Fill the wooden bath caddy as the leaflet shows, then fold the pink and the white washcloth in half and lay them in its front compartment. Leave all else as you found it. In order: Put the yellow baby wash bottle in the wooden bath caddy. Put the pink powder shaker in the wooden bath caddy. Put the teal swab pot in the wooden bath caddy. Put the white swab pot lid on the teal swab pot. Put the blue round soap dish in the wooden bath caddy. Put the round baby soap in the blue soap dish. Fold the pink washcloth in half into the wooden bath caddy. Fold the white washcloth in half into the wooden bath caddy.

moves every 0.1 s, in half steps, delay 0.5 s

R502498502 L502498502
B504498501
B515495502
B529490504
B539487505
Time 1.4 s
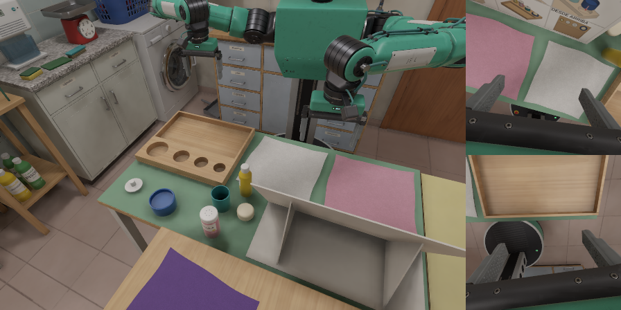C545 R467613466500600500404500528110e424572547 L552616374500600501404500528110e636573413

B542486506
B539487505
B528490504
B513496502
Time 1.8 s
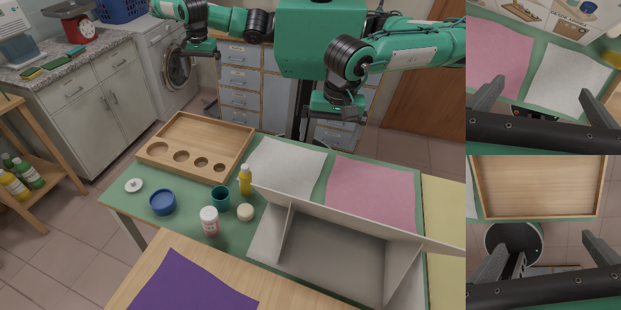C545 R465613463500600500404500528110e423573545 L551615371500600500404500527110e635573411

hold
hold
hold
hold
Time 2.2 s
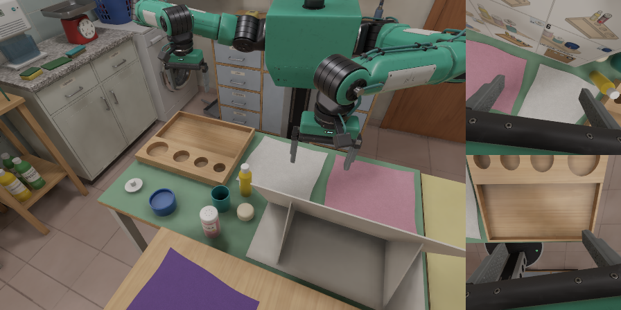C545 R455614444500600501403500526110e413572528 L543616354500600501403500526110e627573398

hold
hold
hold
hold
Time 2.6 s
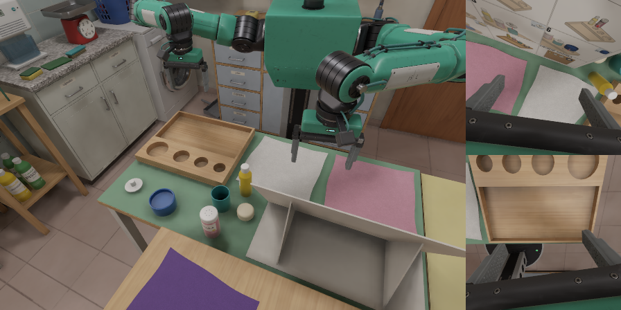C545 R456613445500600500403500526110e411573525 L544615354500600500403500525110e626572395

hold
hold
R512504486500506500460 L521498505
R526510468500514500460 L544498508
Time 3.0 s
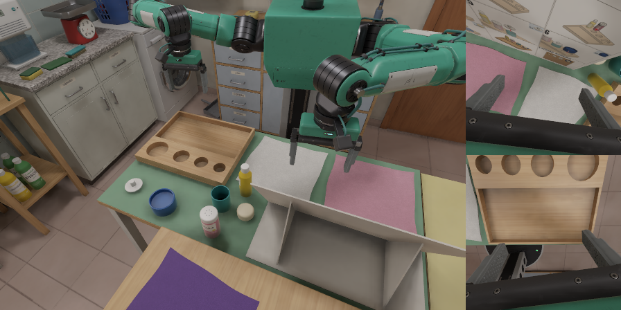C545 R455614444500600500403500526110e411572524 L543616354500600501403500525110e626573395

R543516444500522500464 L568498511
R554522426500528500500 L583500513
R559526417500532500500e533446403 L579498514
R559528415498534500500e541450400 L564498513500500500500
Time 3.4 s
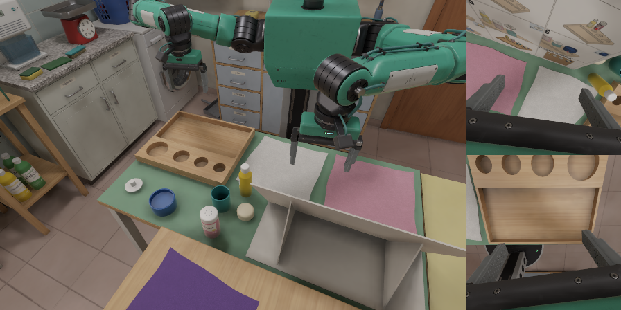C545 R455614443500600500404500526109e411572524 L543616354500600501403500526110e626573395

R559528415498534500500e544460397 L546498512e542498508
R557528416498534500500e546472397 L529498508
R559528413498534498500e551478398 L515498504
R559528413498534498500 L506498503
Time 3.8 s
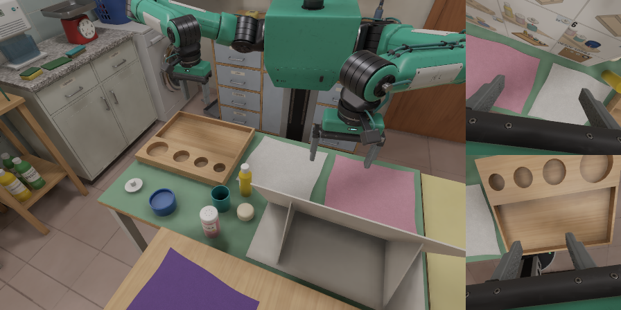C545 R464618431500600501409500542064e414565512 L557616356500600500403500525110e638574395

R559528415498532500500
R559526415498532500500
R557526417498532500500
R552526422498532500500e564504421
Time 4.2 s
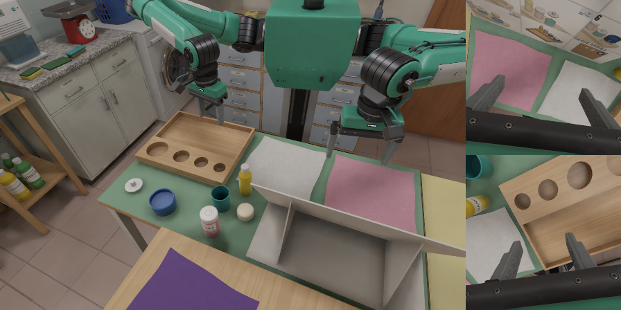C545 R476624412500600501423500563064e423556491 L565615358500600500403500526110e649573397

R546522435498528500500
R537516446498522500500
R525510464498514500500
R515506478498510498500
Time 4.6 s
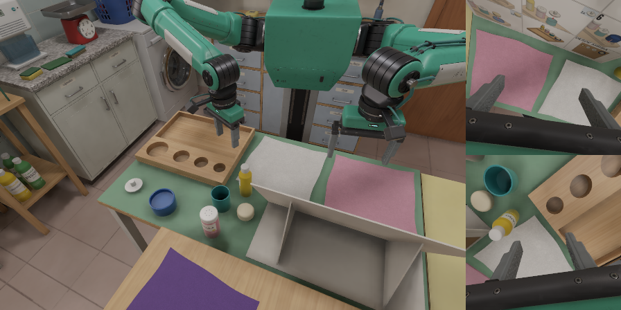C545 R489631394500600500440500580064e435554471 L566615358500600500403500526110e649573397

R507502489
hold
hold
hold
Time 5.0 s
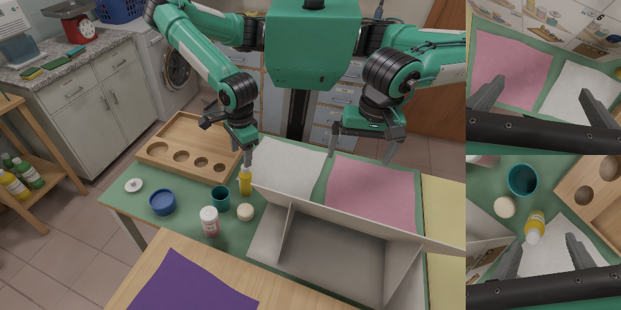C545 R498635381500600500455500589064e447555457 L566615358500600500403500526110e649573397

hold
hold
R501496504 L501498504
hold
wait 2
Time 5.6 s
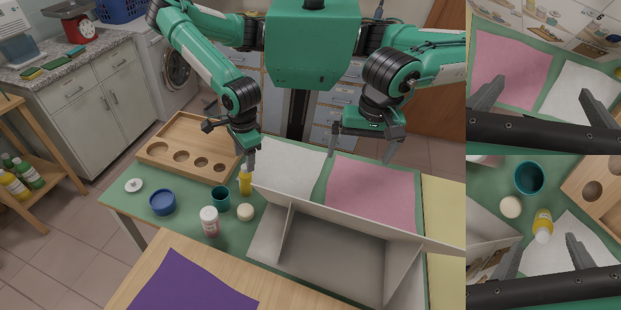C545 R499636378500600499458501591064e449556454 L566615358500600500403500525110e649573397

R500514500500500502500
R500532498
R502554500
R500566502e505530479 L500498502
R500564502e505528481
R500552502e504526483
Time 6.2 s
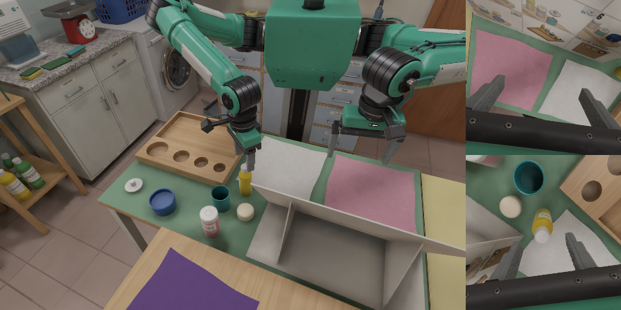C545 R499636378500600499458501591064e449556455 L566615358500600500403500526110e649573397

R500534502
R500522502500500500466
R500510502
hold
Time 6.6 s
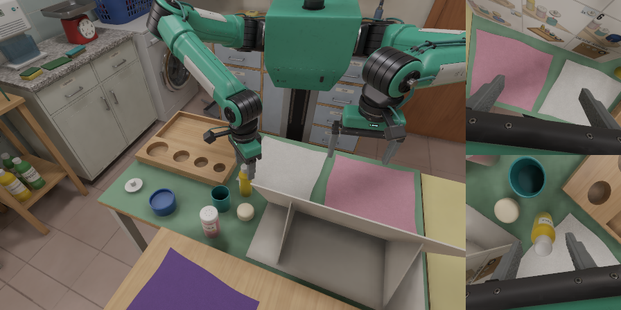C545 R499646378499600500458500591064e450560452 L566615358500600500403500525110e649573397

R500500502
hold
hold
R500484502
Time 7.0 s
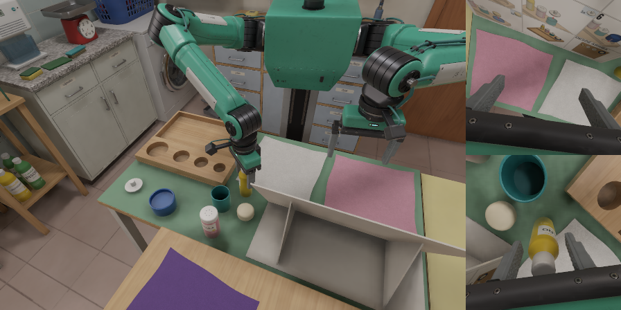C545 R499655378499600500458500591051e450564449 L566615358500600500403500526110e650573397

R499468504
R493458511
R483458523
R461464542
R443470558e449482557
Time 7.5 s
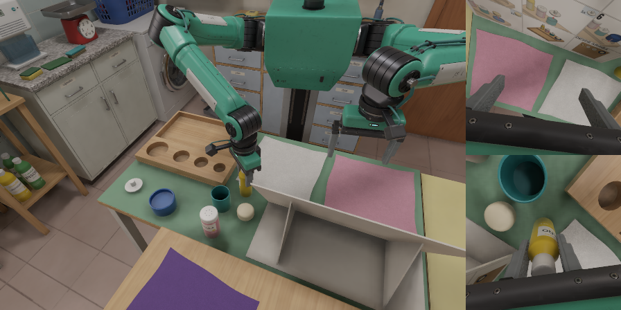C545 R499655378499600500458500591039e450564449 L566615358500600500403500525110e650573397

R437478567e436500565
R438480565e434518565
R447486554
R457488542
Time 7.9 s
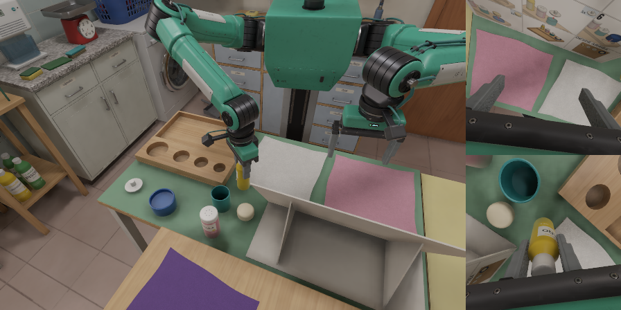C545 R496648381499600500458500591039e448561453 L566615358500600500403500526110e650573397

R472490532
R483494523500500500500
R493496511
R499496504
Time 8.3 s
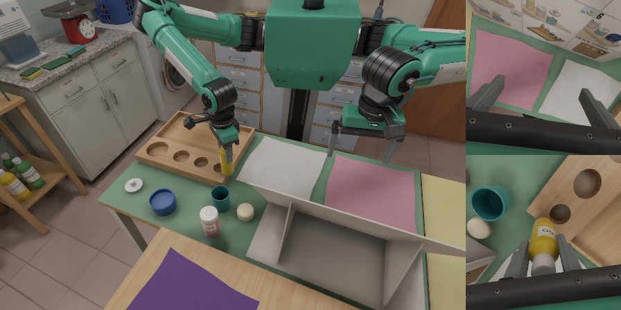C545 R483643394500600499458501591039e435560467 L566615358500600500403500525110e650573397

hold
hold
R502508500
R502518500
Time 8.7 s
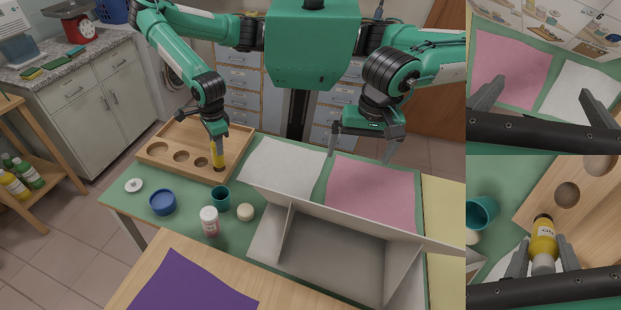C545 R477642400500600499458500591039e429561475 L566615358500600500403500525110e649573397

R500522500
R500520500
R502522502
R502524502
R502524502e494528489
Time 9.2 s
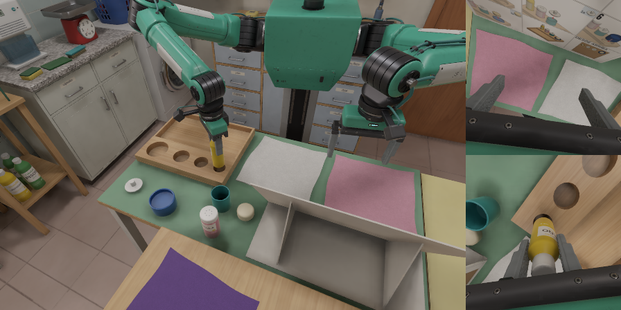C545 R477643399500600499458500591039e428562475 L566615358500600500403500526110e649573397

R500522502e493532491
R500514502e497522492
hold
hold
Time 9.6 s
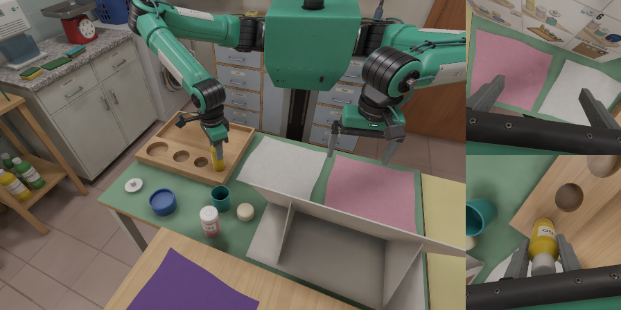C545 R477648399500600500458500591039e428564474 L566615358500600500403500526110e649573397

hold
R502500502500500500515
hold
hold
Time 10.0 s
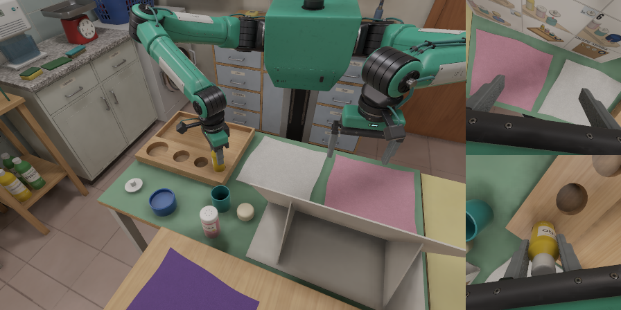C545 R477653399500600500458500591039e427568473 L566615358500600500403500525110e649573397

hold
hold
hold
R500478502
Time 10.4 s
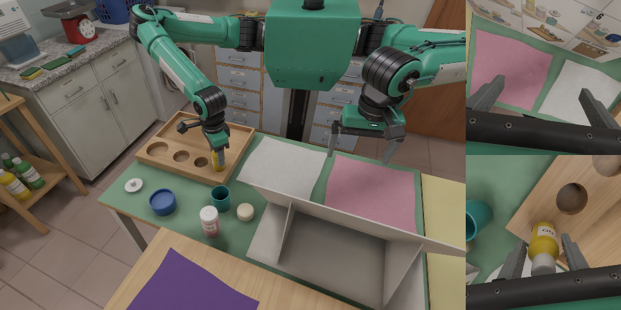C545 R477653399499600500458500591054e427569472 L566615358500600500403500526110e649573397

R500456502
R500436502
R502428502
R502434502
R502448500500500500519e508478503
R500466484
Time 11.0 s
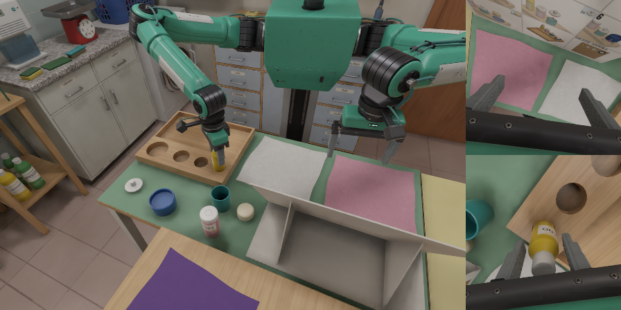C545 R477650399500600500458500591054e427568473 L566615358500600500403500526110e649573397

R499480462
R495496432
R494506410
R494510400e550516423
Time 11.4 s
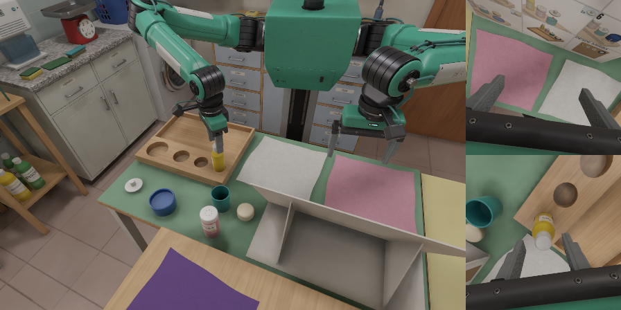C545 R477637399500600500458500591054e427564476 L566615358500600500403500525110e649573397

R494510396e556520422
R494510396e562526421
R492512396
R492510400
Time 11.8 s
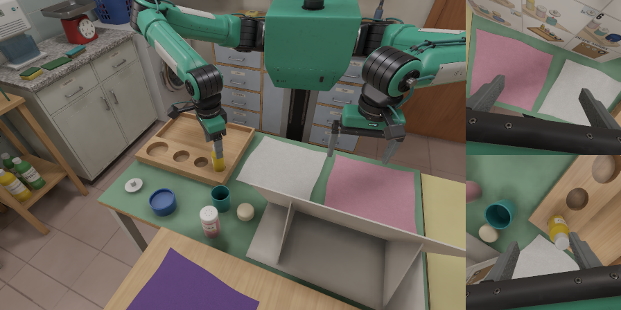C545 R476634389500600500458500591073e431562471 L566615358500600500403500525110e649573397

R493512406
R496518424
R496524444
R497524466
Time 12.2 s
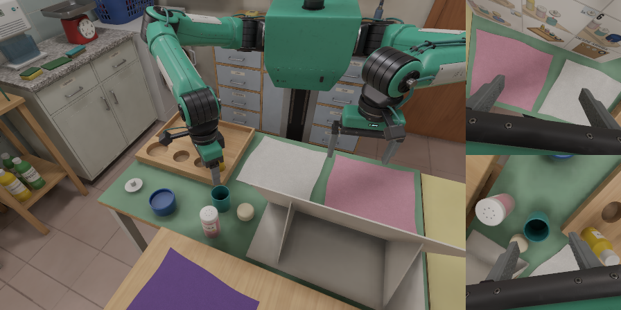C545 R475636367500600501458500591073e442566456 L566615358500600500403500526110e649573397

R498520484
R497512496
hold
R500498502
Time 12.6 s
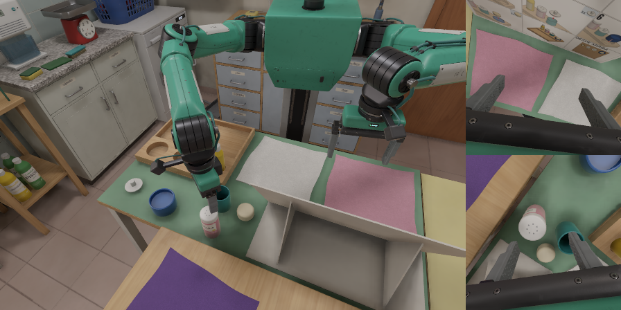C545 R474640349500600501458500591073e455574442 L566615358500600500403500526110e650573397

hold
R500500502
R501514504
R501530504
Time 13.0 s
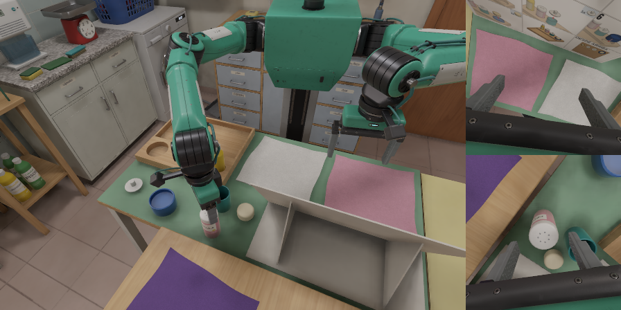C545 R473644345500600500458500591073e460579438 L566615358500600500403500526110e650573397

R501544504
R500548502
R500536502
R501522504500500500466
R501510504
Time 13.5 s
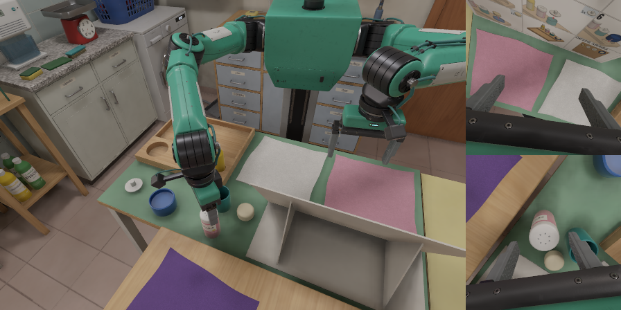C545 R473646345500600500458500591073e460579438 L566615358500600500403500525110e650573397

hold
R500500502
hold
hold
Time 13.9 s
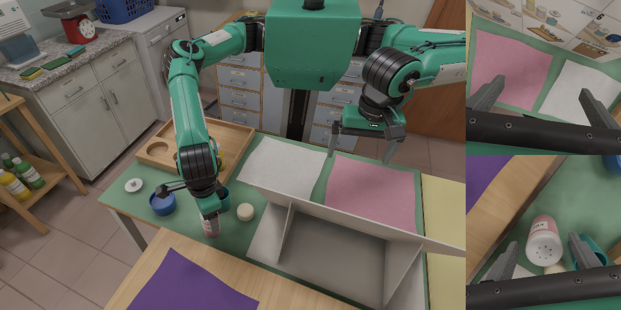C545 R473654345500600500458500591071e460584437 L566615358500600500403500525110e650573397

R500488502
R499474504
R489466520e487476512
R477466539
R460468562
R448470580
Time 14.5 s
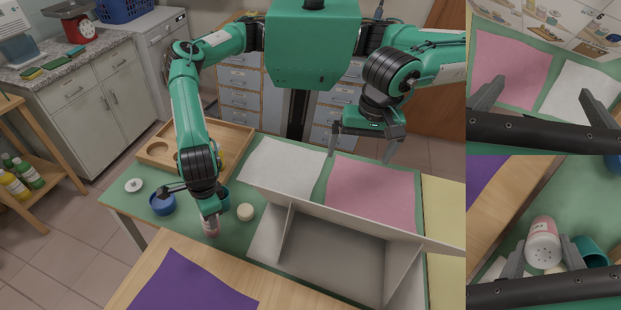C545 R473655345500600500458500591048e460585437 L566615358500600500403500525110e650573397

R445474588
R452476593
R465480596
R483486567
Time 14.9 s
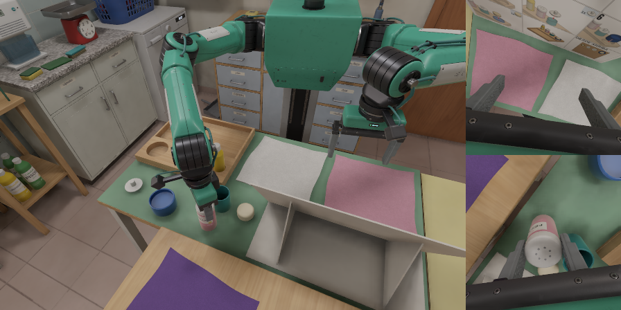C545 R470649350499600499458500591049e455580440 L566615358500600500403500526110e650573397

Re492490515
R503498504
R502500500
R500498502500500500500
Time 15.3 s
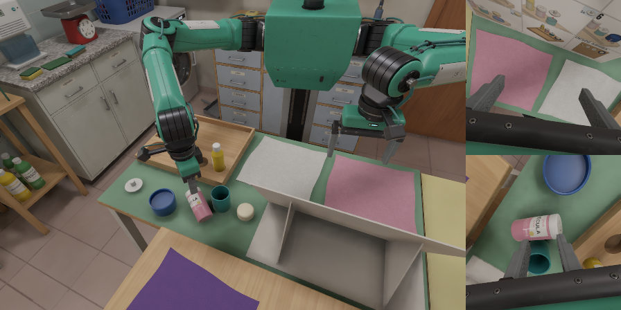C545 R459644368499600499458500591039e438573456 L566615358500600500403500525110e650573397

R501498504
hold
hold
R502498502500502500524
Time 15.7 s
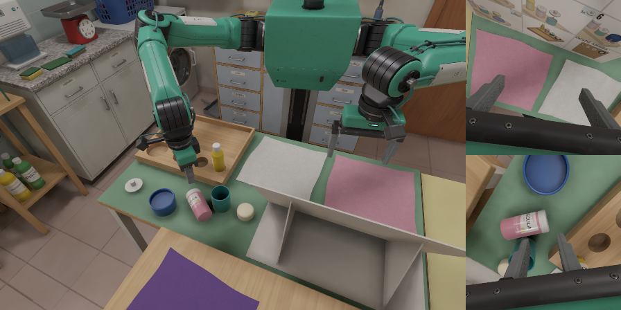C545 R458643373500600500458500591039e433570463 L566615358500600501403500525110e650573397

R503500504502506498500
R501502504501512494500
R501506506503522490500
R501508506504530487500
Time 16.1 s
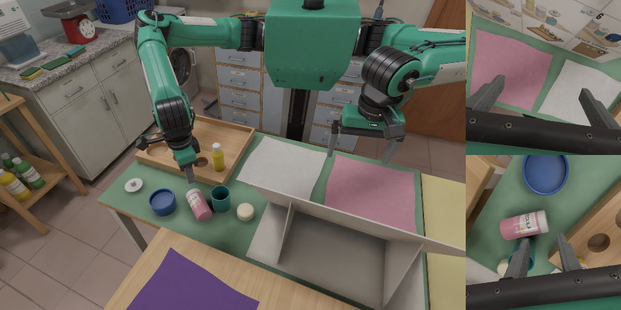C545 R458643374500600499458500591039e433570463 L566615358500600500403500526110e650573397

R503510506504532485500
R503510506504534485500
R503510506502534484500
R503510506502534484500
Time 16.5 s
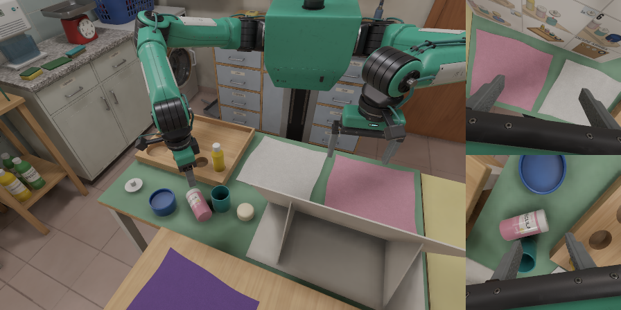C545 R458644374503600500464501593063e433571463 L566615358500600500403500526110e650573397

R501510506500534484500
R503508504498534484500
R503508504498534484500e488510514
R503508504498534484500
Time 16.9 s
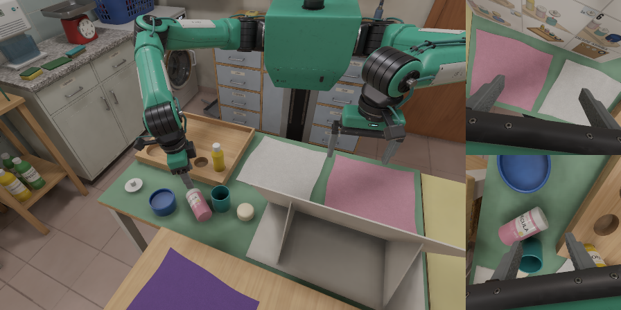C545 R458647375513599502488500599063e431574464 L566615358500600500403500526110e650573397

R500508502496534484500
R500508502496534484500
R500508502494534487500
R503508504494532487500
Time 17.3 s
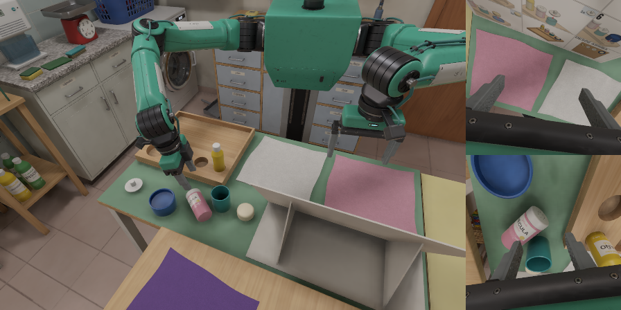C545 R458649375525597496513501599063e427577467 L566615358500600500403500526110e650573397

R500508502492534485500
R500508502492534485500
R500508502490534487500
R500508500490534487500
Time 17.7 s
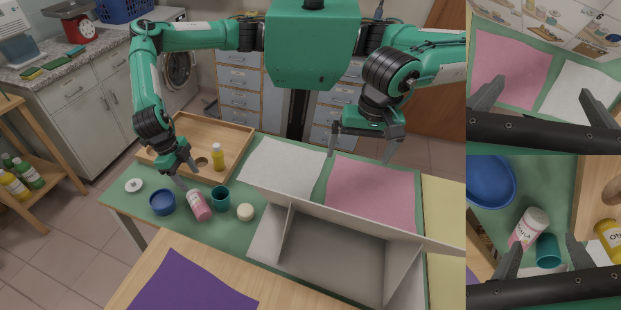C545 R458651375533593487537500593063e424579472 L566615358500600500403500526110e650573397

R498508500488534489500e489502522
R498506500488532489500e491498521
R498506500488532489500
R496508501489532491500e491510519
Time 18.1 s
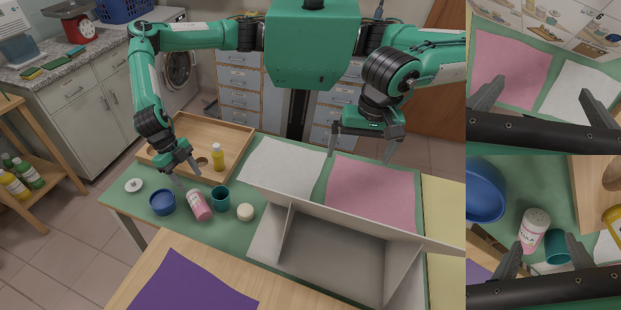C545 R458654376538589473559500581063e419582479 L566615358500600500403500525110e649573397

R498504500489526493500e490516517
R498504502491520495500
R500502500494514497500
R500500500495510497500
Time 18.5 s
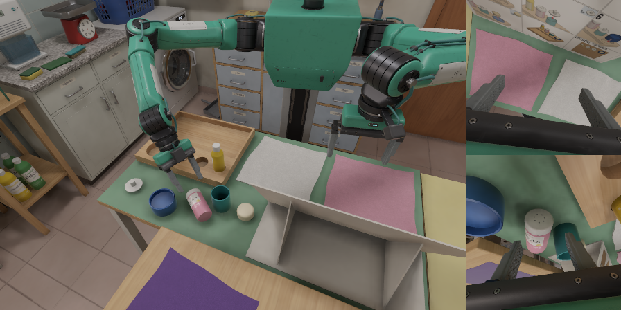C545 R457656375536583457577500564063e416582485 L566615358500600500403500526110e649573397

R502498502498506498500
hold
R502496502
hold
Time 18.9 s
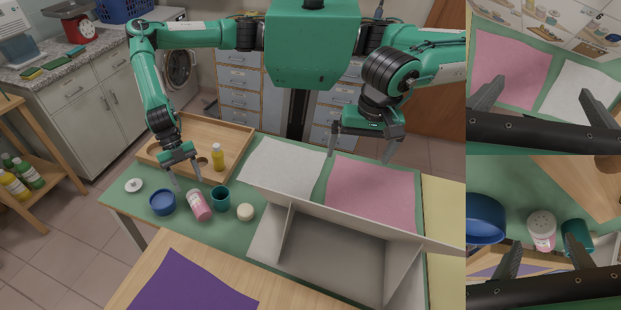C545 R456657375531578445587501550063e414583490 L566615358500600500403500525110e649573397

R502500500
R507508493
R512518484500500502500
R517530474
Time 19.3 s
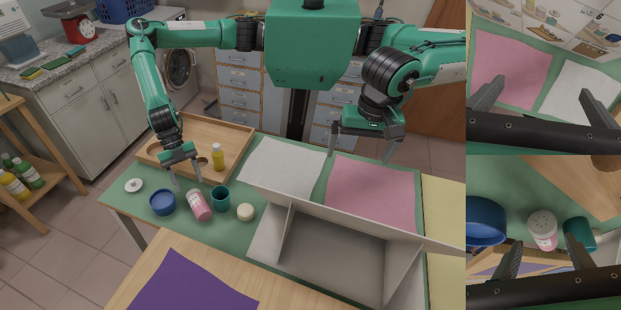C545 R456658375530576443589500546063e414583491 L566615358500600500403500526110e649573397

R520540469
R518538471
R515532476
R512520484
R507510491500500500476
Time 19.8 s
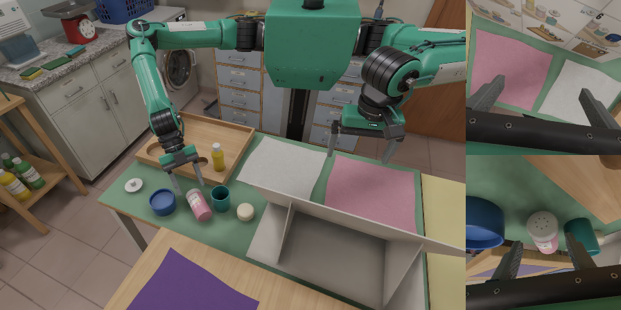C545 R457660372529577443589501546063e415583488 L566615358500600500403500525110e649573397

R506504497
R502502500
hold
hold
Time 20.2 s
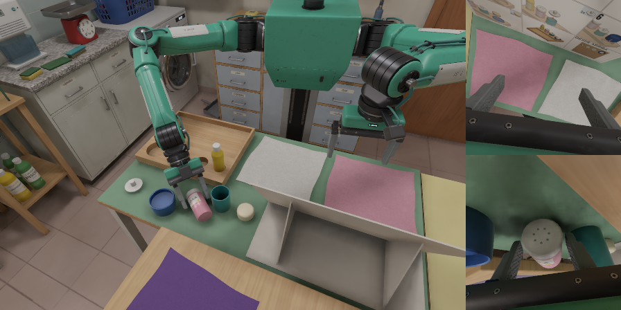C545 R460669366529577443589501546063e418587479 L566615358500600500403500526110e649573397

hold
hold
R500478502
R498454502
R491422507
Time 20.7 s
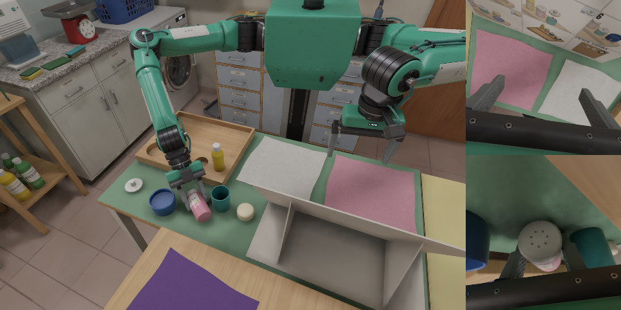C545 R461670365529577443589501546047e419588477 L566615358500600500403500525110e650573397

R484406514e492466529
R474412520499496504500
R471434522497490508500
R472456518492482513500
R482472513489472520500
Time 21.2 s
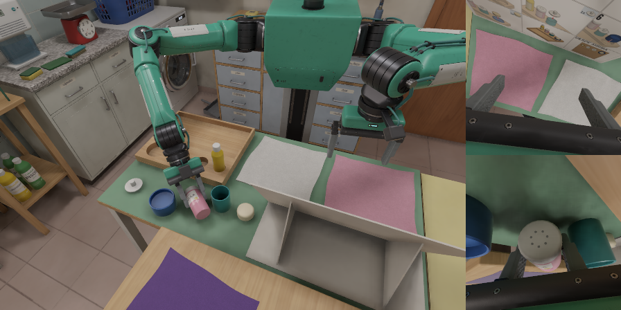C545 R460664365529577443589500546047e419586479 L566615358500600501403500525110e649573397

R491486507486462528500
R501494504483454535500
R502496502478440543500
R502496502473430552500e499512496
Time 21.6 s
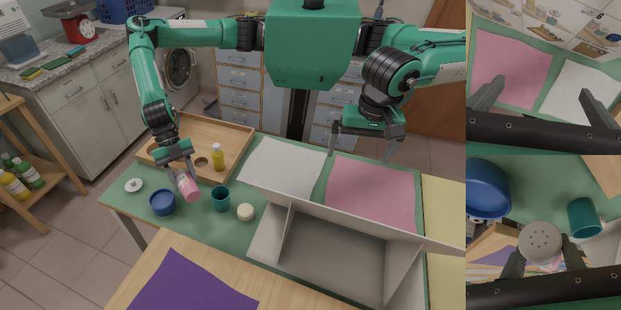C545 R455648369529577443586505550047e416580487 L566615358500600500403500525110e650573397

R502496502471426554500
R502496502471426554500
R502498502471426554500
R502498502469424557500e499512496
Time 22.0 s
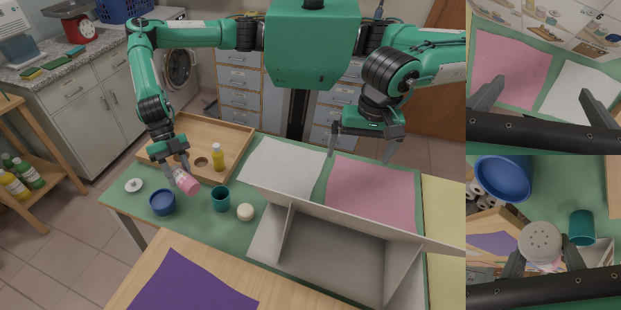C545 R453646370529577444564529572047e415582490 L566615358500600500403500525110e649573397

R502496502469424557500
R502496502471424556500
R502498502471426554500
R502496502471426554500e501508494
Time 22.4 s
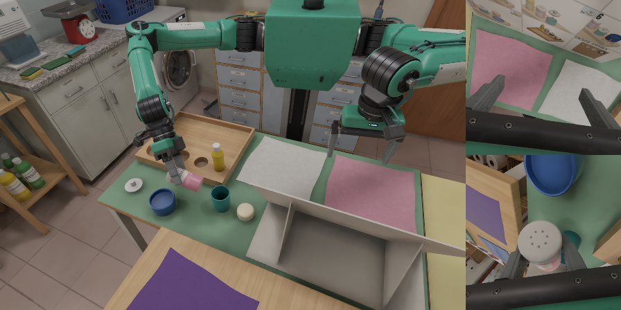C545 R453646370529577444503558581047e414585491 L566615358500600500403500526110e649573397

R502496502474436548500
R505496505477446541500
R507496521480460533500
R512496541479470527500
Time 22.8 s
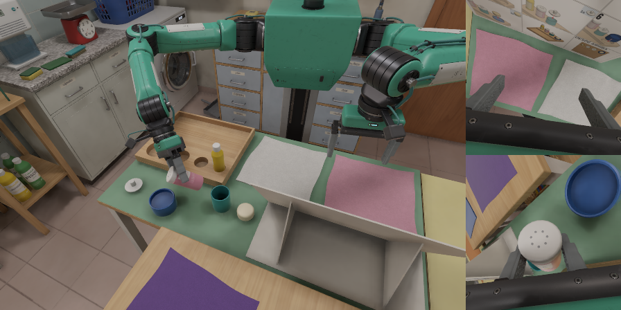C545 R453646370529577443439560551047e413588491 L566615358500600500403500525110e649573397

R520494570477476525500
R527494593479478523500
R528496601479478525500e484508589
R527498595479480525500e488510586
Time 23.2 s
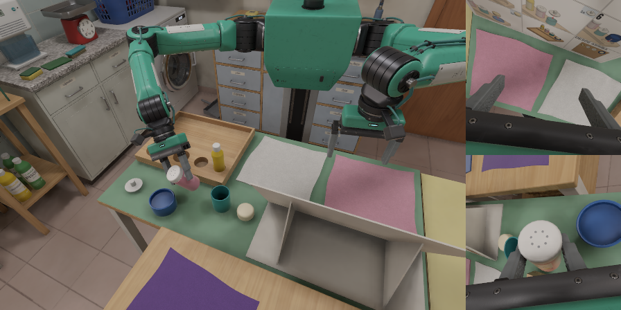C545 R453646371529577443409540507047e413590491 L566615358500600500403500525110e649573397

R525502581481484521500
R519504566484488516500
R514506546486492514500
R510502529487496510500
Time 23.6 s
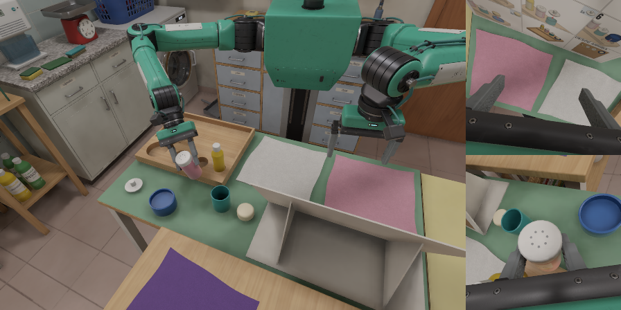C545 R457645386526572436403522486047e409591505 L566615358500600500403500526110e649573397

R506500515
R503498506498500502500
hold
hold
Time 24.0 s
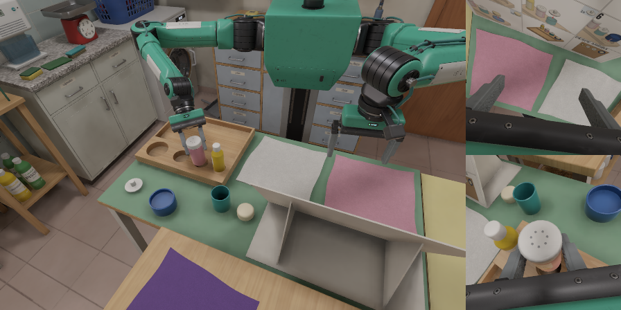C545 R461646402522567429404504474047e407595522 L566615358500600500403500525110e649573397

hold
hold
R504496501
hold
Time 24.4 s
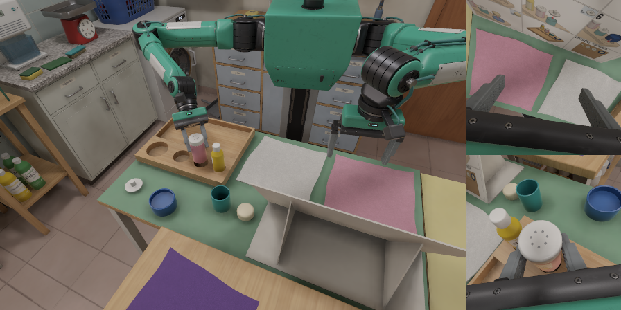C545 R461647404521564426404500473047e407596527 L566615358500600500403500525110e649573397

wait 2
R502506502
R504516501500500502500
R504520501
R502518502
R502520502
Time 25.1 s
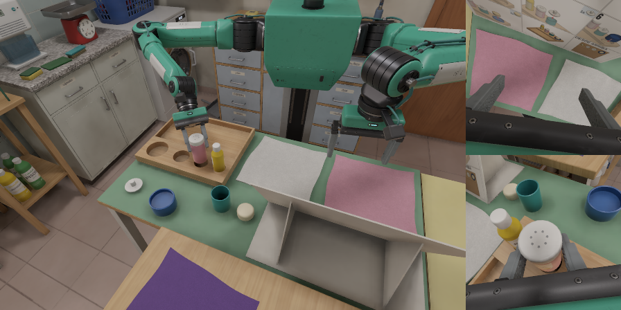C545 R462646404521564426404500473047e407596526 L566615358500600500403500526110e649573397

R502524502
R502524502
R502520502
R503512504
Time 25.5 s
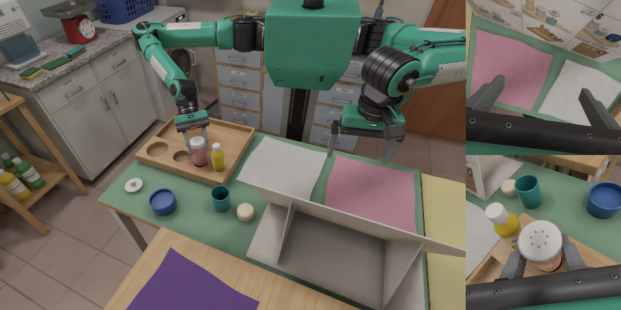C545 R462650404520565427404499473047e407597525 L566615358500600500403500525110e649573397

hold
hold
hold
R502498502500500502516
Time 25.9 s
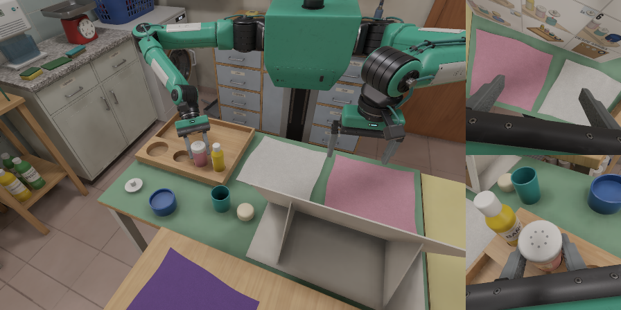C545 R462655404520565427404499473047e407598524 L566615358500600500403500526110e649573397

hold
hold
hold
hold
hold
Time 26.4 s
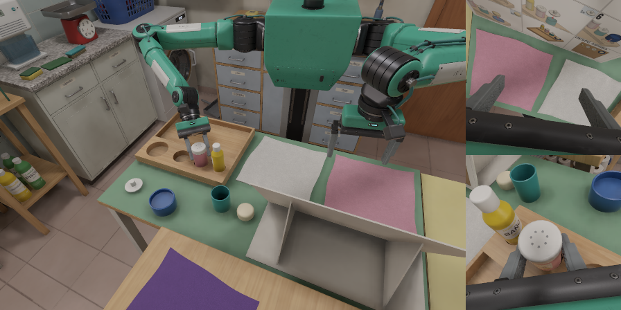C545 R462657405520565426404499473047e407598524 L566615358500600500403500526110e649573397

R501476506
R498454512
R496432517
R498426516500502500500
R495436505506510501500
R493454491512520502500e501476466
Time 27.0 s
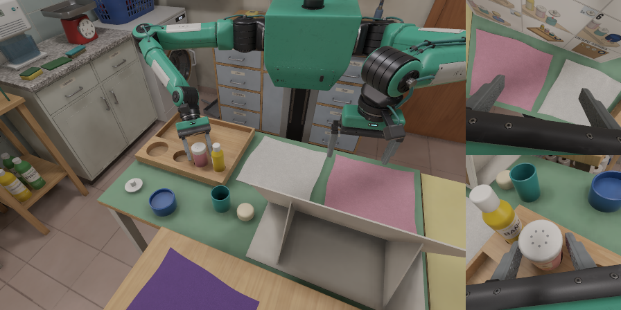C545 R462657405520565427404498473063e407598524 L566615358500600500403500525110e649573397

R491470475517526504500
R492482469519530504500
R492492469520534501500
R491496467520534501500
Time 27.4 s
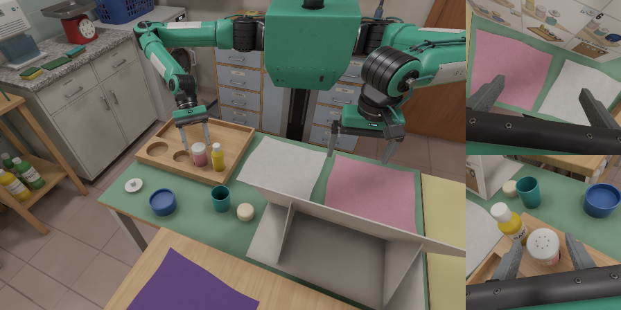C545 R461644407519565426404498473063e407597530 L566615358500600500403500526110e649573397

R493498467520534501500
R498500468520534499500
R502500469520534497500
R506504469520532495519
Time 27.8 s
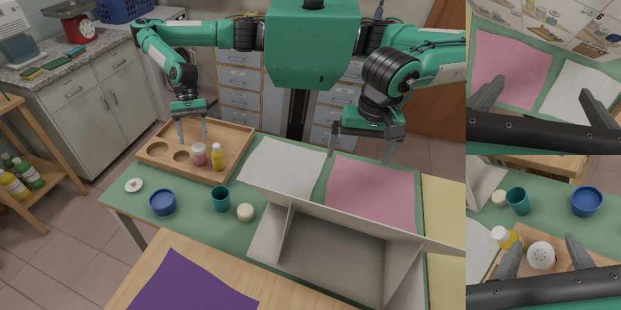C545 R459638403506573432400499490063e408592520 L566615358500600500403500525110e649573397

R512506468520532495500e529474417
R514508470519534493500e533474419
R518510469519534491500
R522514469517534492500
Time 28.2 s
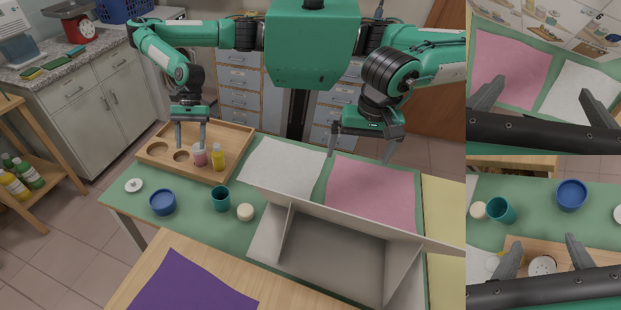C545 R457638396490582444401499515063e410586504 L566615358500600500403500526110e649573397

R528514468517532490500
R530516470517532490500
R532518469516534488500
R536520467514534486500
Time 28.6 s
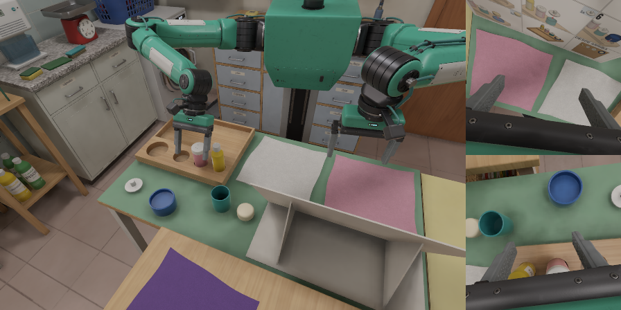C545 R459639389482590460408499539082e416580487 L566615358500600500403500526110e649573397

R538520467512534486500
R538520469512532486500
R538518469512532484500
R536518469510532483500
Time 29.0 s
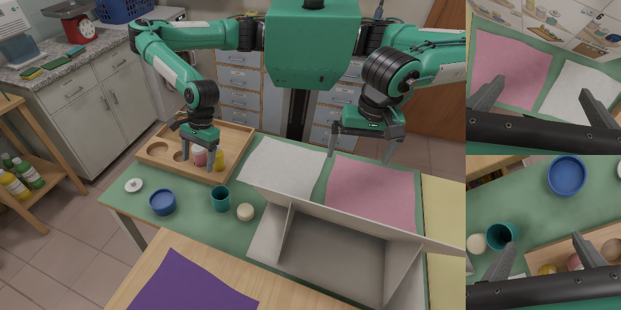C545 R464643382481595477420499560082e423579473 L566615358500600500403500526110e649573397

R533516473508526485500
R525512478505522489500
R518508485503516492500
R513504492501510494500
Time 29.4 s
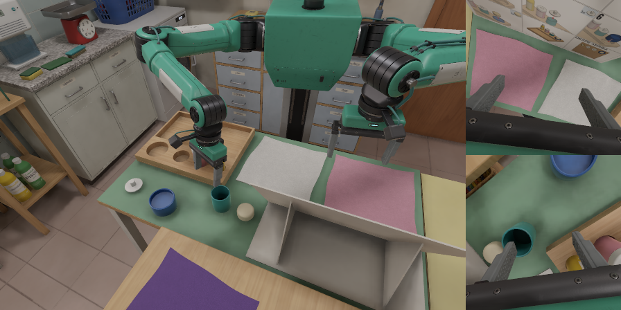C545 R472647375487599491437499577082e432581460 L566615358500600500403500526110e650573397

R506500497
hold
hold
hold
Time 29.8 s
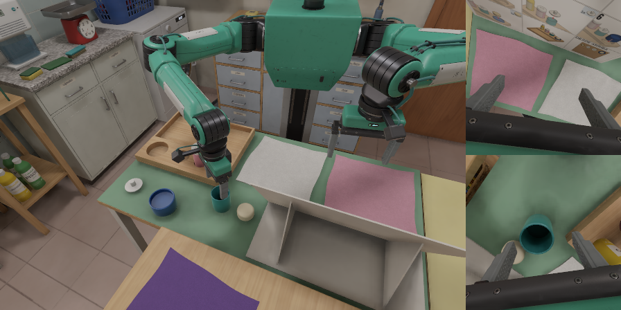C545 R478651369497600499454499589082e438585453 L566615358500600500403500526110e650573397

hold
hold
R500500502
hold
hold
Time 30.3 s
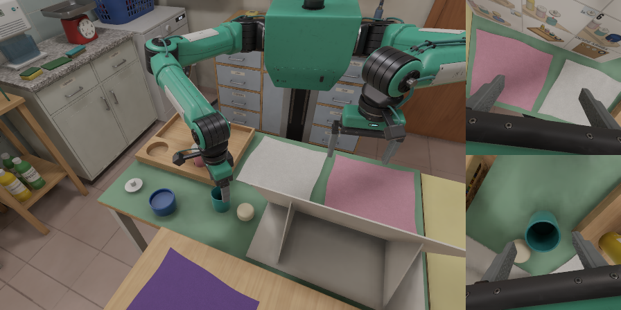C545 R480652367500600500458500591082e439586451 L566615358500600500403500525110e650573397

hold
R500514502
R500530500
R498542500502500500500e509520489
R500542500e509514491
R502534502e507518491
R500522502500500500466e505518493
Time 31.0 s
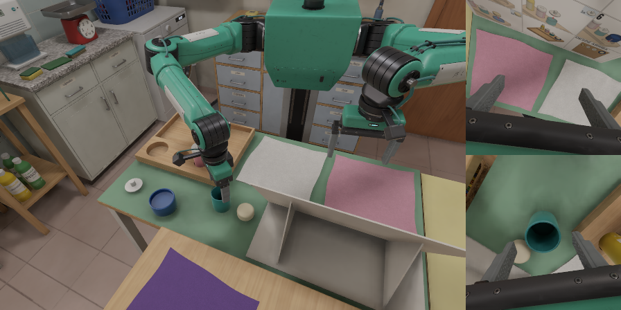C545 R480652367500600500458500591082e439586451 L566615358500600500403500525110e650573397

R500510502e504508497
Re505502495
hold
hold
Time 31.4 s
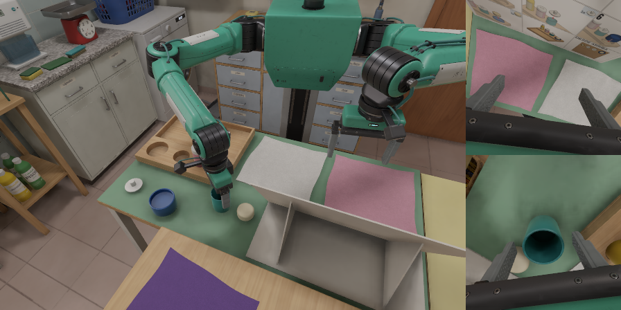C545 R479660367500600500458499591082e440589450 L566615358500600500403500526110e650573397

R500498502
hold
R500498502498500500490
hold
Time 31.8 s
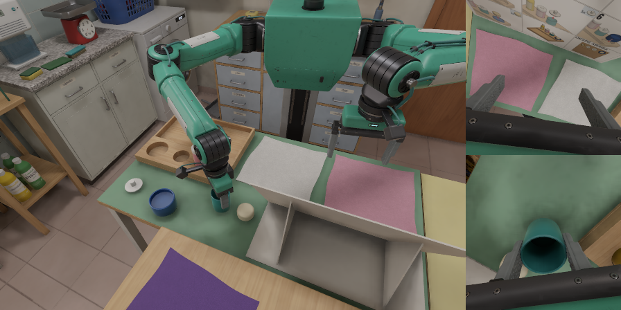C545 R479664367500600501458499591056e440591450 L566615358500600500403500526110e650573397

hold
hold
R500480502
R500460502
R495448507
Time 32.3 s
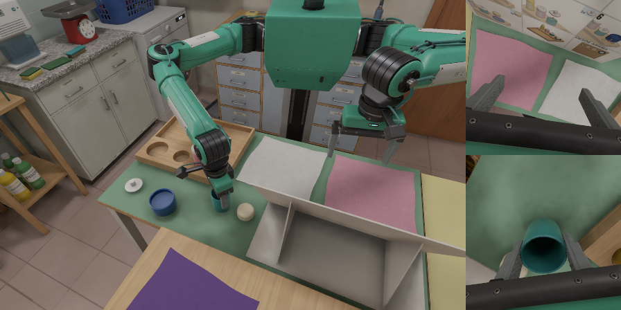C545 R479664367500600500458500591056e440591450 L566615358500600500403500526110e650573397

R484450516
R460460534
R435470553
R420482563
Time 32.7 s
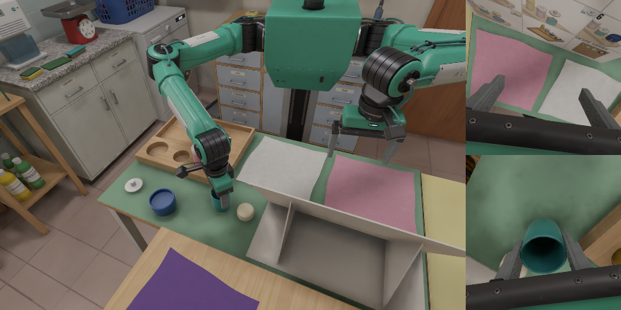C545 R479663367500600500458500591056e440590450 L566615358500600500403500525110e650573397

R416488568
R419494570
R421496569
R423496573e458500576
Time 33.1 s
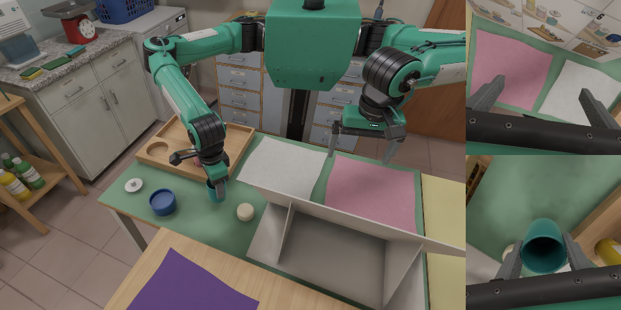C545 R475653370500600500458500591056e436586455 L566615358500600500403500526110e650573397

R430496580
R445496586
R464496590
R485496579
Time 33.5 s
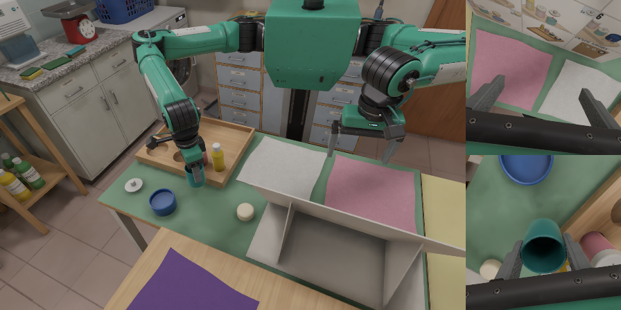C545 R458650384500600499458501591056e423586471 L566615358500600500403500526110e650573397

R501496564
R508498547
R510498531
R506498517
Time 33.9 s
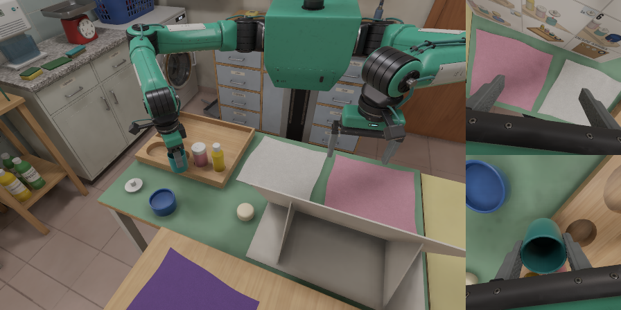C545 R443650400500600499458501591056e414587489 L566615358500600500403500525110e649573397

hold
hold
hold
hold
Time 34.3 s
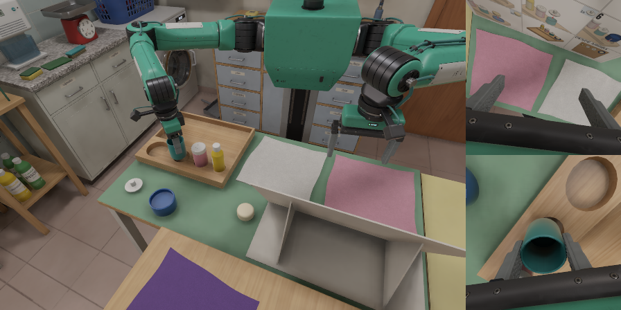C545 R441650414500600500458500591056e410589502 L566615358500600500403500525110e649573397

hold
R504496499
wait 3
R502508502
R503520504500500502500
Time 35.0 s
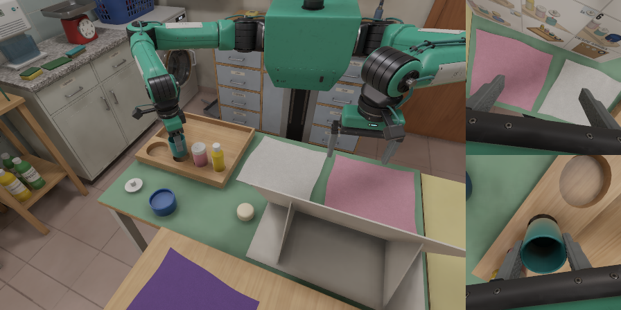C545 R442650416500600500458500591056e410589504 L566615358500600500403500526110e649573397

R503524504e501498494
R502522502e501498494
R502522500
R502526502
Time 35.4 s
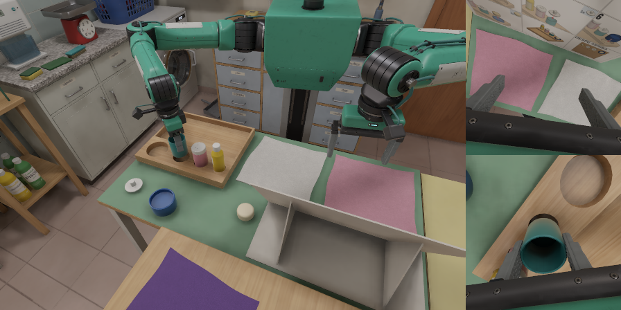C545 R442650416500600500458500591056e410589503 L566615358500600500403500526110e649573397

R502526502
R502522502
R502512502
hold
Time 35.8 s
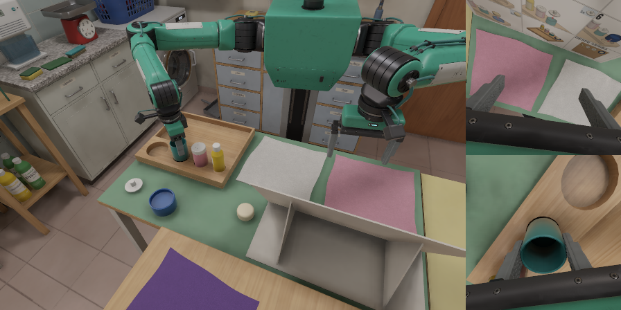C545 R442655416499600500458499591056e410589503 L566615358500600500403500526110e649573397

hold
R502500502500500500517
hold
hold
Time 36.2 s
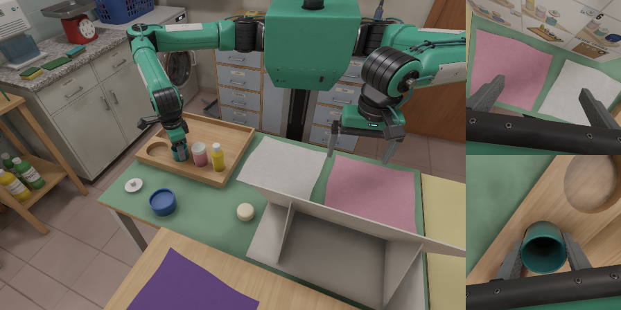C545 R442661416499600500458499591056e410591502 L566615358500600500403500525110e649573397

hold
hold
hold
R502478502
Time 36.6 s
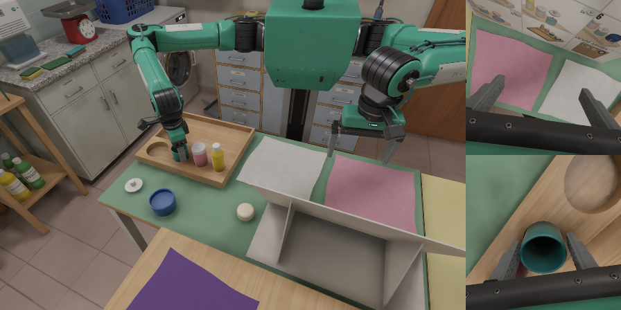C545 R442661416499600500458499591073e410591502 L566615358500600500403500525110e649573397

R502458502
R502450502
R500454500500500500473
R484466488
R462482475
R440500460
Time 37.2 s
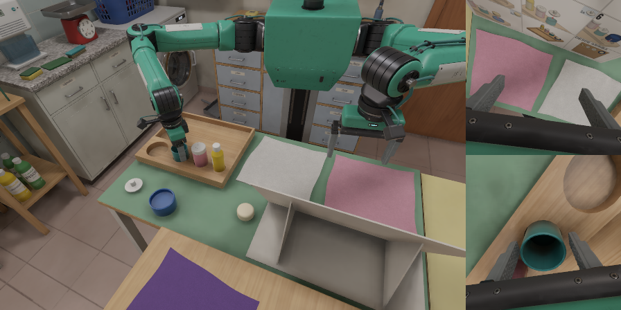C545 R442659416499600500458500591073e410591502 L566615358500600500403500526110e649573397

R422510448e509498462
R413512441e512500454
R411512439e514504452
R413512441e517508445
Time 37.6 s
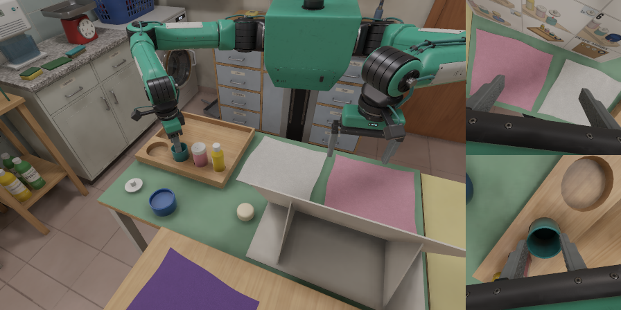C545 R440651414499600500458500591046e410589503 L566615358500600500403500525110e649573397

R418514445e520506441
R433518455
R449524467
R469524480
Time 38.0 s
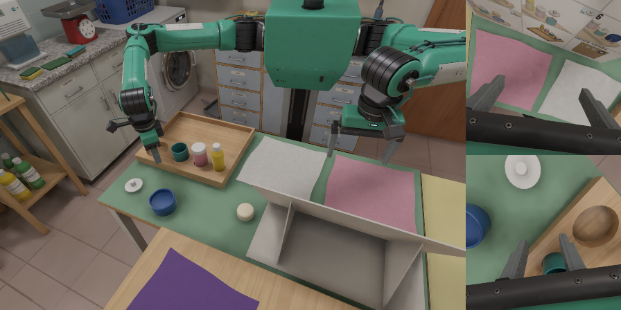C545 R423653403500600501458499591046e411589496 L566615358500600500403500526110e649573397

R485522490
R495510497
R500502500
hold
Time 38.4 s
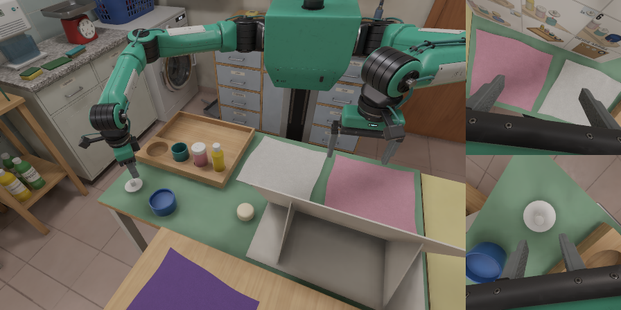C545 R407657392500600501458499591046e415590486 L566615358500600500403500526110e649573397

hold
R502510502
R502522502
R502530502
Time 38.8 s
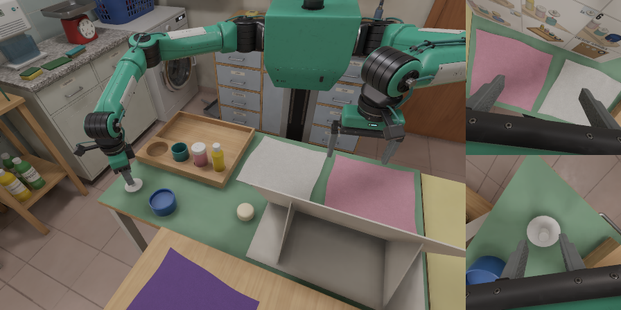C545 R404661390500600500458499591046e416592482 L566615358500600500403500526110e650573397

R502530502
R503524504
R503514504500500500463
R502506502
hold
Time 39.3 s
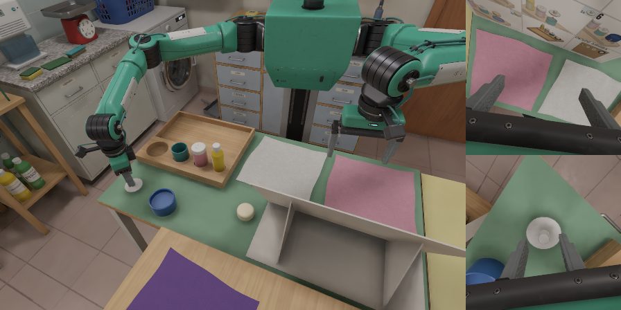C545 R404663390499600500458499591046e416594482 L566615358500600500403500525110e650573397

hold
R502498502
hold
hold
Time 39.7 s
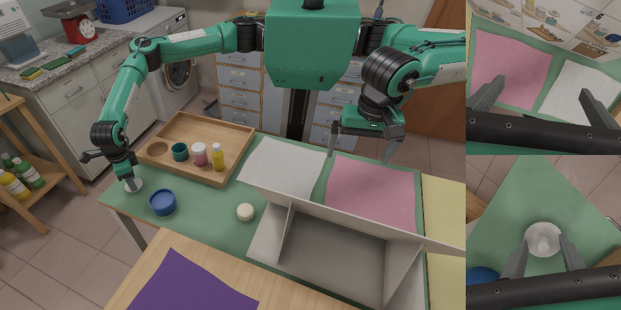C545 R404669390499600500458499591044e416596482 L566615358500600500403500526110e650573397

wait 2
R502484502
R507468505
R525454517
R547448532
R569444547
R580440556
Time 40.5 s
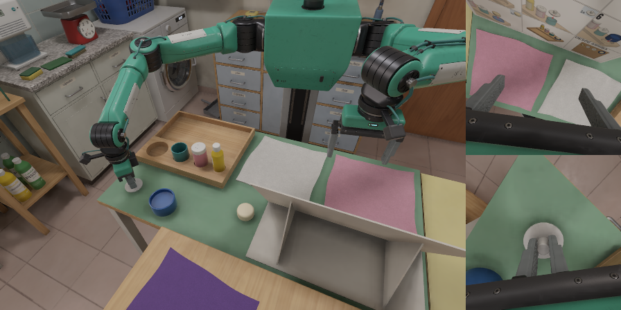C545 R404669390499600501458499591016e417596481 L566615358500600500403500525110e650573397

R584440557e488476544
R584442557e491478538
R584442557e493480535
R582446553
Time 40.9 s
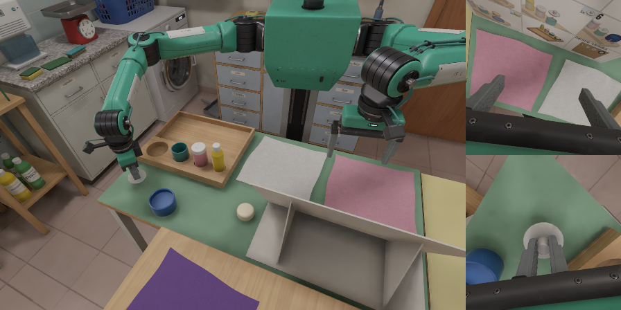C545 R410660395499600500458500591016e415593486 L566615358500600500403500526110e650573397

R571462547500500500500
R558480541
R540498527
R524510515
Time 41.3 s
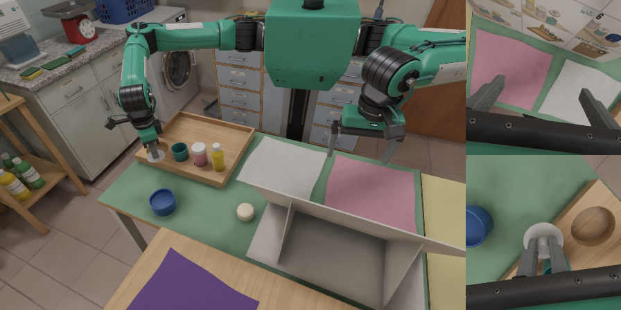C545 R427649406499600500458500591016e411588497 L566615358500600500403500525110e650573397

R511512507
hold
hold
hold
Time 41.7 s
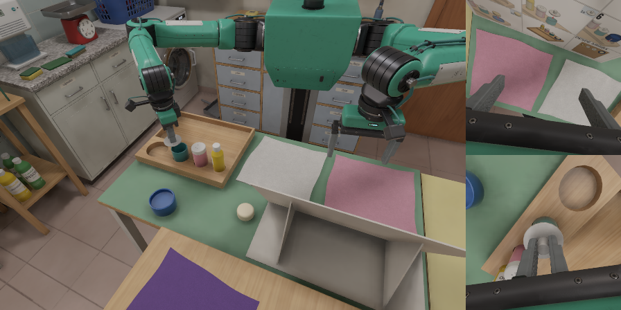C545 R440642415499600499458500591016e410586503 L566615358500600500403500525110e649573397

R502506502
R504516499502500500500
R504522499
R504520499
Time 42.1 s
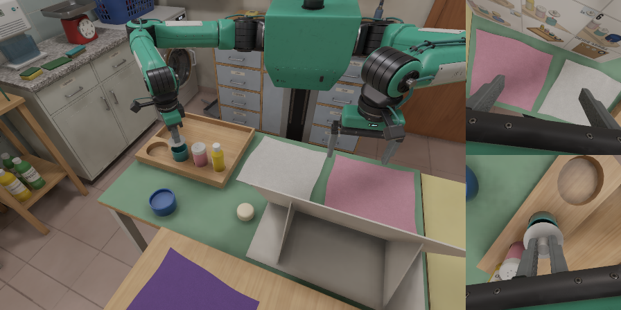C545 R442644416499600500458500591016e410587504 L566615358500600500403500526110e649573397

R502516502
R502512502
R502512502
R502512502
hold
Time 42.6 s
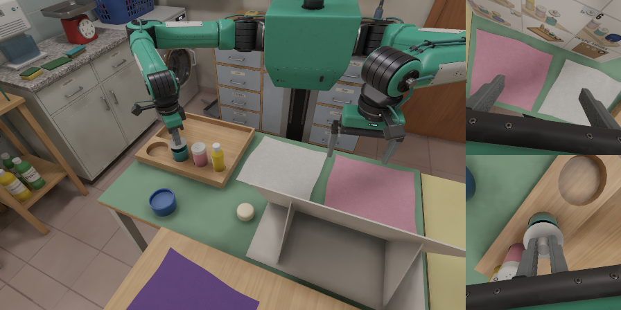C545 R442647416499600501458499591016e410588503 L566615358500600500403500526110e649573397

hold
hold
R502498502500500500514
hold
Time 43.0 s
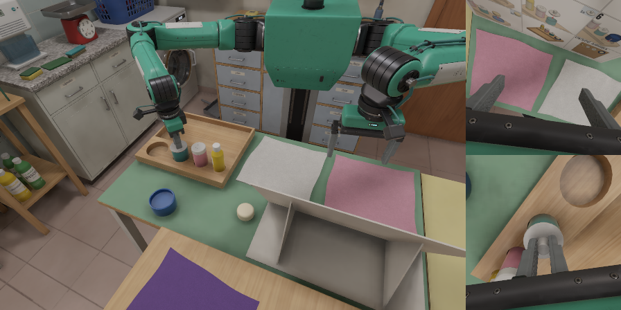C545 R442651416499600501458499591016e410589503 L566615358500600500403500526110e649573397

hold
hold
hold
hold
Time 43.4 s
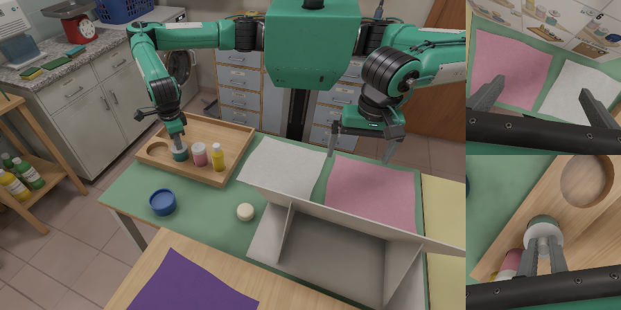C545 R442652416499600501458499591016e410589503 L566615358500600500403500525110e649573397

R502480502
R502464502e502486498
R502460500e503480495
R501468492500500500540e504488487
R496484470500500500540e508494469
R490502445500500500540e514496444
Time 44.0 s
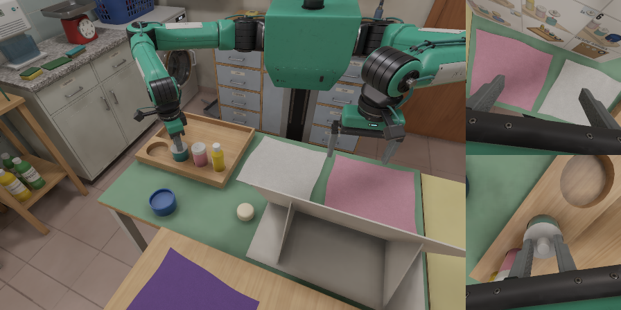C545 R442652416499600501458499591030e410589503 L566615358500600500403500525110e649573397

R487516421500500500540e522496424
R485524407500500500527
R484526399498500500500
R484526399
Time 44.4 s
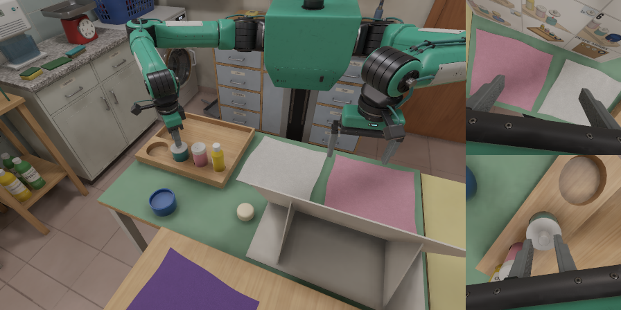C545 R442645415499600500458499591036e410586503 L566615358500600500403500525110e649573397

R485524405
R486524411
R488520425
R490516439
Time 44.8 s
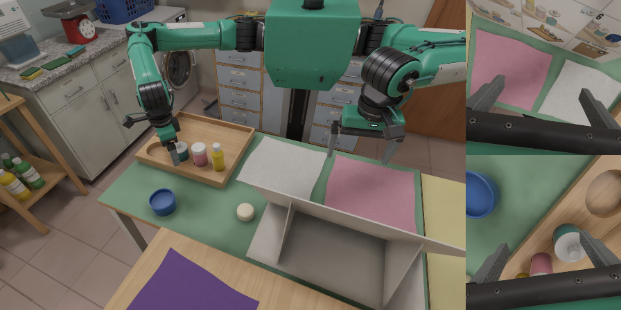C545 R439648400500600501458499591104e414586489 L566615358500600500403500525110e649573397

R492510459e532506453
R496506474
R498500488
hold
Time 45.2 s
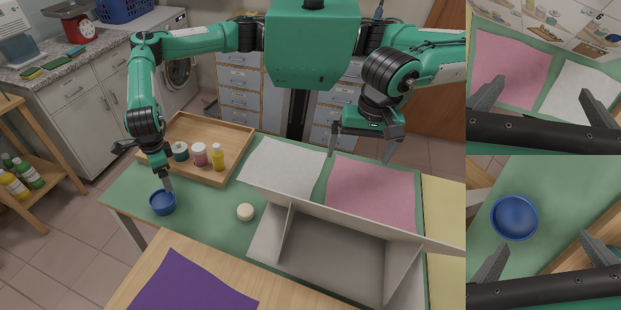C545 R436654380500600501458499591104e422589471 L566615358500600500403500526110e649573397

hold
hold
R502510502
R502524502
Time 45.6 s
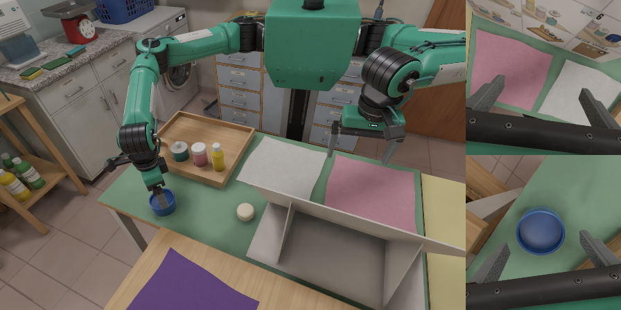C545 R434657369500600501458499591104e429590462 L566615358500600500403500526110e650573397

R500534502
R500534500
R502526502
R502516502498500502466
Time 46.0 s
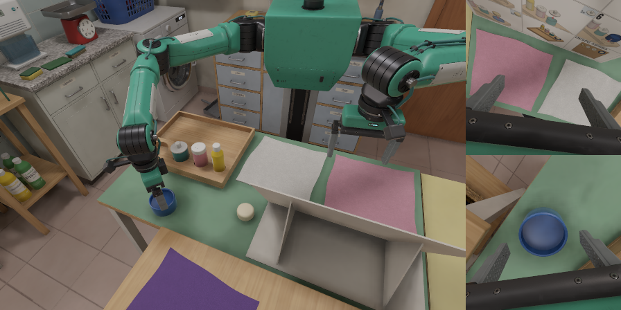C545 R434657369500600500458500591104e429590462 L566615358500600500403500525110e650573397

R502506502
R502502502500500500500
hold
hold
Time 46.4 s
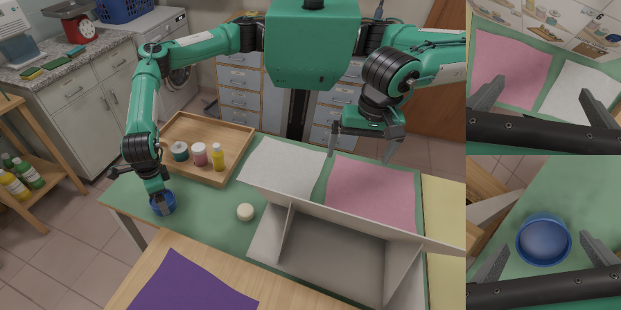C545 R434664369500600500458500591104e429594461 L566615358500600500403500525110e650573397

hold
hold
R502482502
R501466506
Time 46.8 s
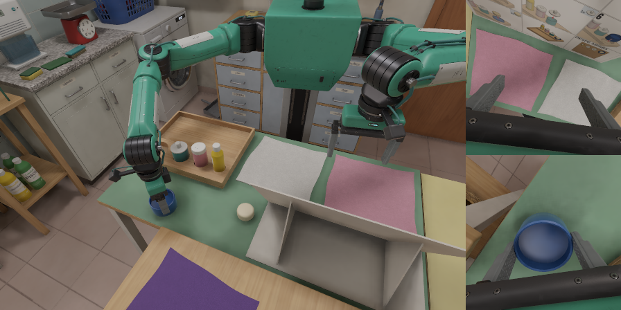C545 R434666369499600500458500591079e429595461 L566615358500600500403500526110e650573397

R496456519500502500500
R492458542500504500500
R483466571500506500500
R476476594500508500500
R472486607500510500500
R473488611502510498500e455492599
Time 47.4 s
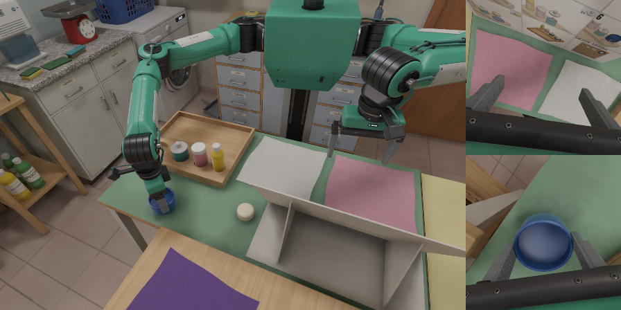C545 R434663369499600500458500591079e429593462 L566615358500600501403500525110e649573397

R473488613502508498500
R472488609502508500500
R474490606502510500500
R476490602502510500500
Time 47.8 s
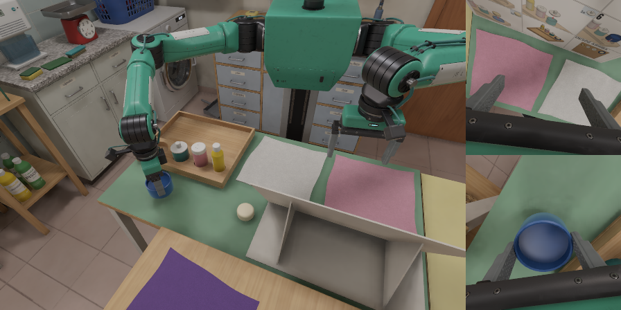C545 R430657382499600500462500592079e420590475 L566615358500600500403500526110e650573397

R480490588500508500500
R483490571500506500500
R489494550
R492496533502502500500
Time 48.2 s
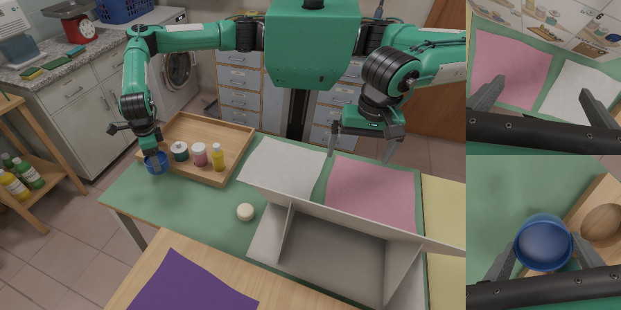C545 R424655405499600500468500595079e411589497 L566615358500600500403500525110e650573397

R498496516
hold
hold
hold
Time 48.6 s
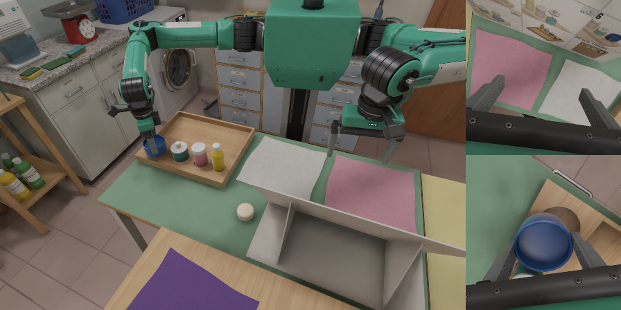C545 R419653423500600499473501596079e408592516 L566615358500600500403500526110e649573397

R502508502498500502500
R502518502
R502522502
R502518502
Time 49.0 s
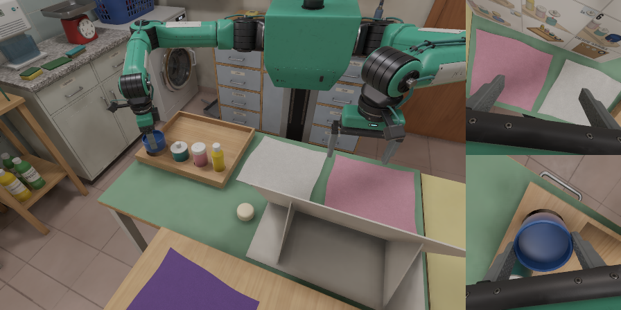C545 R418653427500600500474500597079e407593520 L566615358500600500403500525110e649573397

R504520501
R504524501
R502526502
R500520500
R502510502
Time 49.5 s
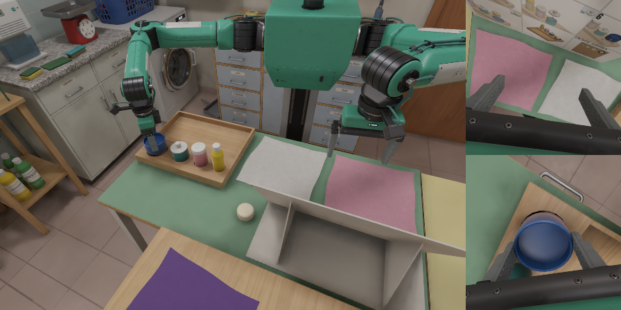C545 R418656427499600500474500597079e407594520 L566615358500600500403500526110e649573397

hold
hold
hold
R502500502500500500515
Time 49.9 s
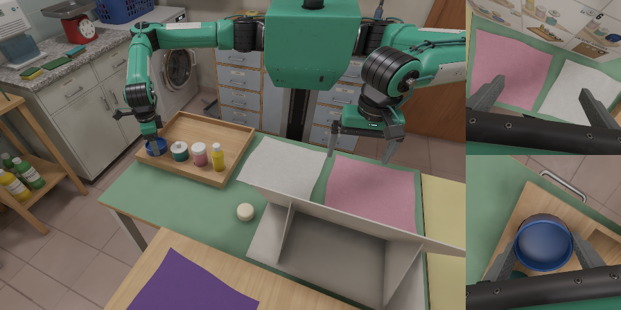C545 R418662427499600500474500597079e407595520 L566615358500600500403500526110e649573397

hold
hold
hold
hold
hold
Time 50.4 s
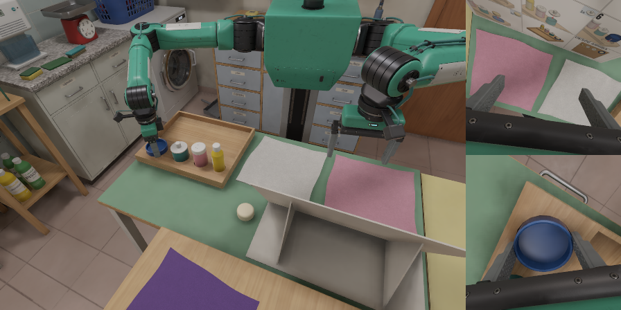C545 R418663427499600500474500597079e407595519 L566615358500600500403500526110e649573397

R502478502e501486496
R502460500e500486500
R504448497e501488494
R507454493500500500482
R517466465501500494500
R530482435504500487500
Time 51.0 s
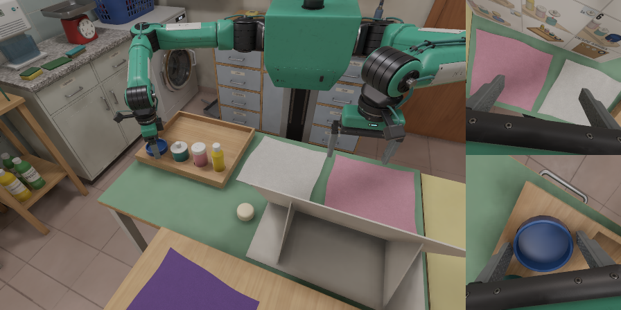C545 R418664427499600500474500597094e407595519 L566615358500600500403500525110e649573397

R539498414506500483500
R545506403506500483500
R547508401504500481500
R547508403504500481500e535500386
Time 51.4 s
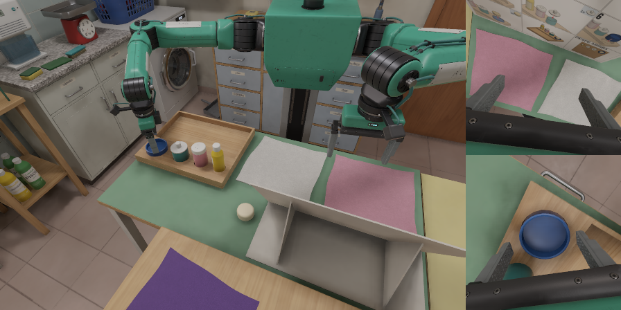C545 R419655426499600500474500597088e408593519 L566615358500600500403500525110e649573397

R548508405504500481500e541506387
R553508404504500483500e549510386
R562508409504500485500
R572508418502500488500
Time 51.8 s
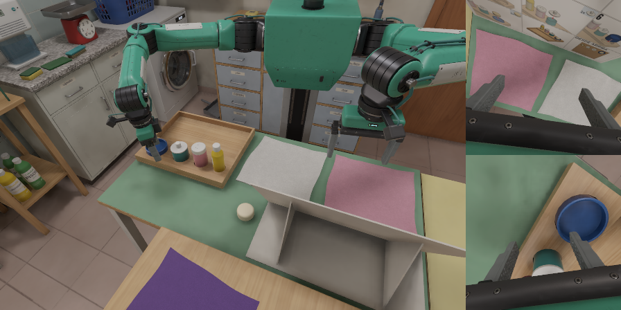C545 R426654410510599503474499597076e410591500 L566615358500600500403500525110e649573397

R583508428501500490500
R589506439501500492500
R596504451
R602504460500502498500e547506445
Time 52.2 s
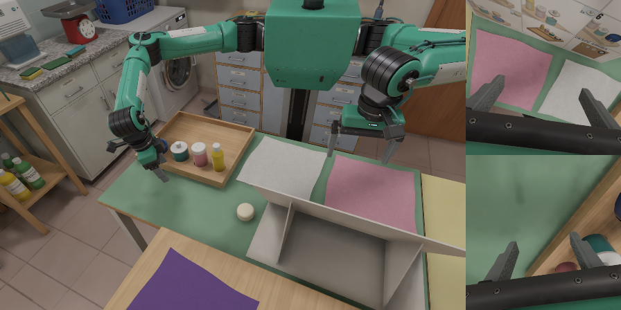C545 R436656389524597507474499597076e418591478 L566615358500600500403500526110e649573397

R607504467e547500447
R605504470
R603504472
R597504473
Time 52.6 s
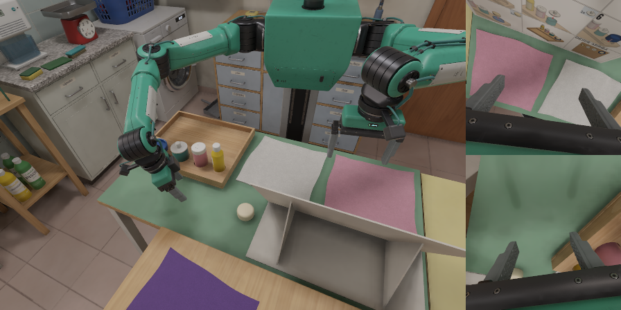C545 R452658373532594509474499596076e429595461 L566615358500600500403500526110e650573397

R584502476
R568500481
R547500488
R531500494
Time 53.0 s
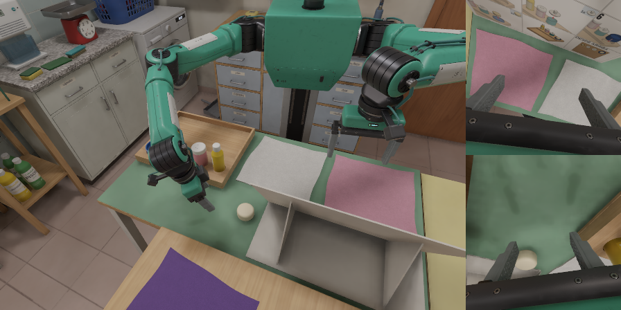C545 R474660365532594509475499597076e438595451 L566615358500600500403500525110e650573397

hold
R504498501
hold
hold
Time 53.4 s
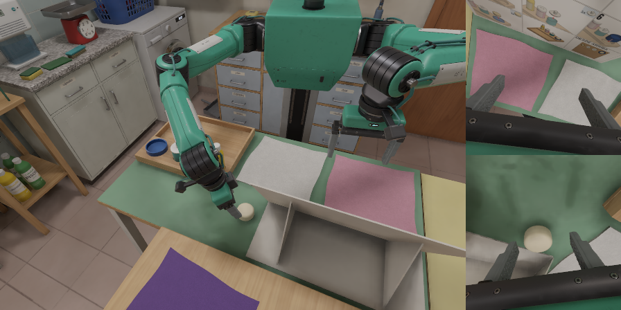C545 R492661359532594509475499597076e447596443 L566615358500600500403500526110e650573397

hold
hold
hold
R499498504
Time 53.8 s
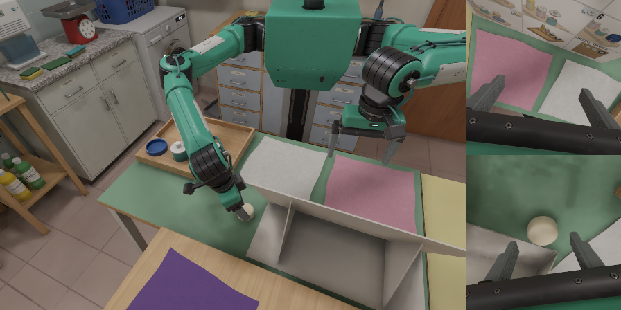C545 R496661358532594509475500597076e450596442 L566615358500600500403500526110e650573397

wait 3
R504508501
R510520501500500498500
R512530502
R510530503
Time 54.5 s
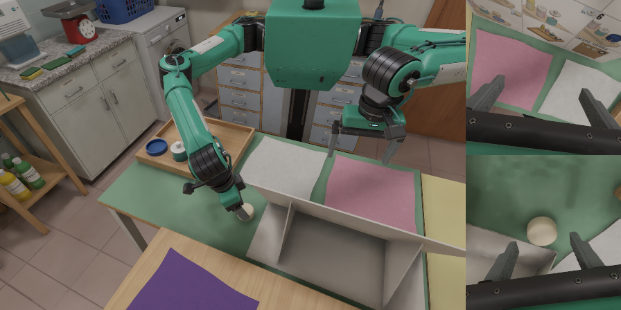C545 R495661358532594509475500597076e449596442 L566615358500600500403500525110e650573397

R509522505
R507512505500500500466
R503506504
R500502502
hold
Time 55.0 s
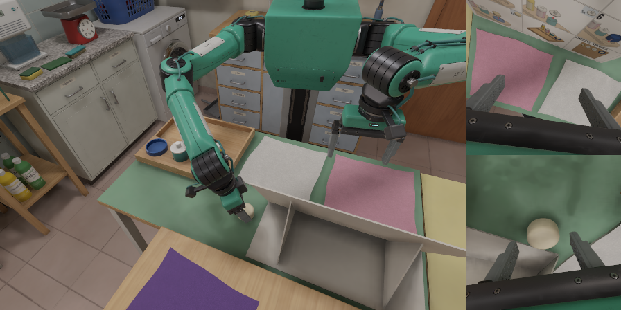C545 R497665358533594509475500597076e450599441 L566615358500600500403500525110e650573397

R500502502
hold
hold
R498488500e505490495
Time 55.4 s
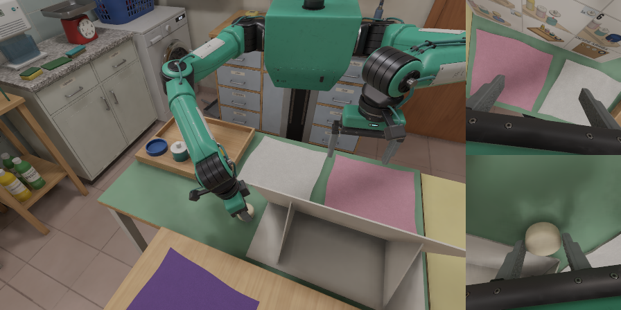C545 R498668358533594509474500597051e451600441 L566615358500600500403500526110e650573397

R492472501
R482452502
R469442508
R443448528
R422462547
R407474559
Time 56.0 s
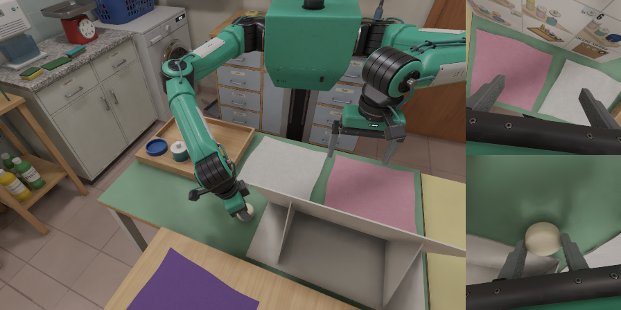C545 R498667358533594509475500597051e451600441 L566615358500600500403500526110e650573397

R404480564
R406486565e442490564
R408488567
R408488567
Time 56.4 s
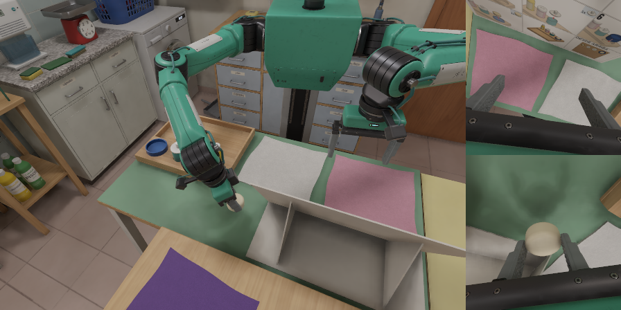C545 R489657361533594509475500597051e446594445 L566615358500600500403500526110e650573397

R406488567
R406488565500498502500
R408488565
R408488567e468494565
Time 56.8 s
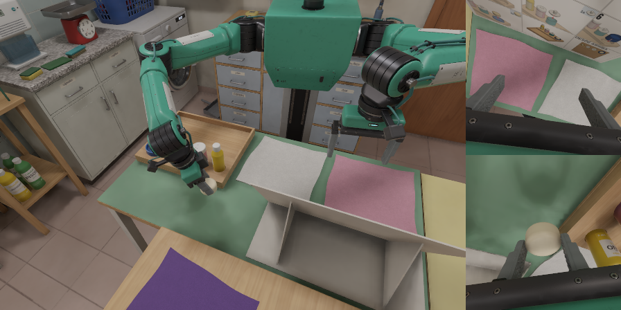C545 R469654374534594509475500597051e431592459 L566615358500600500403500525110e650573397

R408488569
R416488576
R425490583
R436492592
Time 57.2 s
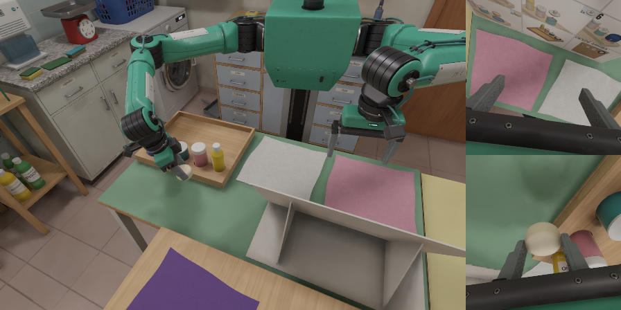C545 R449652388533594509474500597051e420592474 L566615358500600500403500526110e650573397

R448492594
R465494585
R479494569
R489496552
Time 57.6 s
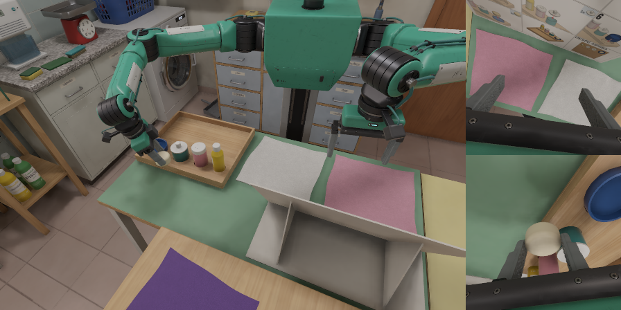C545 R430650403533594509474500597051e413591490 L566615358500600500403500526110e650573397

R496498533
R500498518
hold
hold
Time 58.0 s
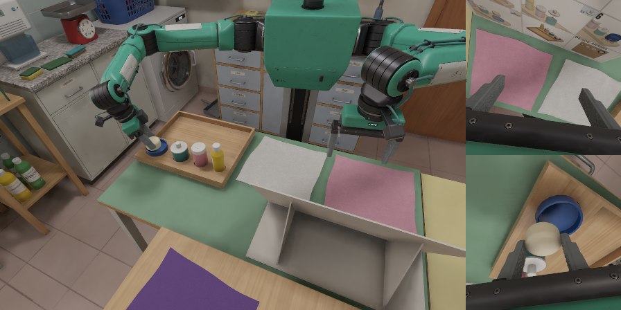C545 R419649422533594509474500597051e409593508 L566615358500600500403500526110e650573397

hold
hold
hold
R504496499
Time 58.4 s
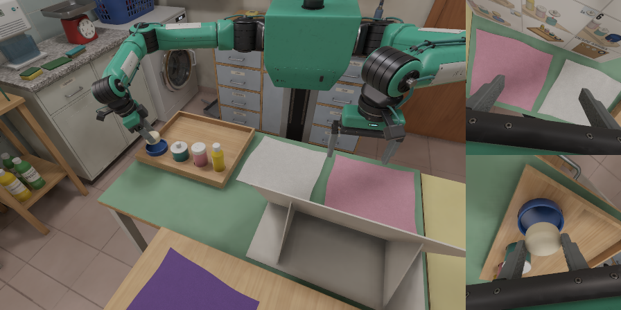C545 R418649428533594509474500597051e408594516 L566615358500600500403500525110e650573397

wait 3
R504508501
R506520501
R506524503
R504520501498500500500
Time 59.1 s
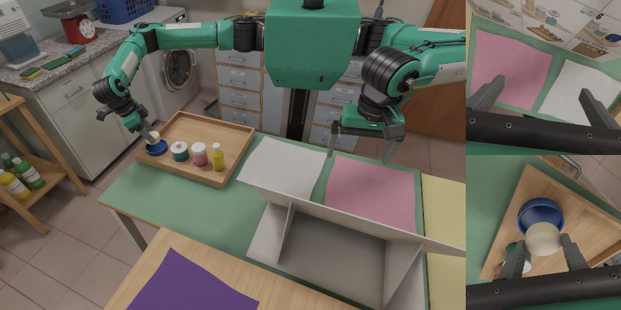C545 R418649427533594509474500597051e408594516 L566615358500600500403500526110e649573397

R502518502
R502516502e501496494
R502516502
R502516502
R502510502
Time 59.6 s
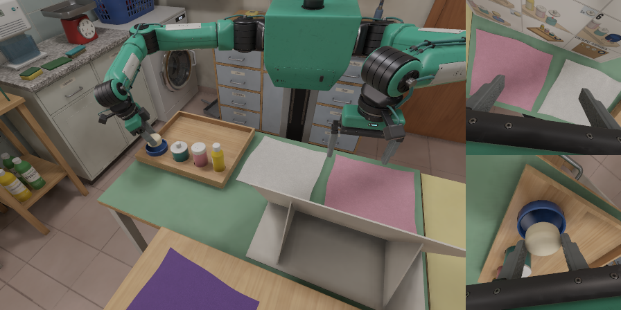C545 R419653428533594509474499597051e408595516 L566615358500600500403500526110e649573397

hold
hold
R502498502500500500516
hold
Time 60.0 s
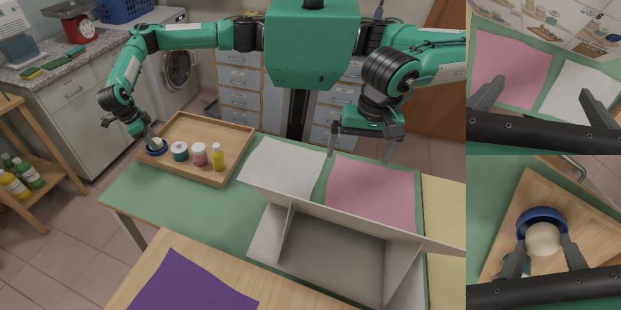C545 R419657428533594509474500597051e408595516 L566615358500600500403500525110e649573397

hold
hold
hold
hold
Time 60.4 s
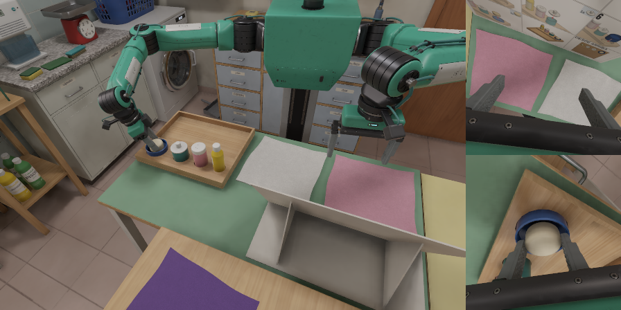C545 R419658428533594509474500597051e408595516 L566615358500600500403500525110e649573397

R502476502 L502478502
R502452502 L502454502
R502428502 L503426504
R506416501500502502500 L505416503500502500500
R525418495500504502500 L508418503500508500500e485464510
R549432487499506504474 L517432504500516500460e493466511
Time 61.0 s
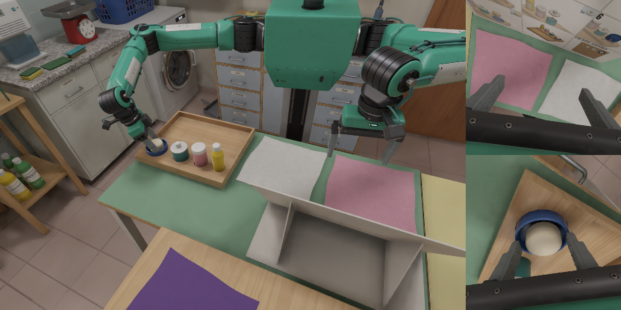C545 R419659428533594509474500597067e408595516 L566615358500600500403500525110e649573397

R576452482499510506500 L527452504500526500460e508466515
R596466477499514506500 L535468503500534500460e518476514
R605478474499514506500 L539480505500538500464e524488511
R607488473499514506500 L537488505500540500500
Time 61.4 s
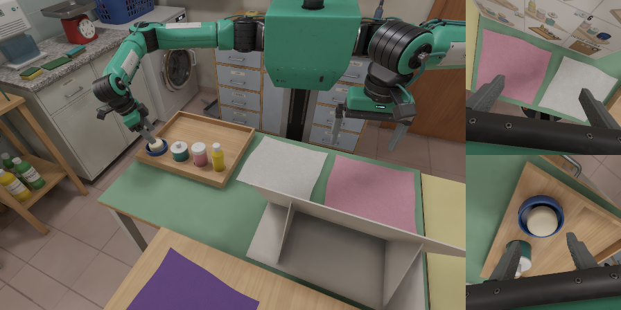C545 R419646428533594508475500597067e408593516 L566602358500600500403500526110e647568398

R607494473499516506500e510478452 L535494505500540500500e525500507
R606496475499516508500 L535498505500538500500e528490512
R606498475499516508500 L537498507500538500500e528492512
R606500475499514506500 L537500507500538500500e525504507
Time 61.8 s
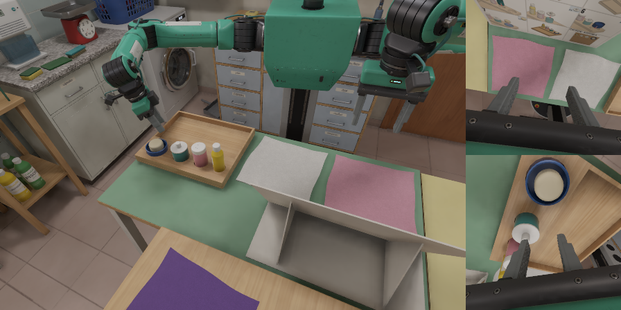C545 R433635424529595505481500598041e408590513 L570591358500600500409500542064e649561401

R605502474499514506500 L535502505500538500500e525512503
R603502474501516506500 L535502505500538500500e525514503
R603502474501516506500 L537502505500540500500e527514504
R604500476499514508500 L537500507500538500500e525510507
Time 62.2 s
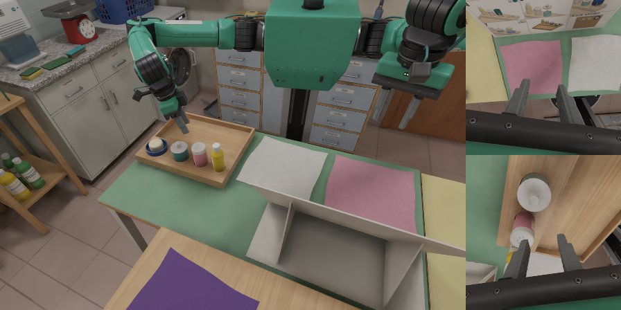C545 R455633417524597502492500600041e410585504 L577590359500600500425500567040e656560404

R604500476499514508500 L535500507500538500500e524494513
R604502476501516506500 L533500508500538500500e524492515
R604502476501516506500 L535500505500538500500e524500511
R603502474501514508500 L535502505502538500500
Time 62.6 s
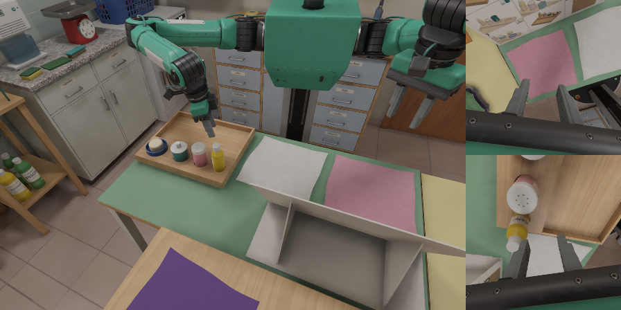C545 R477634412519598500504500600041e415581489 L585590360500600500447500585040e662561405

R603502474501514508500 L535502505502538500500
R602502476501516506500 L535502505500538500500
R602502476501516506500 L533500508498538500500
R604502476501514508500e597482428 L533500508500538500500e522500513
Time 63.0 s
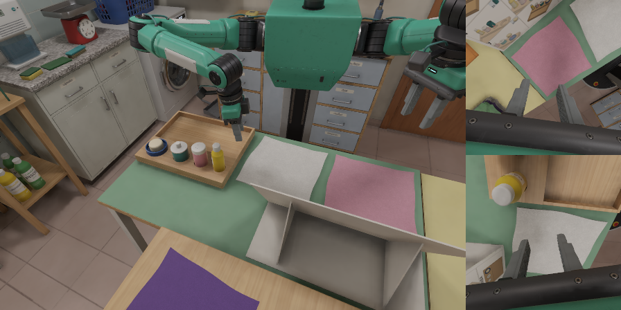C545 R499635406513599498515500599041e425575472 L592591361500600500473500596040e668561408

R606504475501514508500e604484433 L535506507500538500500e527492519
R606506475501514506500e605492439 L537518507500538500500e530504516
R596516479501512504500e598504446 L537546507500532500500e534526510
R586526480501510504500 L535574507500524498500e538542509
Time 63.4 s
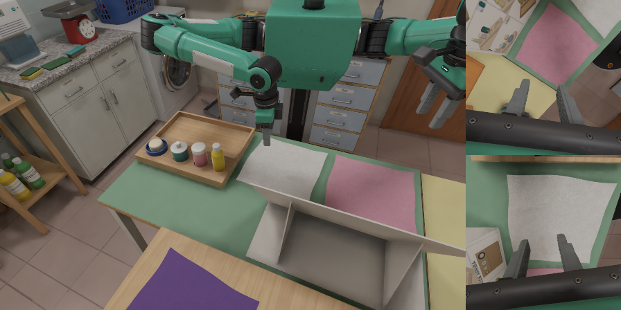C545 R521636400507600498526500597041e441570454 L599592362500600501501499600040e674564410

R565534485500506502500 L531596506500514498500e538548509
R545534490 L525604507500506500500e533548508
R533534493 L521608507500502500500e531548508
R531536494 L521608507e527550506
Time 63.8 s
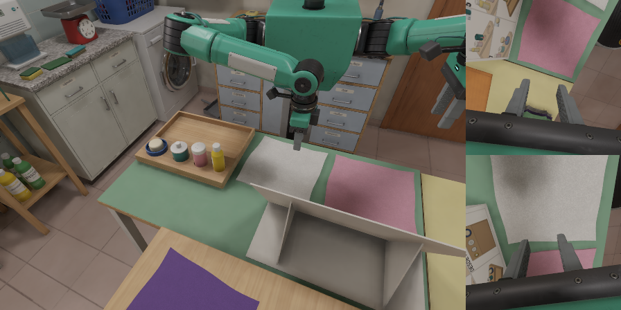C545 R544637394502600499536500593041e462567440 L607594363500600501529499596040e681564414

R531538494 L523610505e523548507
R531538494500502500500 L525610503e523554507
R529534494 L523606505e519552505
R527532494 L521600505e515542506
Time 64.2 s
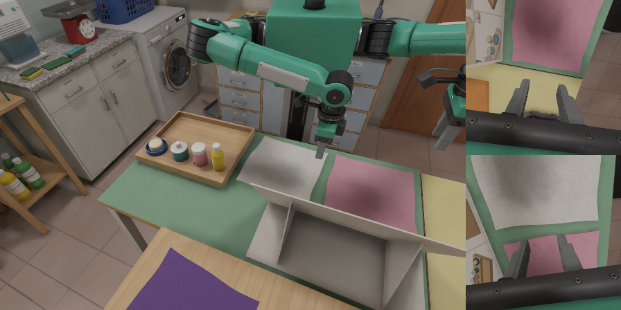C545 R559643391499600500540500592041e477570433 L614613363500600501540499592040e689573416

R524528497 L517586506e511534505
R520522497 L515568504e506526503
R512514498 L510548503e502518500
R508512501 L505530503e500514498
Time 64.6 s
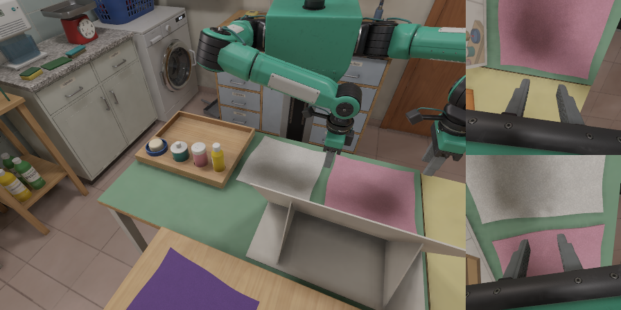C545 R566652389499600500541500591041e484575429 L619636364500600501541499591040e694583418

L500512502e498504498
hold
L498496502
hold
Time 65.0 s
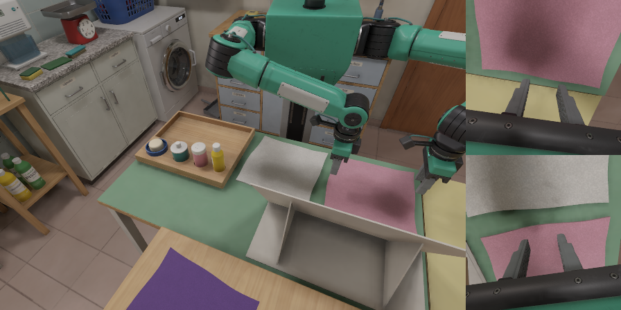C545 R571658387499600500541500591041e490578427 L623655365500600501540499591040e697591419

hold
hold
R496500503
hold
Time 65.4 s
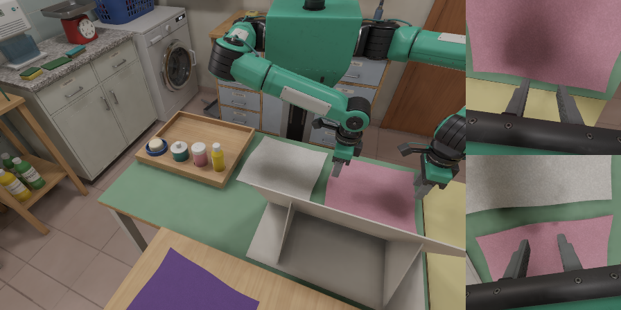C545 R572660387499600500541500591041e491580427 L624660365500600501540499591040e698592420

R496500503 L496498503
hold
hold
hold
R498514502 L497514505
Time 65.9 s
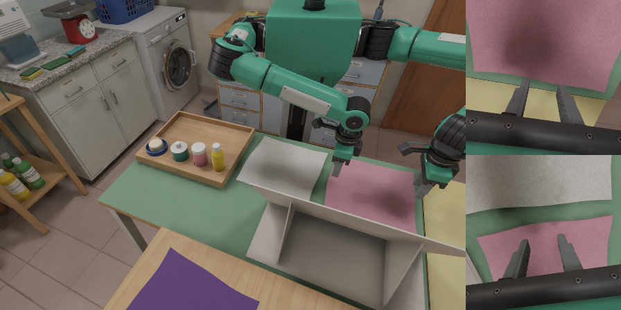C545 R572660387499600500541500591041e491580427 L624660365500600501540499591040e698592420

R500530500 L495530509
R500542500 L497542508
R500544500 L499544506498500502500
R498536502 L498536502
R498526502 L498526502
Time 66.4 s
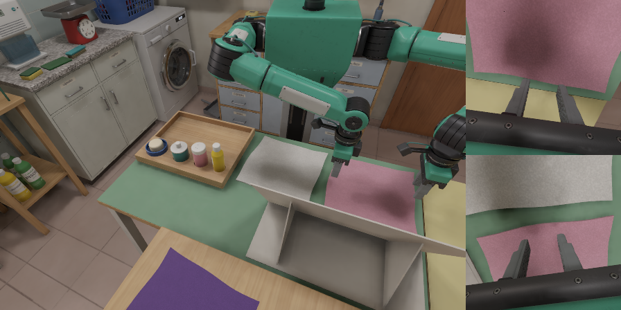C545 R572660387499600500541500591041e491580427 L624660365500600501540499591040e698592420

R498518502 L498518502
R498514502500500500460 L499512504500500498460
L498508502
R498512502 L498510502
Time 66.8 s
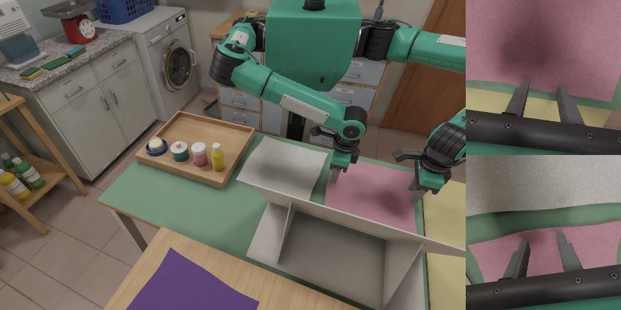C545 R572668387499600500541500591041e492585426 L623668366500600501541500591040e698595419

R498512502
hold
hold
hold
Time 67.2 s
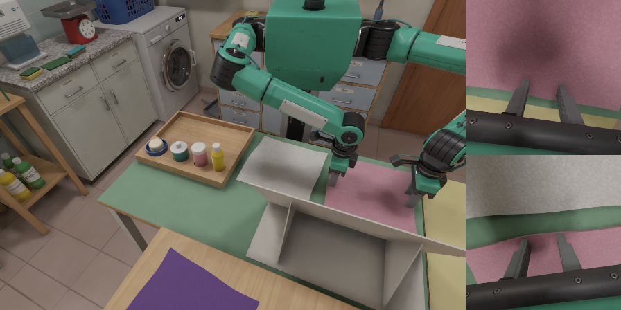C545 R572672387500600500541500591029e492587425 L623672366500600500540500591037e697597419

hold
R498494502 L501492504
R498472502 L501470504e502488502
R498438502 L500436502e503474504
R499408504 L499406504e503464506
R497394506 L499392506500500500500
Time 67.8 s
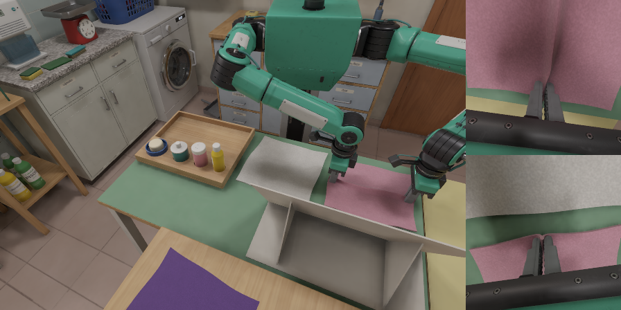C545 R572672387500600500541500591004e492587425 L623672366500600500540500591004e697597419

R496386503 L496384503
R487390506e488442516 L487390506
R471396512e471442522 L471396512
R443416526 L445416524
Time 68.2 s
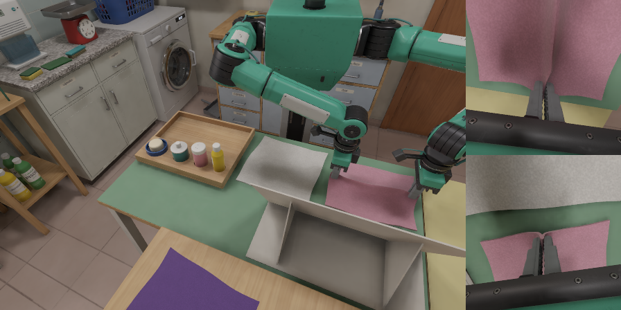C545 R572664387499600500541500591004e492583426 L623664366500600500541500591004e698594419

R418442535 L420440533
R400468540 L400466540
R397488542 L397488542e436476456
R395498545 L395498543
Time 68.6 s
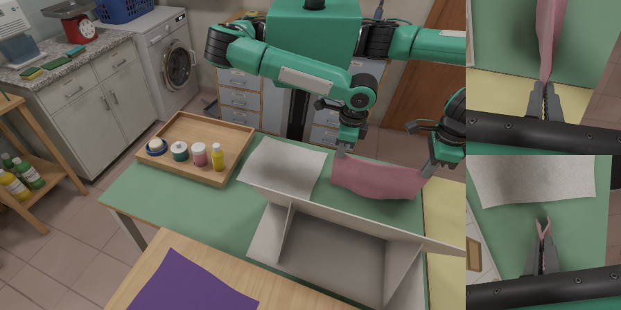C545 R570640387500600500541500591004e489572429 L621641366499600500541500591004e698587421

R395498547 L397498542
R395498547e409500559 L395500545
R393500545e412502565 L393500543e414484459
R393500545e412508568 L393500543e408482462
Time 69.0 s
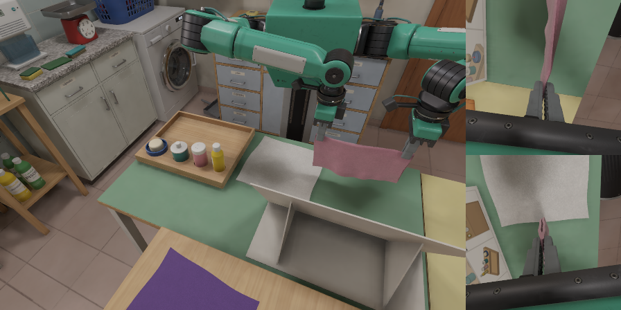C545 R553630394500600500541500591004e473564436 L604630373500600500541500591004e690581414

R395498545e417514572 L395500543e407484466
R395498545e420516578 L395500543e403488471
R395498545e425520583 L395500543500502500500e397490474
R395498543e429522586 L395500543e396492480
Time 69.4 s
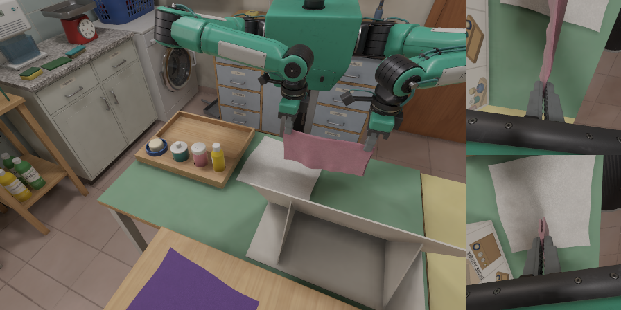C545 R531630403500600500541500591004e453564447 L582630382500600500541500591004e675577406

R395498545e436524590 L395500543e395494486
R397498544e440526593 L395500543e394494492
R397498542e448530594 L397500542e394498494
R397498542500502502500e454532595 L398498540e393498500
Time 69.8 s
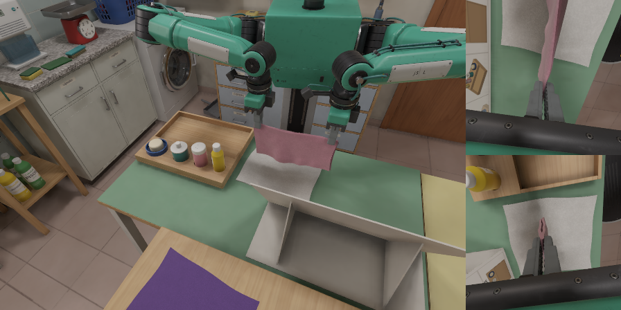C545 R509630412500600500541500591004e435566463 L560630390500600500541500591004e655573399

R399498542e460534594 L398498540e394498508
R399498542e466536593 L398500540e393500515
R399498542e474536592 L398500540e394506519
R401498542500500502500e480538590 L398500540e395504526
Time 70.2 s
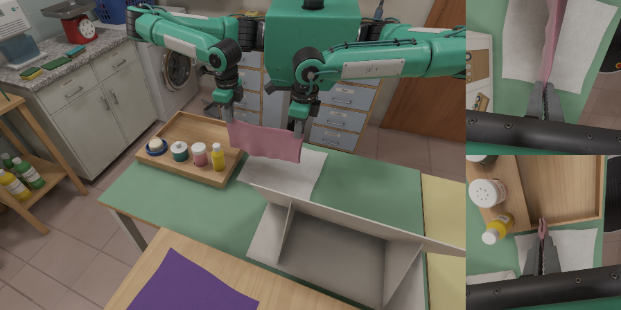C545 R486630421500600500541500591004e421571483 L538630399501600501542499591004e633571396

R399500542e485540585 L398500540e395508532
R402506540e490538578 L402506538e400512536
R410514536e495536567 L408516535500500502500e404520537
R423522529e497532555 L423524527e420526533
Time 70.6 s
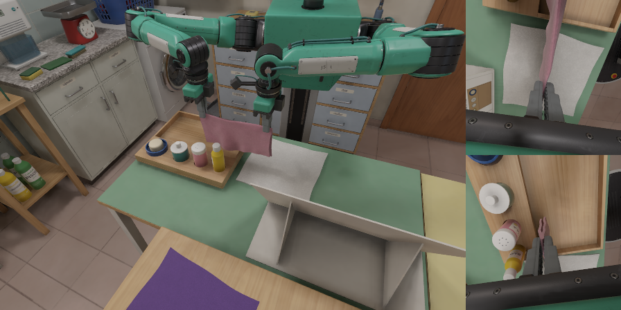C545 R464630430500600500542500591004e412578504 L516630407501600501542499591004e611570397

R440526522e499524540 L440528518e437524529
R461524513 L461524509
R477516509 L476516505
R491506505 L490508501
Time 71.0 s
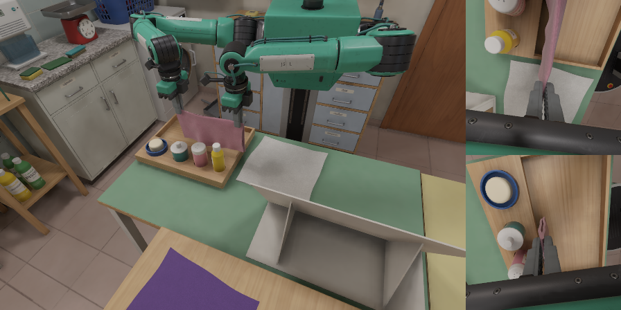C545 R442631438500600500542500591004e408586522 L494631416501600501542499591004e589571404

hold
hold
hold
hold
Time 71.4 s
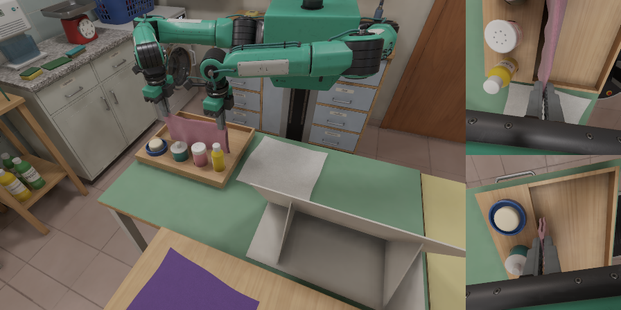C545 R430637442500600501542500591004e408592531 L482637420500600501542499591004e575575410

L504498501
R506496499 L506498501
hold
L506498499
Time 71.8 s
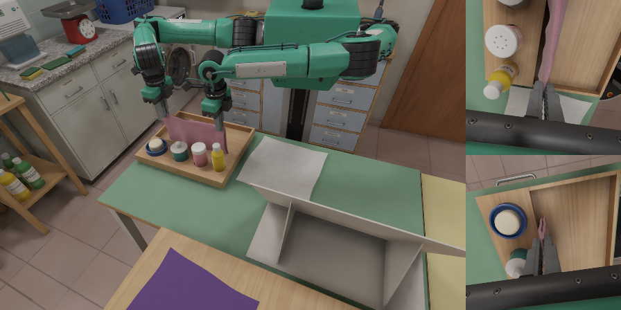C545 R430638443499600500542500591004e408592533 L481638420500600501542499591004e574576410

hold
hold
hold
hold
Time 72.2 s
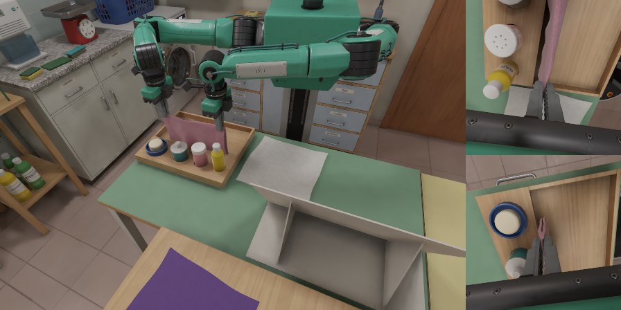C545 R430637443499600500542500591004e408592532 L481638420500600501542499591004e574576410

hold
hold
hold
hold
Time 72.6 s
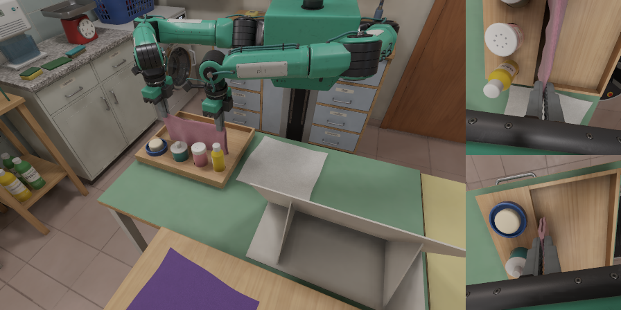C545 R430637443499600500542500591004e408592532 L482638420500600501542499591004e574576410

R505512507498500500500 L505514507
R508530517 L508532515
R515542532 L516542530
R520546544 L522544543
R525546551 L525548553e507516493
R525546553 L525548553e503514495
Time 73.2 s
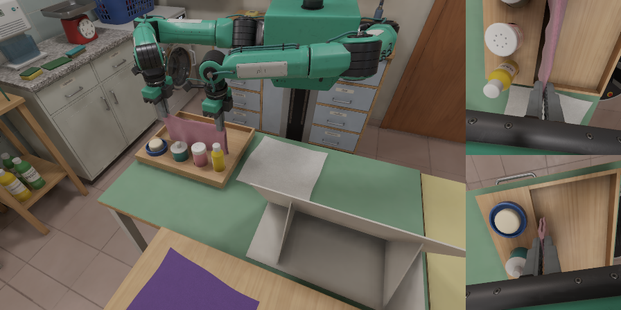C545 R430637443499600500542500591004e408592532 L482638420500600501542499591004e574576410

R525546551 L525548551e500512498
R525546547 L525546547
R524544545 L525544547
R522540545 L524542545
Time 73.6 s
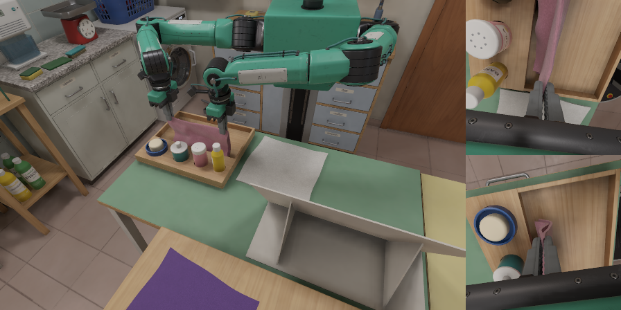C545 R432646448499600499542501591004e408596538 L484646425500600501542499591004e576580408

R522538543 L522540541
R519534538 L519534538
R514526528 L516526530
R511516519 L511516521
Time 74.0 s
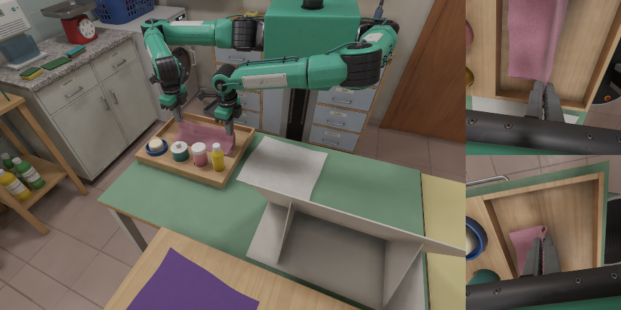C545 R437656459499600500542501591004e410601548 L489656436500600501542499591004e576582408

R508508511 L506508511
hold
hold
hold
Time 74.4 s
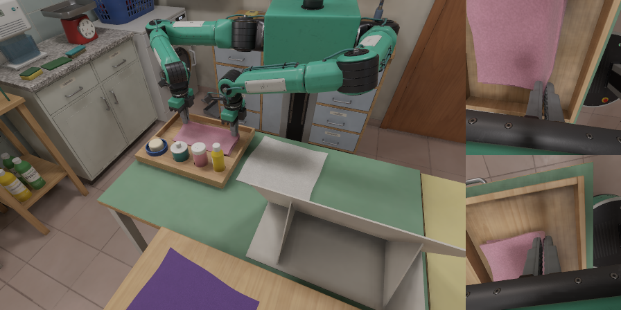C545 R441665467499600500542501591004e413604555 L493665444500600501542499591004e575586407

R502498502502500498520 L504498501502500500519
hold
R502498502500500500500 L502498502
hold
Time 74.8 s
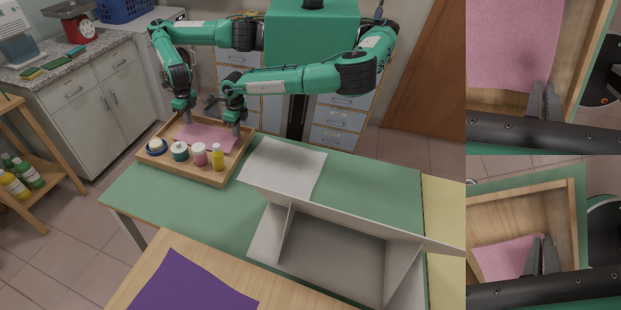C545 R442667470499600499542501591004e413604558 L494667447500600500542500591005e575587408

hold
hold
hold
hold
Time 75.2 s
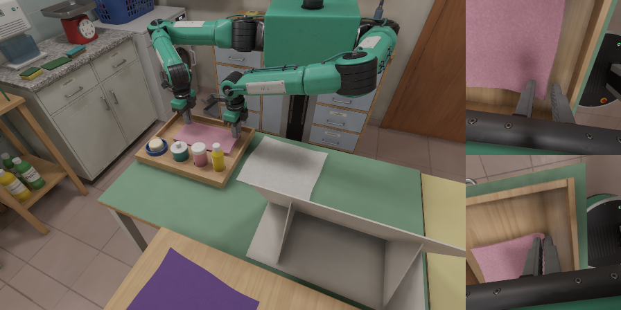C545 R442667470500600500542500591004e413604558 L494667447500600501542499591023e575587407

R502488502 L502488500
R500470502 L502470500
R502450502 L502450502e503470504
R502436502 L502436502
R502436502 L502436502
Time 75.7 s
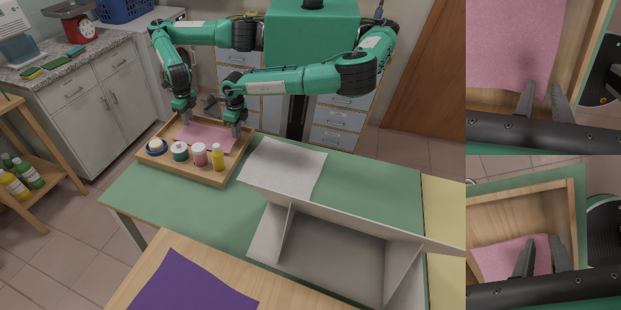C545 R443667470500600500542500591024e413604558 L494667447500600501542499591024e575587407

R502444500e497502494 L502446502
R513462492502500500516e491498481 L513460492500500500516
R530478480 L529478478
R551494463 L551494459500502500500
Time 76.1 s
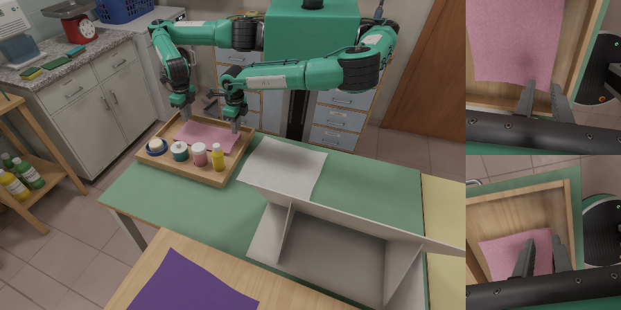C545 R443660470500600499542501591024e414605558 L494660447500600501542499591024e576584407

R573504446500502502500 L571504442e572498464
R584510438 L584510434500502500500e586498462
R586510438500502500500 L588512432e588502466
R586512438500502498500 L586512432500502500500
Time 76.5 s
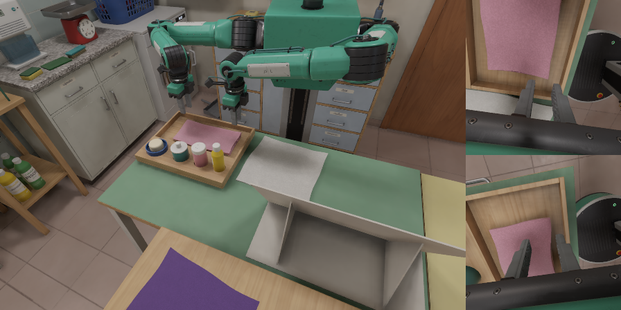C545 R444650469500600500542500591040e413605557 L495650446500600501542499591036e578578407

R586512436e506454364 L586510432
R588512435498502498500e516458365 L586512432500502498500
R588510434498504500500e526462363 L586514432498502498500
R586512436 L586512432498502500500
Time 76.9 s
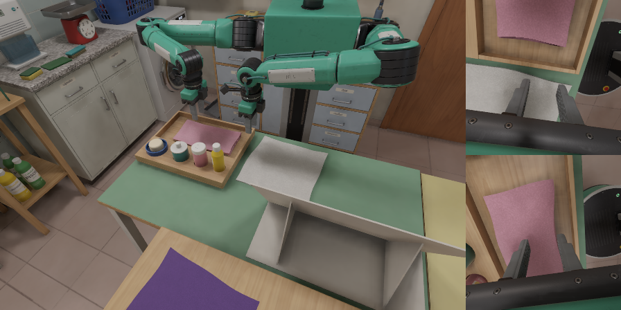C545 R459651457499600500543500590040e408596537 L510652433500600501543499590040e593577400

R586512434 L586512432500502500500
R584510436500502498500 L584510432500502500500e589512498
R582510438 L580510437500502498500e583506503
R573510446 L573508442500502498500e575504506
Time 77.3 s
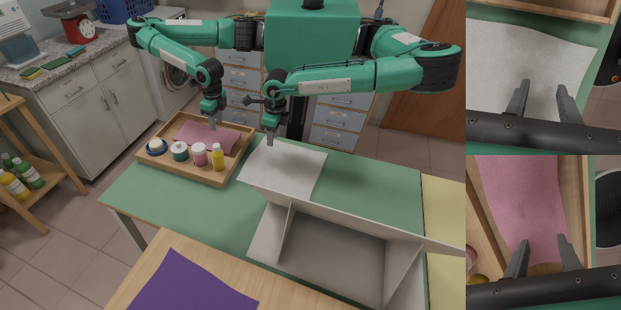C545 R477654443499600500544500590040e409586509 L528655419500600501544499590040e613578395

R561508455498502500500 L560508451
R546504467 L545504464
R531502478 L531504478
R518502487 L518502487498502500500
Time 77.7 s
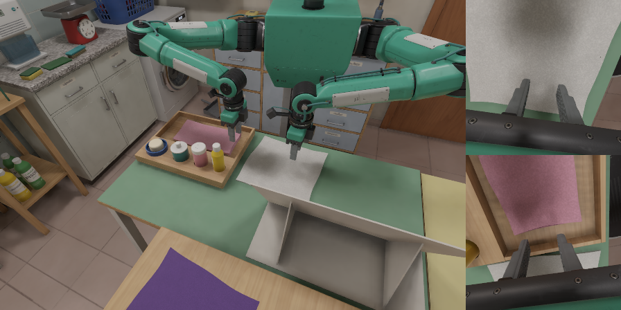C545 R494657429499600501546500589040e418582482 L545657404499600501546499589040e633581393

hold
L502498502500500500500
R500498502 L500498502
hold
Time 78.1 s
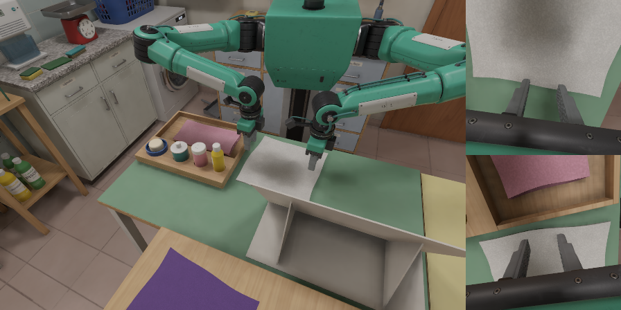C545 R506659420499600500547500588040e428581466 L557659395500600501546499589040e646582394

hold
hold
R498498502 L498498502
hold
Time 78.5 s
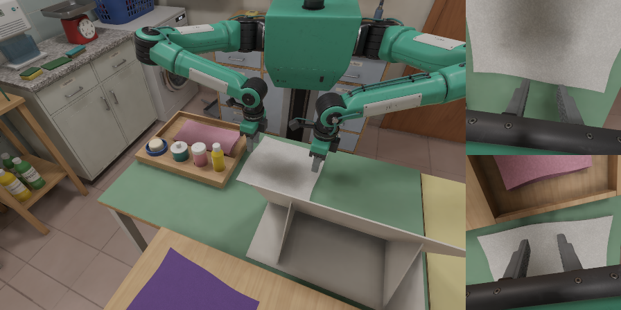C545 R508659419499600500547501588040e430582463 L558659394500600501547499588040e649583395

hold
hold
R502516500502500500500e503502494 L501514504
R502534498 L501532504500500498500
R502544498 L500544502
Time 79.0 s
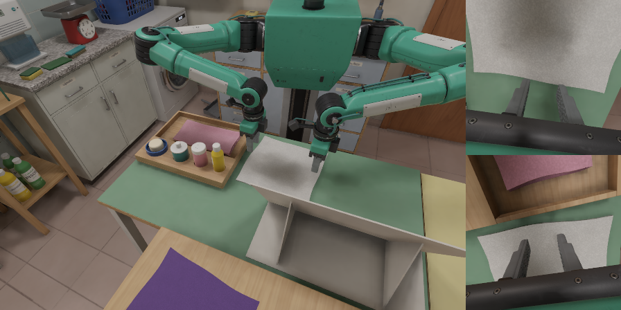C545 R508659419499600500547501588040e429582463 L558659393500600501547499588040e649583395

R502546500 L500544500
R502538502 L500536502500500500500
R500526502 L503528504
R500518502 L502518502e494506499
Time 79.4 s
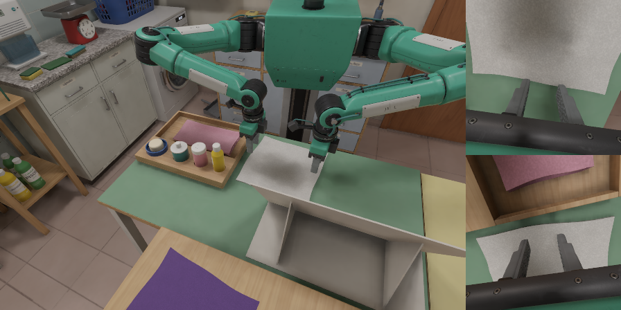C545 R508662419500600500547500588040e430582463 L558662394500600501547499588040e648583395

R500514502500500500460 L500512502500500500460
R500510502 L500508502
hold
hold
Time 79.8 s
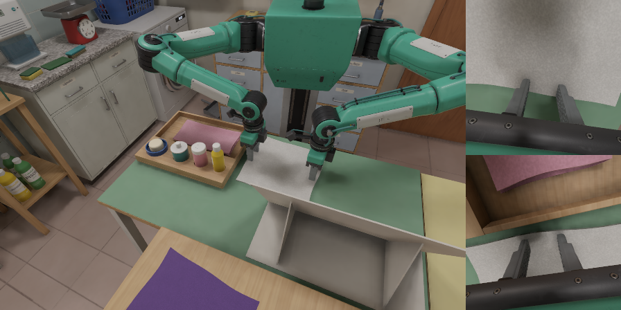C545 R508670418499600501547500588040e431587461 L558670394501600501547498588040e647588394

R500510502
hold
hold
R500492502 L502490502
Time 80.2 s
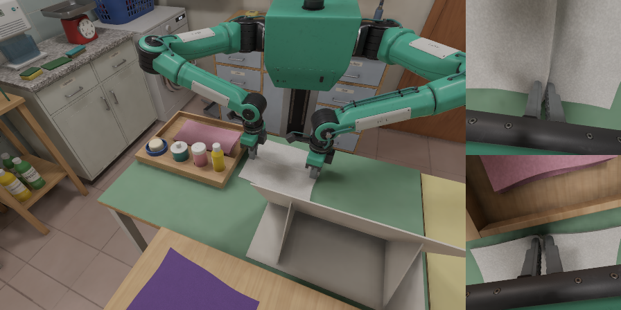C545 R508672418499600500547500588004e431588460 L558672394501600501547499588004e646589393

R500472502 L502468502
R500438502e495466511 L502436502
R501408504e498448514 L502406502
R503392506 L503392504
R499390504 L499388504
R487392506 L489390506e493448511
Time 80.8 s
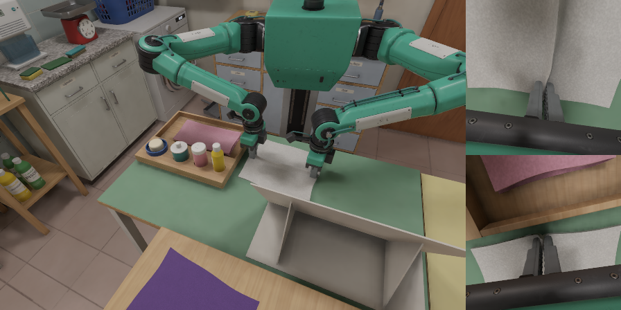C545 R508671418500600501547499588004e430588460 L558671394501600501547498588004e646589393

R471398510500500500500 L473396510e477446509
R444416520 L444416522500498500500e448456503
R419440529500498500500 L419440531e421468499
R402470534 L404470537500498500500e405482497
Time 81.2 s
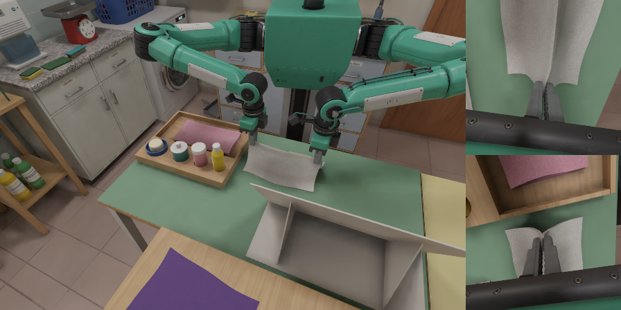C545 R508652418500600500547500588004e430579464 L558652394501600501547499588004e648580395

R394488535500498502500 L396490538e397494498
R394498535500498502500 L396500538498496502500e393498502
R396498534500496502500 L396500538e394498508
R396498536 L398500540e395504512
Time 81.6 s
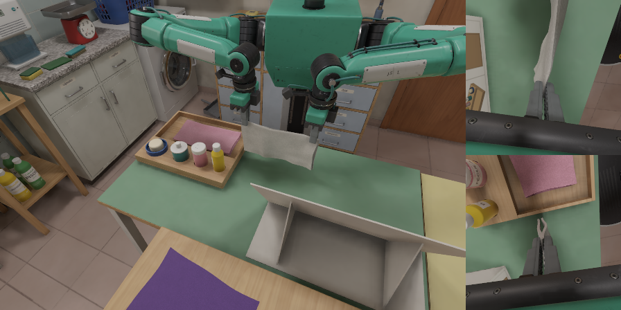C545 R500632421500600500546500589004e425571473 L550632397501600501546498589004e644569397

R398498534 L398500538500498502500e396506518
R396498534500498502500 L398500538500496502500e396508524
R397498532500496502500 L400502538e397510530
R399502532 L402506536498498502500e400514534
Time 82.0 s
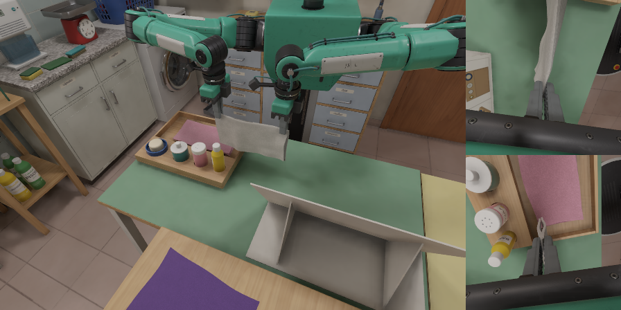C545 R477630428500600500545500589004e415575494 L528630404501600501545499590004e623566397

R405508531500498500500 L405508531498498502500e404518537
R419512525 L419514525e418520535
R434514519 L436516519498498502500
R457512512 L457514512
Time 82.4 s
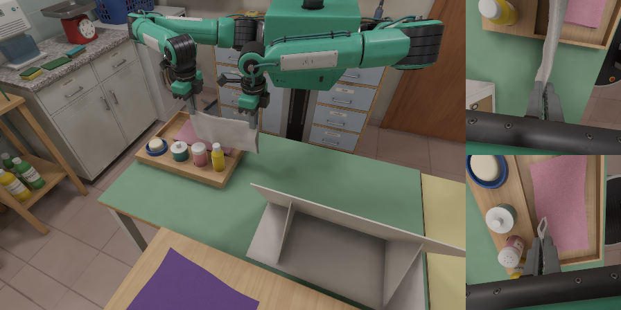C545 R454630435500600500543500590004e409583513 L506630412501600502543498590004e601566401

R475508507 L475512507
R488502504 L488506504
R496498503498500502500
hold
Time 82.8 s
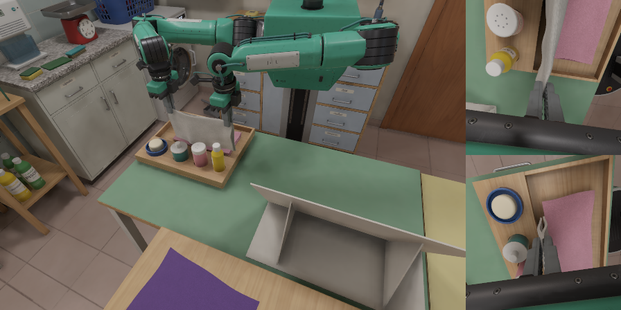C545 R435633441501600500542500591004e408590528 L487633418501600501543499591004e581569408

hold
hold
hold
R504498501 L504498499
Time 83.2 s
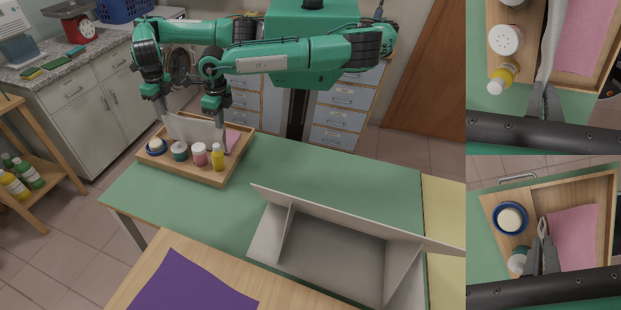C545 R429634442500600500542500591004e408592532 L481635420500600501542499591004e574572412

L506498499
R504496501
hold
hold
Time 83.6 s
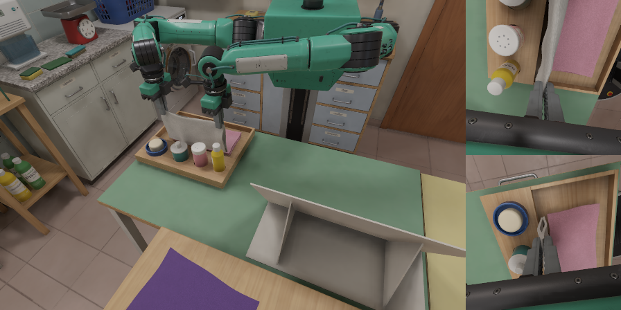C545 R429634442500600500542501591004e408592532 L481635420500600501542499591004e574572412

R502498502
hold
hold
hold
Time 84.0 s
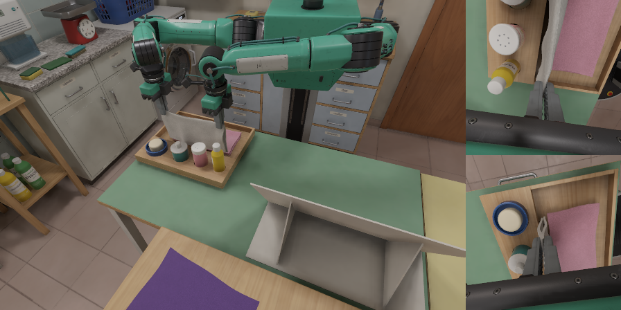C545 R430634442500600500542500591004e408592532 L481635419500600501542499591004e575572411

hold
hold
hold
R505514505 L505514507
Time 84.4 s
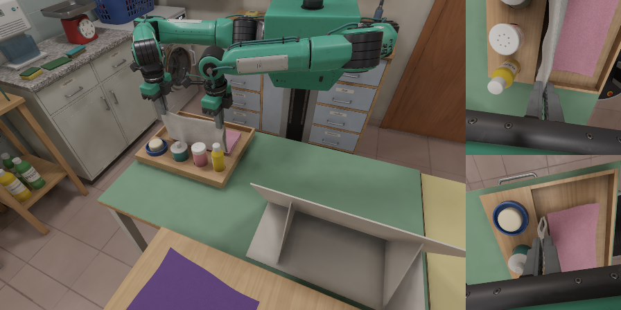C545 R430634442500600500542500591004e408592532 L481635419500600501542499591004e574572411

R508530513 L508530515
R516542530 L516542528
R522544543 L522546543e503512494
R525546553 L527548553e501508496
R525546553 L527546553
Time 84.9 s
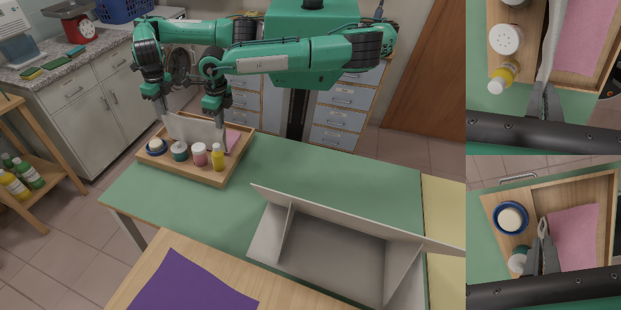C545 R430634442500600500542501591004e408592532 L481635419500600501542500591004e574572411

R525546551 L525546551
R525544549 L525546549
R525544547 L525546547
R524542545 L522542545e494512501
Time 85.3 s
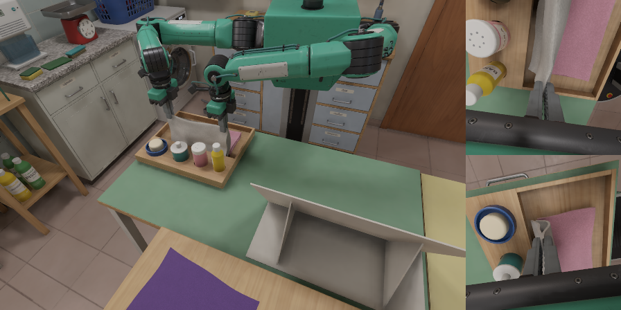C545 R433644449499600499542501591004e408596537 L484644426500600500542500591004e575574410

R522540543 L522538543e490510503
R520534540 L520534540e490512503
R516526530 L516526530e490512503
R511516519 L511518521
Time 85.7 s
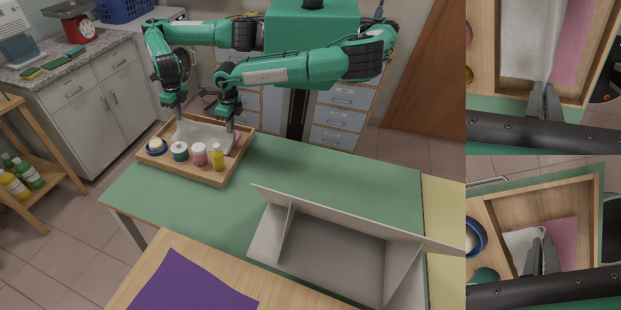C545 R438654459499600499542501591004e410600547 L489655437500600500542500591004e576577409

R505506509 L507508509
hold
hold
hold
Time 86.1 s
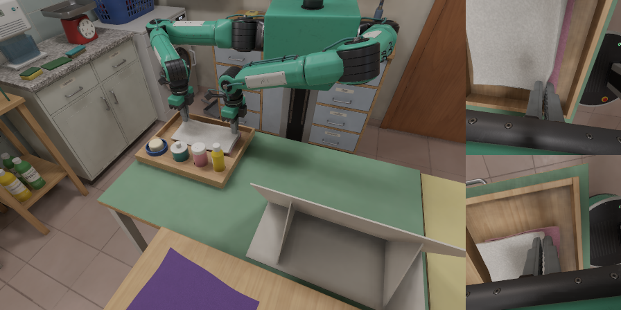C545 R442663468499600500542501591004e413603556 L493663445500600500542500591004e575579409

R502498502500500500520 L502498502500500500520
hold
hold
hold
R502488502 L502488502
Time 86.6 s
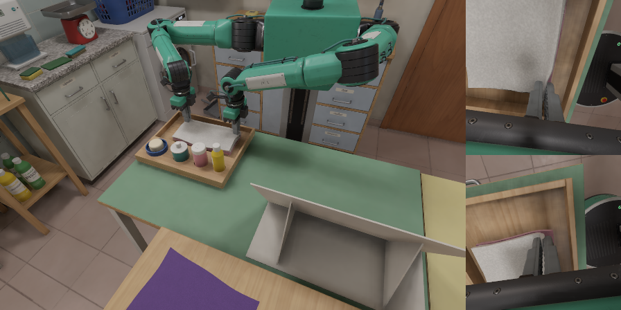C545 R442664470499600500542501591004e413604558 L494665447500600500542500591004e574580409

R502470502 L502470502
R502448502 L502446502
R502428502e499506496 L502428502
R501414506502498500540e497506494 L506414503500500500540
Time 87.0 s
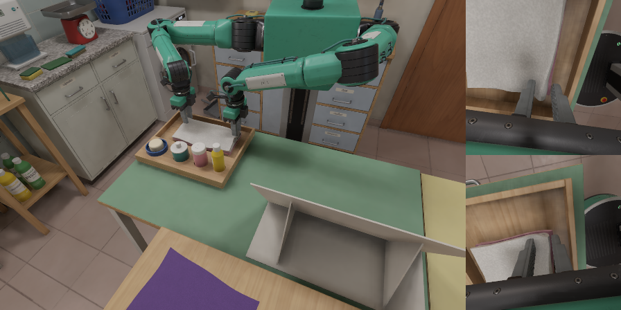C545 R442664470499600500542501591024e413604558 L494665447500600501542500591024e574580409

R500402514502500500540e499504496 L513402506500500500540e515448508
R496400529500500500540e503508508 L528400514500500500540e527444504
R490408548500500500540e509516523 L545408522500500500540e536448499
R489426556502500502540e514520528 L554424527500500498533e538460497
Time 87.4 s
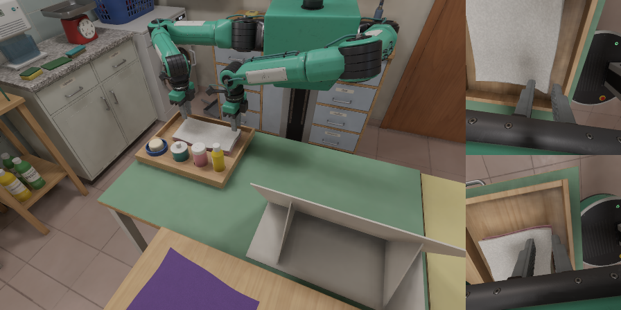C545 R442657470500600500542501591024e414604558 L494657447500600501542500591024e576577409

R489442554502500502522e514514530 L550440525e532466498
R492458544e512504527 L541458521e526474498
R494472531e509498521 L528472516502500500500e518484500
R496482519e505496509 L517484508
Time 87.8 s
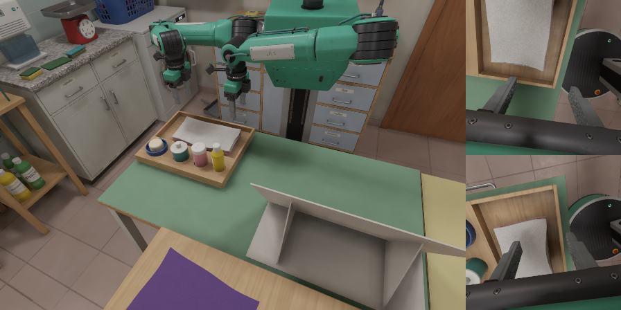C545 R441637474500600499542501591077e414606559 L498637449500600500542500591087e580566410

hold
R502496502500500500500 L504498501
hold
hold
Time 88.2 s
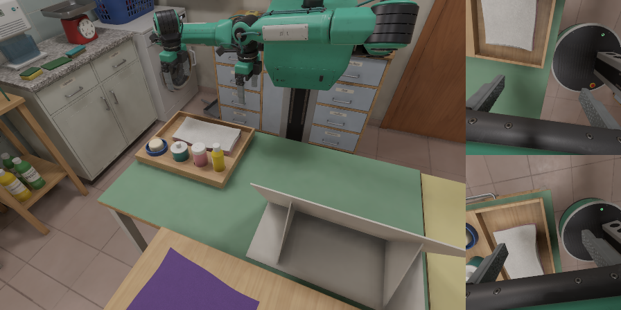C545 R439626484500600500542501591110e417609565 L507626453500600500542500591110e588558409

hold
L502498502
hold
hold
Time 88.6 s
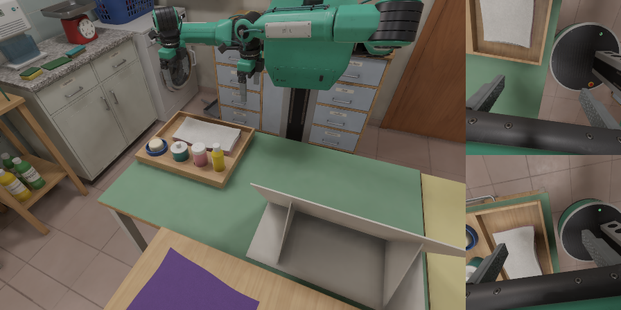C545 R439624485500600500542500591110e417608566 L508625454500600501542499591110e589557409

hold
hold
hold
hold
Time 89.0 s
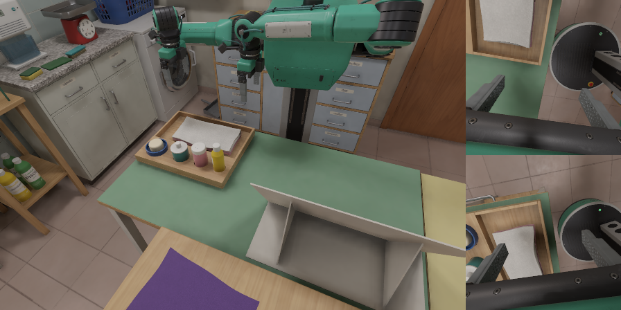C545 R439624485500600500542500591110e417608566 L508625454500600501542499591110e589557409

hold
hold
hold
hold
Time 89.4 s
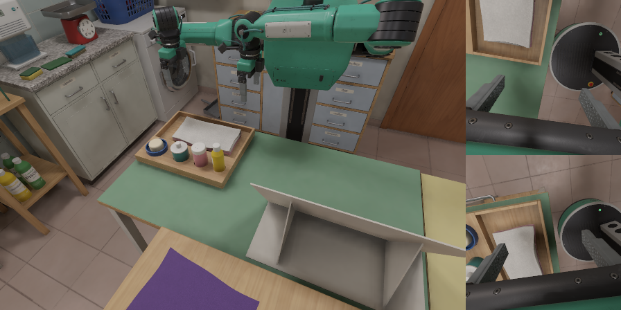C545 R439624485500600500542500591110e417608566 L508625454500600501542499591110e589557409

done
